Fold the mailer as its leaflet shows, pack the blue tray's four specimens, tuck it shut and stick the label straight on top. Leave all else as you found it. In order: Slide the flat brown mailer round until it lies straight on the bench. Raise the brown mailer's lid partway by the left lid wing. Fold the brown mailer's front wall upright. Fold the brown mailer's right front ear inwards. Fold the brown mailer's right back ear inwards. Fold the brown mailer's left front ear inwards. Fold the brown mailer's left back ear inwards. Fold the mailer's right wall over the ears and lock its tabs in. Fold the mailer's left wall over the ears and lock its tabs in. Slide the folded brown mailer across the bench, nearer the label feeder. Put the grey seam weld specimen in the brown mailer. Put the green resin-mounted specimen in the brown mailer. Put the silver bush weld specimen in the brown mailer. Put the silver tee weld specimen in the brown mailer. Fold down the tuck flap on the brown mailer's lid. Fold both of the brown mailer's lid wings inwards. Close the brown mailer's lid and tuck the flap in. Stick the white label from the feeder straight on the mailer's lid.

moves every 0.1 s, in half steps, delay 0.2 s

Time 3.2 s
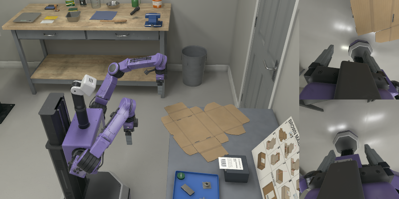C537 R462790540500600500494500400094e421759471 L505786647500600500494500400094e432762674

hold
R500498500 L500498500
R500492500e500492500 L500492500e500492500
R500484500e500484500 L500484500e500484500
R500474500e500472500 L500472500e500472500
R500464500e500462500 L500462500e500462500
R500454500e500454500 L500452500e500452500
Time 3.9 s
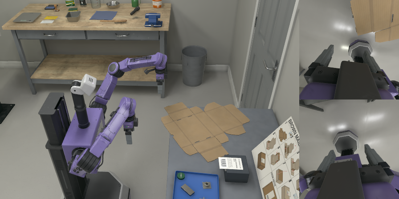C537 R462788540500600500494500400094e421757471 L505784647500600500494500400094e432760673

R500444500e500446500 L499444498e499446498
R500434500e497440503 L499436498e499440496
R500432500e497438503 L500432500e500438494
R500434500e497438503 L500434500e499438496
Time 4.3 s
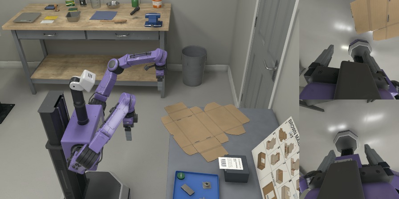C537 R462780540500600500494500400094e421749471 L505775647500600500494500400094e432752673

R498436501e499440502 L500436500e499440498
R498440501e498442501 L500440500e500442500
R500444500e500444500 L500444500e501444502
R500444500e500444500 L498444501e500444500
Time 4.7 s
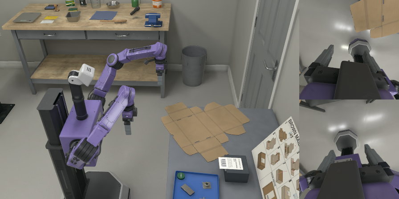C537 R462769540500600500494500400094e421739471 L505765647500600500494500400094e432743672

R500446500e502446499 L498446501e499444502
R500444500e500444500 L500444500e498444501
R500444500e500444500 L500444500e500444500
R500446500e499444498 L500446500e500444500
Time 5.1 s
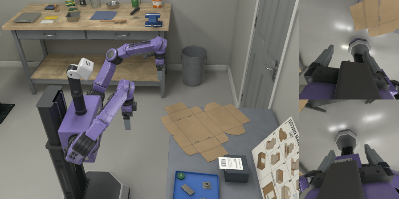C537 R462760540500600500494500400094e421731471 L505756647500600500494500400094e432734672

R500442500e500444500 L500444500e500444500
R500444500e500444500 L500444500e500444500
R500444500e500444500 L500444500e500444500
R500446500e499444498 L500446500e501444502
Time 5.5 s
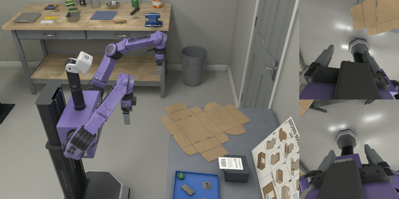C537 R462751540500600500494500400094e421722471 L505747647500600500494500400094e432725672

R499444498e500442500 L500442500e500442500
R499440498e500442500 L500440500e500442500
R500442500e500442500 L500440500e500442500
R498440501e500442500 L500440500e500442500
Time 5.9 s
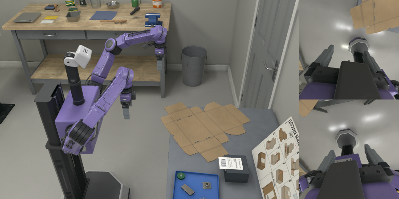C537 R462743540500600500494500400094e421713471 L505738647500600500494500400094e432716672

R498442501e500442500 L500442500e500442500
R500444500e500444500 L500444500e501444502
R500444500e500444500 L500446500e500444500
R500444500e500444500 L500446500e500444500
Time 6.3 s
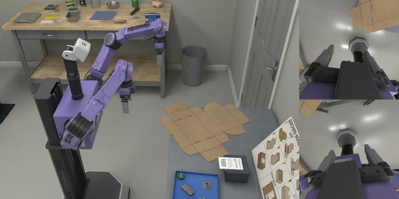C537 R462733540500600500494500400094e421703471 L505729647500600500494500400094e432707672

R500442500e500444500 L500442500e500442500
R500442500e500442500 L498440501e500442500
R500442500e500442500 L498442501e500442500
R500444500e500444500 L500442500e500444500
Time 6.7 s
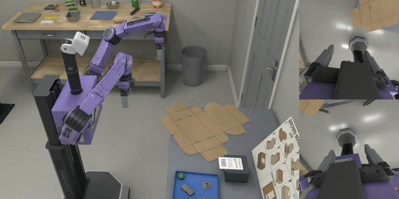C537 R462724540500600500494500400094e421694471 L505720647500600500494500400094e432698672

R500444500e500444500 L500444500e500444500
R500444500e500444500 L500444500e500444500
R500446500e501446498 L499448498e501446502
R500452500e503448497 L499452498e500448506
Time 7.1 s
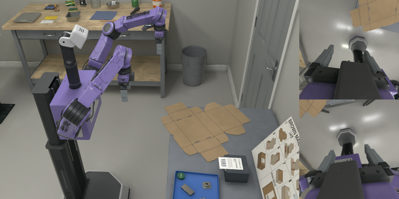C537 R462715540500600500494500400094e421686471 L505711647500600500494500400094e432689672

R500462500e505454495 L500460500e500454508
R500472500e503466495 L500470500e500466506
R500482500e501478498 L500482500e499478504
hold
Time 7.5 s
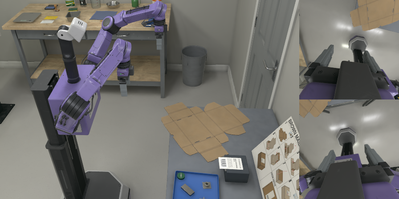C537 R462709540500600500494500400094e422678471 L505704647500600500494500400094e432681673

hold
hold
hold
B500500503
B500500510
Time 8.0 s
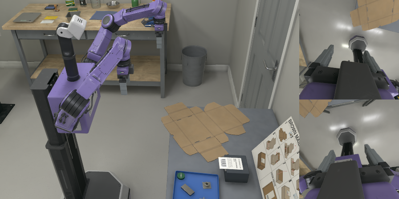C537 R462707540500600500494500400094e422677471 L505703647500600500494500400094e432680674

B500500522
L499500502 B500500535
B500500546
L498500507 B500500556
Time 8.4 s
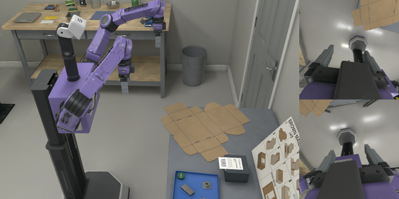C537 R464707544500600500500500400094e427677473 L501703654500600500500500400094e426680676

B500500564
B500500571
R499498502 B500500577
B500500581
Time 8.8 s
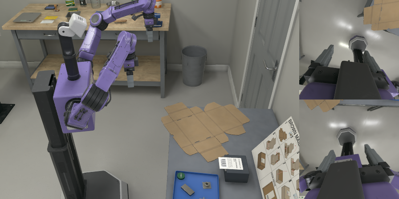C537 R468707560500600500517500402094e444677483 L484703674500600500517500402094e407680683

B500500583
B500500582
R500500500 B500500581
L498498499 B500500578
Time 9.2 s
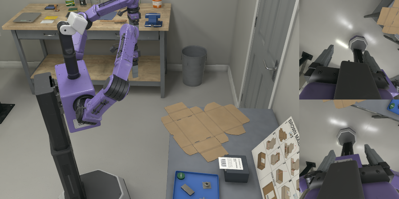C537 R468707581500600500540500408094e463676501 L458703696500600500540500408094e381680687

B500500572
R499500498 B500500565
L501500498 B500500556
B500500547
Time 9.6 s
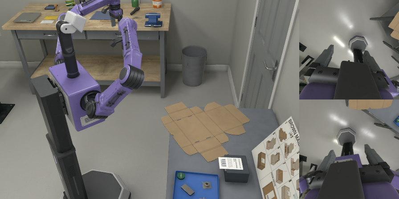C537 R464707600500600500558500419094e476676520 L430703710500600500558500419094e356680685

B500500536
B500500524
R503500497 L504498499 B500500512
B505500503
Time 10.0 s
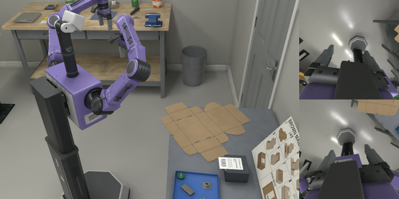C537 R461707609500600500567500426094e481676531 L414703715500600500567499425094e344680681

B518500500
B534500499
L510506507 B548500500
R511504511 B556500500
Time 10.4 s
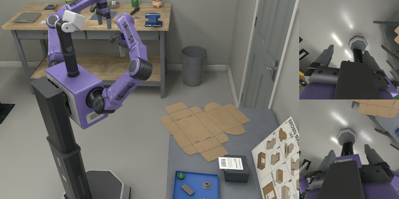C537 R464707612501600500567500426094e486677536 L417702718501600500567500426094e349680686

B559500500
B555500500
B546500501
B533500501
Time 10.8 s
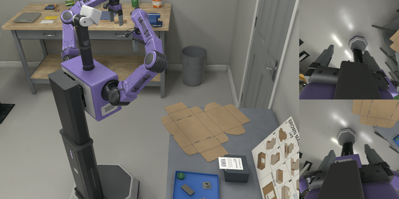C537 R484708630500600500567500426094e503677551 L437704736500600499567500426094e366680701

B517500500
B504500495
B499500487
B499500475
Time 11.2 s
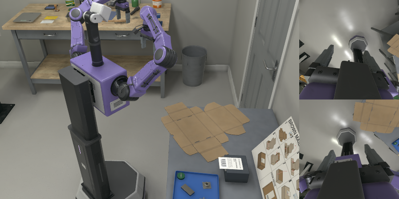C537 R490708636500600499567500426094e510677557 L444704742500600499567500426094e373680707

L503498497 B500500463
R509504502 B500500452
L509502502 B500500442
L503500497 B500500434
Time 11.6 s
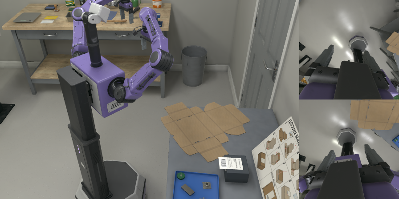C537 R492707627500600500560500420094e505676547 L456703737500600500560500420094e383680710

R496498495 B500500428
B500500423
B500500419
R502500499 B500500417
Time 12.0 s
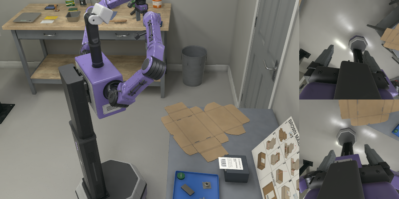C537 R496707609500600500542500409094e493677529 L483703724500600500542500409094e406680712

L502500499 B500500417
B500500418
B500500421
B500500426
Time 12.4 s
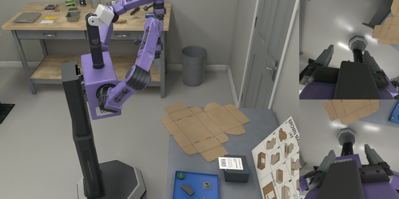C537 R497707588500600500520500402094e474677510 L511703702500600500520500402094e433680709

B500500432
B500500440
L499500502 B500500450
B500500460
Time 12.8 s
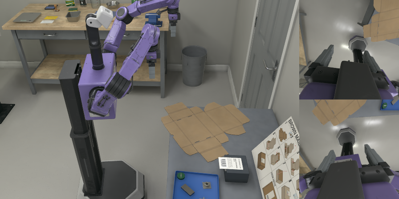C537 R493707570500600500500500400094e456677499 L529703680500600500500500400094e455680702

B500500471
L499500504 B500500482
R501500504 L499500504
hold
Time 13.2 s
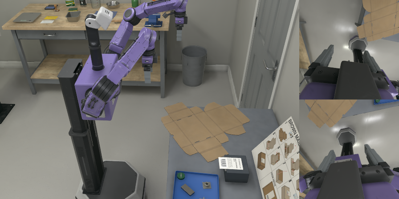C537 R490707562500600500491500400094e446677495 L536703668500600500491500400094e464680697

L499500504
L499500502
hold
hold
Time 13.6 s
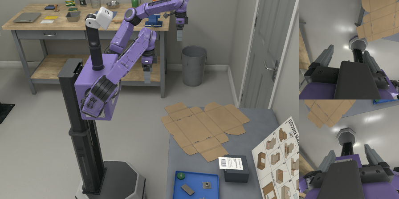C537 R490707563500600500491500400094e446677495 L536703669500600500491500400094e464680697

hold
hold
R534530495502496491460 L504534493501496496460
R569562487502490485460 L510566485500490494460
R601590482504486478460e555562466 L514596477502486491460
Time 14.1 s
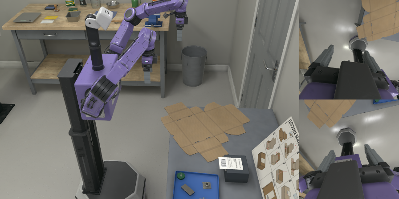C537 R490707563500600500491500400094e447677495 L536703669500600500491500400094e464680698

R613600481504486476460e559572465 L518606474501484489460
R617602480505486474460e555578466 L518608474501484489460
R614602478505486474482e549578468 L516608475501486489480
R612600479505484472500e544580471 L514606475501486489500e513540525
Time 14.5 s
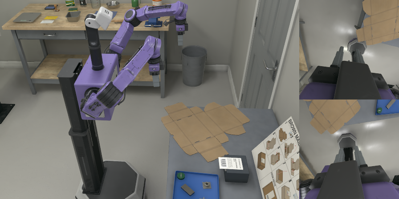C537 R505721560510599502498502400009e456687490 L538718666504600501498501400009e464686704

R612600479505484472500e539580475 L514606475501486489500e515538523
R612602479505484472500e535580478 L516608475501484489500e516536518
R615604480505484472500e532578481 L516608475501484487500e516532512
R615602480505486472500e529578484 L515608473501484487500e519528507
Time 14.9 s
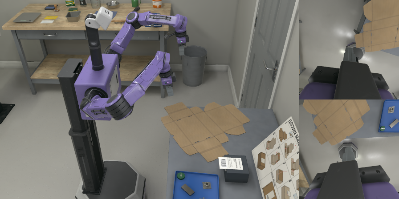C537 R522737557524597506507505400000e462699486 L541735662510599503507502400000e467692707

R614602478505486472500e526576489 L513606473501486487500e521526502
R612600479505486472500e525576493 L514606475501484489500e524524497
R612602479505484472500 L516608475501484489500e528524494
R614602478505484472500 L516608475501484489500
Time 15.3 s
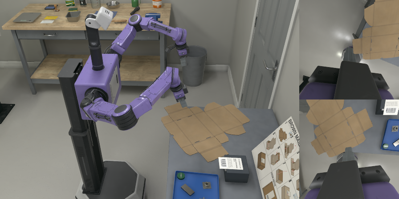C537 R540753554536593511515506401000e467711484 L543752658516599505516502401000e470696708

R614604478505484472500 L516608475501486489500
R614602478505484472500 L514606475501486489500
R612602479505484472500e526572518 L514606475501486489500e537522477
R612602479505486472500e528574525 L514606475501484487500e541524474
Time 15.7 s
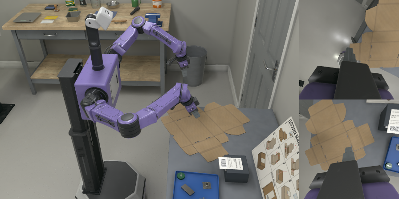C537 R558769551548586517524505403000e471722485 L546769654521598508524503403000e475699705

R612602479505486472500e530576533 L516608475501484487500e545530469
R614602478505486472500e530574539 L516608475501484487500
R612602479505486472500e535576552 L516608475501484489500
R612600479505486472500e537582566 L516606475501484489500
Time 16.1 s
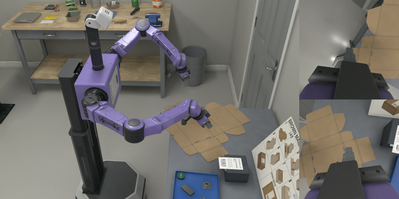C537 R576785548557579523533504406000e476733490 L548786650526596511533502406000e482703700

R607594480503486474500e535586580 L514600477501486489500
R579570484503490481500e525564566 L510574483
R545542490 L506542490
hold
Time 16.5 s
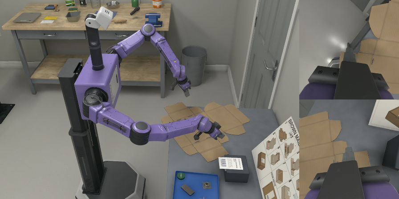C537 R594800545565570530541501409000e482746501 L551803646530594514541501409000e490708693

R503502497
hold
hold
R500530500 L502530501
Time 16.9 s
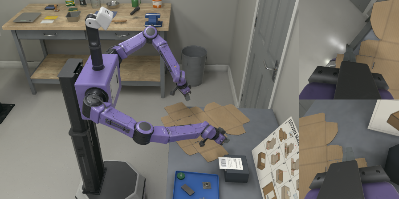C537 R597804545567567532543500409000e482747503 L551806645531594514542500409000e491709692

R501556502 L503556503
R499566502 L501566504
R496552499500502500500 L501552502
R467530493497508505500e491494474 L495530504500508500500
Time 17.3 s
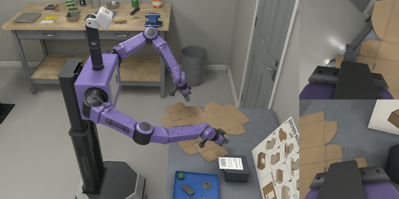C537 R597809545567567532542500409000e483750506 L551811645531594514542500409000e492712691

R434514485493516512500e477470440 L488512508500516500500
R412504481493522519500 L489504513500522500500
R404506483492526523500 L497500518499524498500
R409506486494528522500 L507500517500526500500
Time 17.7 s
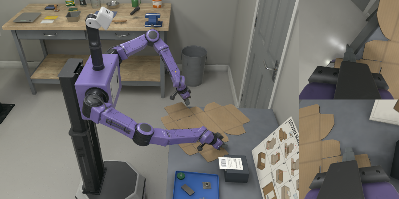C537 R592814544566570527538500408000e480748499 L551817646531594513537500407000e492713692

R414504491494528524500 L511500518500526500500
R413504493494526524500e480478466 L511500516500526500500
R411506494495526526500e479484471 L508498514500526500500
R408506497495526526500 L507498510500526500500
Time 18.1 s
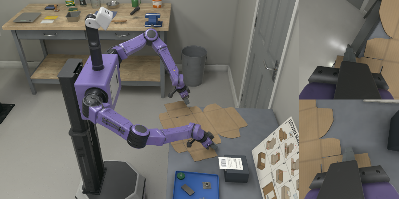C537 R578814541561578515524500403000e476742492 L551817649533594508524500403000e490714696

R408506497495526528500 L509498510500526500500e489514522
R407506501497526528500 L508500508500526500500
R405506502497526528500 L508500508500526500500
R405506504499526527500 L507500504500526500500
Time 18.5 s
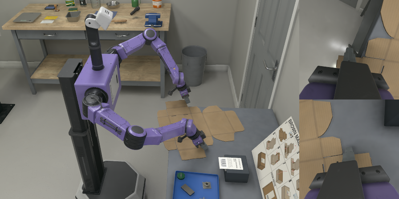C537 R564814541551586505510500400000e474740488 L553816651534594503510500400000e488716699

R405506504501524527500e487490485 L507498502499524498500
R424504503502520522500 L504498501499520498500
R447504502500514516500 L502500499500514500500
R469504502 L502500499500508500500
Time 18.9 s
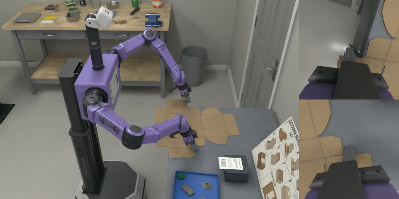C537 R550815541540592498496500400000e471737485 L554816651534594499496500400000e487717702

R487498504 L502494499
R497478513 L509462495
R500456529 L520428490496500501500
R485452556499500498500e517480516 L529414486476498503500
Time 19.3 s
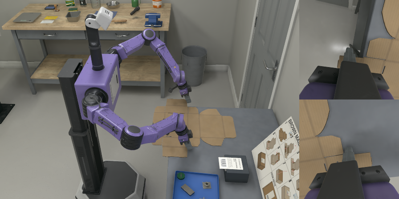C537 R544815541534594497491500400000e471736485 L554816651534594497491500400000e486716702

R461464584e520490521 L535424484454494507500
R442482604501500496500 L535446484436492510500
R434492614500500494500 L536464488428492510500
R430500615 L534476488426492508500
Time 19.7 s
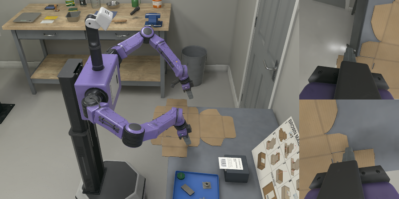C537 R541809550535594497491500400000e474734488 L558804649532593484493486401000e482716707

R428502614499500496500e541498559 L534482488424490509500e478580533
R426502612499500496500e543500565 L535484490424490509500
R426502612499500496500e543502573 L535484490424490509500e490562515
R426502612501500496500e544504581 L533484493423490507500e495580504
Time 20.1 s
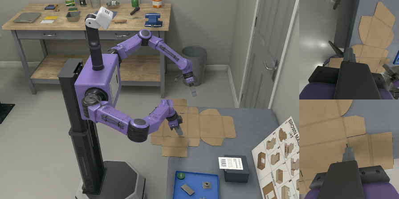C537 R530808568537593496491500400000e481733497 L564800647529582450499448414000e479727712

R430504607501500496500e540504584 L535484490421490508500e498584494
R446520582 L533486491422490509500
R465534553 L531486491426490508500
R484538525 L523490494445492505500
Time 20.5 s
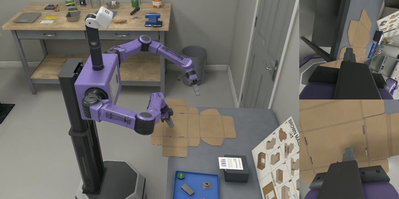C537 R518809585540592496491500400000e487734509 L569797645529556423506418443000e479739712

R494532508
R498522501
R500516500
R500514500 L499500498498500501500
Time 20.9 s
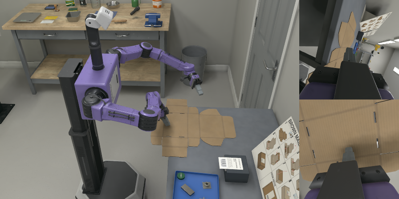C537 R515814590540592496491500400000e488737513 L573796644531533411510406468000e480746709

L500502500
hold
hold
hold
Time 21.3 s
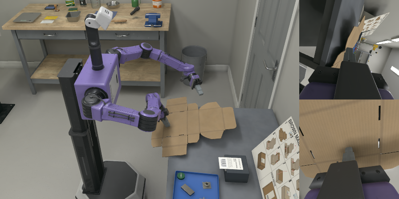C537 R516816590540591496491500400000e488737513 L573796644531532411510405469000e480746709

L500498494498500499540
L501496487496500499540
L501494481491500498540
L503494481491500498540
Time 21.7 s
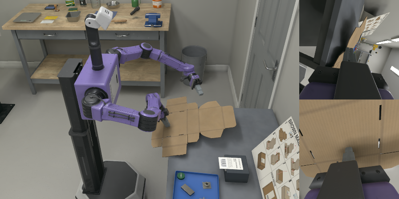C537 R516816590540591496491500400000e488737513 L573796644531532410510405470031e480746709

L503494481491500496535
L504496478491500496500
L510500456491500496500
L520504430491500498500
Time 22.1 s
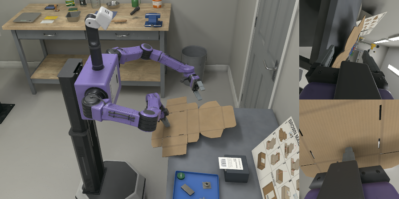C537 R516816590540591496491500400000e488737513 L573795641531527409509404474090e480748708

L529508411493500498500
L533510402493500498500
L534512399493500498500
R499502498 L531512404493500498500
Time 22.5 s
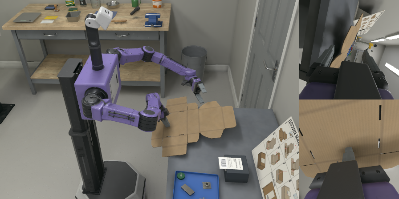C537 R515816590540591496491500400000e488737513 L576795630531522408507403479090e485751701

R500496492 L522508431493500498500
R500488484 L512504461
R500482479499500498500e493492475
R504478478498500494500e493490475
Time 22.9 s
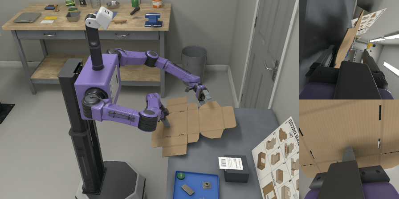C537 R515815590540592497491500400000e488737512 L581797617531518407506402483090e490755692

R511472480499500488500e493490481
R525466478498500478500e493484483 Le499502498
R557468465496500462500e492486479
R581478455494500450500e490502478 L500502500
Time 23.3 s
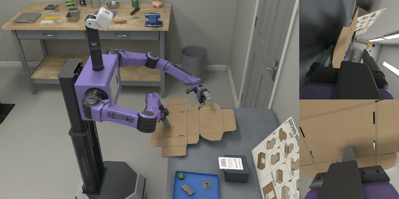C537 R516812586544590496491500400000e487735509 L581797616531518407506402483090e490755691

R579496457495500452500e491514484
R558516469496500464500
R533534485497500476500
R517538493498500484500 L499496498
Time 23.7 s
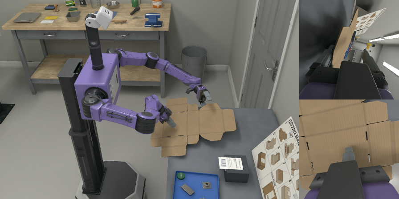C537 R528809580564577494491500400000e486736506 L581797616531518407506402483090e490755691

R506530500 L501488489493500498500
L499476482488500493500
L481454485480510481500
L455434494478520465500
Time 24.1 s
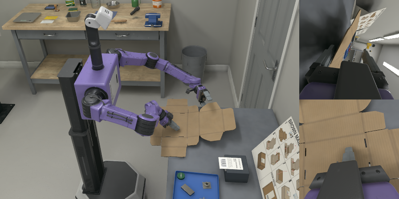C537 R531813579571570493491499400000e486739507 L581796615532516407505401484091e490756691

R498514501 L423420505479528448500
L397418510488532435500
L382428508501534429500
L373440507515534427500e453478576
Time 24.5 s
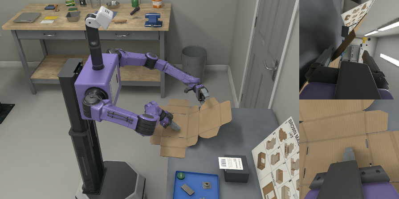C537 R531813580571570493491500400000e486739508 L574786615524501403484401495091e486757697

L368456504523532427500
L364472505528528428500
L362490505529522427500
L363510507529518427500
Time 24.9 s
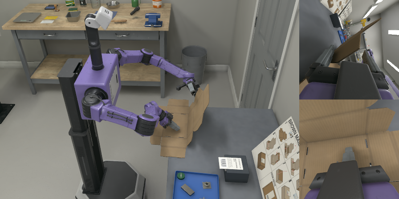C537 R531813580571570493491500400000e486739507 L554777616507503400446416494091e477752709

L363532507529516427500
L374544508527516432500
L408538507518512453500
L457520504509508479500
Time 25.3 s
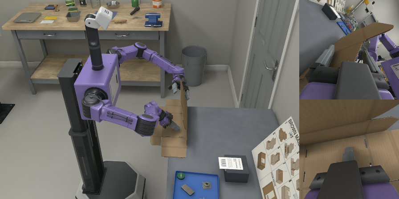C537 R531813579571570493491500400000e486739507 L532779617502518402417446488091e465746720

L529490498494500516500
L592464493482492549500e552524465
L635458493472488572500
L653468497471488581500
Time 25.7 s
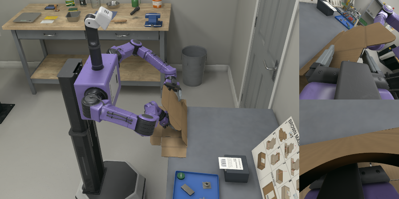C537 R530813579571570493491500400000e486739507 L526781617501522402411455489090e465746720

L637486501472486572500
L614502506479484560500
L593512507483482550500
L588518511488478547500
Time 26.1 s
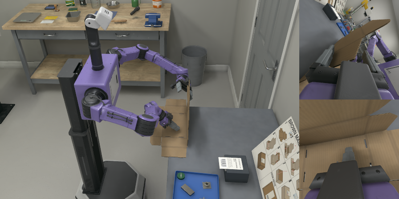C537 R531813579571570493491500400000e486739507 L548776617502507400437423493090e477751710

L603532527497472557500
L615542547507468562500
L586538571515474552500
L543524586520482534500
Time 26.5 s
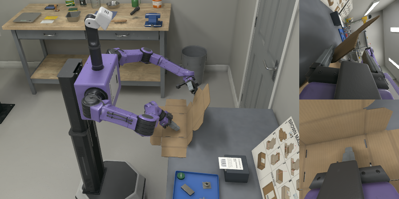C537 R531813579571570493491500400000e486739507 L562779620512504401462408492090e483753704

L504510596521490517500e473470543
L487504595521496509500
L486502570516498504500
hold
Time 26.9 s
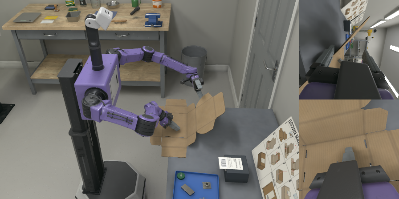C537 R531813579571570493491500400000e486739507 L569783633520516403481404480090e481748707

hold
hold
hold
hold
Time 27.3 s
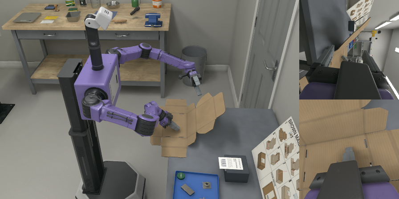C537 R531813579571570493491500400000e486739507 L568783640520522404483405475090e479746710

hold
hold
L506502498
hold
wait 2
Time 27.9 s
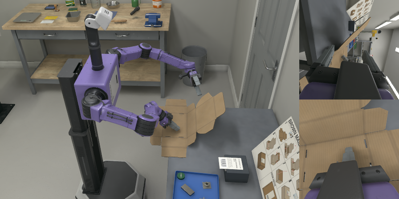C537 R531813579571570493491500400000e486739507 L568783640520522404482405475090e479747710

hold
R501514498500500508500 L472516512517518485460
R501514498502500514500 L443530526531534470500
R501514498502500520500 L420540539544548457500
R501514498502500522500 L410546544549552453500
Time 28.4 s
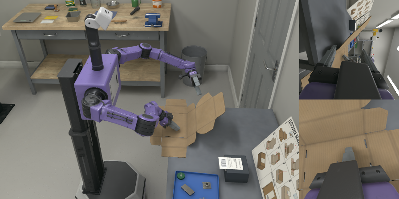C537 R531813579570571494491500400000e486739507 L565785641515527405475408470051e479746711

R501514498502500522500 L407544540551554452500
R501514498502500522500 L408544536552554454500
R501514496502500522500 L413538522554554456500
R501514498502500522500 L419534506557554457500e473478522
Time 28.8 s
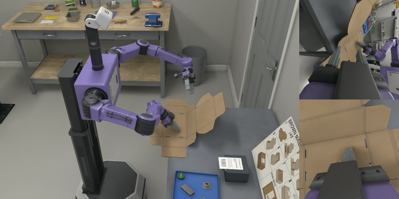C537 R531813579562578495491500400000e486737506 L550792647499550413443428459050e473741716

R501514496502500522500 L426526488561552458500
R501514496502502520500 L430522474564550461500
R501514496502502520500 L437514460564548461500
R501514496502500520500 L440512450564548463500
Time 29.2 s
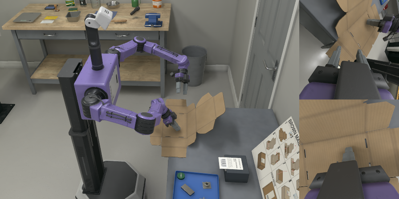C537 R531814579553585496491500400000e486735506 L537796647492576435418457461050e469737719

R501514496502500520500 L440510440566546463500
R501514496502500520500 L438510434566544463500
R501514496502500520500e501508502 L432514430565540459500e559482452
R501514496502500520500e501510502 L425520425563538457500e568490439
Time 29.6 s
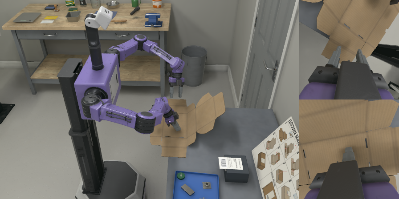C537 R531814579544590496491500400000e486734506 L527798638496595468404488474050e474733716

R501514496502500520500 L415526420554530454500
R501514496502500520500 L410530417545522454500
R501514496502500520500 L406534416535516453500
R501514496502500520500 L405538419529512455500e589498365
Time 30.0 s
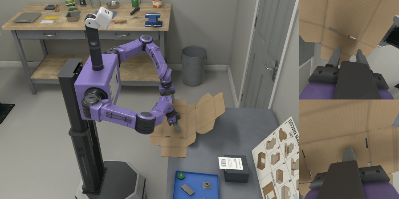C537 R531814579534594497491500400000e486735506 L514802626517599499402516493050e485731706

R501514496500500521500 L405540419525510456500e584504333
R501514496500500521500 L409542422521510457500e572512314
R501514496502500520500 L435542437512510461500e549522347
R501514496501500518500 L465546458500510471500
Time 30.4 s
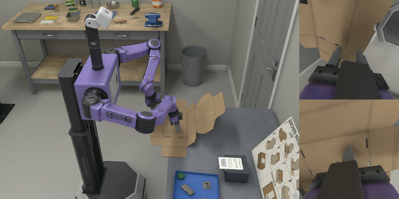C537 R532815579524597498491500400000e486735508 L500808613541591512409541503050e499731683

R501514498501500518500 L498548480488512479500
R501514498500500516500 L519546495482512486500
R502514499499500513500 L527524501484510494500
L525498501489506505500
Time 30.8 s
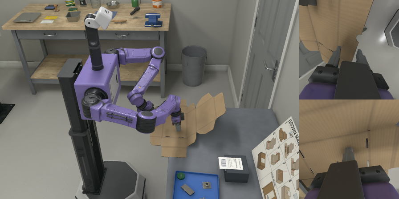C537 R532815579513599499491500400000e487735509 L496815608555583507416554508050e502736672

L522474498494504522500e487476558
L520460497496504537500e483468565
L524454495494506545500
L531452493493506550500
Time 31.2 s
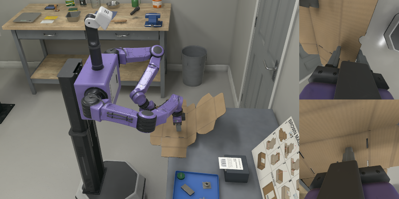C537 R532815579511599499491500400000e487735510 L499814608548588502412547508051e500734680

R498512499501500502500 L540456493495504549500
L545460491498500551500
L547468491501498549500e497488505
Re500506500 L547474491501498548500e503498495
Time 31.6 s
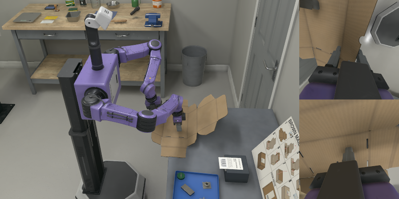C537 R532815579511599499491500400000e487735510 L503807608522598499403522510052e497729688

L537484492501498535500
hold
hold
hold
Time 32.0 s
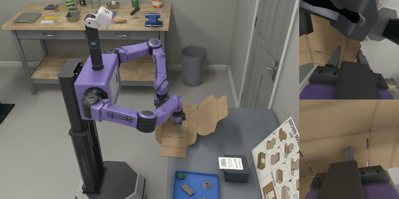C537 R532815579511599499491500400000e487735510 L509804607500600500400500510051e497729687

hold
hold
L508498498500500500460
L510496497500502500460
L512496497499502498460
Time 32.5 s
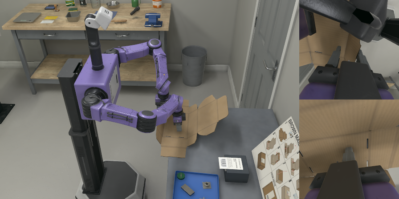C537 R532815579511599499491500400000e487735510 L509804607500600500400499509047e497729687

L512498499499504498485
L512496499
R498506499 L508496500499502502500
R498468499e498484492
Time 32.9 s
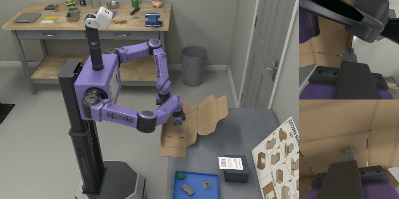C537 R532815579511599499491500400000e487735510 L510803606501600500401501512003e497728687

R495428495e496464485
R485396475e482444459 L501498496
R468390453e471438440 L498500492
R446406434502500501500e454446417 L495500489
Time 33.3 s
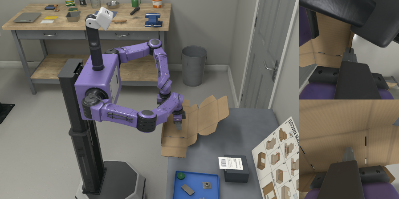C537 R531807578511599499491500400000e486731507 L511803606500600500401500512003e497728687

R425424425505500505500e440458405 L496500487500498500500
R405450427508500508500e431476403 L496502487
R389470431511500511500e420490400 L497502488
R380486436512498513500e413502404 L497502488501498502500
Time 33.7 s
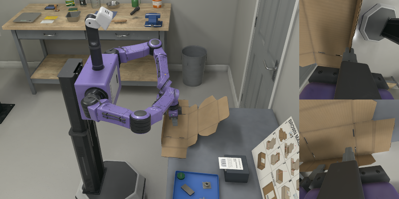C537 R522794567510600502491502400000e478724493 L511802605501600500401501511003e498728685

R381498440512498513500e408510409 L497500488
R399526445510498512500 L497500488
R424554453509500510500 L497500488501498502500
R454578463 L497502488
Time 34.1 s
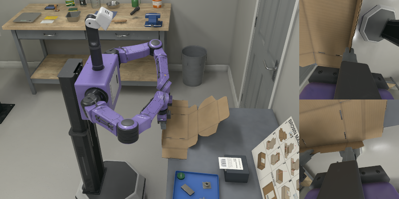C537 R504793557504600508492508401000e465725479 L511802603501600500400500510003e499728683

R483584469 L497502490
R518566474e495532495 Le503500495
R549540474e508524506
R568518485
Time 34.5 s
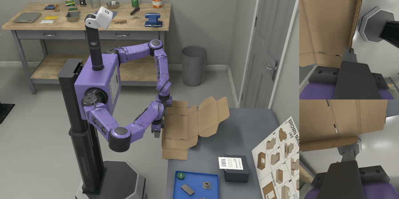C537 R499805552501599511491511401000e459730475 L510802601500600500400500509003e499728682

R579506499
R579502523
R573500546
R557498563
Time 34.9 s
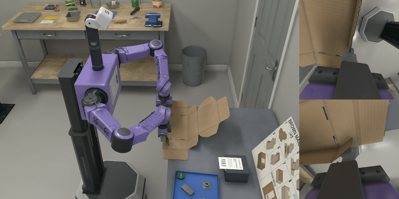C537 R510807551501599511491511401000e464732478 L510802601500600500400500508003e499728682

R538498568e554502553
R516498570e545508548
R497500569
R479500566
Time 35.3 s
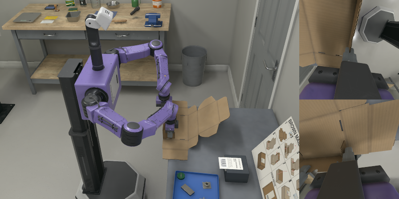C537 R518807561501599510491510401000e473732487 L510803601500600500400500509003e499728682

R467500559
R468500542
R484498523
R523490508
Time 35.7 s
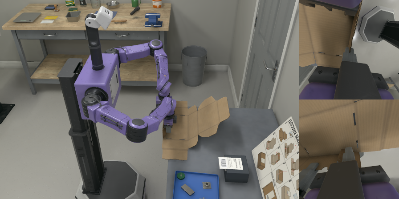C537 R514807570501599510491510401000e477732492 L510803601500600500400500509003e499728682

R562478497502500499500e510500514
R581460484512500499500
R579446470524500497500
R566432453536500496500
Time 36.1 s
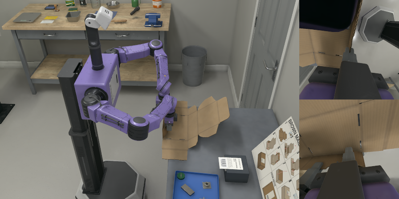C537 R520805571501599512491512401000e479731493 L510803601500600500400500509003e499728682

R549428445540500495500
R531444454532500497500
hold
hold
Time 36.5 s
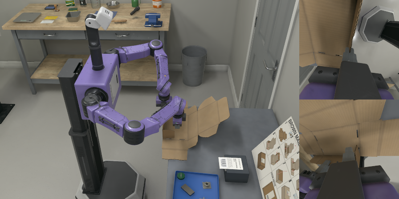C537 R529794563503595531492531405000e472731485 L510802601500600500400500509003e499728682

R502498499502500499500
hold
hold
hold
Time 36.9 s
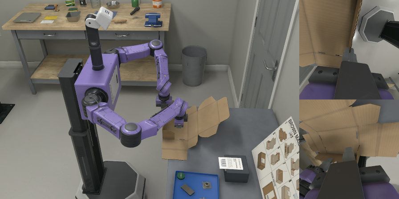C537 R530793562503594534492534406000e470731484 L510803601500600500400500509003e499728682

R500500500
L498500501
L496500501
hold
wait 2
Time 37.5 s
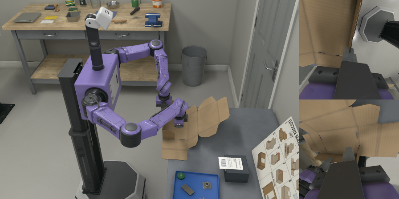C537 R530793562503594534492534406000e470731483 L510802601500600500400500509003e499728682

hold
R520504467518500497500e475522478
R538508435534500497500e457542464
R556514403548500495500
R562516393554500493500
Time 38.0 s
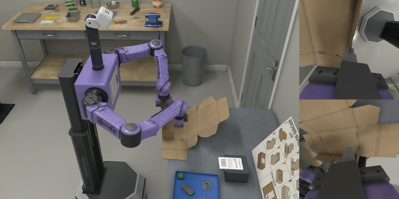C537 R531793561504593537492538408000e468734481 L510802601500600500400500509003e499728682

R563520391556500493500
R565524397554502491500 L500502500
R568546417543502492500
R568568439531502493500e532558539
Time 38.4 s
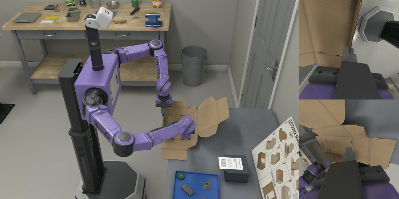C537 R541795544505578563493563422000e461742477 L510802601500600500400500509003e499728682

R565586471518500497500e548560559
R558590500
R543572536
R525546559
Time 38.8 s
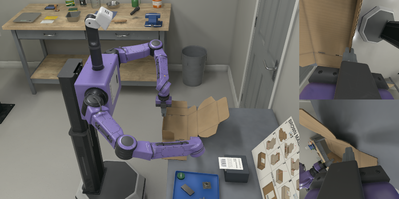C537 R551805535508565575495576435000e467751485 L510803601500600500400500509003e499728682

R502510553493502498500
R482486532489502497500
R466468512484504496500
R454462507480504495500
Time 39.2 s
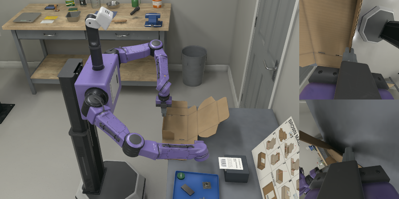C537 R555812542508566575495575434000e470752488 L510803601500600500400500509003e499728682

R446458515474504495500e456460448
R441458527467504495500e465450456
R444460545462502496500e482450474
R452466557458504497500e504450493
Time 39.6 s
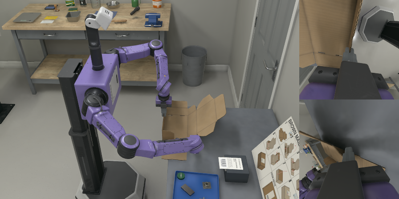C537 R548807544511574566495567426000e464746480 L510803601500600500400500509003e499728682

R467476567455504496500
R483486573455504496500
R496496574455504496500
R505506571455504496500
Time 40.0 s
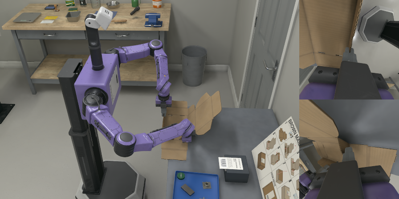C537 R541802552515587547495548413000e466738480 L510803601500600500400500509003e499728682

R515518567455504496500
R522530562457504495500e573482590
R530542554463504496500e565500592 L500500500500500500500
R533548543472504495500
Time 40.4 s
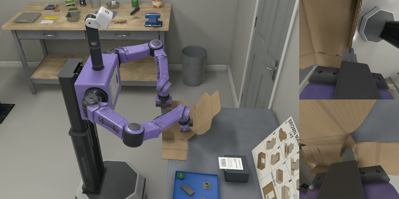C537 R542803563518595524494526404000e477732492 L510803601500600500400500509003e499728682

R527542528
R514524515
R491490511
R468458511498500501500
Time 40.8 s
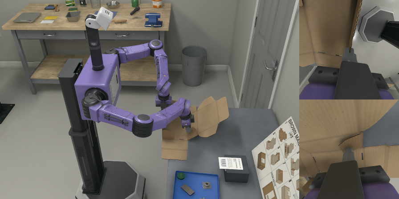C537 R546809570520598509492511401000e484734502 L510802601500600500400500509003e499728682

R450434514e487462477
R444428514
R457444510
hold
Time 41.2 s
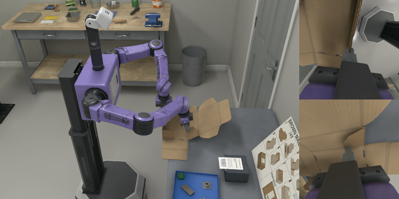C537 R542803572520598508492510401000e483729500 L510802601501600500400500509003e499728682

hold
hold
hold
hold
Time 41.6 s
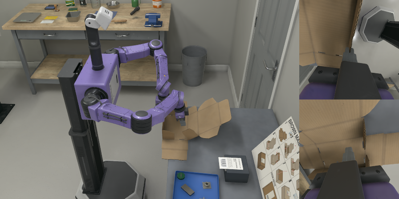C537 R537798573520598508492510401000e482727499 L510802601501600500400501509003e499728682

hold
hold
hold
R485492500497472503530
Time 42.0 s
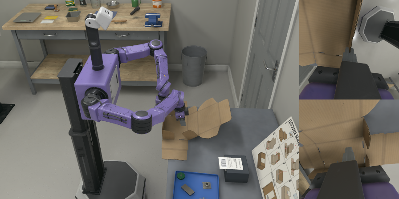C537 R537798573520598508492510401000e482727499 L510802601500600500400500509003e499728682

R470486498493444506500e492506486
R457480495492420508500
R452480493490412509500
R452480493491410511500e492502488
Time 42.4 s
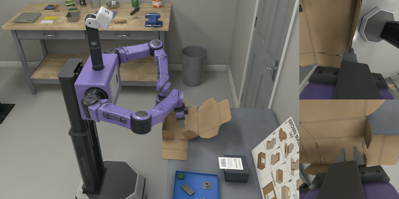C537 R534796572516598510514507401030e481727497 L510802601500600500400500509003e499728682

R450478493488408510500e493502490
R449482496488408510500e496502495
R444484499488408508500e496502495
R437488505487408506500e500502500
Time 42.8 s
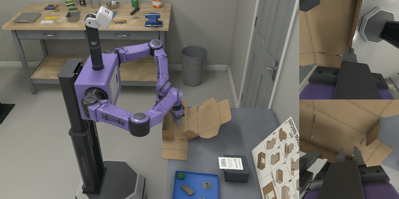C537 R526793571506599509560504420030e480727495 L510803601501600500400501509003e499728682

R430494509488408503500e500504500
R423500513488408501500e499504498
R423510515489412499500e500508500
R439532513491432498500e502522501
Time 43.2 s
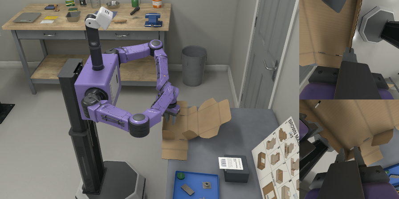C537 R516792572500600504591501459030e479728495 L510802601500600500400500509003e499728682

R459556509494454500500e504536505 Le500504500
R478576504496476501500e504546505
R490582503e501550504
R496562501e502536506
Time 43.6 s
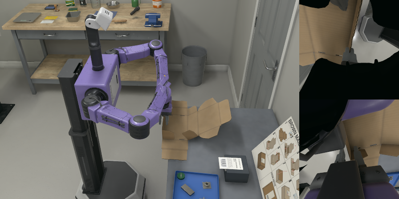C537 R507798574500600500599500490030e480732495 L510802601501600500400501509003e499728682

R498534501
hold
hold
hold
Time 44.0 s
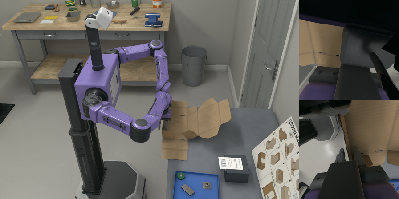C537 R507806574500600500600500492030e480737496 L510803601500600500400500509003e499728682

hold
R500500500500500500470
hold
hold
R500500500
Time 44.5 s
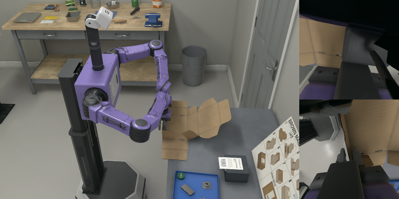C537 R507806574500600500600500491007e480737496 L510802601501600500400501509003e499728682

hold
hold
L500500500501500502510
hold
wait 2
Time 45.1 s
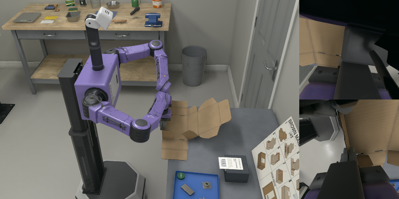C537 R507806574500600500600500491007e480737496 L510803601500600500400500509013e499728682

L499482504498496501500
L496448509498490501500
L495432518498472501500
L492440529499448502500e482456538
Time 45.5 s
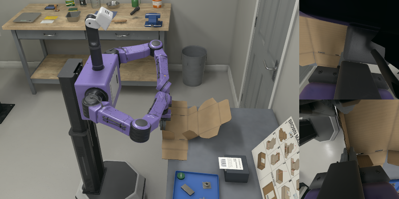C537 R507806574500600500600500491007e480737496 L509800602500600500400500507013e499727683

L489464541497426505500
L488484547495414505500
L489494549495410505500e471480552
L489498549495410505500e469484552
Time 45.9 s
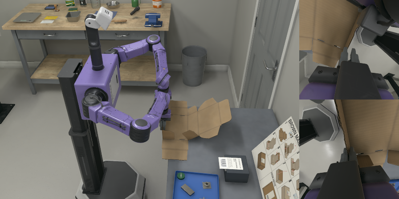C537 R507806574501600500600499491007e480736496 L508792607499600498403498474013e495720689

L488498547496410507500e467488553
L488498547496408507500e466488549
L488500547495408505500e463490552
L487502549495408505500e459492553
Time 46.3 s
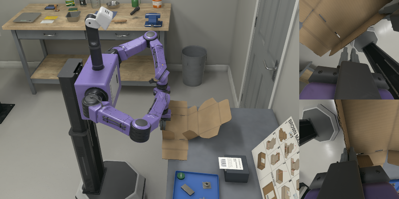C537 R507806574501600500600499491007e480737496 L506792615497600494428494431013e490718698

L487512551495410505500e458500551
L490530553496412507500e460510549
L495556549497428505500e468524542
L499584542499452502500e482538526
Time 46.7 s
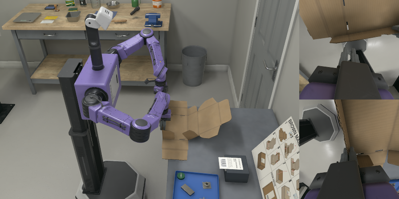C537 R507806574501600500600499491007e480736496 L504794623498600490470490405013e483718706

L515584531
L540562524
L564532515500498500500
L575512502
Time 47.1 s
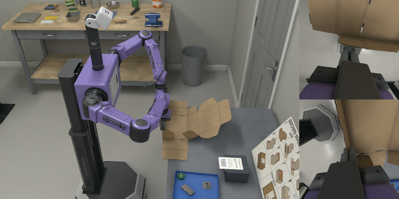C537 R507806574501600500600499491007e480737496 L506806628499599490491490401013e482723709

L576502483e531502464
L571500457e544502448
L559498438e549506438
L542500428e549500430
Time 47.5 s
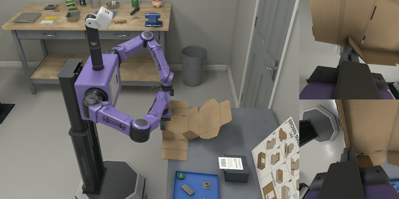C537 R507806574501600500599499490007e480737496 L517807627499599490491490401012e486723704

L520498424e543498432
L499500423e535496440
L478498427e529494446
L457500435e521492457
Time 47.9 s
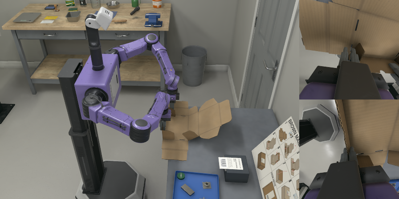C537 R507806574501600500600499491007e480737496 L523807616499599490491490401012e493723694

L454500453e514494469
L465500472
L498494484
L540484489
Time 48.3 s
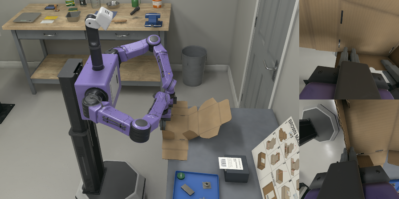C537 R507806574501600500600499491007e480736496 L517807607499599490491490401013e496722688

L571468495492500502500e501504498
L585452507482500503500e490508524
L578438526469500502500e473516559
L566428542459500503500
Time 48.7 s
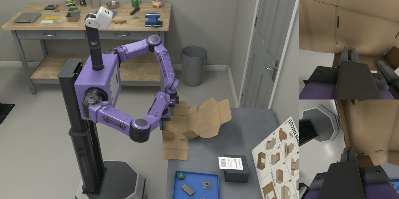C537 R507806574501600500600499491007e480736496 L524803606498599487491487401013e496722687

L548436545461500503500
L530458531
hold
hold
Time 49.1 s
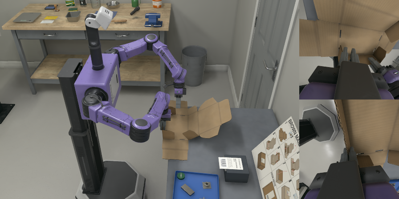C537 R507806574501600500600499491007e480736496 L533793612497595468492467406013e490724699

hold
hold
hold
L525504530482500501487
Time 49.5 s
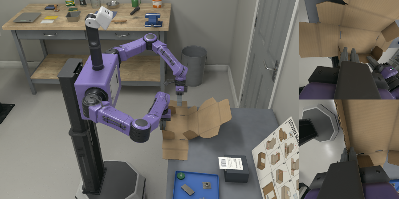C537 R507806574501600500600499492007e480736496 L534793612497594466492466406013e490725699

L552508558465498501500
L576514585451498501500
L585514595444498501500e454562552
L587518594444498501500e464566535
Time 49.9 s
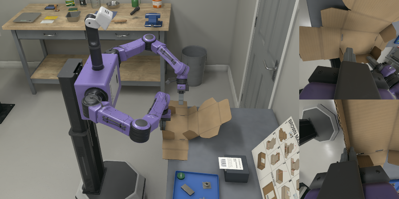C537 R507806574501600500600499492007e480736496 L540793619496588453492453412000e486729705

L587524590446498501500
L586546569456498500500
L582570548468498498500
L571588515481500499500
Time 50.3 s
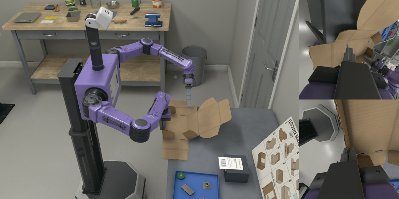C537 R507806574501600500600499491007e480737496 L553797633496571430493430429000e482739708

L557590490
L536570457
L514544438
L491512446505498496500e504504493
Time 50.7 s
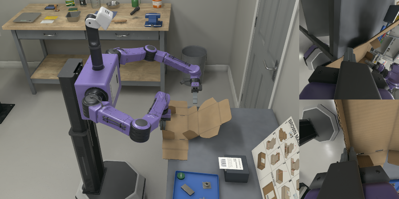C537 R507806574501600500600499491007e480737496 L563810634496564424493424436000e489748697

L475488472511498495500e487484527
L465470493515496494500
L456462500519496493500
L446458494524496491500
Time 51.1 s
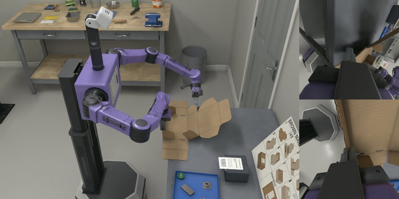C537 R507806574500600500600500491007e480737496 L561811628498568427493427432000e489747699

L439456484533496491500
L439458469539496489500
L443464454543496490500e503436503
L456474440543496490500e524446475
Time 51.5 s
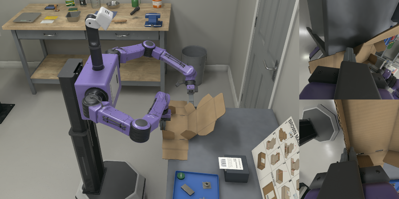C537 R507806574500600500600500492007e480737496 L553804626504579438491439421000e485737706

L468486430543496490500
L484498428542496488500
L493508429542496488500
L502520433542496488500
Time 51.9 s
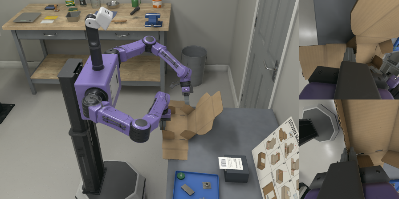C537 R507806574500600500600500492007e480737496 L547801616509591459490460409000e490729700

L509530437540496489500
L517542443535496490500e544492392
L522548452527498492500e534506405
L520542467517498495500e522514431
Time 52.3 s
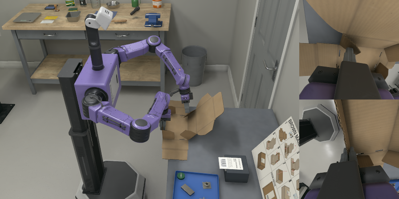C537 R507806574501600500600499491007e480737496 L548805606516597480490482402000e498723684

Le512512461
L492490492
L467458495
L449432496
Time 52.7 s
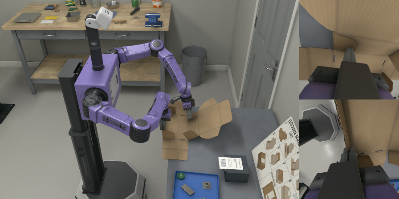C537 R507806574500600500600500491007e480736496 L550810602518598488491489401000e501725676

L445424495e485452527
L458444497
L475468499
hold
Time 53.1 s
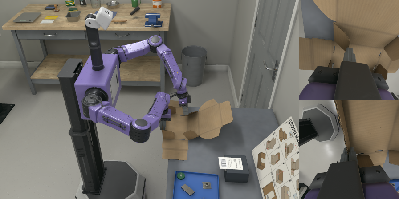C537 R507806574501600500600499491007e480737496 L542799601519597488491489401000e499717679

hold
hold
hold
hold
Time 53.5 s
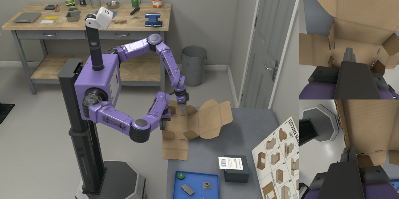C537 R507806574501600500600499491007e480737496 L541798601518598488491489401000e498717680

hold
L506492507505524503540
L511484511512550505540
L517478516515570508540e502510499
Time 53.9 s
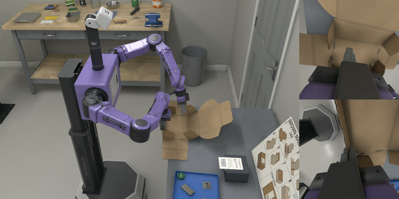C537 R507806574501600500600499491007e480737496 L541798601518598488489490401012e498717680

L516478518517578510526e503514497
L518476520517580510500e505518495
L518476520517580508500e506514490
L518478520517580508500e506512486
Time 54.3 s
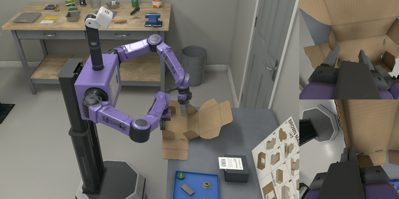C537 R507806574501600500600499491007e480737496 L544794604509599491452496413066e499718680

L518480520514580506500e506512486
L519484522512582507500e505512488
L522488525512582505500e504512491
L524490526509582502500e503518497
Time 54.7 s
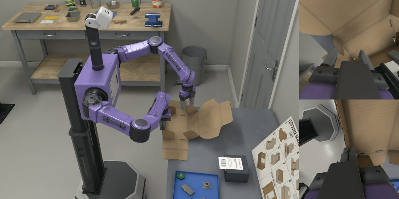C537 R507806574501600500600499491007e480736496 L546791607502600497419499442066e500721678

L525496528506582500500
L527498530502582499500
L527504530502578499500
L519522522500556500500
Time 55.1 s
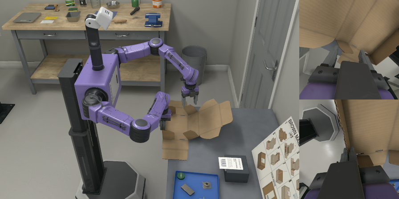C537 R507806574501600500600499491007e480737496 L550790612500600500401500484066e500723678

L510544514e502530501
L504560505500512500500e504540499
L499562502
L484536500
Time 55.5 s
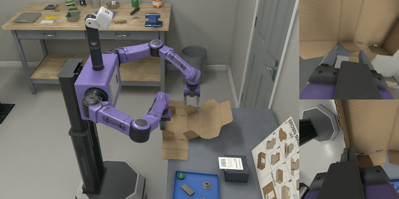C537 R507806574501600500600499491007e480737496 L553795614500600500400500508066e500728678

L468508503
L454494505
L447486504
L441484504
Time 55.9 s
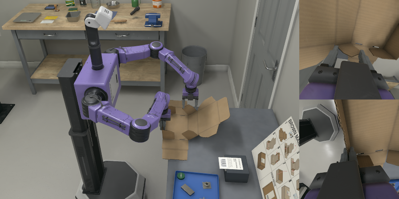C537 R507806574501600500600499491007e480736496 L549799615500600500400500508066e499729681

L437490505e486488533
L435498506e486498533
L438506507
L448510506
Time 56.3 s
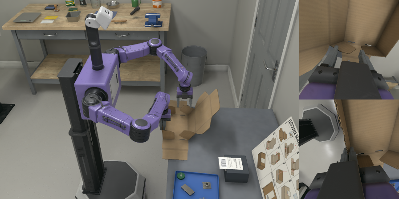C537 R507806574501600500600499492007e480737496 L539797615501600500400501508066e497727686

L455512504
L468512503
L478512502
L484516500
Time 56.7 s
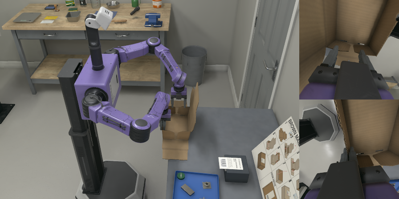C537 R507806574500600500600500492007e480737496 L532798616501600500400501508066e496727690

L490518501
L492518500
hold
hold
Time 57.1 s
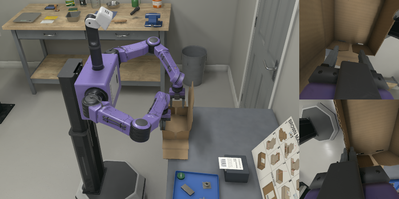C537 R507806574500600499600499492007e480736496 L531798616501600500400501508064e495727691

hold
R502498501502502501510
R502498501502502501507
hold
R500500500
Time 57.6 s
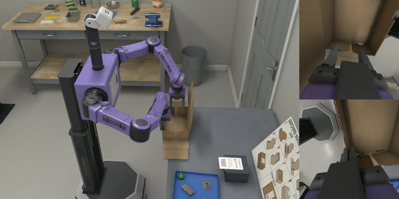C537 R507806574501600499600499492017e480736496 L530798616501600500400501508065e495726690

R500478500
R500440500
R504412493504504501500e491456482
R511410480514510504500
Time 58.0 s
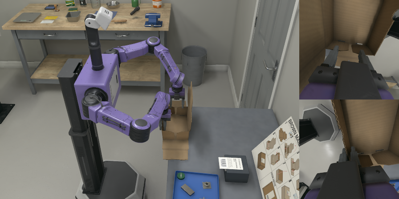C537 R507805574500600500600500492014e480735495 L530798616500600500400500508065e495726690

R522428459528522511500
R535450434544534517500
R544468413557542519500
R547476402566548521500e386540403
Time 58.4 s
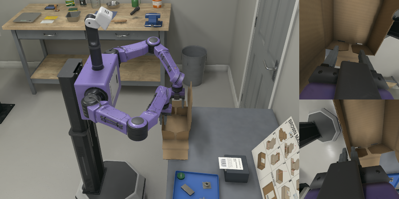C537 R509792570498600509599504485014e474731487 L530798616500600500400500508065e495727690

R540484391569550516500
R528492384569552510500
R511502376568554500500
R493512371568556491500
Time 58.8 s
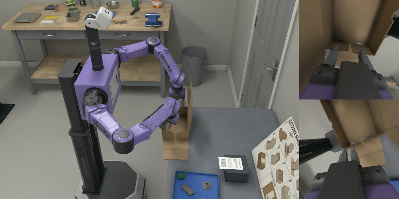C537 R515788555494590544591523465014e455736472 L530798616500600500400500508065e495727690

R478520371564560490500
R470528380559562496500
R466536395553566510500
R467544418544566525500
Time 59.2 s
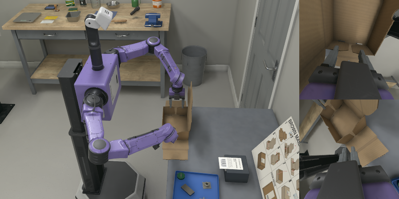C537 R514789535514567573578537450014e428735463 L530798616500600500400500508065e495727690

R466550439539564541500 L499518502
R466552460534560553500
R465552472531556560500
R466552483530554564500
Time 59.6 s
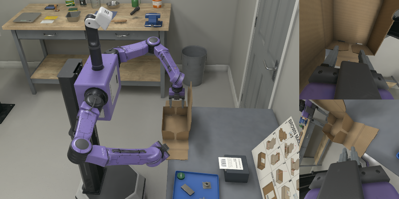C537 R509796522534552579551560438014e415732463 L530798616500600500400500508065e495727690

R467556484529552567500
R468564488527550567500
R473584491523544560500
R482608497519534547500
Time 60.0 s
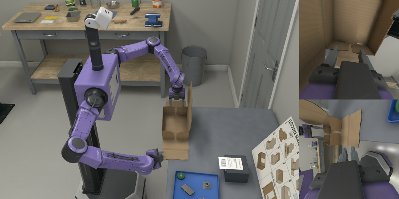C537 R503804519539552576507581442014e412731463 L530798616500600500400500508065e495727690

R498612507512522530500
R516592518
R531560531
R545532541499502502500
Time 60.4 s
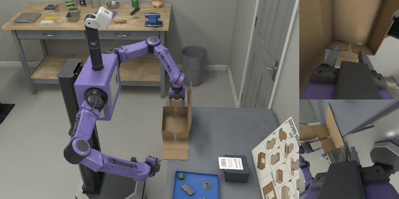C537 R500820518540554575476584452014e419736463 L530798616500600500400500508065e495727690

R542500540
R532460526496500501500
R518422514492500502500
R507394510489498505500
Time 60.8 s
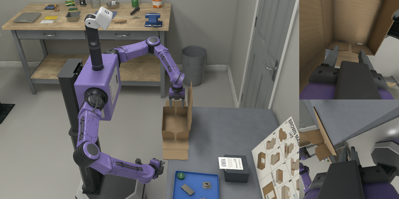C537 R506825524539554574474584452014e425740463 L530798616500600500400500508065e495727690

R505378526483496507500
R504374543479492506500
R507378562472490506500
R508386581469488507500
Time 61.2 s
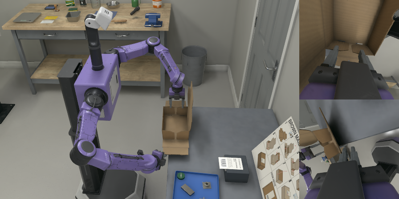C537 R508809527537560571473580447014e418734463 L530798616500600500400500508065e495727690

R509404591469488507500
R509426593470488504500e568510504 Le502508499
R509450576476492503500e564512507
hold
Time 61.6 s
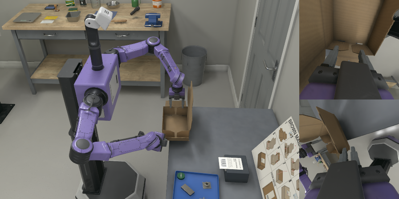C537 R508791539530572563474569433014e423733463 L530798616500600500400500508065e495727690

R502500501494498500500
R500528448498496499500
R512556409498494494500
R535578395500494492500
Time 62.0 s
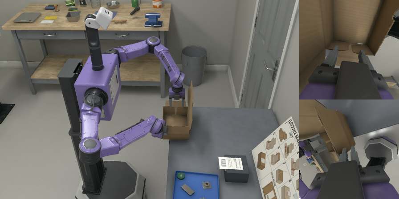C537 R509787545528577557476563426014e427734463 L530798616500600500400500508065e495726690

R573576411499494490500
R612556440499494488500
R614530468497496490500
R584512487
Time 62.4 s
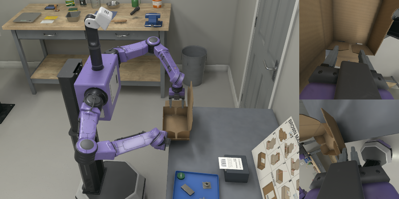C537 R515798530529576558482564425014e428736463 L530798616500600500400500508065e495726690

hold
R515498500499500498500
hold
hold
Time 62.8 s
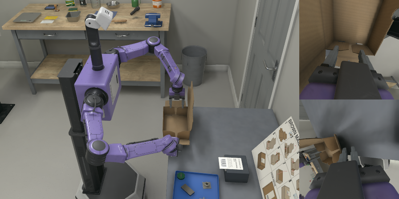C537 R528801528531576558485564425014e436738465 L530798616500600500400500508065e495726690

R502500501
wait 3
R502500501
hold
hold
R504482515499500498540
R507464531499500496500e502504501
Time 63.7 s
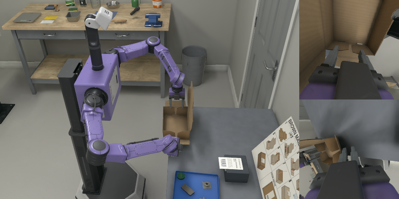C537 R528800528531575558485564425014e436738465 L530798616500600500400500508065e495726690

R508450560496498495500e516502504
R510448580495498495500
R509454593489494497500
R511464597485494498500
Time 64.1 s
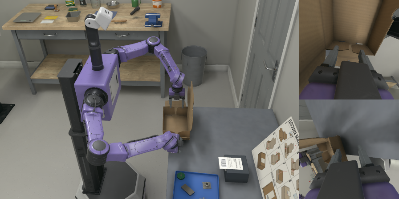C537 R529795533532575557487564424054e438738465 L530798616500600500400500508065e495726690

R509478593477490500500
R510490589471490502500
R509504583466488503500e591498543
R508514574462490504500e593498551
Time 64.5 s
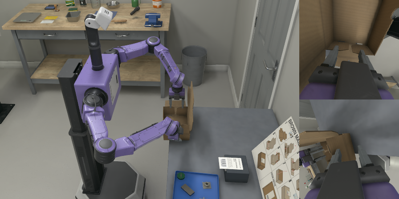C537 R530790547531580552490557418054e449738469 L530798616500600500400500508065e495726690

R507524562460490505500e591500558
R508528550460490505500
R506532538458490506500
R506534528456492506500
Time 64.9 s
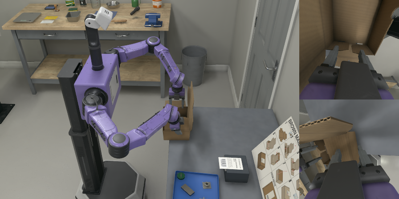C537 R531791559527589536494539408054e463737477 L530798616500600500400500508065e495726690

R501540518457498504500
R497546513463502502500
R500552506470506496500
R502554499476504490500e522514527
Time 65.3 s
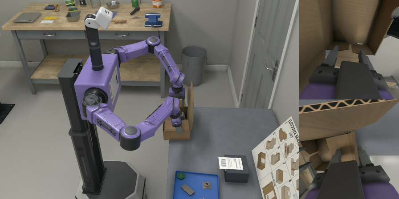C537 R531797563524596515497516401054e473735486 L530798616500600500400500508065e495726690

R509552493480504479500e511522516
R511550489483504469500
R512548484487502460500
R512546482491502459500
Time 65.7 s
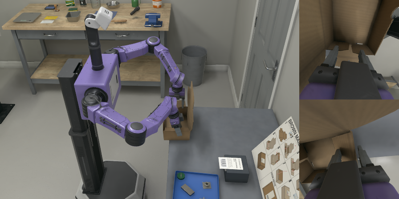C537 R532804563530595502495503400054e476737490 L530798616500600500400500508065e495726690

R508532485496500470500
hold
hold
R501504498499500498500
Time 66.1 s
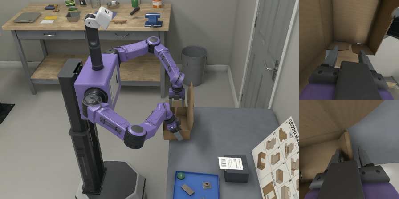C537 R533810561548587497494500400054e474741488 L530798616500600500400500508065e495726690

hold
hold
hold
R502504499500500500460
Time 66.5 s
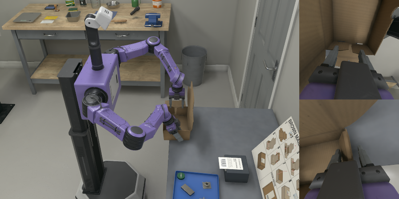C537 R533811561550586497494500400054e474741488 L530798616500600500400500508065e495726690

R503504497500500500460
R503502497500500500460
R503504495498500501490
R502506499496502501490
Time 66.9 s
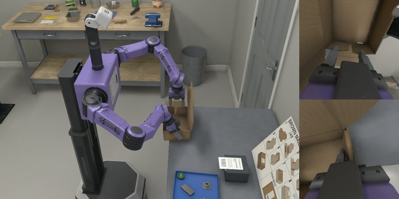C537 R533811561551586499495502400022e473741487 L530798616500600500400500508065e495726690

R502506501494502502491
R502504501496502501491
R503504503496502501491
R503504503496500501492
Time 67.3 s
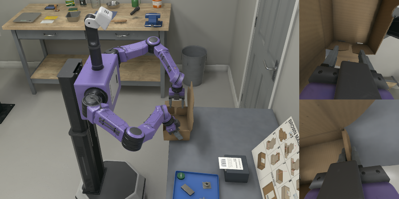C537 R533811560551586499495502400017e473741487 L530798616500600500400500508065e495726690

R503504503496500501492
hold
hold
hold
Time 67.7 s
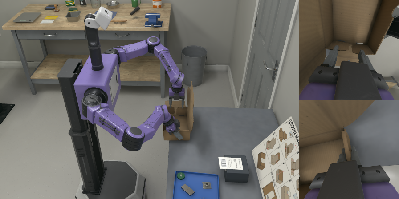C537 R533811560551586499495501400016e473741487 L530798616500600500400500508065e495726690

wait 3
R504508505
R504514505
R504518505
R502522506
R502526506
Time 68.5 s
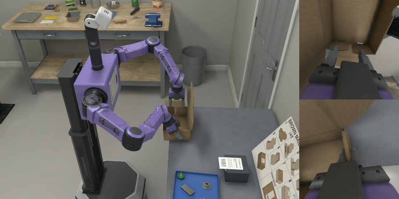C537 R533811560551586499495501400015e473741487 L530798616500600500400500508065e495726690

R501528504
R503530503
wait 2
R503530503499502502504
hold
R503526503499502502490
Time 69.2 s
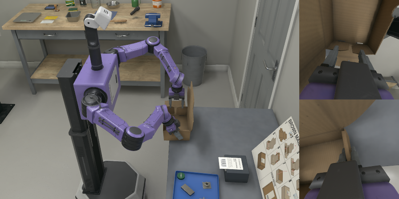C537 R533811560551586499495501400016e473741487 L530798616500600500400500508065e495726690

R503524503498502501493
hold
R502524506498502501504
hold
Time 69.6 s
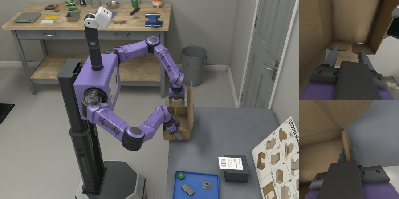C537 R533811560550586499495501400015e473741487 L530798616500600500400500508065e495726690

hold
hold
R502510506499502502490e504508505
R501500504e504504505
R502498506e503502503
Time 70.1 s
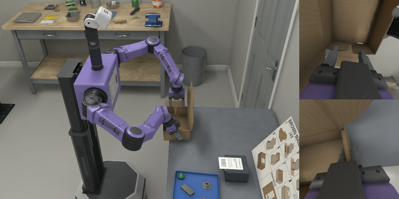C537 R533812560551586498495501400015e473741487 L530798616500600500400500508065e495726690

hold
R502498506
hold
hold
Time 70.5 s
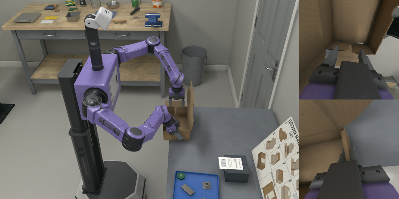C537 R533811560551586498496500400013e473741487 L530798616500600500400500508065e495726691

hold
R502508506501502502506
R502514506
R502520506
R502520506
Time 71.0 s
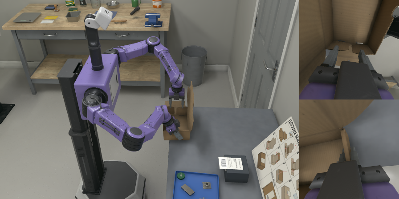C537 R533812560551586498495500400013e473741487 L530798616500600500400500508065e495726690

R504524505
R504526505
hold
hold
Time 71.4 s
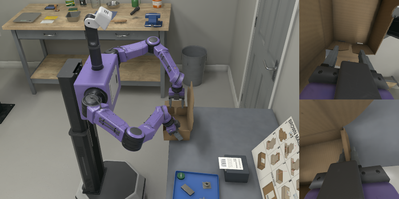C537 R533812560550586498496500400014e473742488 L530798616500600500400500508065e495726690

R504522505
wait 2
L496482507491492505489e490500517
L491450513482484509500e476492542
L486436525466468518500
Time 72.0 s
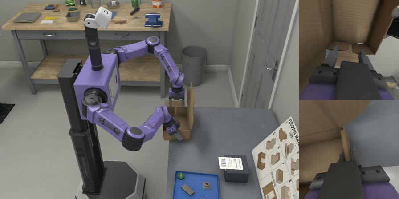C537 R533813560550587498495500400014e473742488 L530798616500600500400500508063e495726691

L479442535453456524500
L474464547444448528500
L471476554437444528500
L473488568434442525500
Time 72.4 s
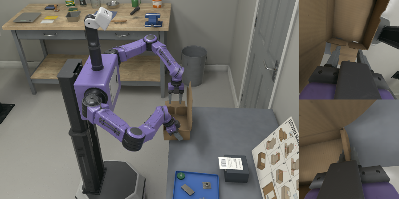C537 R533813560550587498495500400014e473742488 L526790620493598481401491492054e487727704

L475494582431442519500
L479506603430442509500
L482514621429442499500
L482528628435438499500
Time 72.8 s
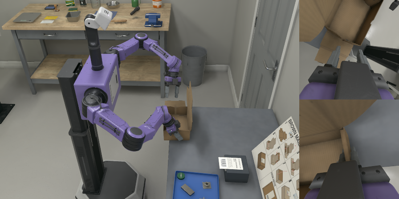C537 R533813560550587498495500400014e473742488 L521788630493584446409472469054e464732722

L481536624441434506500
L478548606450432522500
L474556586459432539500
L470562562467436553500
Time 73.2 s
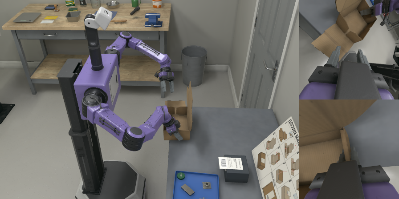C537 R533813560550587498495500400014e473742488 L517791649516560421423457452054e436732730

L467566547474440561500
L468566534477444567500e477490500
L468568528478446570500e490488501
L468574526478448570500
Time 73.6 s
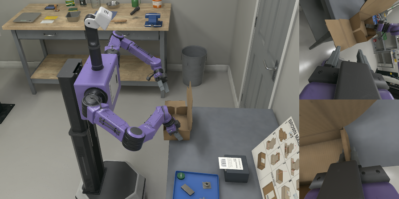C537 R533813560550587498495500400014e473742488 L512800660530551419458431441054e428731731

L469586523480450568500
L478608517485460556500
L489622505489472541500
L506610490
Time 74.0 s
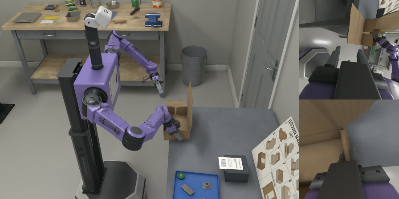C537 R533813560550587498495500400014e473741488 L506812663533553422505416446054e429731731

L523582477499492511500
L537548461501498504500e568528489
L543522455e553524487
L537484463
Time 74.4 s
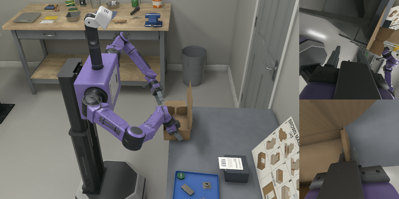C537 R533813560550587498495500400014e473741488 L507828662533554422521416450054e442736730

L524448481
L514418492502502501500
L510402491507504502500
L516390477514508498500
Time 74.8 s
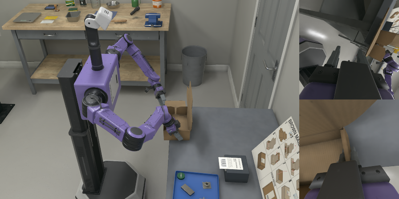C537 R533813560550587498495500400014e473742488 L512825656533554423521416450054e442736730

L528384461519512495500
L545386444524516489500
L559396429528516488500
L570412418530516488500
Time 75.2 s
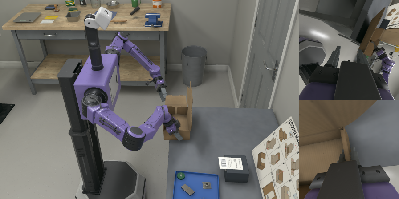C537 R533813560549587497494500400014e474742488 L514808653530559425518420443054e436733730

L577426410532514489500
L577444406535512490500
L575458406537510492500e631502455
L560474409540510493500e631502442
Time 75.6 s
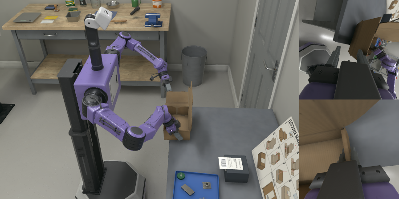C537 R533813560549587497494500400014e474742488 L524794640527570433507430429054e450734728

L540488412541510497500
L520502417539510499500
L511514426540508501500
L506522438540508501500
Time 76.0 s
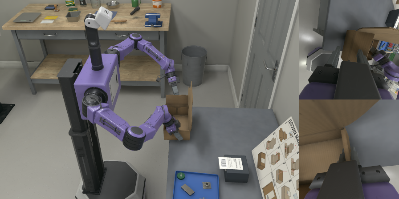C537 R533813560549587497494500400014e474742488 L533789626525582448500446416054e470733719

L505528451542508501500
L504534463544508500500
L505536474544508500500e566488423
L501542483542502501500
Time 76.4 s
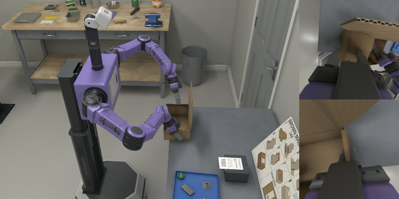C537 R533813560549587497494500400014e474742488 L533792617523591466496466406054e484730707

L499548488537498500500
L499556496529494494500
L504556499523494487500
L508556506518496476500
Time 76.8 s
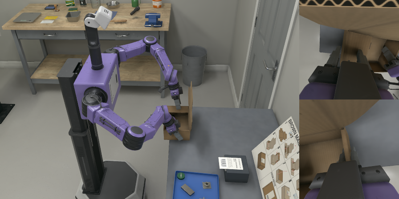C537 R533813560550587497494500400014e474741489 L533798614523597487495488401054e492729696

L513552509514498467500
L514550515508498460500e499528502
L515546517503500460500
L512532513500500471500
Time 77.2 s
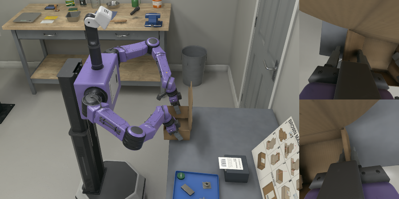C537 R533813560549587497494500400014e474741489 L534806614536593498496499400054e494731693

L507520509500500484500
hold
hold
hold
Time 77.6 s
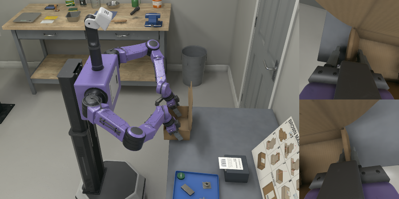C537 R533813560549587497494500400014e474742488 L535810616550587498496500400054e493734694

hold
L507504502501500502460
L509506502501500502460
L509506504501500502460
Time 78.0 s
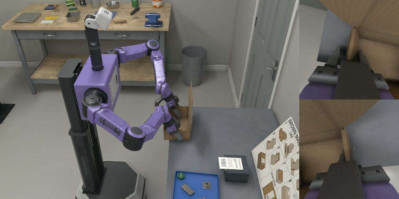C537 R533813560549587497494500400014e474742488 L535811616550587498497500400054e493734694

hold
L504504501502500499460
L506506507504500499490
L505506503504500501490
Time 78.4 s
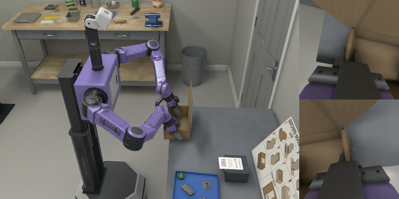C537 R533813561549587497494500400014e474742488 L536811616550587497496498400021e493734695

L504508499504498501491
L504504499502498501492
L503504497502498501492
L503504497502500501492
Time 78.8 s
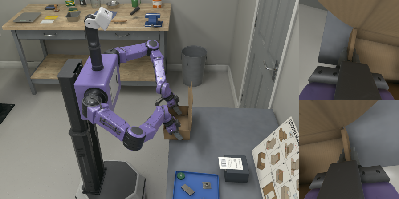C537 R533813561549587497494500400014e474742488 L536811617550587497496499400015e493734695

L503504497502500501492
hold
hold
hold
L503510495502498499505
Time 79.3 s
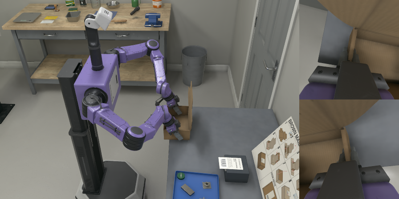C537 R533813561549587497494500400014e474742488 L536811617550587497496499400014e493734695

L503514495
L503518495
L503524495
L503526495
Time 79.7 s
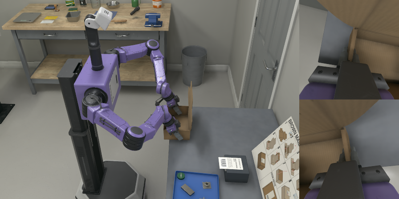C537 R533813561549587497494500400014e474742488 L536811617550587498496500400014e493734695

L503528495501498502500
hold
R501516498
R501510498 L503516497
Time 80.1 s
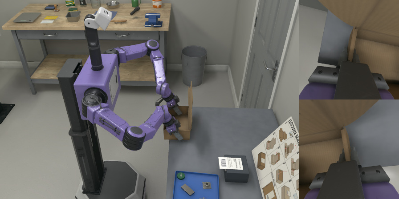C537 R533813561549587497494500400014e474742488 L536812617550586497495500400015e493735695

R501502498 L503510495
R501500498
hold
R502500499
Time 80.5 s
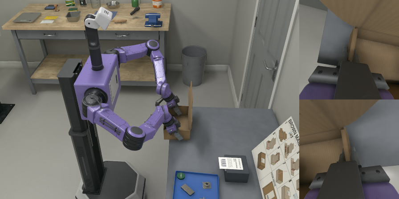C537 R533813561549587497494500400014e474742488 L536812617550586497496500400014e493734695

hold
hold
L502502499502498499490
L502498499
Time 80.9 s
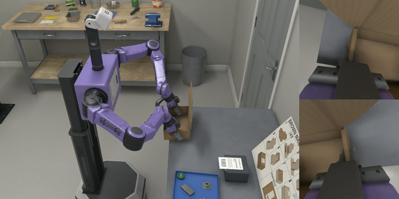C537 R533813560549587497494500400014e474742488 L536812617550587497496500400014e493734695

hold
hold
L501498498
L501498498
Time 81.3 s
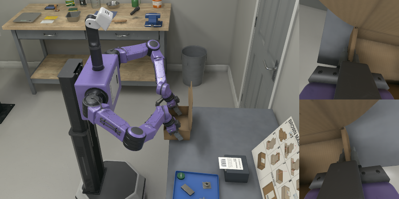C537 R534813560549587497494500400014e474742488 L536812617550587498496500400013e493734694

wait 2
L501506498499498502505
L501514498
L499518498
L500520500e501516496
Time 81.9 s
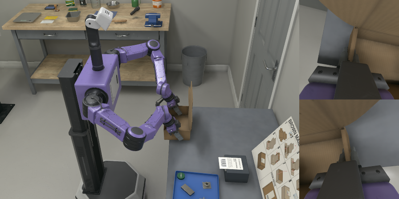C537 R534813560549587497494500400014e474742488 L536812617550587498495500400013e493734694

L500524500
L500526500500498500500
hold
hold
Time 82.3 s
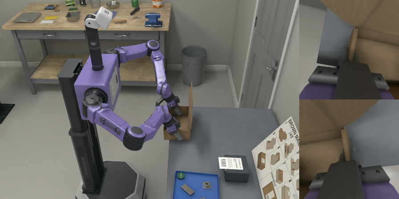C537 R533813560549587497494500400014e474741488 L536812617549587498495500400014e493735695

L500514500
L500506500
L500504500
hold
hold
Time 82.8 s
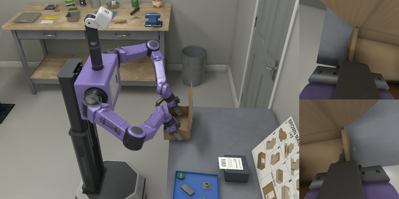C537 R533813560549587497494500400014e474741488 L536813617549587498495500400014e493735695

hold
R501500502 B505500500
B517500500
B531500500
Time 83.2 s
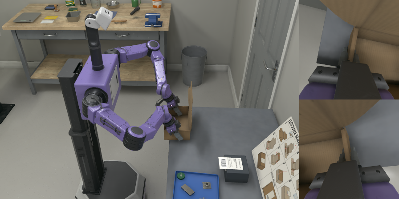C537 R534813560549587497494500400014e474741488 L536813617550587498496500400014e494735694

B537500500
B532500500
B518500500
hold
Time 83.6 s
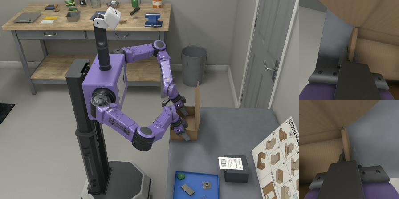C537 R548813559549587497494500400014e487741487 L550813615549587498496500400014e506735693

hold
hold
hold
hold
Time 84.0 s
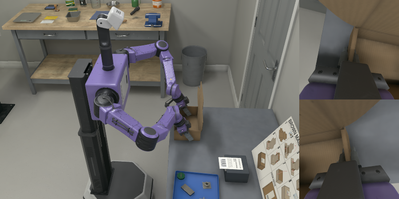C537 R548813559550587497494500400014e488741487 L551813615550587498496500400014e508735693

hold
hold
R500500500500500500526 L500500500500500500500
hold
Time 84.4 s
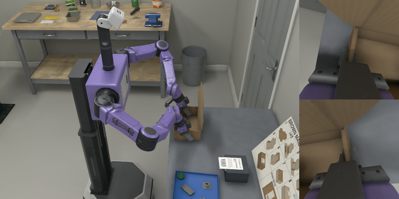C537 R548813559549587497494500400014e488741487 L551813615549587498496500400014e508735693

hold
hold
R496488501499500504500
R488462501500500515500
R482436503501502525500
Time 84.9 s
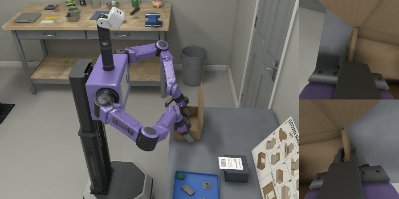C537 R548813559549587497494500400040e488741487 L551813615549587498495500400014e508735693

R476418503503502532500
R472412504504502536500e504448499
R471408502504502538500e505450503 Le500502500
R472418483504504538500e494458493 L504500501
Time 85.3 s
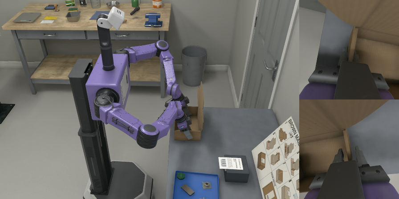C537 R545803559537593497494500400040e489734487 L551813615549587498496500400014e508735693

R473438441504512536500e473466472 L514500498
R472462400504520536500e451480449 L522500498
R474476370505526534500e438486443 L528500496
R475486358504530530500e429492439 L530500496
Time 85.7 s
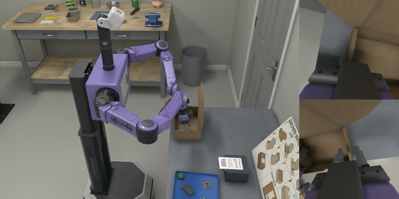C537 R541791555518598499490500400040e486728483 L552813615549587498496500400014e508735693

R480492356505532524500e426498442 L532500497
R484496355502534516500e425498448 L531500498500502500500
R491500355503536510500e427504454 L531500498
R492504353499538504500e426504458 L531500498
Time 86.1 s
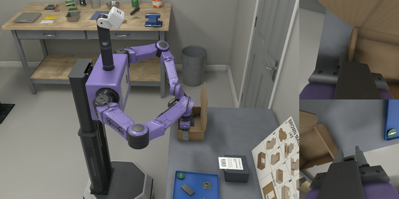C537 R538789533503600500474501403040e475727474 L557813615549587498495500400014e509735691

R494506352501540502500e430510464 L532500497
R496506354499540502500 L532500497
R497506355500540500500 L531500498
R495506356498540501500 L531500498
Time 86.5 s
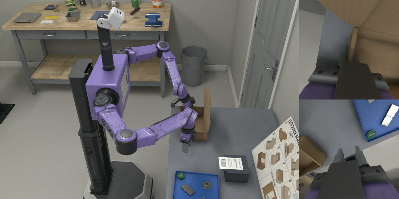C537 R537789510500600500455501411040e463728467 L562813614549587497495500400014e510735690

R495506356500540500500 L531500498
R497506355498540501500 L531500498
R497506355500540500500 L531500498
R496506376498534501500 L526500497500502500500
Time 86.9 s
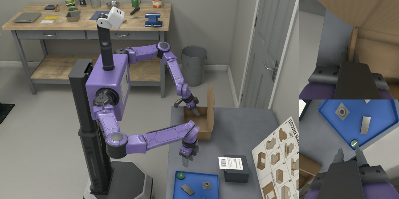C537 R536790487500600501437500423040e455729464 L566813614549587497494500400014e511735688

R496504418 L518500499
hold
R499500488
hold
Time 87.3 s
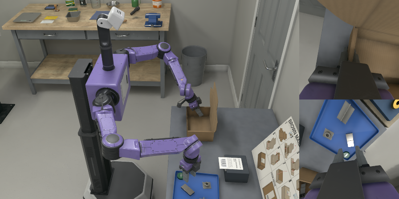C537 R536791469500600500424500435040e453729464 L570813613549587497494500400014e511735687

hold
hold
hold
hold
hold
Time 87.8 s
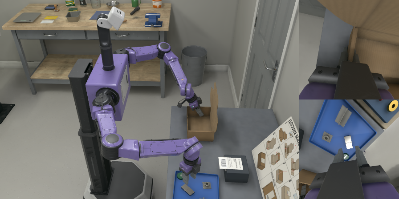C537 R536791468500600500424500435040e452729464 L571813614549587497494500400014e511735687

hold
R500500500500502500510 L500500500500500500512
hold
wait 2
R499516502 L494484502502500506500
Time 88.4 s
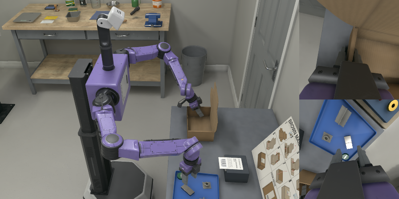C537 R536791468500600500423500436050e452729464 L571813614549587497494500400026e511735687

R496554507500498500500e499516498 L484448502502502520500
R493588512e503524503 L473412501503502534500
R494604514 L468388503504504545500e499444502
R494598510 L463388508504504545500
R498586507 L463408525503504534500
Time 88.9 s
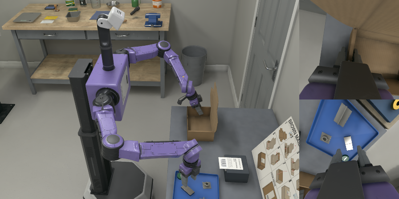C537 R535800469499600500424499435050e453732464 L568805614539592497493500400026e511729688

R497566503 L467436532502502522500
R499540502 L479464529
hold
hold
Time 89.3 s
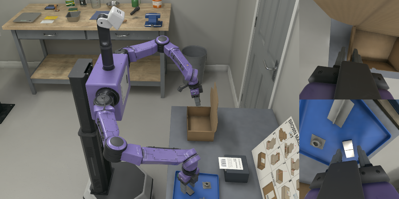C537 R535813470499600500424499435050e455734464 L563791617522597498491500400026e509723691

hold
hold
R500500500500500500460 L500500500500500500475
R500498500500500500460
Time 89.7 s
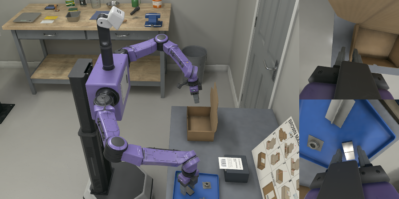C537 R535814470500600500424500435050e455734464 L562789618521598498491500400026e509722691

R500498500500500500470
hold
R500494500
R501460504 L497496505498502501500
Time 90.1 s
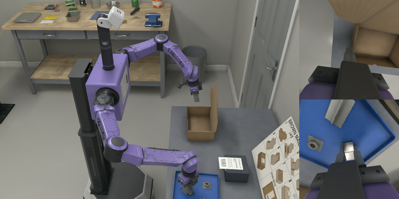C537 R535814470500600500424500435030e455734465 L562789618521598498491500400000e509722691

R503418512500496500500 L494494510496504501500
R514400542500488500500 L494492516496506499500
R524406578500478500500e518484503 L492490517496506499500
R535432611500468500500e543492513 L493490519496506499500
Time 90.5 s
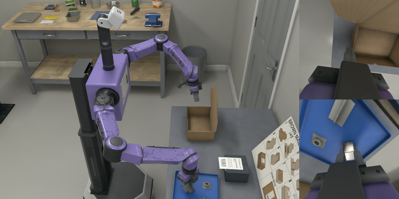C537 R536806472500600500425500434029e454732464 L562789619521598497490499401000e508722693

R544454627500464500500 L494492516496506499500
R548466634500462500500 L494492516494506500500
R547472636500460500500 L494492516494506500500
R545472637500460500500e582494539 L492490517496506499500
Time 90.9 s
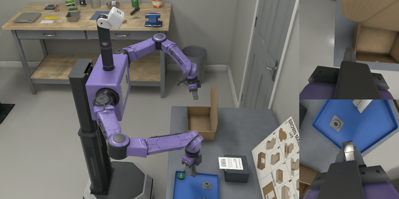C537 R542796490500600500438500421029e462730467 L560787622521597493486496401000e505723697

R545472637500460500500 L492490517496506499500e484504523
R547472638502460499500 L492490517496506499500e484506523
R547476636502462499500 L492492517494506502500
R545476639502464499500 L492492517494506502500
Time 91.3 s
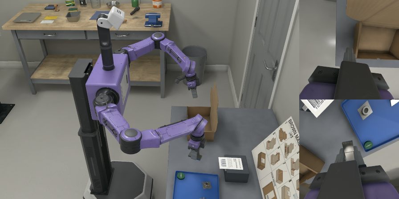C537 R549792512500600500457499410029e475729474 L559786625521597490483494402000e503724700

R541478640500468500500 L492492517496508501500
R536484642500472500500 L492492517496508499500
R532488643499478498500e571494584 L494490516496506499500
R528492644501484498500e566500587 L494490516496506499500
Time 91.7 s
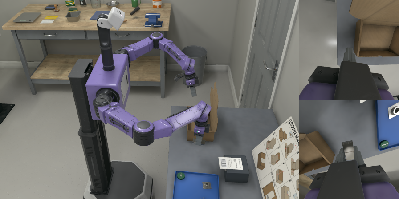C537 R556789534499600500475500403029e488727485 L558785627521597487479491403000e500724704

R524496645501488498500e561502593 L492490517496506499500
R524498645502490499500e558498602 L492490517494506500500
R524500645500490500500e552500610 L492490517494506500500
R524498645500490500500e548506619 L492490517494506500500
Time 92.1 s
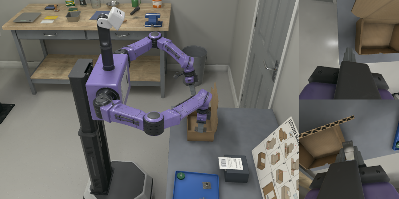C537 R560788557500600500483500401029e498726500 L557783630521596483476488404000e497725707

R524498645499490498500e539506624 L492490517496508499500
R524502645501490498500e530508629 L494492516496508499500
R523508641501490498500e521516635 L494492516496508499500
R521536625501492498500 L494490516496506499500
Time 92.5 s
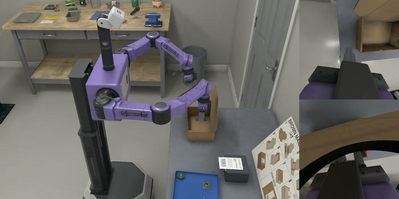C537 R564788580499600499488499401029e505727520 L556782632520596479472486405000e494725710

R516568601501494498500 L492490517496506499500
R510602566 L492490515496506499500
R505622534 L492490515494506502500
R503616510e492562531 L493492512494506502500
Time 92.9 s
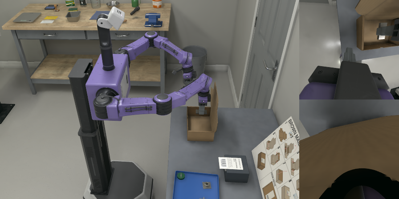C537 R566797598500600500492500400029e506733540 L555780635520595476469483407000e491726713

R502596499e493554521 L493492512496506501500
R501560496500500500500
R499532496 L497496505
L499498502
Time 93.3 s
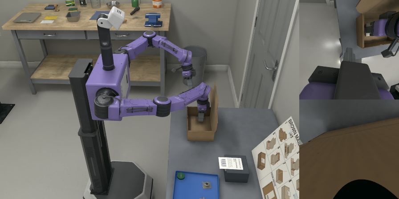C537 R567813599500600500493500400029e505741544 L554779637519595473466481408000e488726715

R499502498
hold
hold
R500500500500500500511
hold
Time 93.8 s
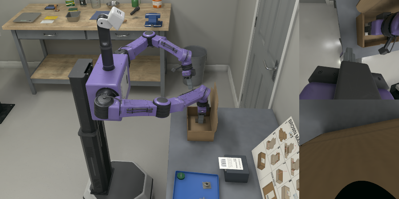C537 R567814599500600500493500400029e505742545 L554779637519595473466481408000e488726715

hold
hold
R500480500
R500436500
R499394496
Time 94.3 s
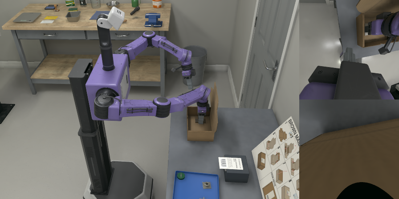C537 R567814599500600500493500400040e505742545 L554779637519595473466481408000e488726715

R499366488e509432464
R492374465500502500500e509440442
R488402429500506500500
R482438393500508500500
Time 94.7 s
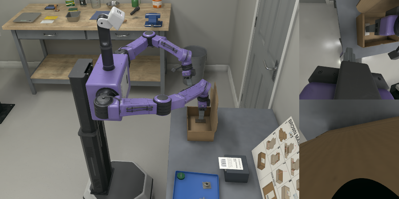C537 R567799598500600500493500400040e507733539 L554779638519595473466481408000e488726715

R477468367501510502500e484472363
R474486356501510502500e476486363
R473496352499510502500e465492369
R473498352499510502500e457496375
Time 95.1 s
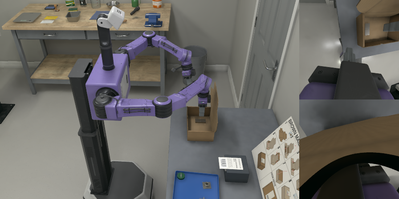C537 R564789583501600501489501401040e505727519 L554779637519595473466481408000e488726715

R473500352499510502500e451498383
R472502350499512502500e444500389
R472502350499512502500e437504395
R469504351501516502500
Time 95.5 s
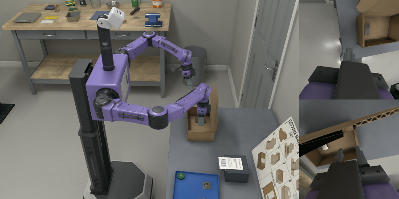C537 R560788560501600500483500401040e498727500 L554779638519595473466481408000e488726715

R463504354500522500500
R454506357500530500500e421500412
R444506360498538501500e409502413
R436508362499546502500e405504421
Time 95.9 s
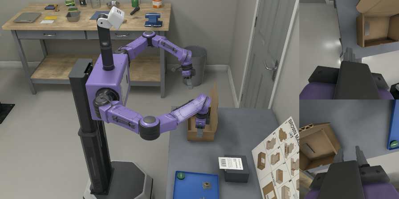C537 R556788536501600501474501403040e487727484 L554779637519595473466481408000e488726715

R431508366499550502500e398502427
R427510367501554502500e394504434
R426510369501554502500e395508442
R426510369501556502500
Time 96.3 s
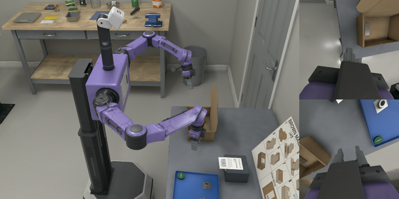C537 R546789515501600500452500413040e471727472 L554779637519595473466481408000e488726715

R425510367499556502500
R437510385499548502500
R458506425498532501500
hold
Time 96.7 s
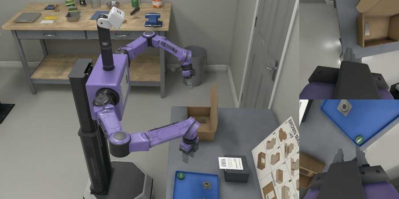C537 R535791494500600500428501431040e454728464 L554779637519595473466481408000e488726715

hold
R498500499
hold
R498504499500500500507
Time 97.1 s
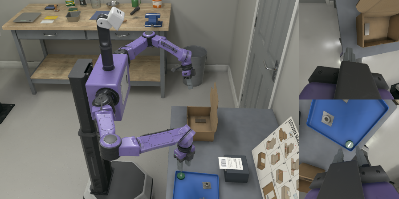C537 R531791487500600500421500439040e451729463 L554779637519595473466481408000e488726715

R500534500500504500500
R500570500500510500500
R501596502500512500500
R501600502500510500500
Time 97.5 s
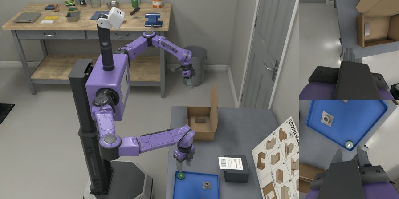C537 R531794487500600500420500439047e451729463 L554779637519595473466481408000e488726715

R500590500500506500500
R498576501
R495552505e503520503
R491532511e500514500
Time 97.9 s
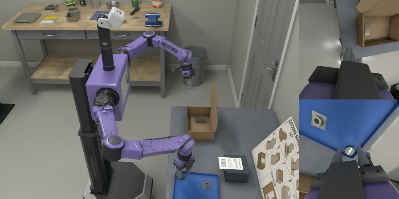C537 R531809488500600500417500444047e454732464 L554779637519595473466481408000e488726715

R493514512
R494506508
hold
hold
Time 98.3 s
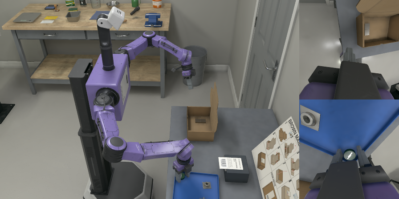C537 R530814489500600500417500444047e454733464 L554779637519595473466481408000e488726715

hold
R499500502500500500496
R500500506
hold
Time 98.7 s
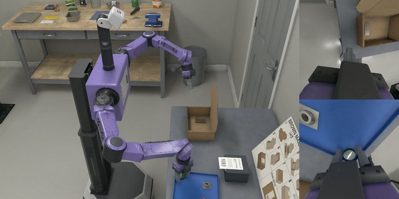C537 R530814489500600500417500444043e454733464 L554779637519595473466481408000e488726715

hold
hold
hold
hold
hold
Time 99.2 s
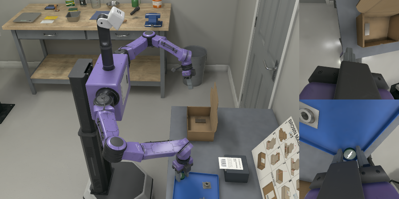C537 R530814490500600500417500444043e454733464 L554779637519595473466481408000e488726715

R498500501500500500460
R498500501500500500460
R500500500500500500490
R500500500500500500490
R502474501500500500490
R504430507500498500500
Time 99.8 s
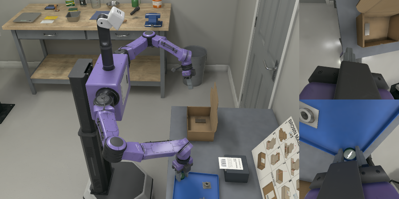C537 R530814490500600500417500444039e454733464 L554779637519595473466481408000e488726715

R516400529500488500500
R536400561500472500500
R555420593501456502500
R569442614501446502500e595488536
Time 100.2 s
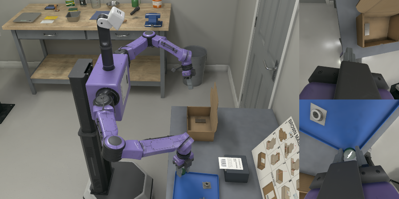C537 R532803493501600500420500440039e455731464 L554779637519595473466481408000e488726715

R576456624500442500500
R575462628500440500500
R574464629501440498500
R572466631501440498500
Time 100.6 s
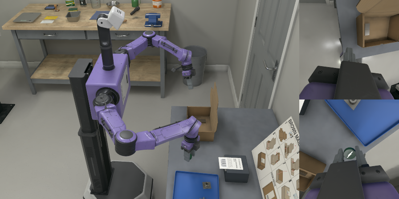C537 R543794512499600500442499419038e471728471 L554779637519595473466481408000e488726715

R565470635502446499500e595490581
R554476641500454500500e588496585
R539484647500464500500e581498589
R526490651499474498500e570500588
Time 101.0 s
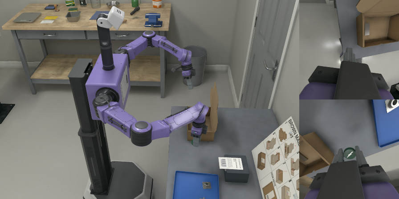C537 R553789533499600500469500405038e486726484 L554779637519595473466481408000e488726715

R515496651501480498500e565502592
R512498653501484498500e558500596
R510502653502484499500e554498605
R510504653502486499500e550504613
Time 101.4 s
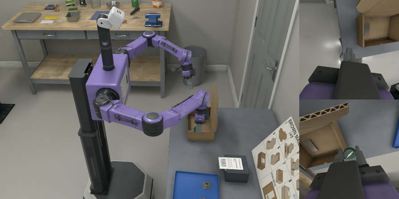C537 R557788557500600500483500402038e497726498 L554779637519595473466481408000e488726715

R508524641500486500500e541518611
R507556621501488498500
R503592586
R503620549501496498500e510564549
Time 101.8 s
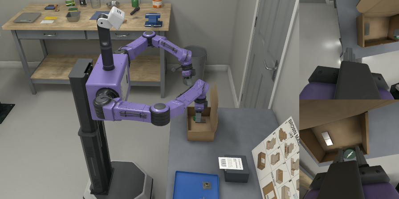C537 R558791580499600500491500400038e504728516 L554779638519595473466481408000e488726715

R502624520e502568529
R501606504
R499574498
R499542496
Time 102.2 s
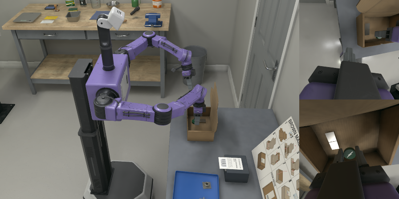C537 R559809586499600500493500400038e506738523 L554779637519595473466481408000e488726715

hold
hold
hold
hold
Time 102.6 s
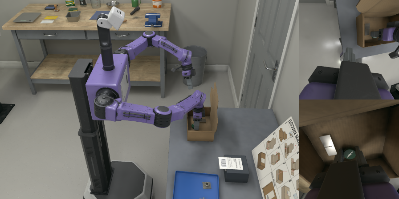C537 R559814586500600500492500400038e505740524 L554779638519595473466481408000e488726715

R500500500500500500511
hold
hold
hold
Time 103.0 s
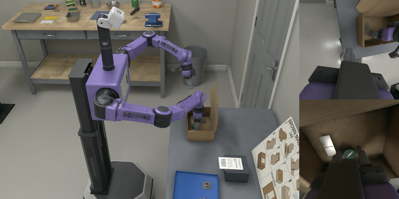C537 R559814586500600500492500400049e505740524 L554779638519595473466481408000e488726715

R500492500
R500454500
R499408498e502454485
R499374490e502438479
R497366476e495434468
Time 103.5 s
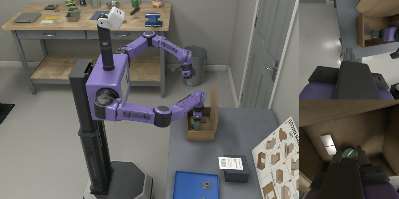C537 R559809586500600500492500400049e506737523 L554779637519595473466481408000e488726715

R496390441e489444445
R494422404e477462417
R492458374e465476398
R491482355e457490392
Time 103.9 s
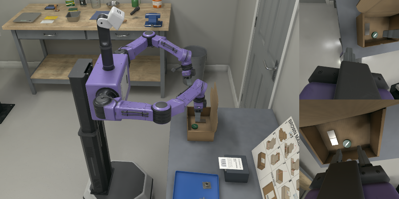C537 R558791579501600500492500400049e504728515 L554779638519595473466481408000e488726715

R489494349499498502500e449498394
R488500347e445504399
R489500349e443508408
R491502349e438510413
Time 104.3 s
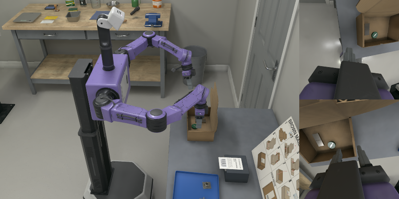C537 R557788556501600500493500400049e497727498 L554779637519595473466481408000e488726715

R495504348500498500500e439512422
R499506347e442510433
R505506349498496501500e447510444
R508506350498496501500e452510455
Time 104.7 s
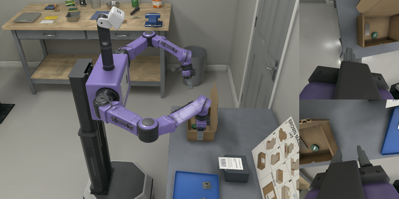C537 R556788533500600501494501400049e487728484 L554779637519595473466481408000e488726715

R510506352498496501500e458512462
R512508351500496500500
R514508351500496500500
R514508349500496500500
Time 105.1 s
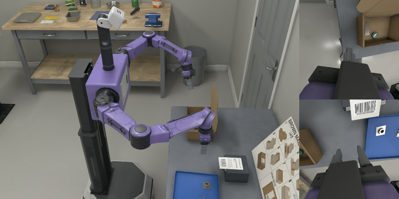C537 R558790509500600500496500400049e480730478 L554779637519595473466481408000e488726715

R512508351498496501500e487510489 Le500498500
R512508357498496501500e493514496
R509506398e496512499
R504504441e500504500
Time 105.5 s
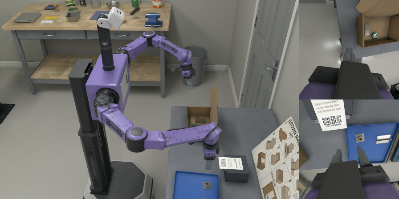C537 R560791485500600501499501400049e477732476 L554779637519595473466481408000e488726715

hold
hold
hold
hold
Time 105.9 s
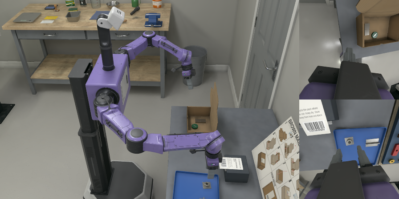C537 R561791478500600500499500400049e477732476 L554779637519595473466481408000e488726715

R496538499500500500493
R489574499
R487602497
R489602499
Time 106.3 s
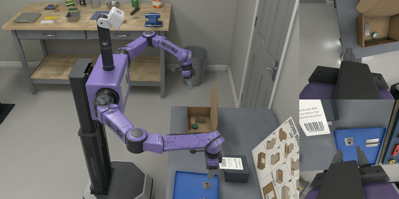C537 R561796478500600500499500400042e477733475 L554779637519595473466481408000e488726715

R493588498e501536504
R496574499
R498548501
hold
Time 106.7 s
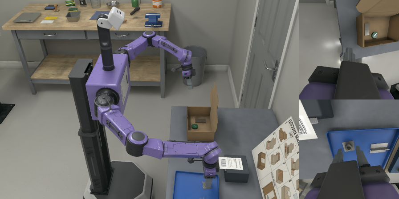C537 R559811477499600500499500400042e477739476 L554779637519595473466481408000e488726715

hold
hold
hold
R500500500500500500460
R500500500500500500460
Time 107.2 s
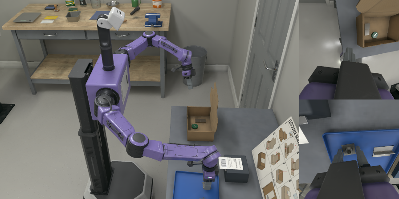C537 R559814478500600500499500400042e477740476 L554779637519595473466481408000e488726715

R500500500500500500472
hold
R500492500
R500456506
R499416517
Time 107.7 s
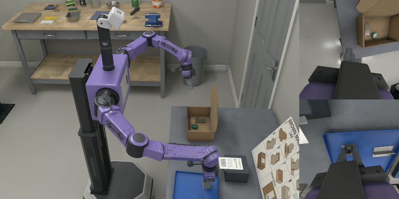C537 R559814478500600500499500400023e477740476 L554779637519595473466481408000e488726715

R497402549
R493412585500502500500e496472495
R491436615500504500500
R494454633
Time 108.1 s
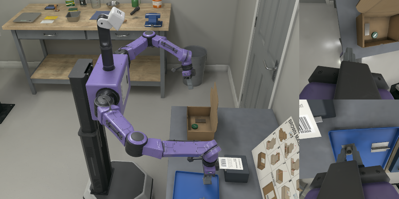C537 R559803481500600500499500400023e476735475 L554779637519595473466481408000e488726715

R493464639501504502500
R492468643501504502500
R490468644e535484528
R490470642500504500500e538490531
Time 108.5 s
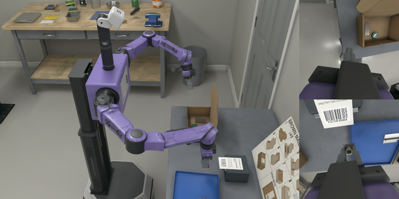C537 R558795502500600500497500400023e479731477 L554779637519595473466481408000e488725715

R492474643
R499476644502504499500 L500498500
R507480643
R513486644e562490572
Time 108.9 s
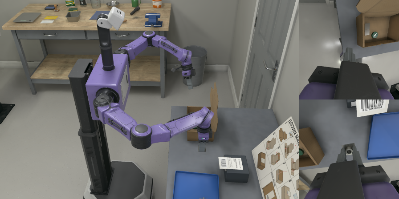C537 R556790524500600500495500400023e485729483 L554779637519595473466481408000e488726715

R520492644500502500500e566496585
R523496643e564500594
R525498642e560498602
R527500642e553500608
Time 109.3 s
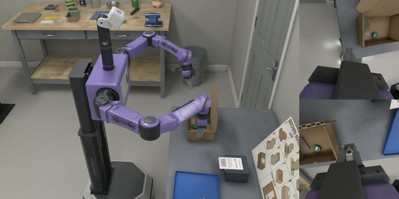C537 R558788547500600500494500400023e496728495 L554779637519595473466481408000e488725715

R527502642502502499500e546504614
R527510640e540510620
R528538621
R528570598
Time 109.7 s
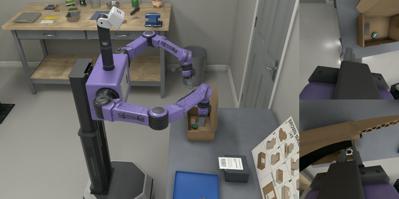C537 R562789570499600500493500400023e504728514 L554779637519595473466481408000e488726715

R523604560
R519618530e502564551
R511612509e498560532
R506590500e497550519
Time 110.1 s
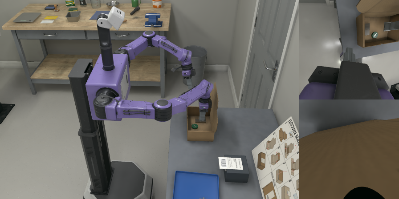C537 R566799585499600500492500400023e506735528 L554779638519595473466481408000e488726715

R503558497e496530507
R501530498499500498500
hold
hold
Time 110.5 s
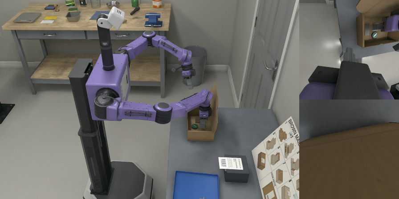C537 R567813585500600500492500400023e506741531 L554779637519595473466481408000e488726715

hold
hold
hold
R499500498500500500511
hold
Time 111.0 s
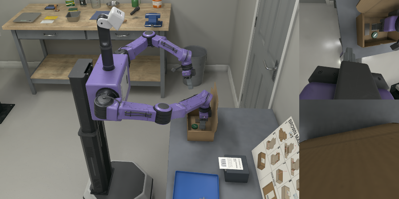C537 R568814585500600500492500400023e506741531 L554779638519595473466481408000e488726715

hold
hold
R500492500
R500452500
R499408498e503456482
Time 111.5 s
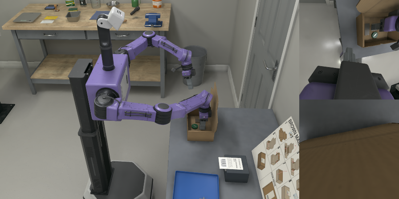C537 R568814585500600500492500400034e506741531 L554779637519595473466481408000e488726715

R497372490500498500500e502436470
R492366473500496500500e500436454
R485392438500490500500e489448424
R476428401500482500500e479466394
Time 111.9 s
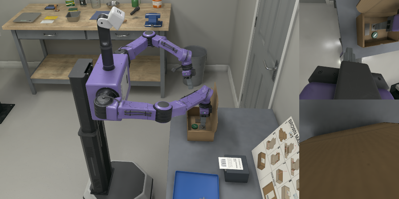C537 R567800585500600500493500400034e506733527 L554779638519595473466481408000e488725715

R468464372501478502500e467484376
R466484356501476502500e455496369
R462494351499474502500e446504374
R462498351499474502500 Le499508502
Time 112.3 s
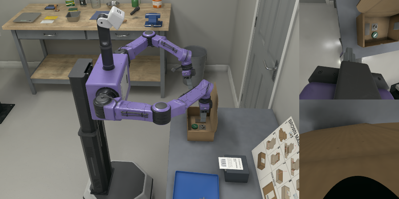C537 R564789570501600500502500400034e502729509 L554779638519595473466481408000e488726715

R464502350499472502500
R467502351499468502500
R472502348499462502500
R476504347500454500500e430512420
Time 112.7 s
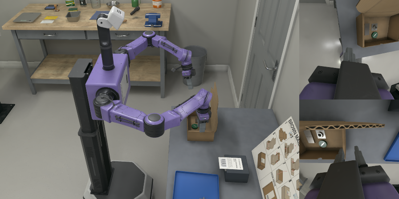C537 R559788546501600500516500401034e492730491 L554779638519595473465481408000e488727715

R482504347500446500500e429518433
R486506348500440500500e434524442
R490506347498436501500e441516452
R490506347498434501500e445512459
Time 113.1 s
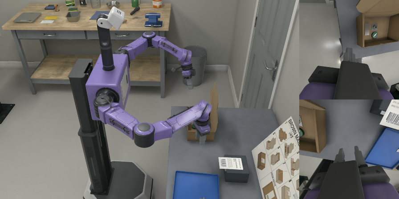C537 R555789523501600501541500409034e481732479 L554779637519595473466481408000e488727715

R490506347498434501500e453512467
R491506349498434501500e457512473
R491506349498434501500e465512479
R491506349498432501500e470510483
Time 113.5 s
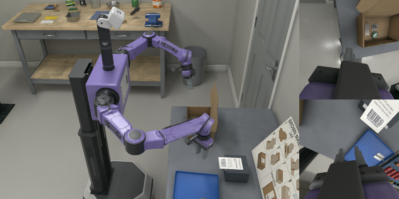C537 R554789499500600501570500429034e473734473 L554779637519595473466481408000e488727715

R493506348500432500500e480508489
R491506349500432500500e486510494
R491506349499432498500
R491506357498436499500
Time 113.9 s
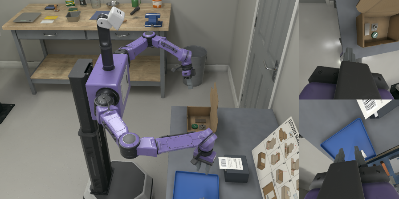C537 R553791474500600501591501459034e469736471 L554779637519595473466481408000e488727715

R494504396498454499500
R496502443
R500500479
R501498496498496501500
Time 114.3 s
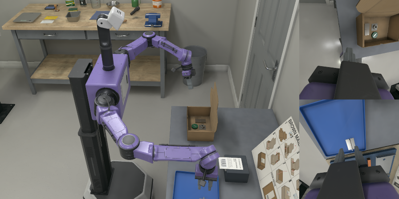C537 R552791453500600501599500489034e470736471 L554779637519595473466481408000e488727715

hold
hold
hold
R501538498499500498496
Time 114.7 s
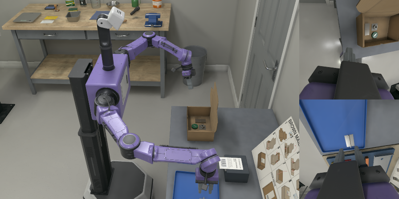C537 R552791452500600500600500493034e470736471 L554779638519595473466481408000e488727715

R503574497
R501600496
R501602496
R501588498e511536511
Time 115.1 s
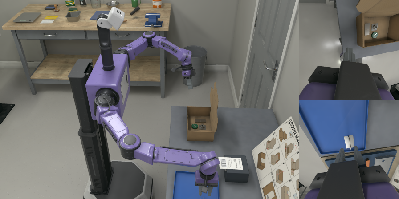C537 R552800452500600500600500493030e471739472 L554779638519595473466481408000e488727715

R500572500
R500546500
hold
hold
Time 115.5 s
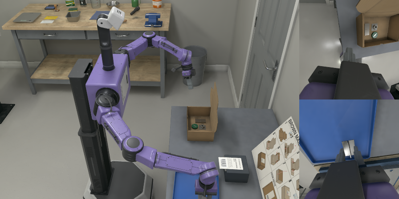C537 R552812452500600500600500493030e472744474 L554779637519595473466481408000e488727715

hold
hold
R500500500500500500470
hold
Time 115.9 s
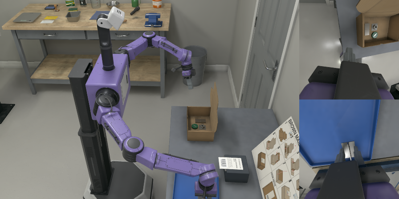C537 R552814451500600500600500493030e472744474 L554779637519595473466481408000e488727715

hold
hold
R501492502500502500500
R500454508500504500500
R500414523500510500500
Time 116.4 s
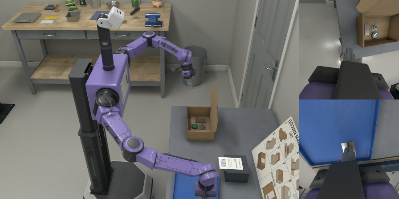C537 R552813451500600500600500492002e473744474 L554779637519595473466481408000e488727715

R502402560500526500500
R503418601501544502500e486472487
R504446634501558502500e490482493
R506464648502564501500e499486498
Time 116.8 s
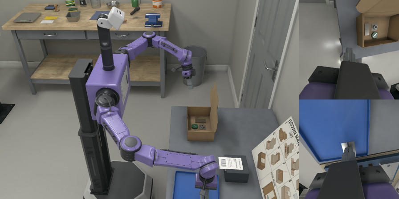C537 R553801459501600500598499481002e470739471 L554779637519595473466481408000e488727715

R506474654502566501500e512490505
R506476656502568501500e524488512
R505476659502568501500e530488517
R507476660500570500500e538486523
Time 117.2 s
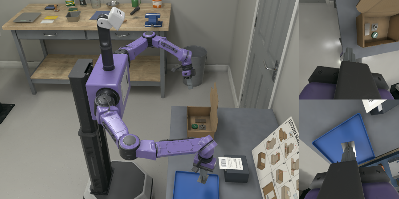C537 R554796482500600500586500448002e470737471 L554779637519595473466481408000e488727715

R507478660500568500500e545486529
R507478658500568500500e551486535
R506478656502568499500
R506478656502568499500
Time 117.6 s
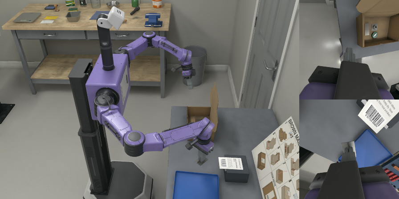C537 R555792507500600499560499420002e477735475 L554779637519595473466481408000e488727715

R510480655502564499500e566478558
R515484656500558500500e571480569
R522488654500550500500e573486583
R529492654502544499500e575484595
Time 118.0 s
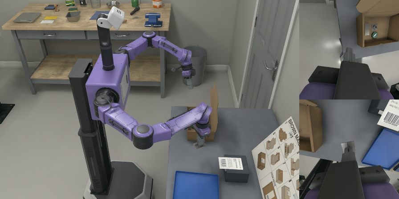C537 R556789531500600500529500404002e487731484 L554779637519595473466481408000e488727715

R532498653502540499500e571490605
R534504650502538499500e565494613
R532528636501534498500e555508609
R527558617501528498500e543524600
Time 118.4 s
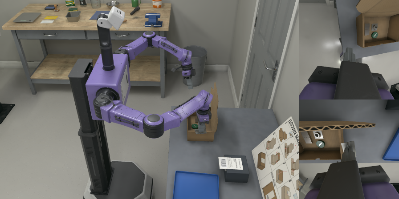C537 R561789556499600500506500400002e498729500 L554779637519595473466481408000e488727715

R518598578501518498500e527548573
R510622543e513560548
R504620513e506560528
R501598502e499546513
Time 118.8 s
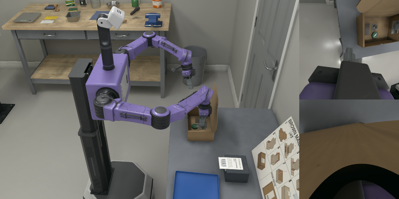C537 R564801571500600500493500400002e504735514 L554779638519595473466481408000e488726715

R501560498e497532505
R499530498500500500500
R499510498
hold
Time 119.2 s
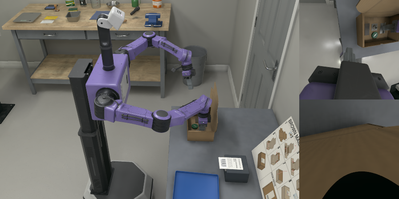C537 R564813572500600500493500400002e504741516 L554779637519595473466481408000e488727715

hold
hold
R500500500500500500511 L500500500500500500535
hold
hold
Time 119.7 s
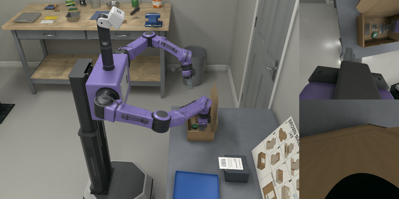C537 R564814572500600500493500400005e504741516 L554779637519595473466481408000e488727715

hold
R499486498 L511488495491514498500
R500462500 L529468486478536496500
R500436500 L551448475462556498500
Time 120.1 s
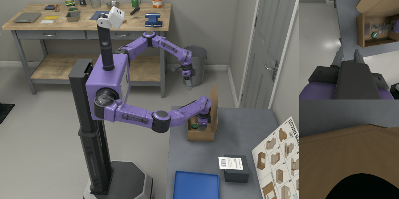C537 R564814572500600500493500400013e504741516 L554779638519595473465481408035e488727715

R500422500 L565434465451564503500
R499416498e498460486 L568430462449548518500
R498416494e498462486 L565434459453518540500
R496420487502500499500e495466476 L558444461462488558500
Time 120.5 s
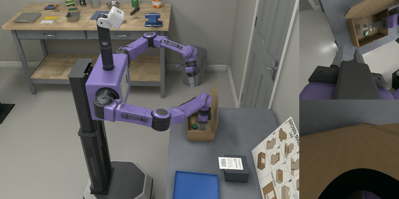C537 R564804572500600500493500400013e504735514 L561771634507587452442464426035e493728711

R494424472504498499500 L546454464472468570500
R490434457506496500500 L537462469480456576500
R484448442508494500500 L530470473486452577500
R481458433510494499500e467492428 L528474475491448577500e535500447
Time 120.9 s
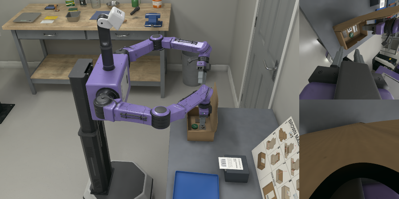C537 R564792569501600501493501400013e502729509 L571762628485574434461434435035e504727699

R481470426512492499500 L526478476494448576500e526502453
R481476424512492499500 L523480477496446576500e519506465
R480478422513492501500 L521482478496446576500
R478478423512490499500 L519482480496446576500
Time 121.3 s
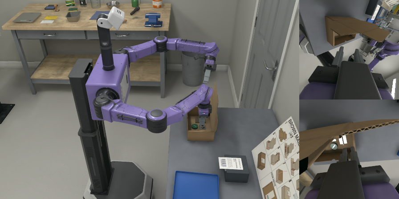C537 R561785559501600507497507400013e497729497 L575758624476561425511425435035e509727691

R476478424512490499500 L520484482496446576500
R475478426512488499500 L521484480498448575500
R473478425512486499500e446506440 L521484480498448575500
R473478425512484497500e448508448 L521482480498448575500
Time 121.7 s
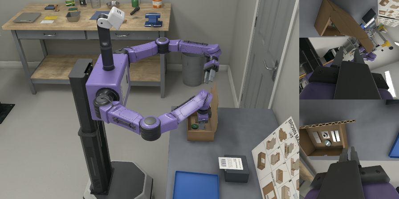C537 R558781546502599514502514401013e489729487 L578756621476550416558438447035e510727688

R473478425512484497500e444512447 L519482480498446575500
R471478427511482495500 L520482482498446575500
R471478427512482497500 L520482482498446575500
R474482439510486497500 L517486485497456563500e490494517
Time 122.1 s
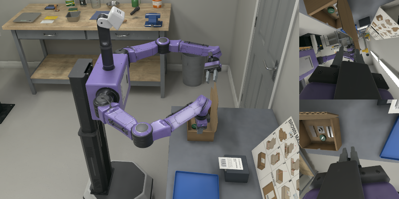C537 R554778534502598521511520403013e480730478 L582753618483540410590470469035e510726689

R484488459 L511492489497470542500e493498512
R493494481502496499500 Le498502507
hold
hold
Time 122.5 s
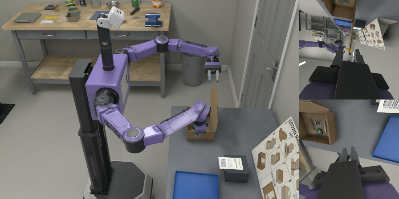C537 R550775525502597526518525405013e474730473 L584751615491534406600501491035e509725691

hold
L498498501
hold
L499502488
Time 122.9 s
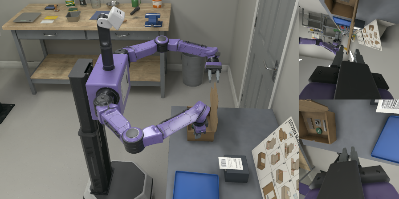C537 R550775525502597526519525405013e474730474 L585751615492534406600502493035e509725691

L496512464
L493520446
L493524438
L494518448
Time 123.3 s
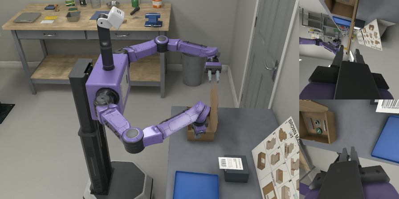C537 R550775525502597526519525405013e474730474 L584752613492534406600502493035e509726690

L497512468
hold
hold
R500500500
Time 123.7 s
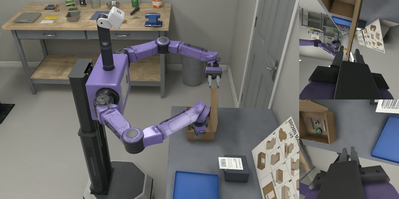C537 R550775525502597526519525405013e474730474 L583754605492534406600502493035e511726688

hold
L499500498500500500465
hold
hold
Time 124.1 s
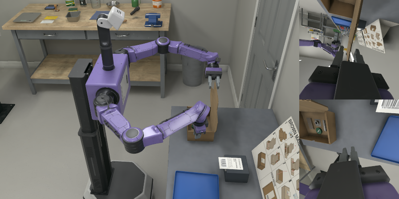C537 R550775525502597526519525405013e474730474 L584755605492534406600502493034e511726688

hold
L498500501501500496500
L492500500498500469500
L484502502496500441500e472510556
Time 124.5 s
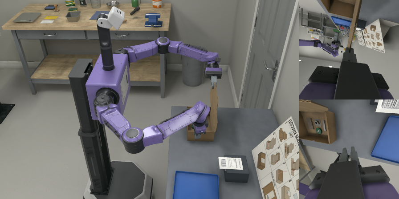C537 R550775525502597526519525405013e474730474 L583755605493534406600502493002e511726688

L480504502493500417500e460518572
L478506502494500404500e455532575
L480510503493500400500e452536567
L482514503492500398500e454550559
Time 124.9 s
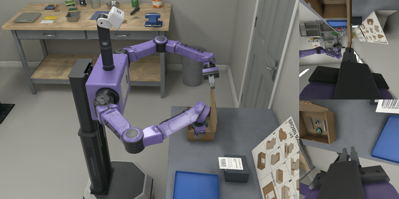C537 R550775525502597526519525405013e474730474 L581755605505532405594466493002e505728697

L484516502492500398500
L484516502492500398500
L486516502492500396500
L490518503492500396500
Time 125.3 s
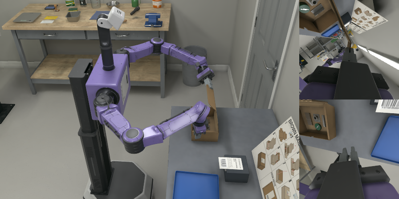C537 R550775525502597526519525405013e474730474 L578758605520521404562422495002e499736705

L494520502492500398500
L496522501492500398500
L500524500490500399500e477602477
L502524499490500399500e482602466
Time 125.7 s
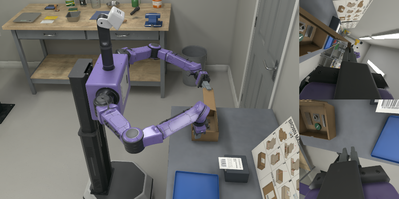C537 R550775525502597526519525405013e474730474 L577761605527504404512401499002e494749707

L506524500490498399500e489598453
L506522500491498403500
L501518502493498423500
L488512501496498447500
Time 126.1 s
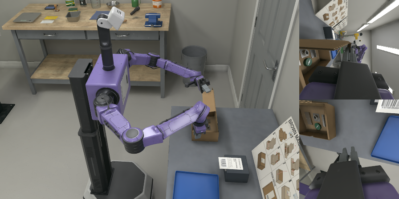C537 R550775525502597526519525405013e474730474 L577764605523486404459409503002e493764701

L461508503498498478500e478506517
L435508504500498500500
L416512505501500512500
L408520507503502518500
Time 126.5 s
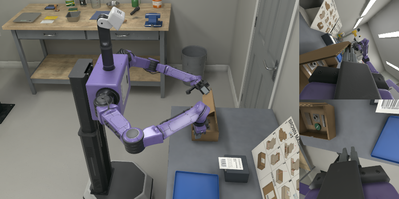C537 R551775525502597526519525405013e475730474 L573766605522480405441419504002e490768701

L408530507501504518500
L415538507502504520500
L419546506502502520500
L424552505503502520500
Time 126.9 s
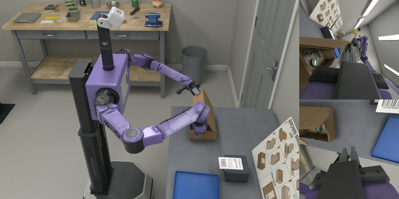C537 R550775525502597526519525405013e474730474 L559770606524482404450413504002e481766709

L431560505503502520500
L439562505503502518500
L457550504501502518500
L475526501502502516500
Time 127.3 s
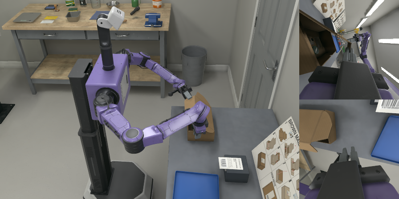C537 R550775525502597526519525405013e474730474 L548779607526486404460409503002e473765714

L504488499502502522500
L527454499504502528500
L545432498503502534500
L555428497504502536500
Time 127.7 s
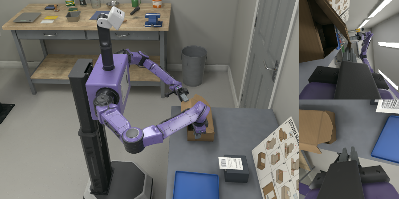C537 R550775525502597526519525405013e475730474 L546779607526490404470404502002e473763715

L555436497503500534500
L551448496502500529500
L535466499502500520500
hold
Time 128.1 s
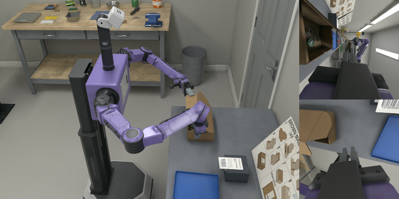C537 R550775525502597526519525405013e474730474 L555769607527496404489401501002e480755716

hold
hold
hold
hold
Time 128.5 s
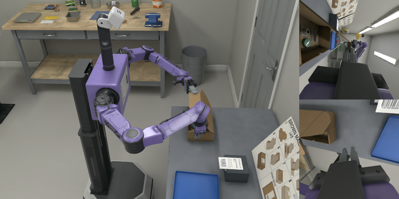C537 R550775525502597526519525405013e474730474 L557767606527498404495400500002e482753715

R500500500500500500521 L500498500499500498532
hold
hold
hold
R501498504498492494500 L494500516
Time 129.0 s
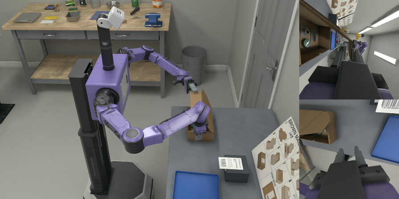C537 R550775525502597526519525405034e475730474 L557767606527498404494400501034e482754715

R505496511494480487500 L484502546502500499500e467490524
R507492517490468480500 L481502566513506488500
R508490523487462475500 L485502566531514470500
R509490524486458473500 L496502551548522455500
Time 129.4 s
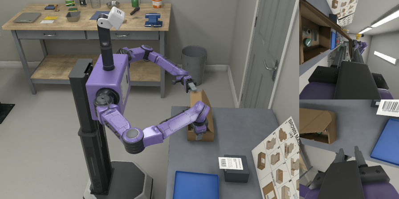C537 R551775526505597524527522406034e475730474 L556767611527499404493400499034e478752718

R511492524486458471500 L505504534558526446500
R512492521486458471500 L511504524563528443500
R512492521486458471500 L514504519565528442500
R510490522486458471500 L513502517567528442500
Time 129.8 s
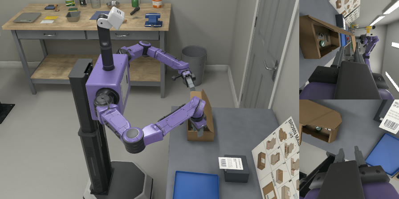C537 R553773530515597519551509414034e475731474 L555768618517520404466409475034e478745720

R508490523484458473500e498514501 L515502517567528442500
R508492523484458473500e498514499 L515502517566528440500e524474489
R510492522486458473500 L515502517564528440500e525478487
R511492524486456471500 L514502515564528440500e523480487
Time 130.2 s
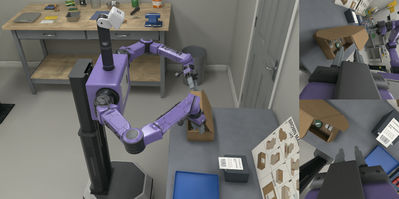C537 R554772534526595515569493428034e475732474 L557768621514549414435439455034e483739718

R511490524486456471500 L513500515564528440500e521480488
R511490524486458471500 L513500515564528440500
R510490522486458473500 L513502515564526440500
R510492522486458473500 L514502515564526440500
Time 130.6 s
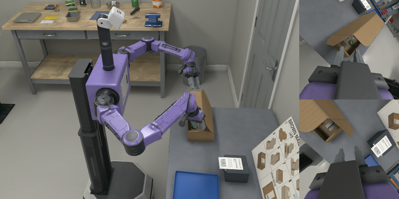C537 R556771537537592516582476448034e474734473 L560769623521571432414480453034e486736717

R510492522486458473500 L514502515564526440500
R511492524486458471500 L514500515564528440500
R511490524486458471500 L513502515564528440500
R507490519489464476500 L510500514555524451500e512498490
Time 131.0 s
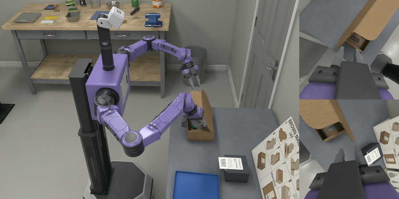C537 R558769541547587519587460470034e473735473 L562769626538581455409524467034e488733715

R503494512 L507500509535514467500
R502498506496490493500 L503498503517506485500
hold
R501500502
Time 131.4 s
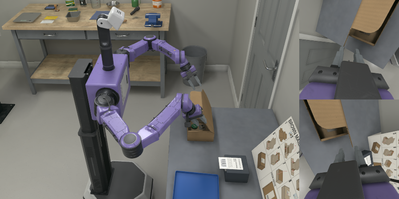C537 R559768543552582522585450486034e472736472 L563769627552580470414549485034e490733714

hold
R500500500 L498498501
R509508502501500502500 L495484505502504501500
R520518505502500506500 L493470510507510502500
R525526508 L504476507509516504500
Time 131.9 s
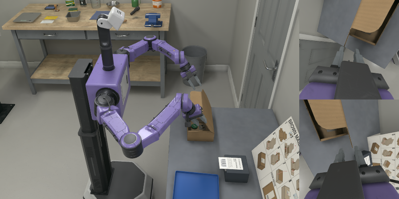C537 R559768543553582522585449486034e472736472 L563769627552580471414550486034e490733714

R525528508502500506500 L520494498512518505500
R522526506e516514512 L534526488
R518524505e511516509 L540550480505508503500
R516524506e511514509 L537560477
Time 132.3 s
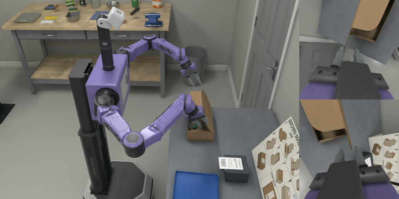C537 R562772545550584522587452486034e475737475 L564766628548583471413549495034e492732712

R514522506e508514508 L531558479
R510516506 L521538486
L510520493
hold
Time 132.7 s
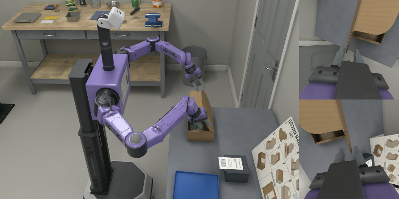C537 R565776545550584523587453486034e477740476 L570775625546584471412548498034e496735709

hold
hold
R499500498500500500466 L500500500500500500466
hold
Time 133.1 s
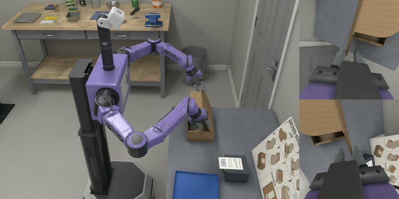C537 R565776546550584523587452486034e477740476 L571776624547584471412548498034e496735708

hold
hold
R496500501507514504500 L496502499493486506500
R493502504520540513500 L491504496482462516500e505504495
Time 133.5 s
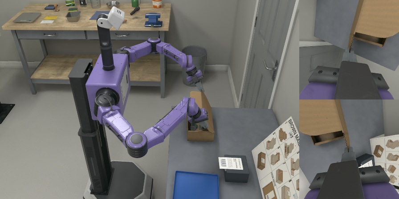C537 R565777546550584523587452486002e477740476 L571776624547584471412548498002e496735708

R488502510533564520500 L485504492472438525500e508500492
R486500516538580525500 L482504486467422530500e511500489
R487498520537588527500 L483502482467414532500e519492480
R487496527534590526500 L483500476469412531500e529488469
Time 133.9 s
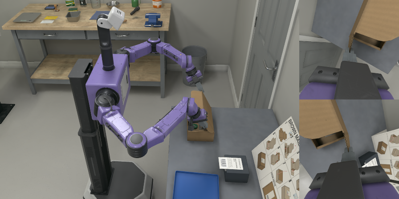C537 R564777546549584522584460463002e478739476 L570777624546584472412540474002e497735708

R488496530532590524500 L484498471473410528500e533482464
R489496534528592519500 L485498467475410524500e536480459
R490498538527592515500 L483500463476410517500e537480454
R491500542525592508500 L483502461478410510500e538484450
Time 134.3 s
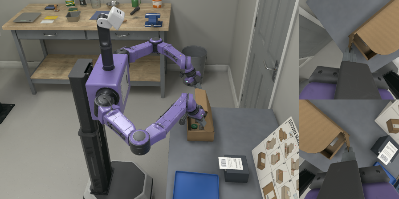C537 R562777550547587514559481421002e482737480 L567776620544587480431519430002e501733703

R492502544523592502500 L484506459476410505500
R492504546524592495500e545480550 L484508457477410498500
R490510538521576486500e531494535 L482514464478424489500
R482520526513548471500e510510512 L477524477482452474500
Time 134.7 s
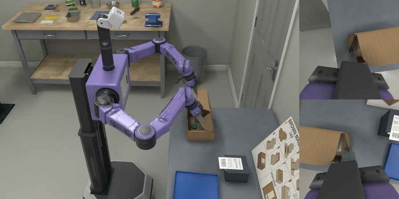C537 R561777556548588502512495401002e489734487 L565776614547588492474505404002e507729695

R473530514505522457500e489528489 L470536490489478460500
R465540508500506448500e478538479 L466544499492494448500
R464546506496502443500e476550480 L465550501495498443500
R468552505496500441500e478556488 L468554503494500441500
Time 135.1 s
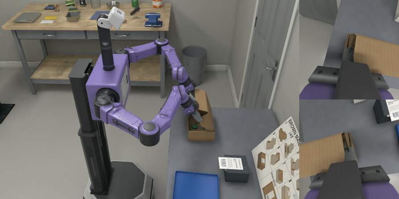C537 R558780560562579493485503401002e489737487 L561780611562579499501497400002e508732693

R474544505497500451500e481554491 L475548501494500450500
R484528502497498468500e489534497 L484532500
L489516499498500486500
hold
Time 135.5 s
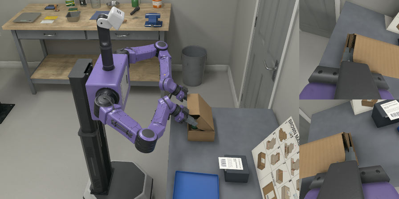C537 R553788561582556491486506401002e486745485 L557787611583556497500494400002e507739695

hold
R499498502
L500500500500500500500
hold
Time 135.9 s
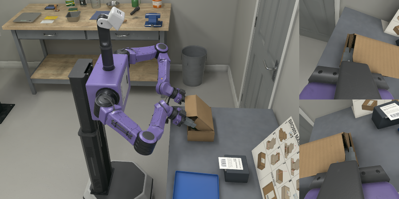C537 R553789561584553492487506401002e486746485 L556788611585553497500494400002e507740694

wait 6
R501498502500500500513 L500500500500500500513
hold
hold
hold
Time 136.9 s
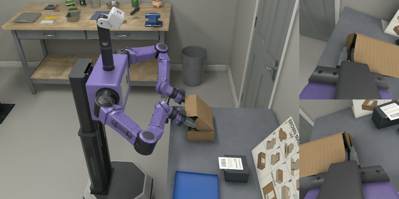C537 R553788561584553492487506401015e486746485 L556788611585553497500494400015e507740694

R498502501
R479498500498496501500 L478496504502504501500
R448492500496494501500 L447490511507508502500
R437486491496490507500 L445486540510510520500
R447482480500490515500 L472482578513510546500
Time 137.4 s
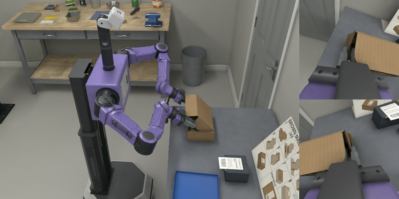C537 R550788561584553492488505401015e485745484 L554788612585553496498495400015e506740695

R472478458505488532500 L523478597511514570500e434438589
R492470440514486550500 L564474588506520579500
R502448441521484559500 L597468558499526579500
R505418457527484559500e447434459 L617462525491532573500e517472481
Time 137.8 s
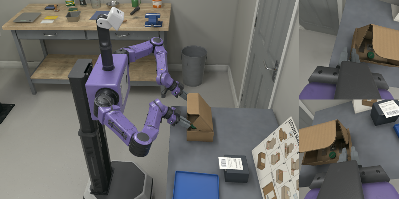C537 R544785556577564498493505400015e478740477 L553786624565576495492501400015e497732707

R505394482530486554500e474444480 L625460500487536566500e550482440
R507384504531486550500 L625462486484538561500
R508392529527488544500 L610470461480538553500
R509414554523490537500 L583478425475538544500e576510371
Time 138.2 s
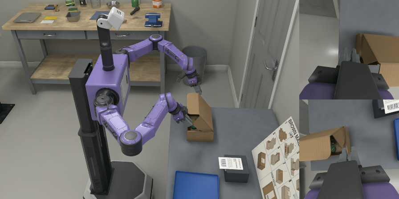C537 R544772551553584513498517402015e472730472 L572780627529594483476490403015e503728701

R509444578517492531500 L551488386471536531500e564522372
R512476601513494523500 L519498360470532519500e546528390
R512496617510496520500 L499504347467526509500e532528406
R513508627507496517500 L488508346468522505500e523530412
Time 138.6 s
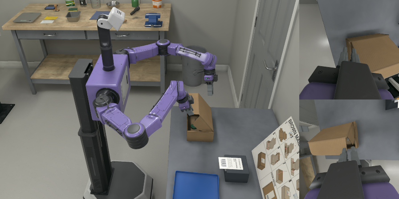C537 R546761561536590525498527404015e480724478 L583777613504594466461470413015e513730682

R511510613506498513500 L486508367472518504500e516526425
R506508575 L490506411482512501500e507520452
L493504454
hold
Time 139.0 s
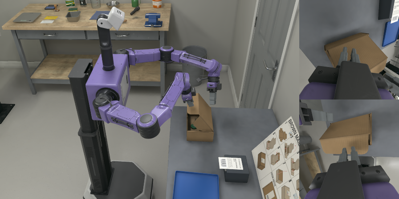C537 R548762579528592528497530405015e492723491 L582778591497587452453456423015e517734669

R499500502
hold
R501504502500500500485 L496504501500500500485
R492526502 L475516501500502500500
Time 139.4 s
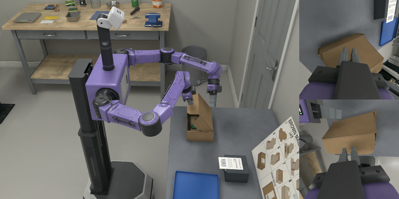C537 R548762580528592529497531405015e492723491 L581778589497587450453455424015e517734668

R482554501500502500500e495528489 L449528502500504500500
R475592501e495542489 L436536501
R475618501e494558487 L437534503
R484622500e494558493 L451532503
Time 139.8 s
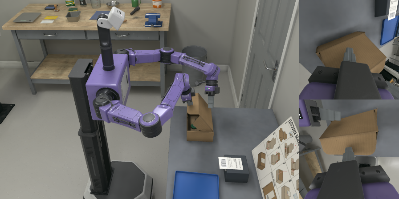C537 R546769580528592528496531405000e492726490 L575782589497587451451455425000e516736673

R492608500e497552497 L464528504
R498582499e498538499 L474530503
R500562500e498530499 L480526502
R496552499 L484524502
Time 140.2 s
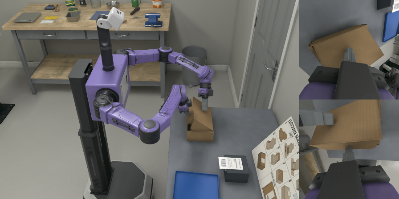C537 R543787581528592529496531405000e491734489 L569786590497587450451455425000e514738679

R494544500 L486522502
R494530500 L488518501
hold
R502506499
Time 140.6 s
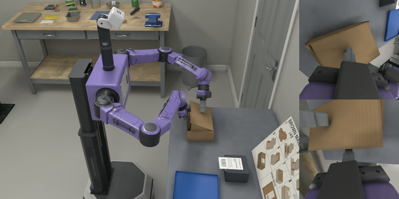C537 R542794581528592529496531405000e491737489 L567789590497587450451455425000e513739680

hold
R504500499 L498502501
hold
R492492494500502500530
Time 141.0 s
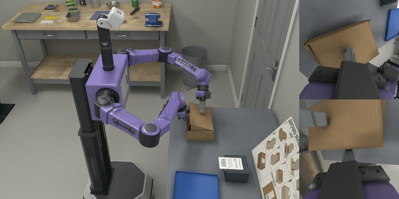C537 R542795581528592529496531405000e491738489 L566790590497587450451455425000e513739680

R469482486
R457468466499498498500e465484458 L498504501
R468456436499490496500e446482440 L496508501
R487448410498482494500e431484432 L494512502
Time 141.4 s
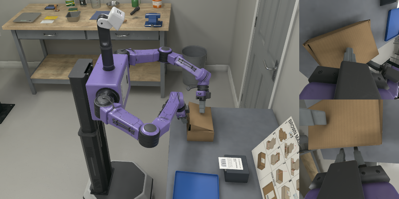C537 R538793579528592529496531405030e489736487 L566790590496587450451455425000e513739680

R506446395498478494500e425482434 L494516502
R514448388496476493500e423486439 L494518502
R520452384495480491500e419486442 L496518501
R523456381494482487500e416490447 L496518501
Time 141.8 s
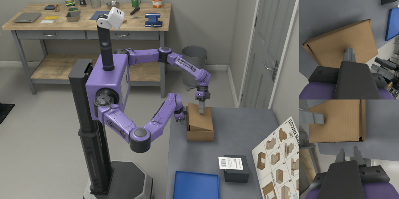C537 R537785564528591531507530405030e478734476 L566791590496587450451455425000e513740681

R526464378495486483500e414494451 L496518501
R528470378495490481500e418498461 L496518501
R530476377494492479500 L496518501
R527480409507496481500 L496508501
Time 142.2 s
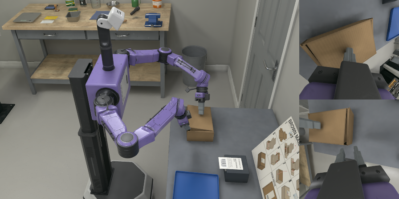C537 R541779545533589531518527405030e465733468 L565793590496587450451455425000e513741681

R519486480534498488500 L496484501
R515488546561504495500 L492472500504496501500
R519486582578510497500 L484474502515488502500
R529478581586518495500 L474488503526478505500e507464490
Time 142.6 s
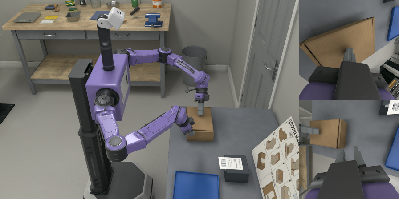C537 R545777538539581543521538410030e456733465 L564792590496587451452455425000e513740682

R541470563588528494500 L468498503535472505500e509462481
R551466535585540493500e485530498 L465502501537470504500e509460474
R566468504581550492500 L465504501537470504500
R567478479571556493500 L468506505535472505500
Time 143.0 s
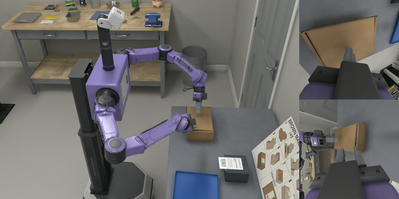C537 R550772549548554569513574434030e454737464 L560791590500593465463467413000e514734680

R564488461557554495500 L472504504530476504500
R556498449545552496500 L476504505528478503500
R549504445537548498500e504476499 L478504504524482504500
R543510438533550499500 L478504502524482504500
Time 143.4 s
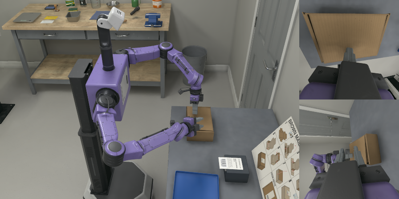C537 R561770545569529566500592460030e453740464 L555792591501598482477482404000e516728675

R540518427529552500500 L478508504524482504500
R538530413524554504500 L478510504523482502500
R532546393521560507500 L482516503517486501500
R523558381518566512500 L485518500513490501500e503500481
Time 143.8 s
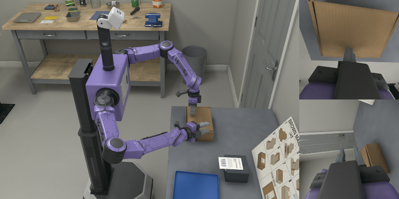C537 R568772534585519549491597478030e454734464 L552793591501600495487495401000e516724669

R511570376514568515500 L492522500e503512489
R500576375511568518500 L496520499
R490582376510566520500 L496522501
R482580383508562521500 L496520501
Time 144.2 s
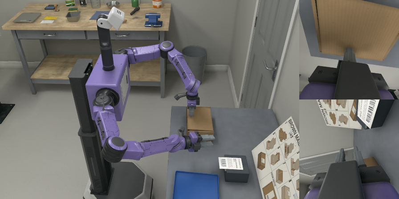C537 R571782515596522519479597492030e454733464 L550796591501600500491500400000e517724667

R483560416504546515500
R489534453 L498508501
R496514485
hold
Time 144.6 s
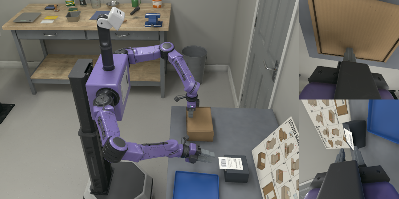C537 R568792500595530493470595502030e455734464 L550798591501600500491500400000e517725666

hold
hold
R519508503 L503478503
R538514502 L511452509499500502500
R550518501 L525436522494500502500
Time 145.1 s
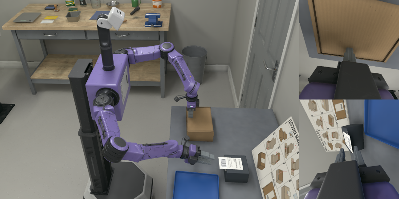C537 R568793499595531491469595503030e455734465 L550798591501600500491500400000e517725666

R548518499 L535436536490500503500e490482540
R541514499 L542444546486500502500e489494551
R533510499 L543450550486500502500e489502551
R523506500 L534464538e491500536
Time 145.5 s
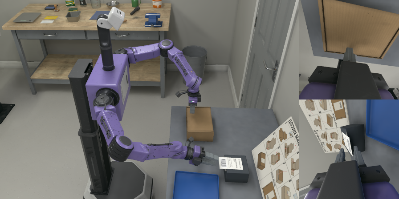C537 R575796499595531492469595503030e463735467 L553789595500600497491497400000e516721672

hold
hold
hold
hold
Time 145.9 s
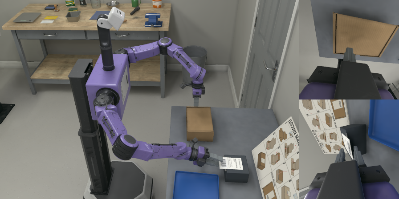C537 R579797499595531492469595503030e465735468 L558784601499600492491492401000e515721676

hold
R500500500500500500470 L500500500500500500528
R500500500 L500500500
hold
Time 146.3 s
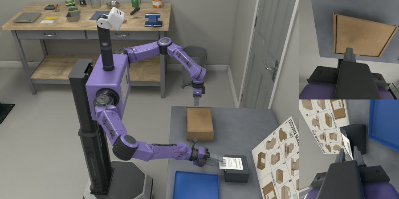C537 R579797499595531492469595503025e465735468 L558784601499600492491492401000e515721676

hold
R494496500 L504502499
R488472501 L510504497
R472440504 L515504496502500499500
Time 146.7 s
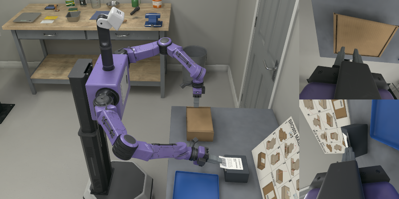C537 R579796499595529492471596503000e465735468 L558784601499600492491492401028e515721676

R447408511 L515504496504500499500
R434402533 L516502498
R435420570 L518504497504500499500
R446448604 L520506498
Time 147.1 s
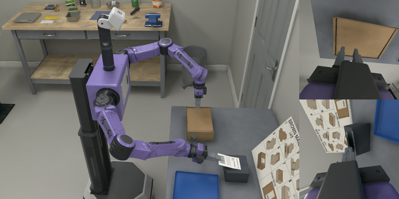C537 R574787500595531491470595503000e457731465 L561784600499600493491493401028e515722673

R458472630 L522506496504500499500
R463488641 L522506498
R464494647e592490539 L520504497504500499500
R464498647e601494549 L518504497504500499500
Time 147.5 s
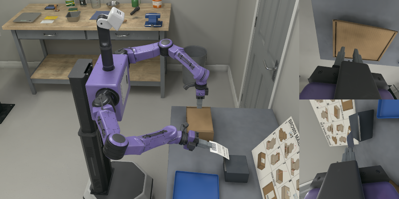C537 R566778515595531492469595503000e460728466 L564785600499600495491495401028e516722670

R466498647 L519504495
R467500648 L520504497504500499500
R467500648 L520506497
R467500648 L520504498504500499500
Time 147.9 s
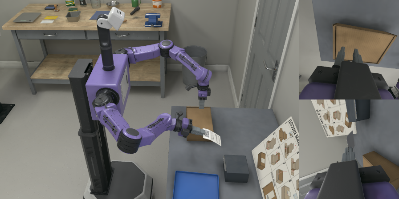C537 R560777538595531491469595503000e477727475 L567786599500600497491497400028e517722667

R469502648 L518506497504500499500
R477508648e597504631 L518504497e504512478
R489516646 L518504497504500499500
R495518624 L515504496
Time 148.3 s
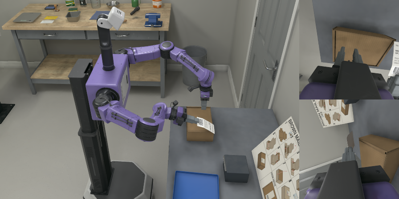C537 R555778562595531491469595502000e494726494 L570787599500600499491499400028e517723663

R500514581
hold
hold
R498500501
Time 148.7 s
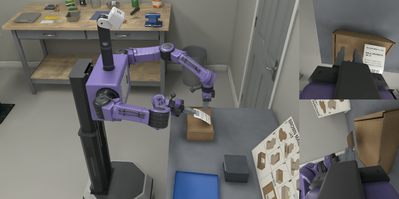C537 R554780580595531491470595502000e502728509 L572788598500600500491500400028e517724661

hold
R501504502 L500500500
R498514501500498500500 L501502489
R494528502500496500500 L499504475500498500500
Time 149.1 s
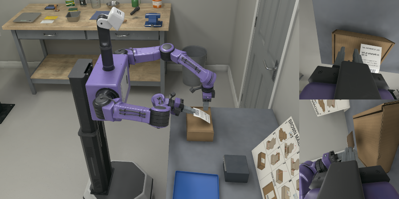C537 R554780581595531491469595503000e502728509 L572788598500600500491500400028e517724661

R490538501 L498506463
R485542500 L498508457
R484542500 L498508457
R484542502 L496508457
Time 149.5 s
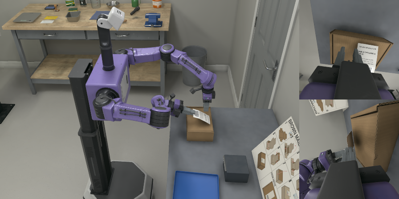C537 R553784581595531493469595502000e503730510 L572788594500600500492500400028e518725656

R486540502 L497508459500498500500
R488540501 L496510457
R492528500 L495524452e494522456
L494540448
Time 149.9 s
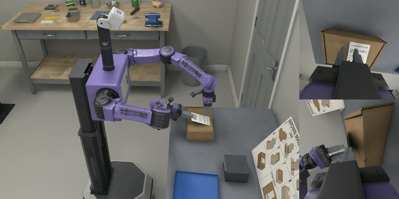C537 R551791581595531493469595502000e503733512 L572789588500600500493500400028e517725649

L493548460
L495546476
L499530490
hold
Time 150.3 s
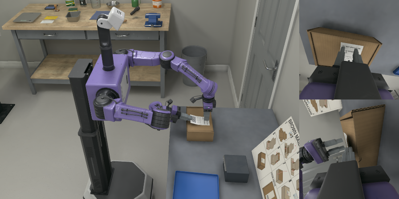C537 R550794581595531493469595502000e504734513 L571795580500600500493500400028e516730643

L500508500
hold
hold
hold
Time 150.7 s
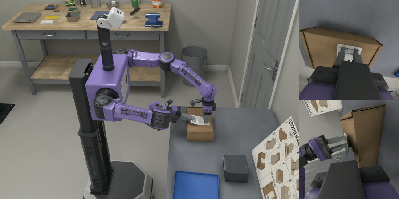C537 R550794581595531493470595502000e503734513 L571797580500600500493500400028e516731642

R500496500500500500512
R494492502500498500500e497502490
R471488502500486500500e492492471
R451484497500472500500e481488447 L498504499
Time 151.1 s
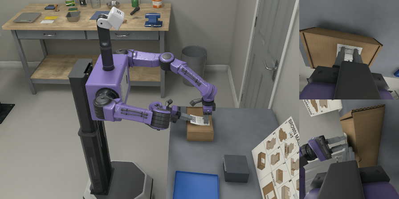C537 R550794581595531493469595502012e503734513 L571797580500600500493500400028e516731642

R452482468500472500500 L492490500
R467478434 L482476501
R493476400 L457474504
R513474384 L437484505e508478550
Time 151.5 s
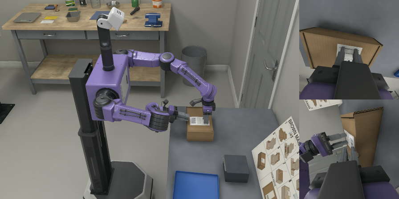C537 R544791579595531505469595498012e499731502 L570797580500600500493500400028e517730643

R531472379 L443510505
R544472382 L464528504
R554470383 L486528502
R563470383
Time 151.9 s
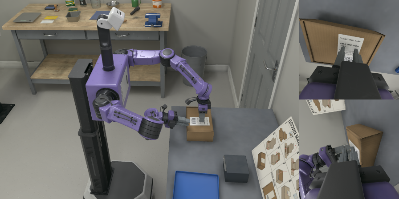C537 R546787562595531507469595498012e487727484 L562795580501600500493500400028e517727650

R562468387 L492492500
R557470399 L480476502
R538478429 L455474504e500480531
R520486461e468504482 L440484507
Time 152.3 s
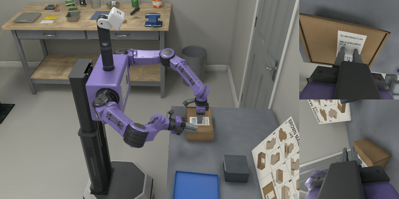C537 R556782543595531507470595498012e472724472 L561797580500600500493500400028e517727651

L446510507
L466528505
L486530502
hold
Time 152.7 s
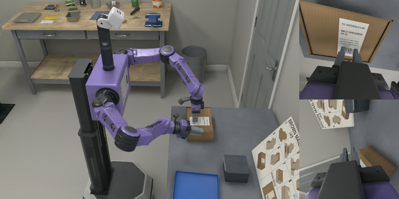C537 R559780537595531506469595498012e468724470 L553795581501600500493500400028e518725655

hold
hold
hold
R500502500500500500540 L498468507501500502532
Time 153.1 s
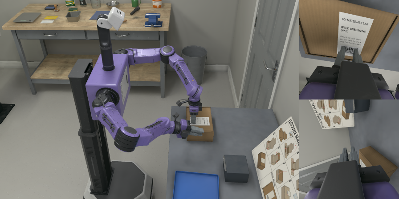C537 R559780537595531506470595498012e468724470 L552798581501600500493500400028e518726656

R500500500500500500540 L497432519
R500500500500500500540 L492414554e492450560
R498498501500500500515 L486420591e486456597
L481438624e477464625
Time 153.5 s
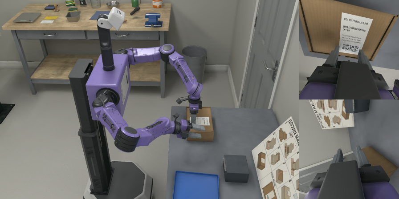C537 R560780536595531506469595498054e468724470 L552791583500600500493500400060e517721659

L481448640e467470634
L480454645e457476635
L478456645e447484631
L478458645e439488625
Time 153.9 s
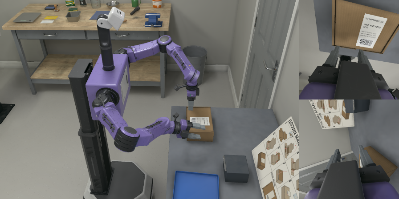C537 R559780537595531507469595498060e468724470 L549782604501600500493500400060e513716679

R500500500 L476458646e430494621
L479458647e424498613
L479462639e422502601
L484472600
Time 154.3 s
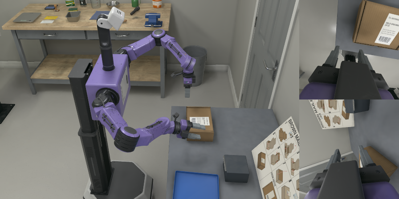C537 R559780537595531507469595498060e468724470 L545775626501600500493500400060e502715699

L489484557
L496494522
hold
hold
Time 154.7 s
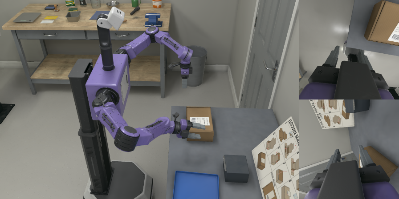C537 R559780537595531506469595498060e468724470 L543771639500600500493500400060e495715707

L501500502500500500500
hold
hold
hold
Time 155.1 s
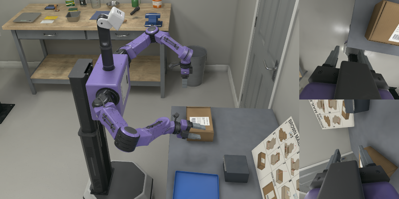C537 R559780537595531506469595498060e468724470 L543771639500600500493500400060e495715708

hold
hold
hold
hold
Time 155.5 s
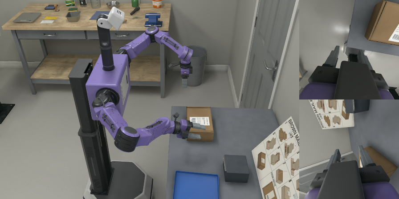C537 R559780537595531506469595498060e468724470 L543771639500600500493500400060e495715708

hold
hold
hold
hold
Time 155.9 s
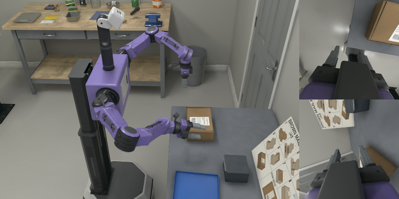C537 R559780537595531506469595498060e468724470 L543771639500600500493500400060e495715708

done
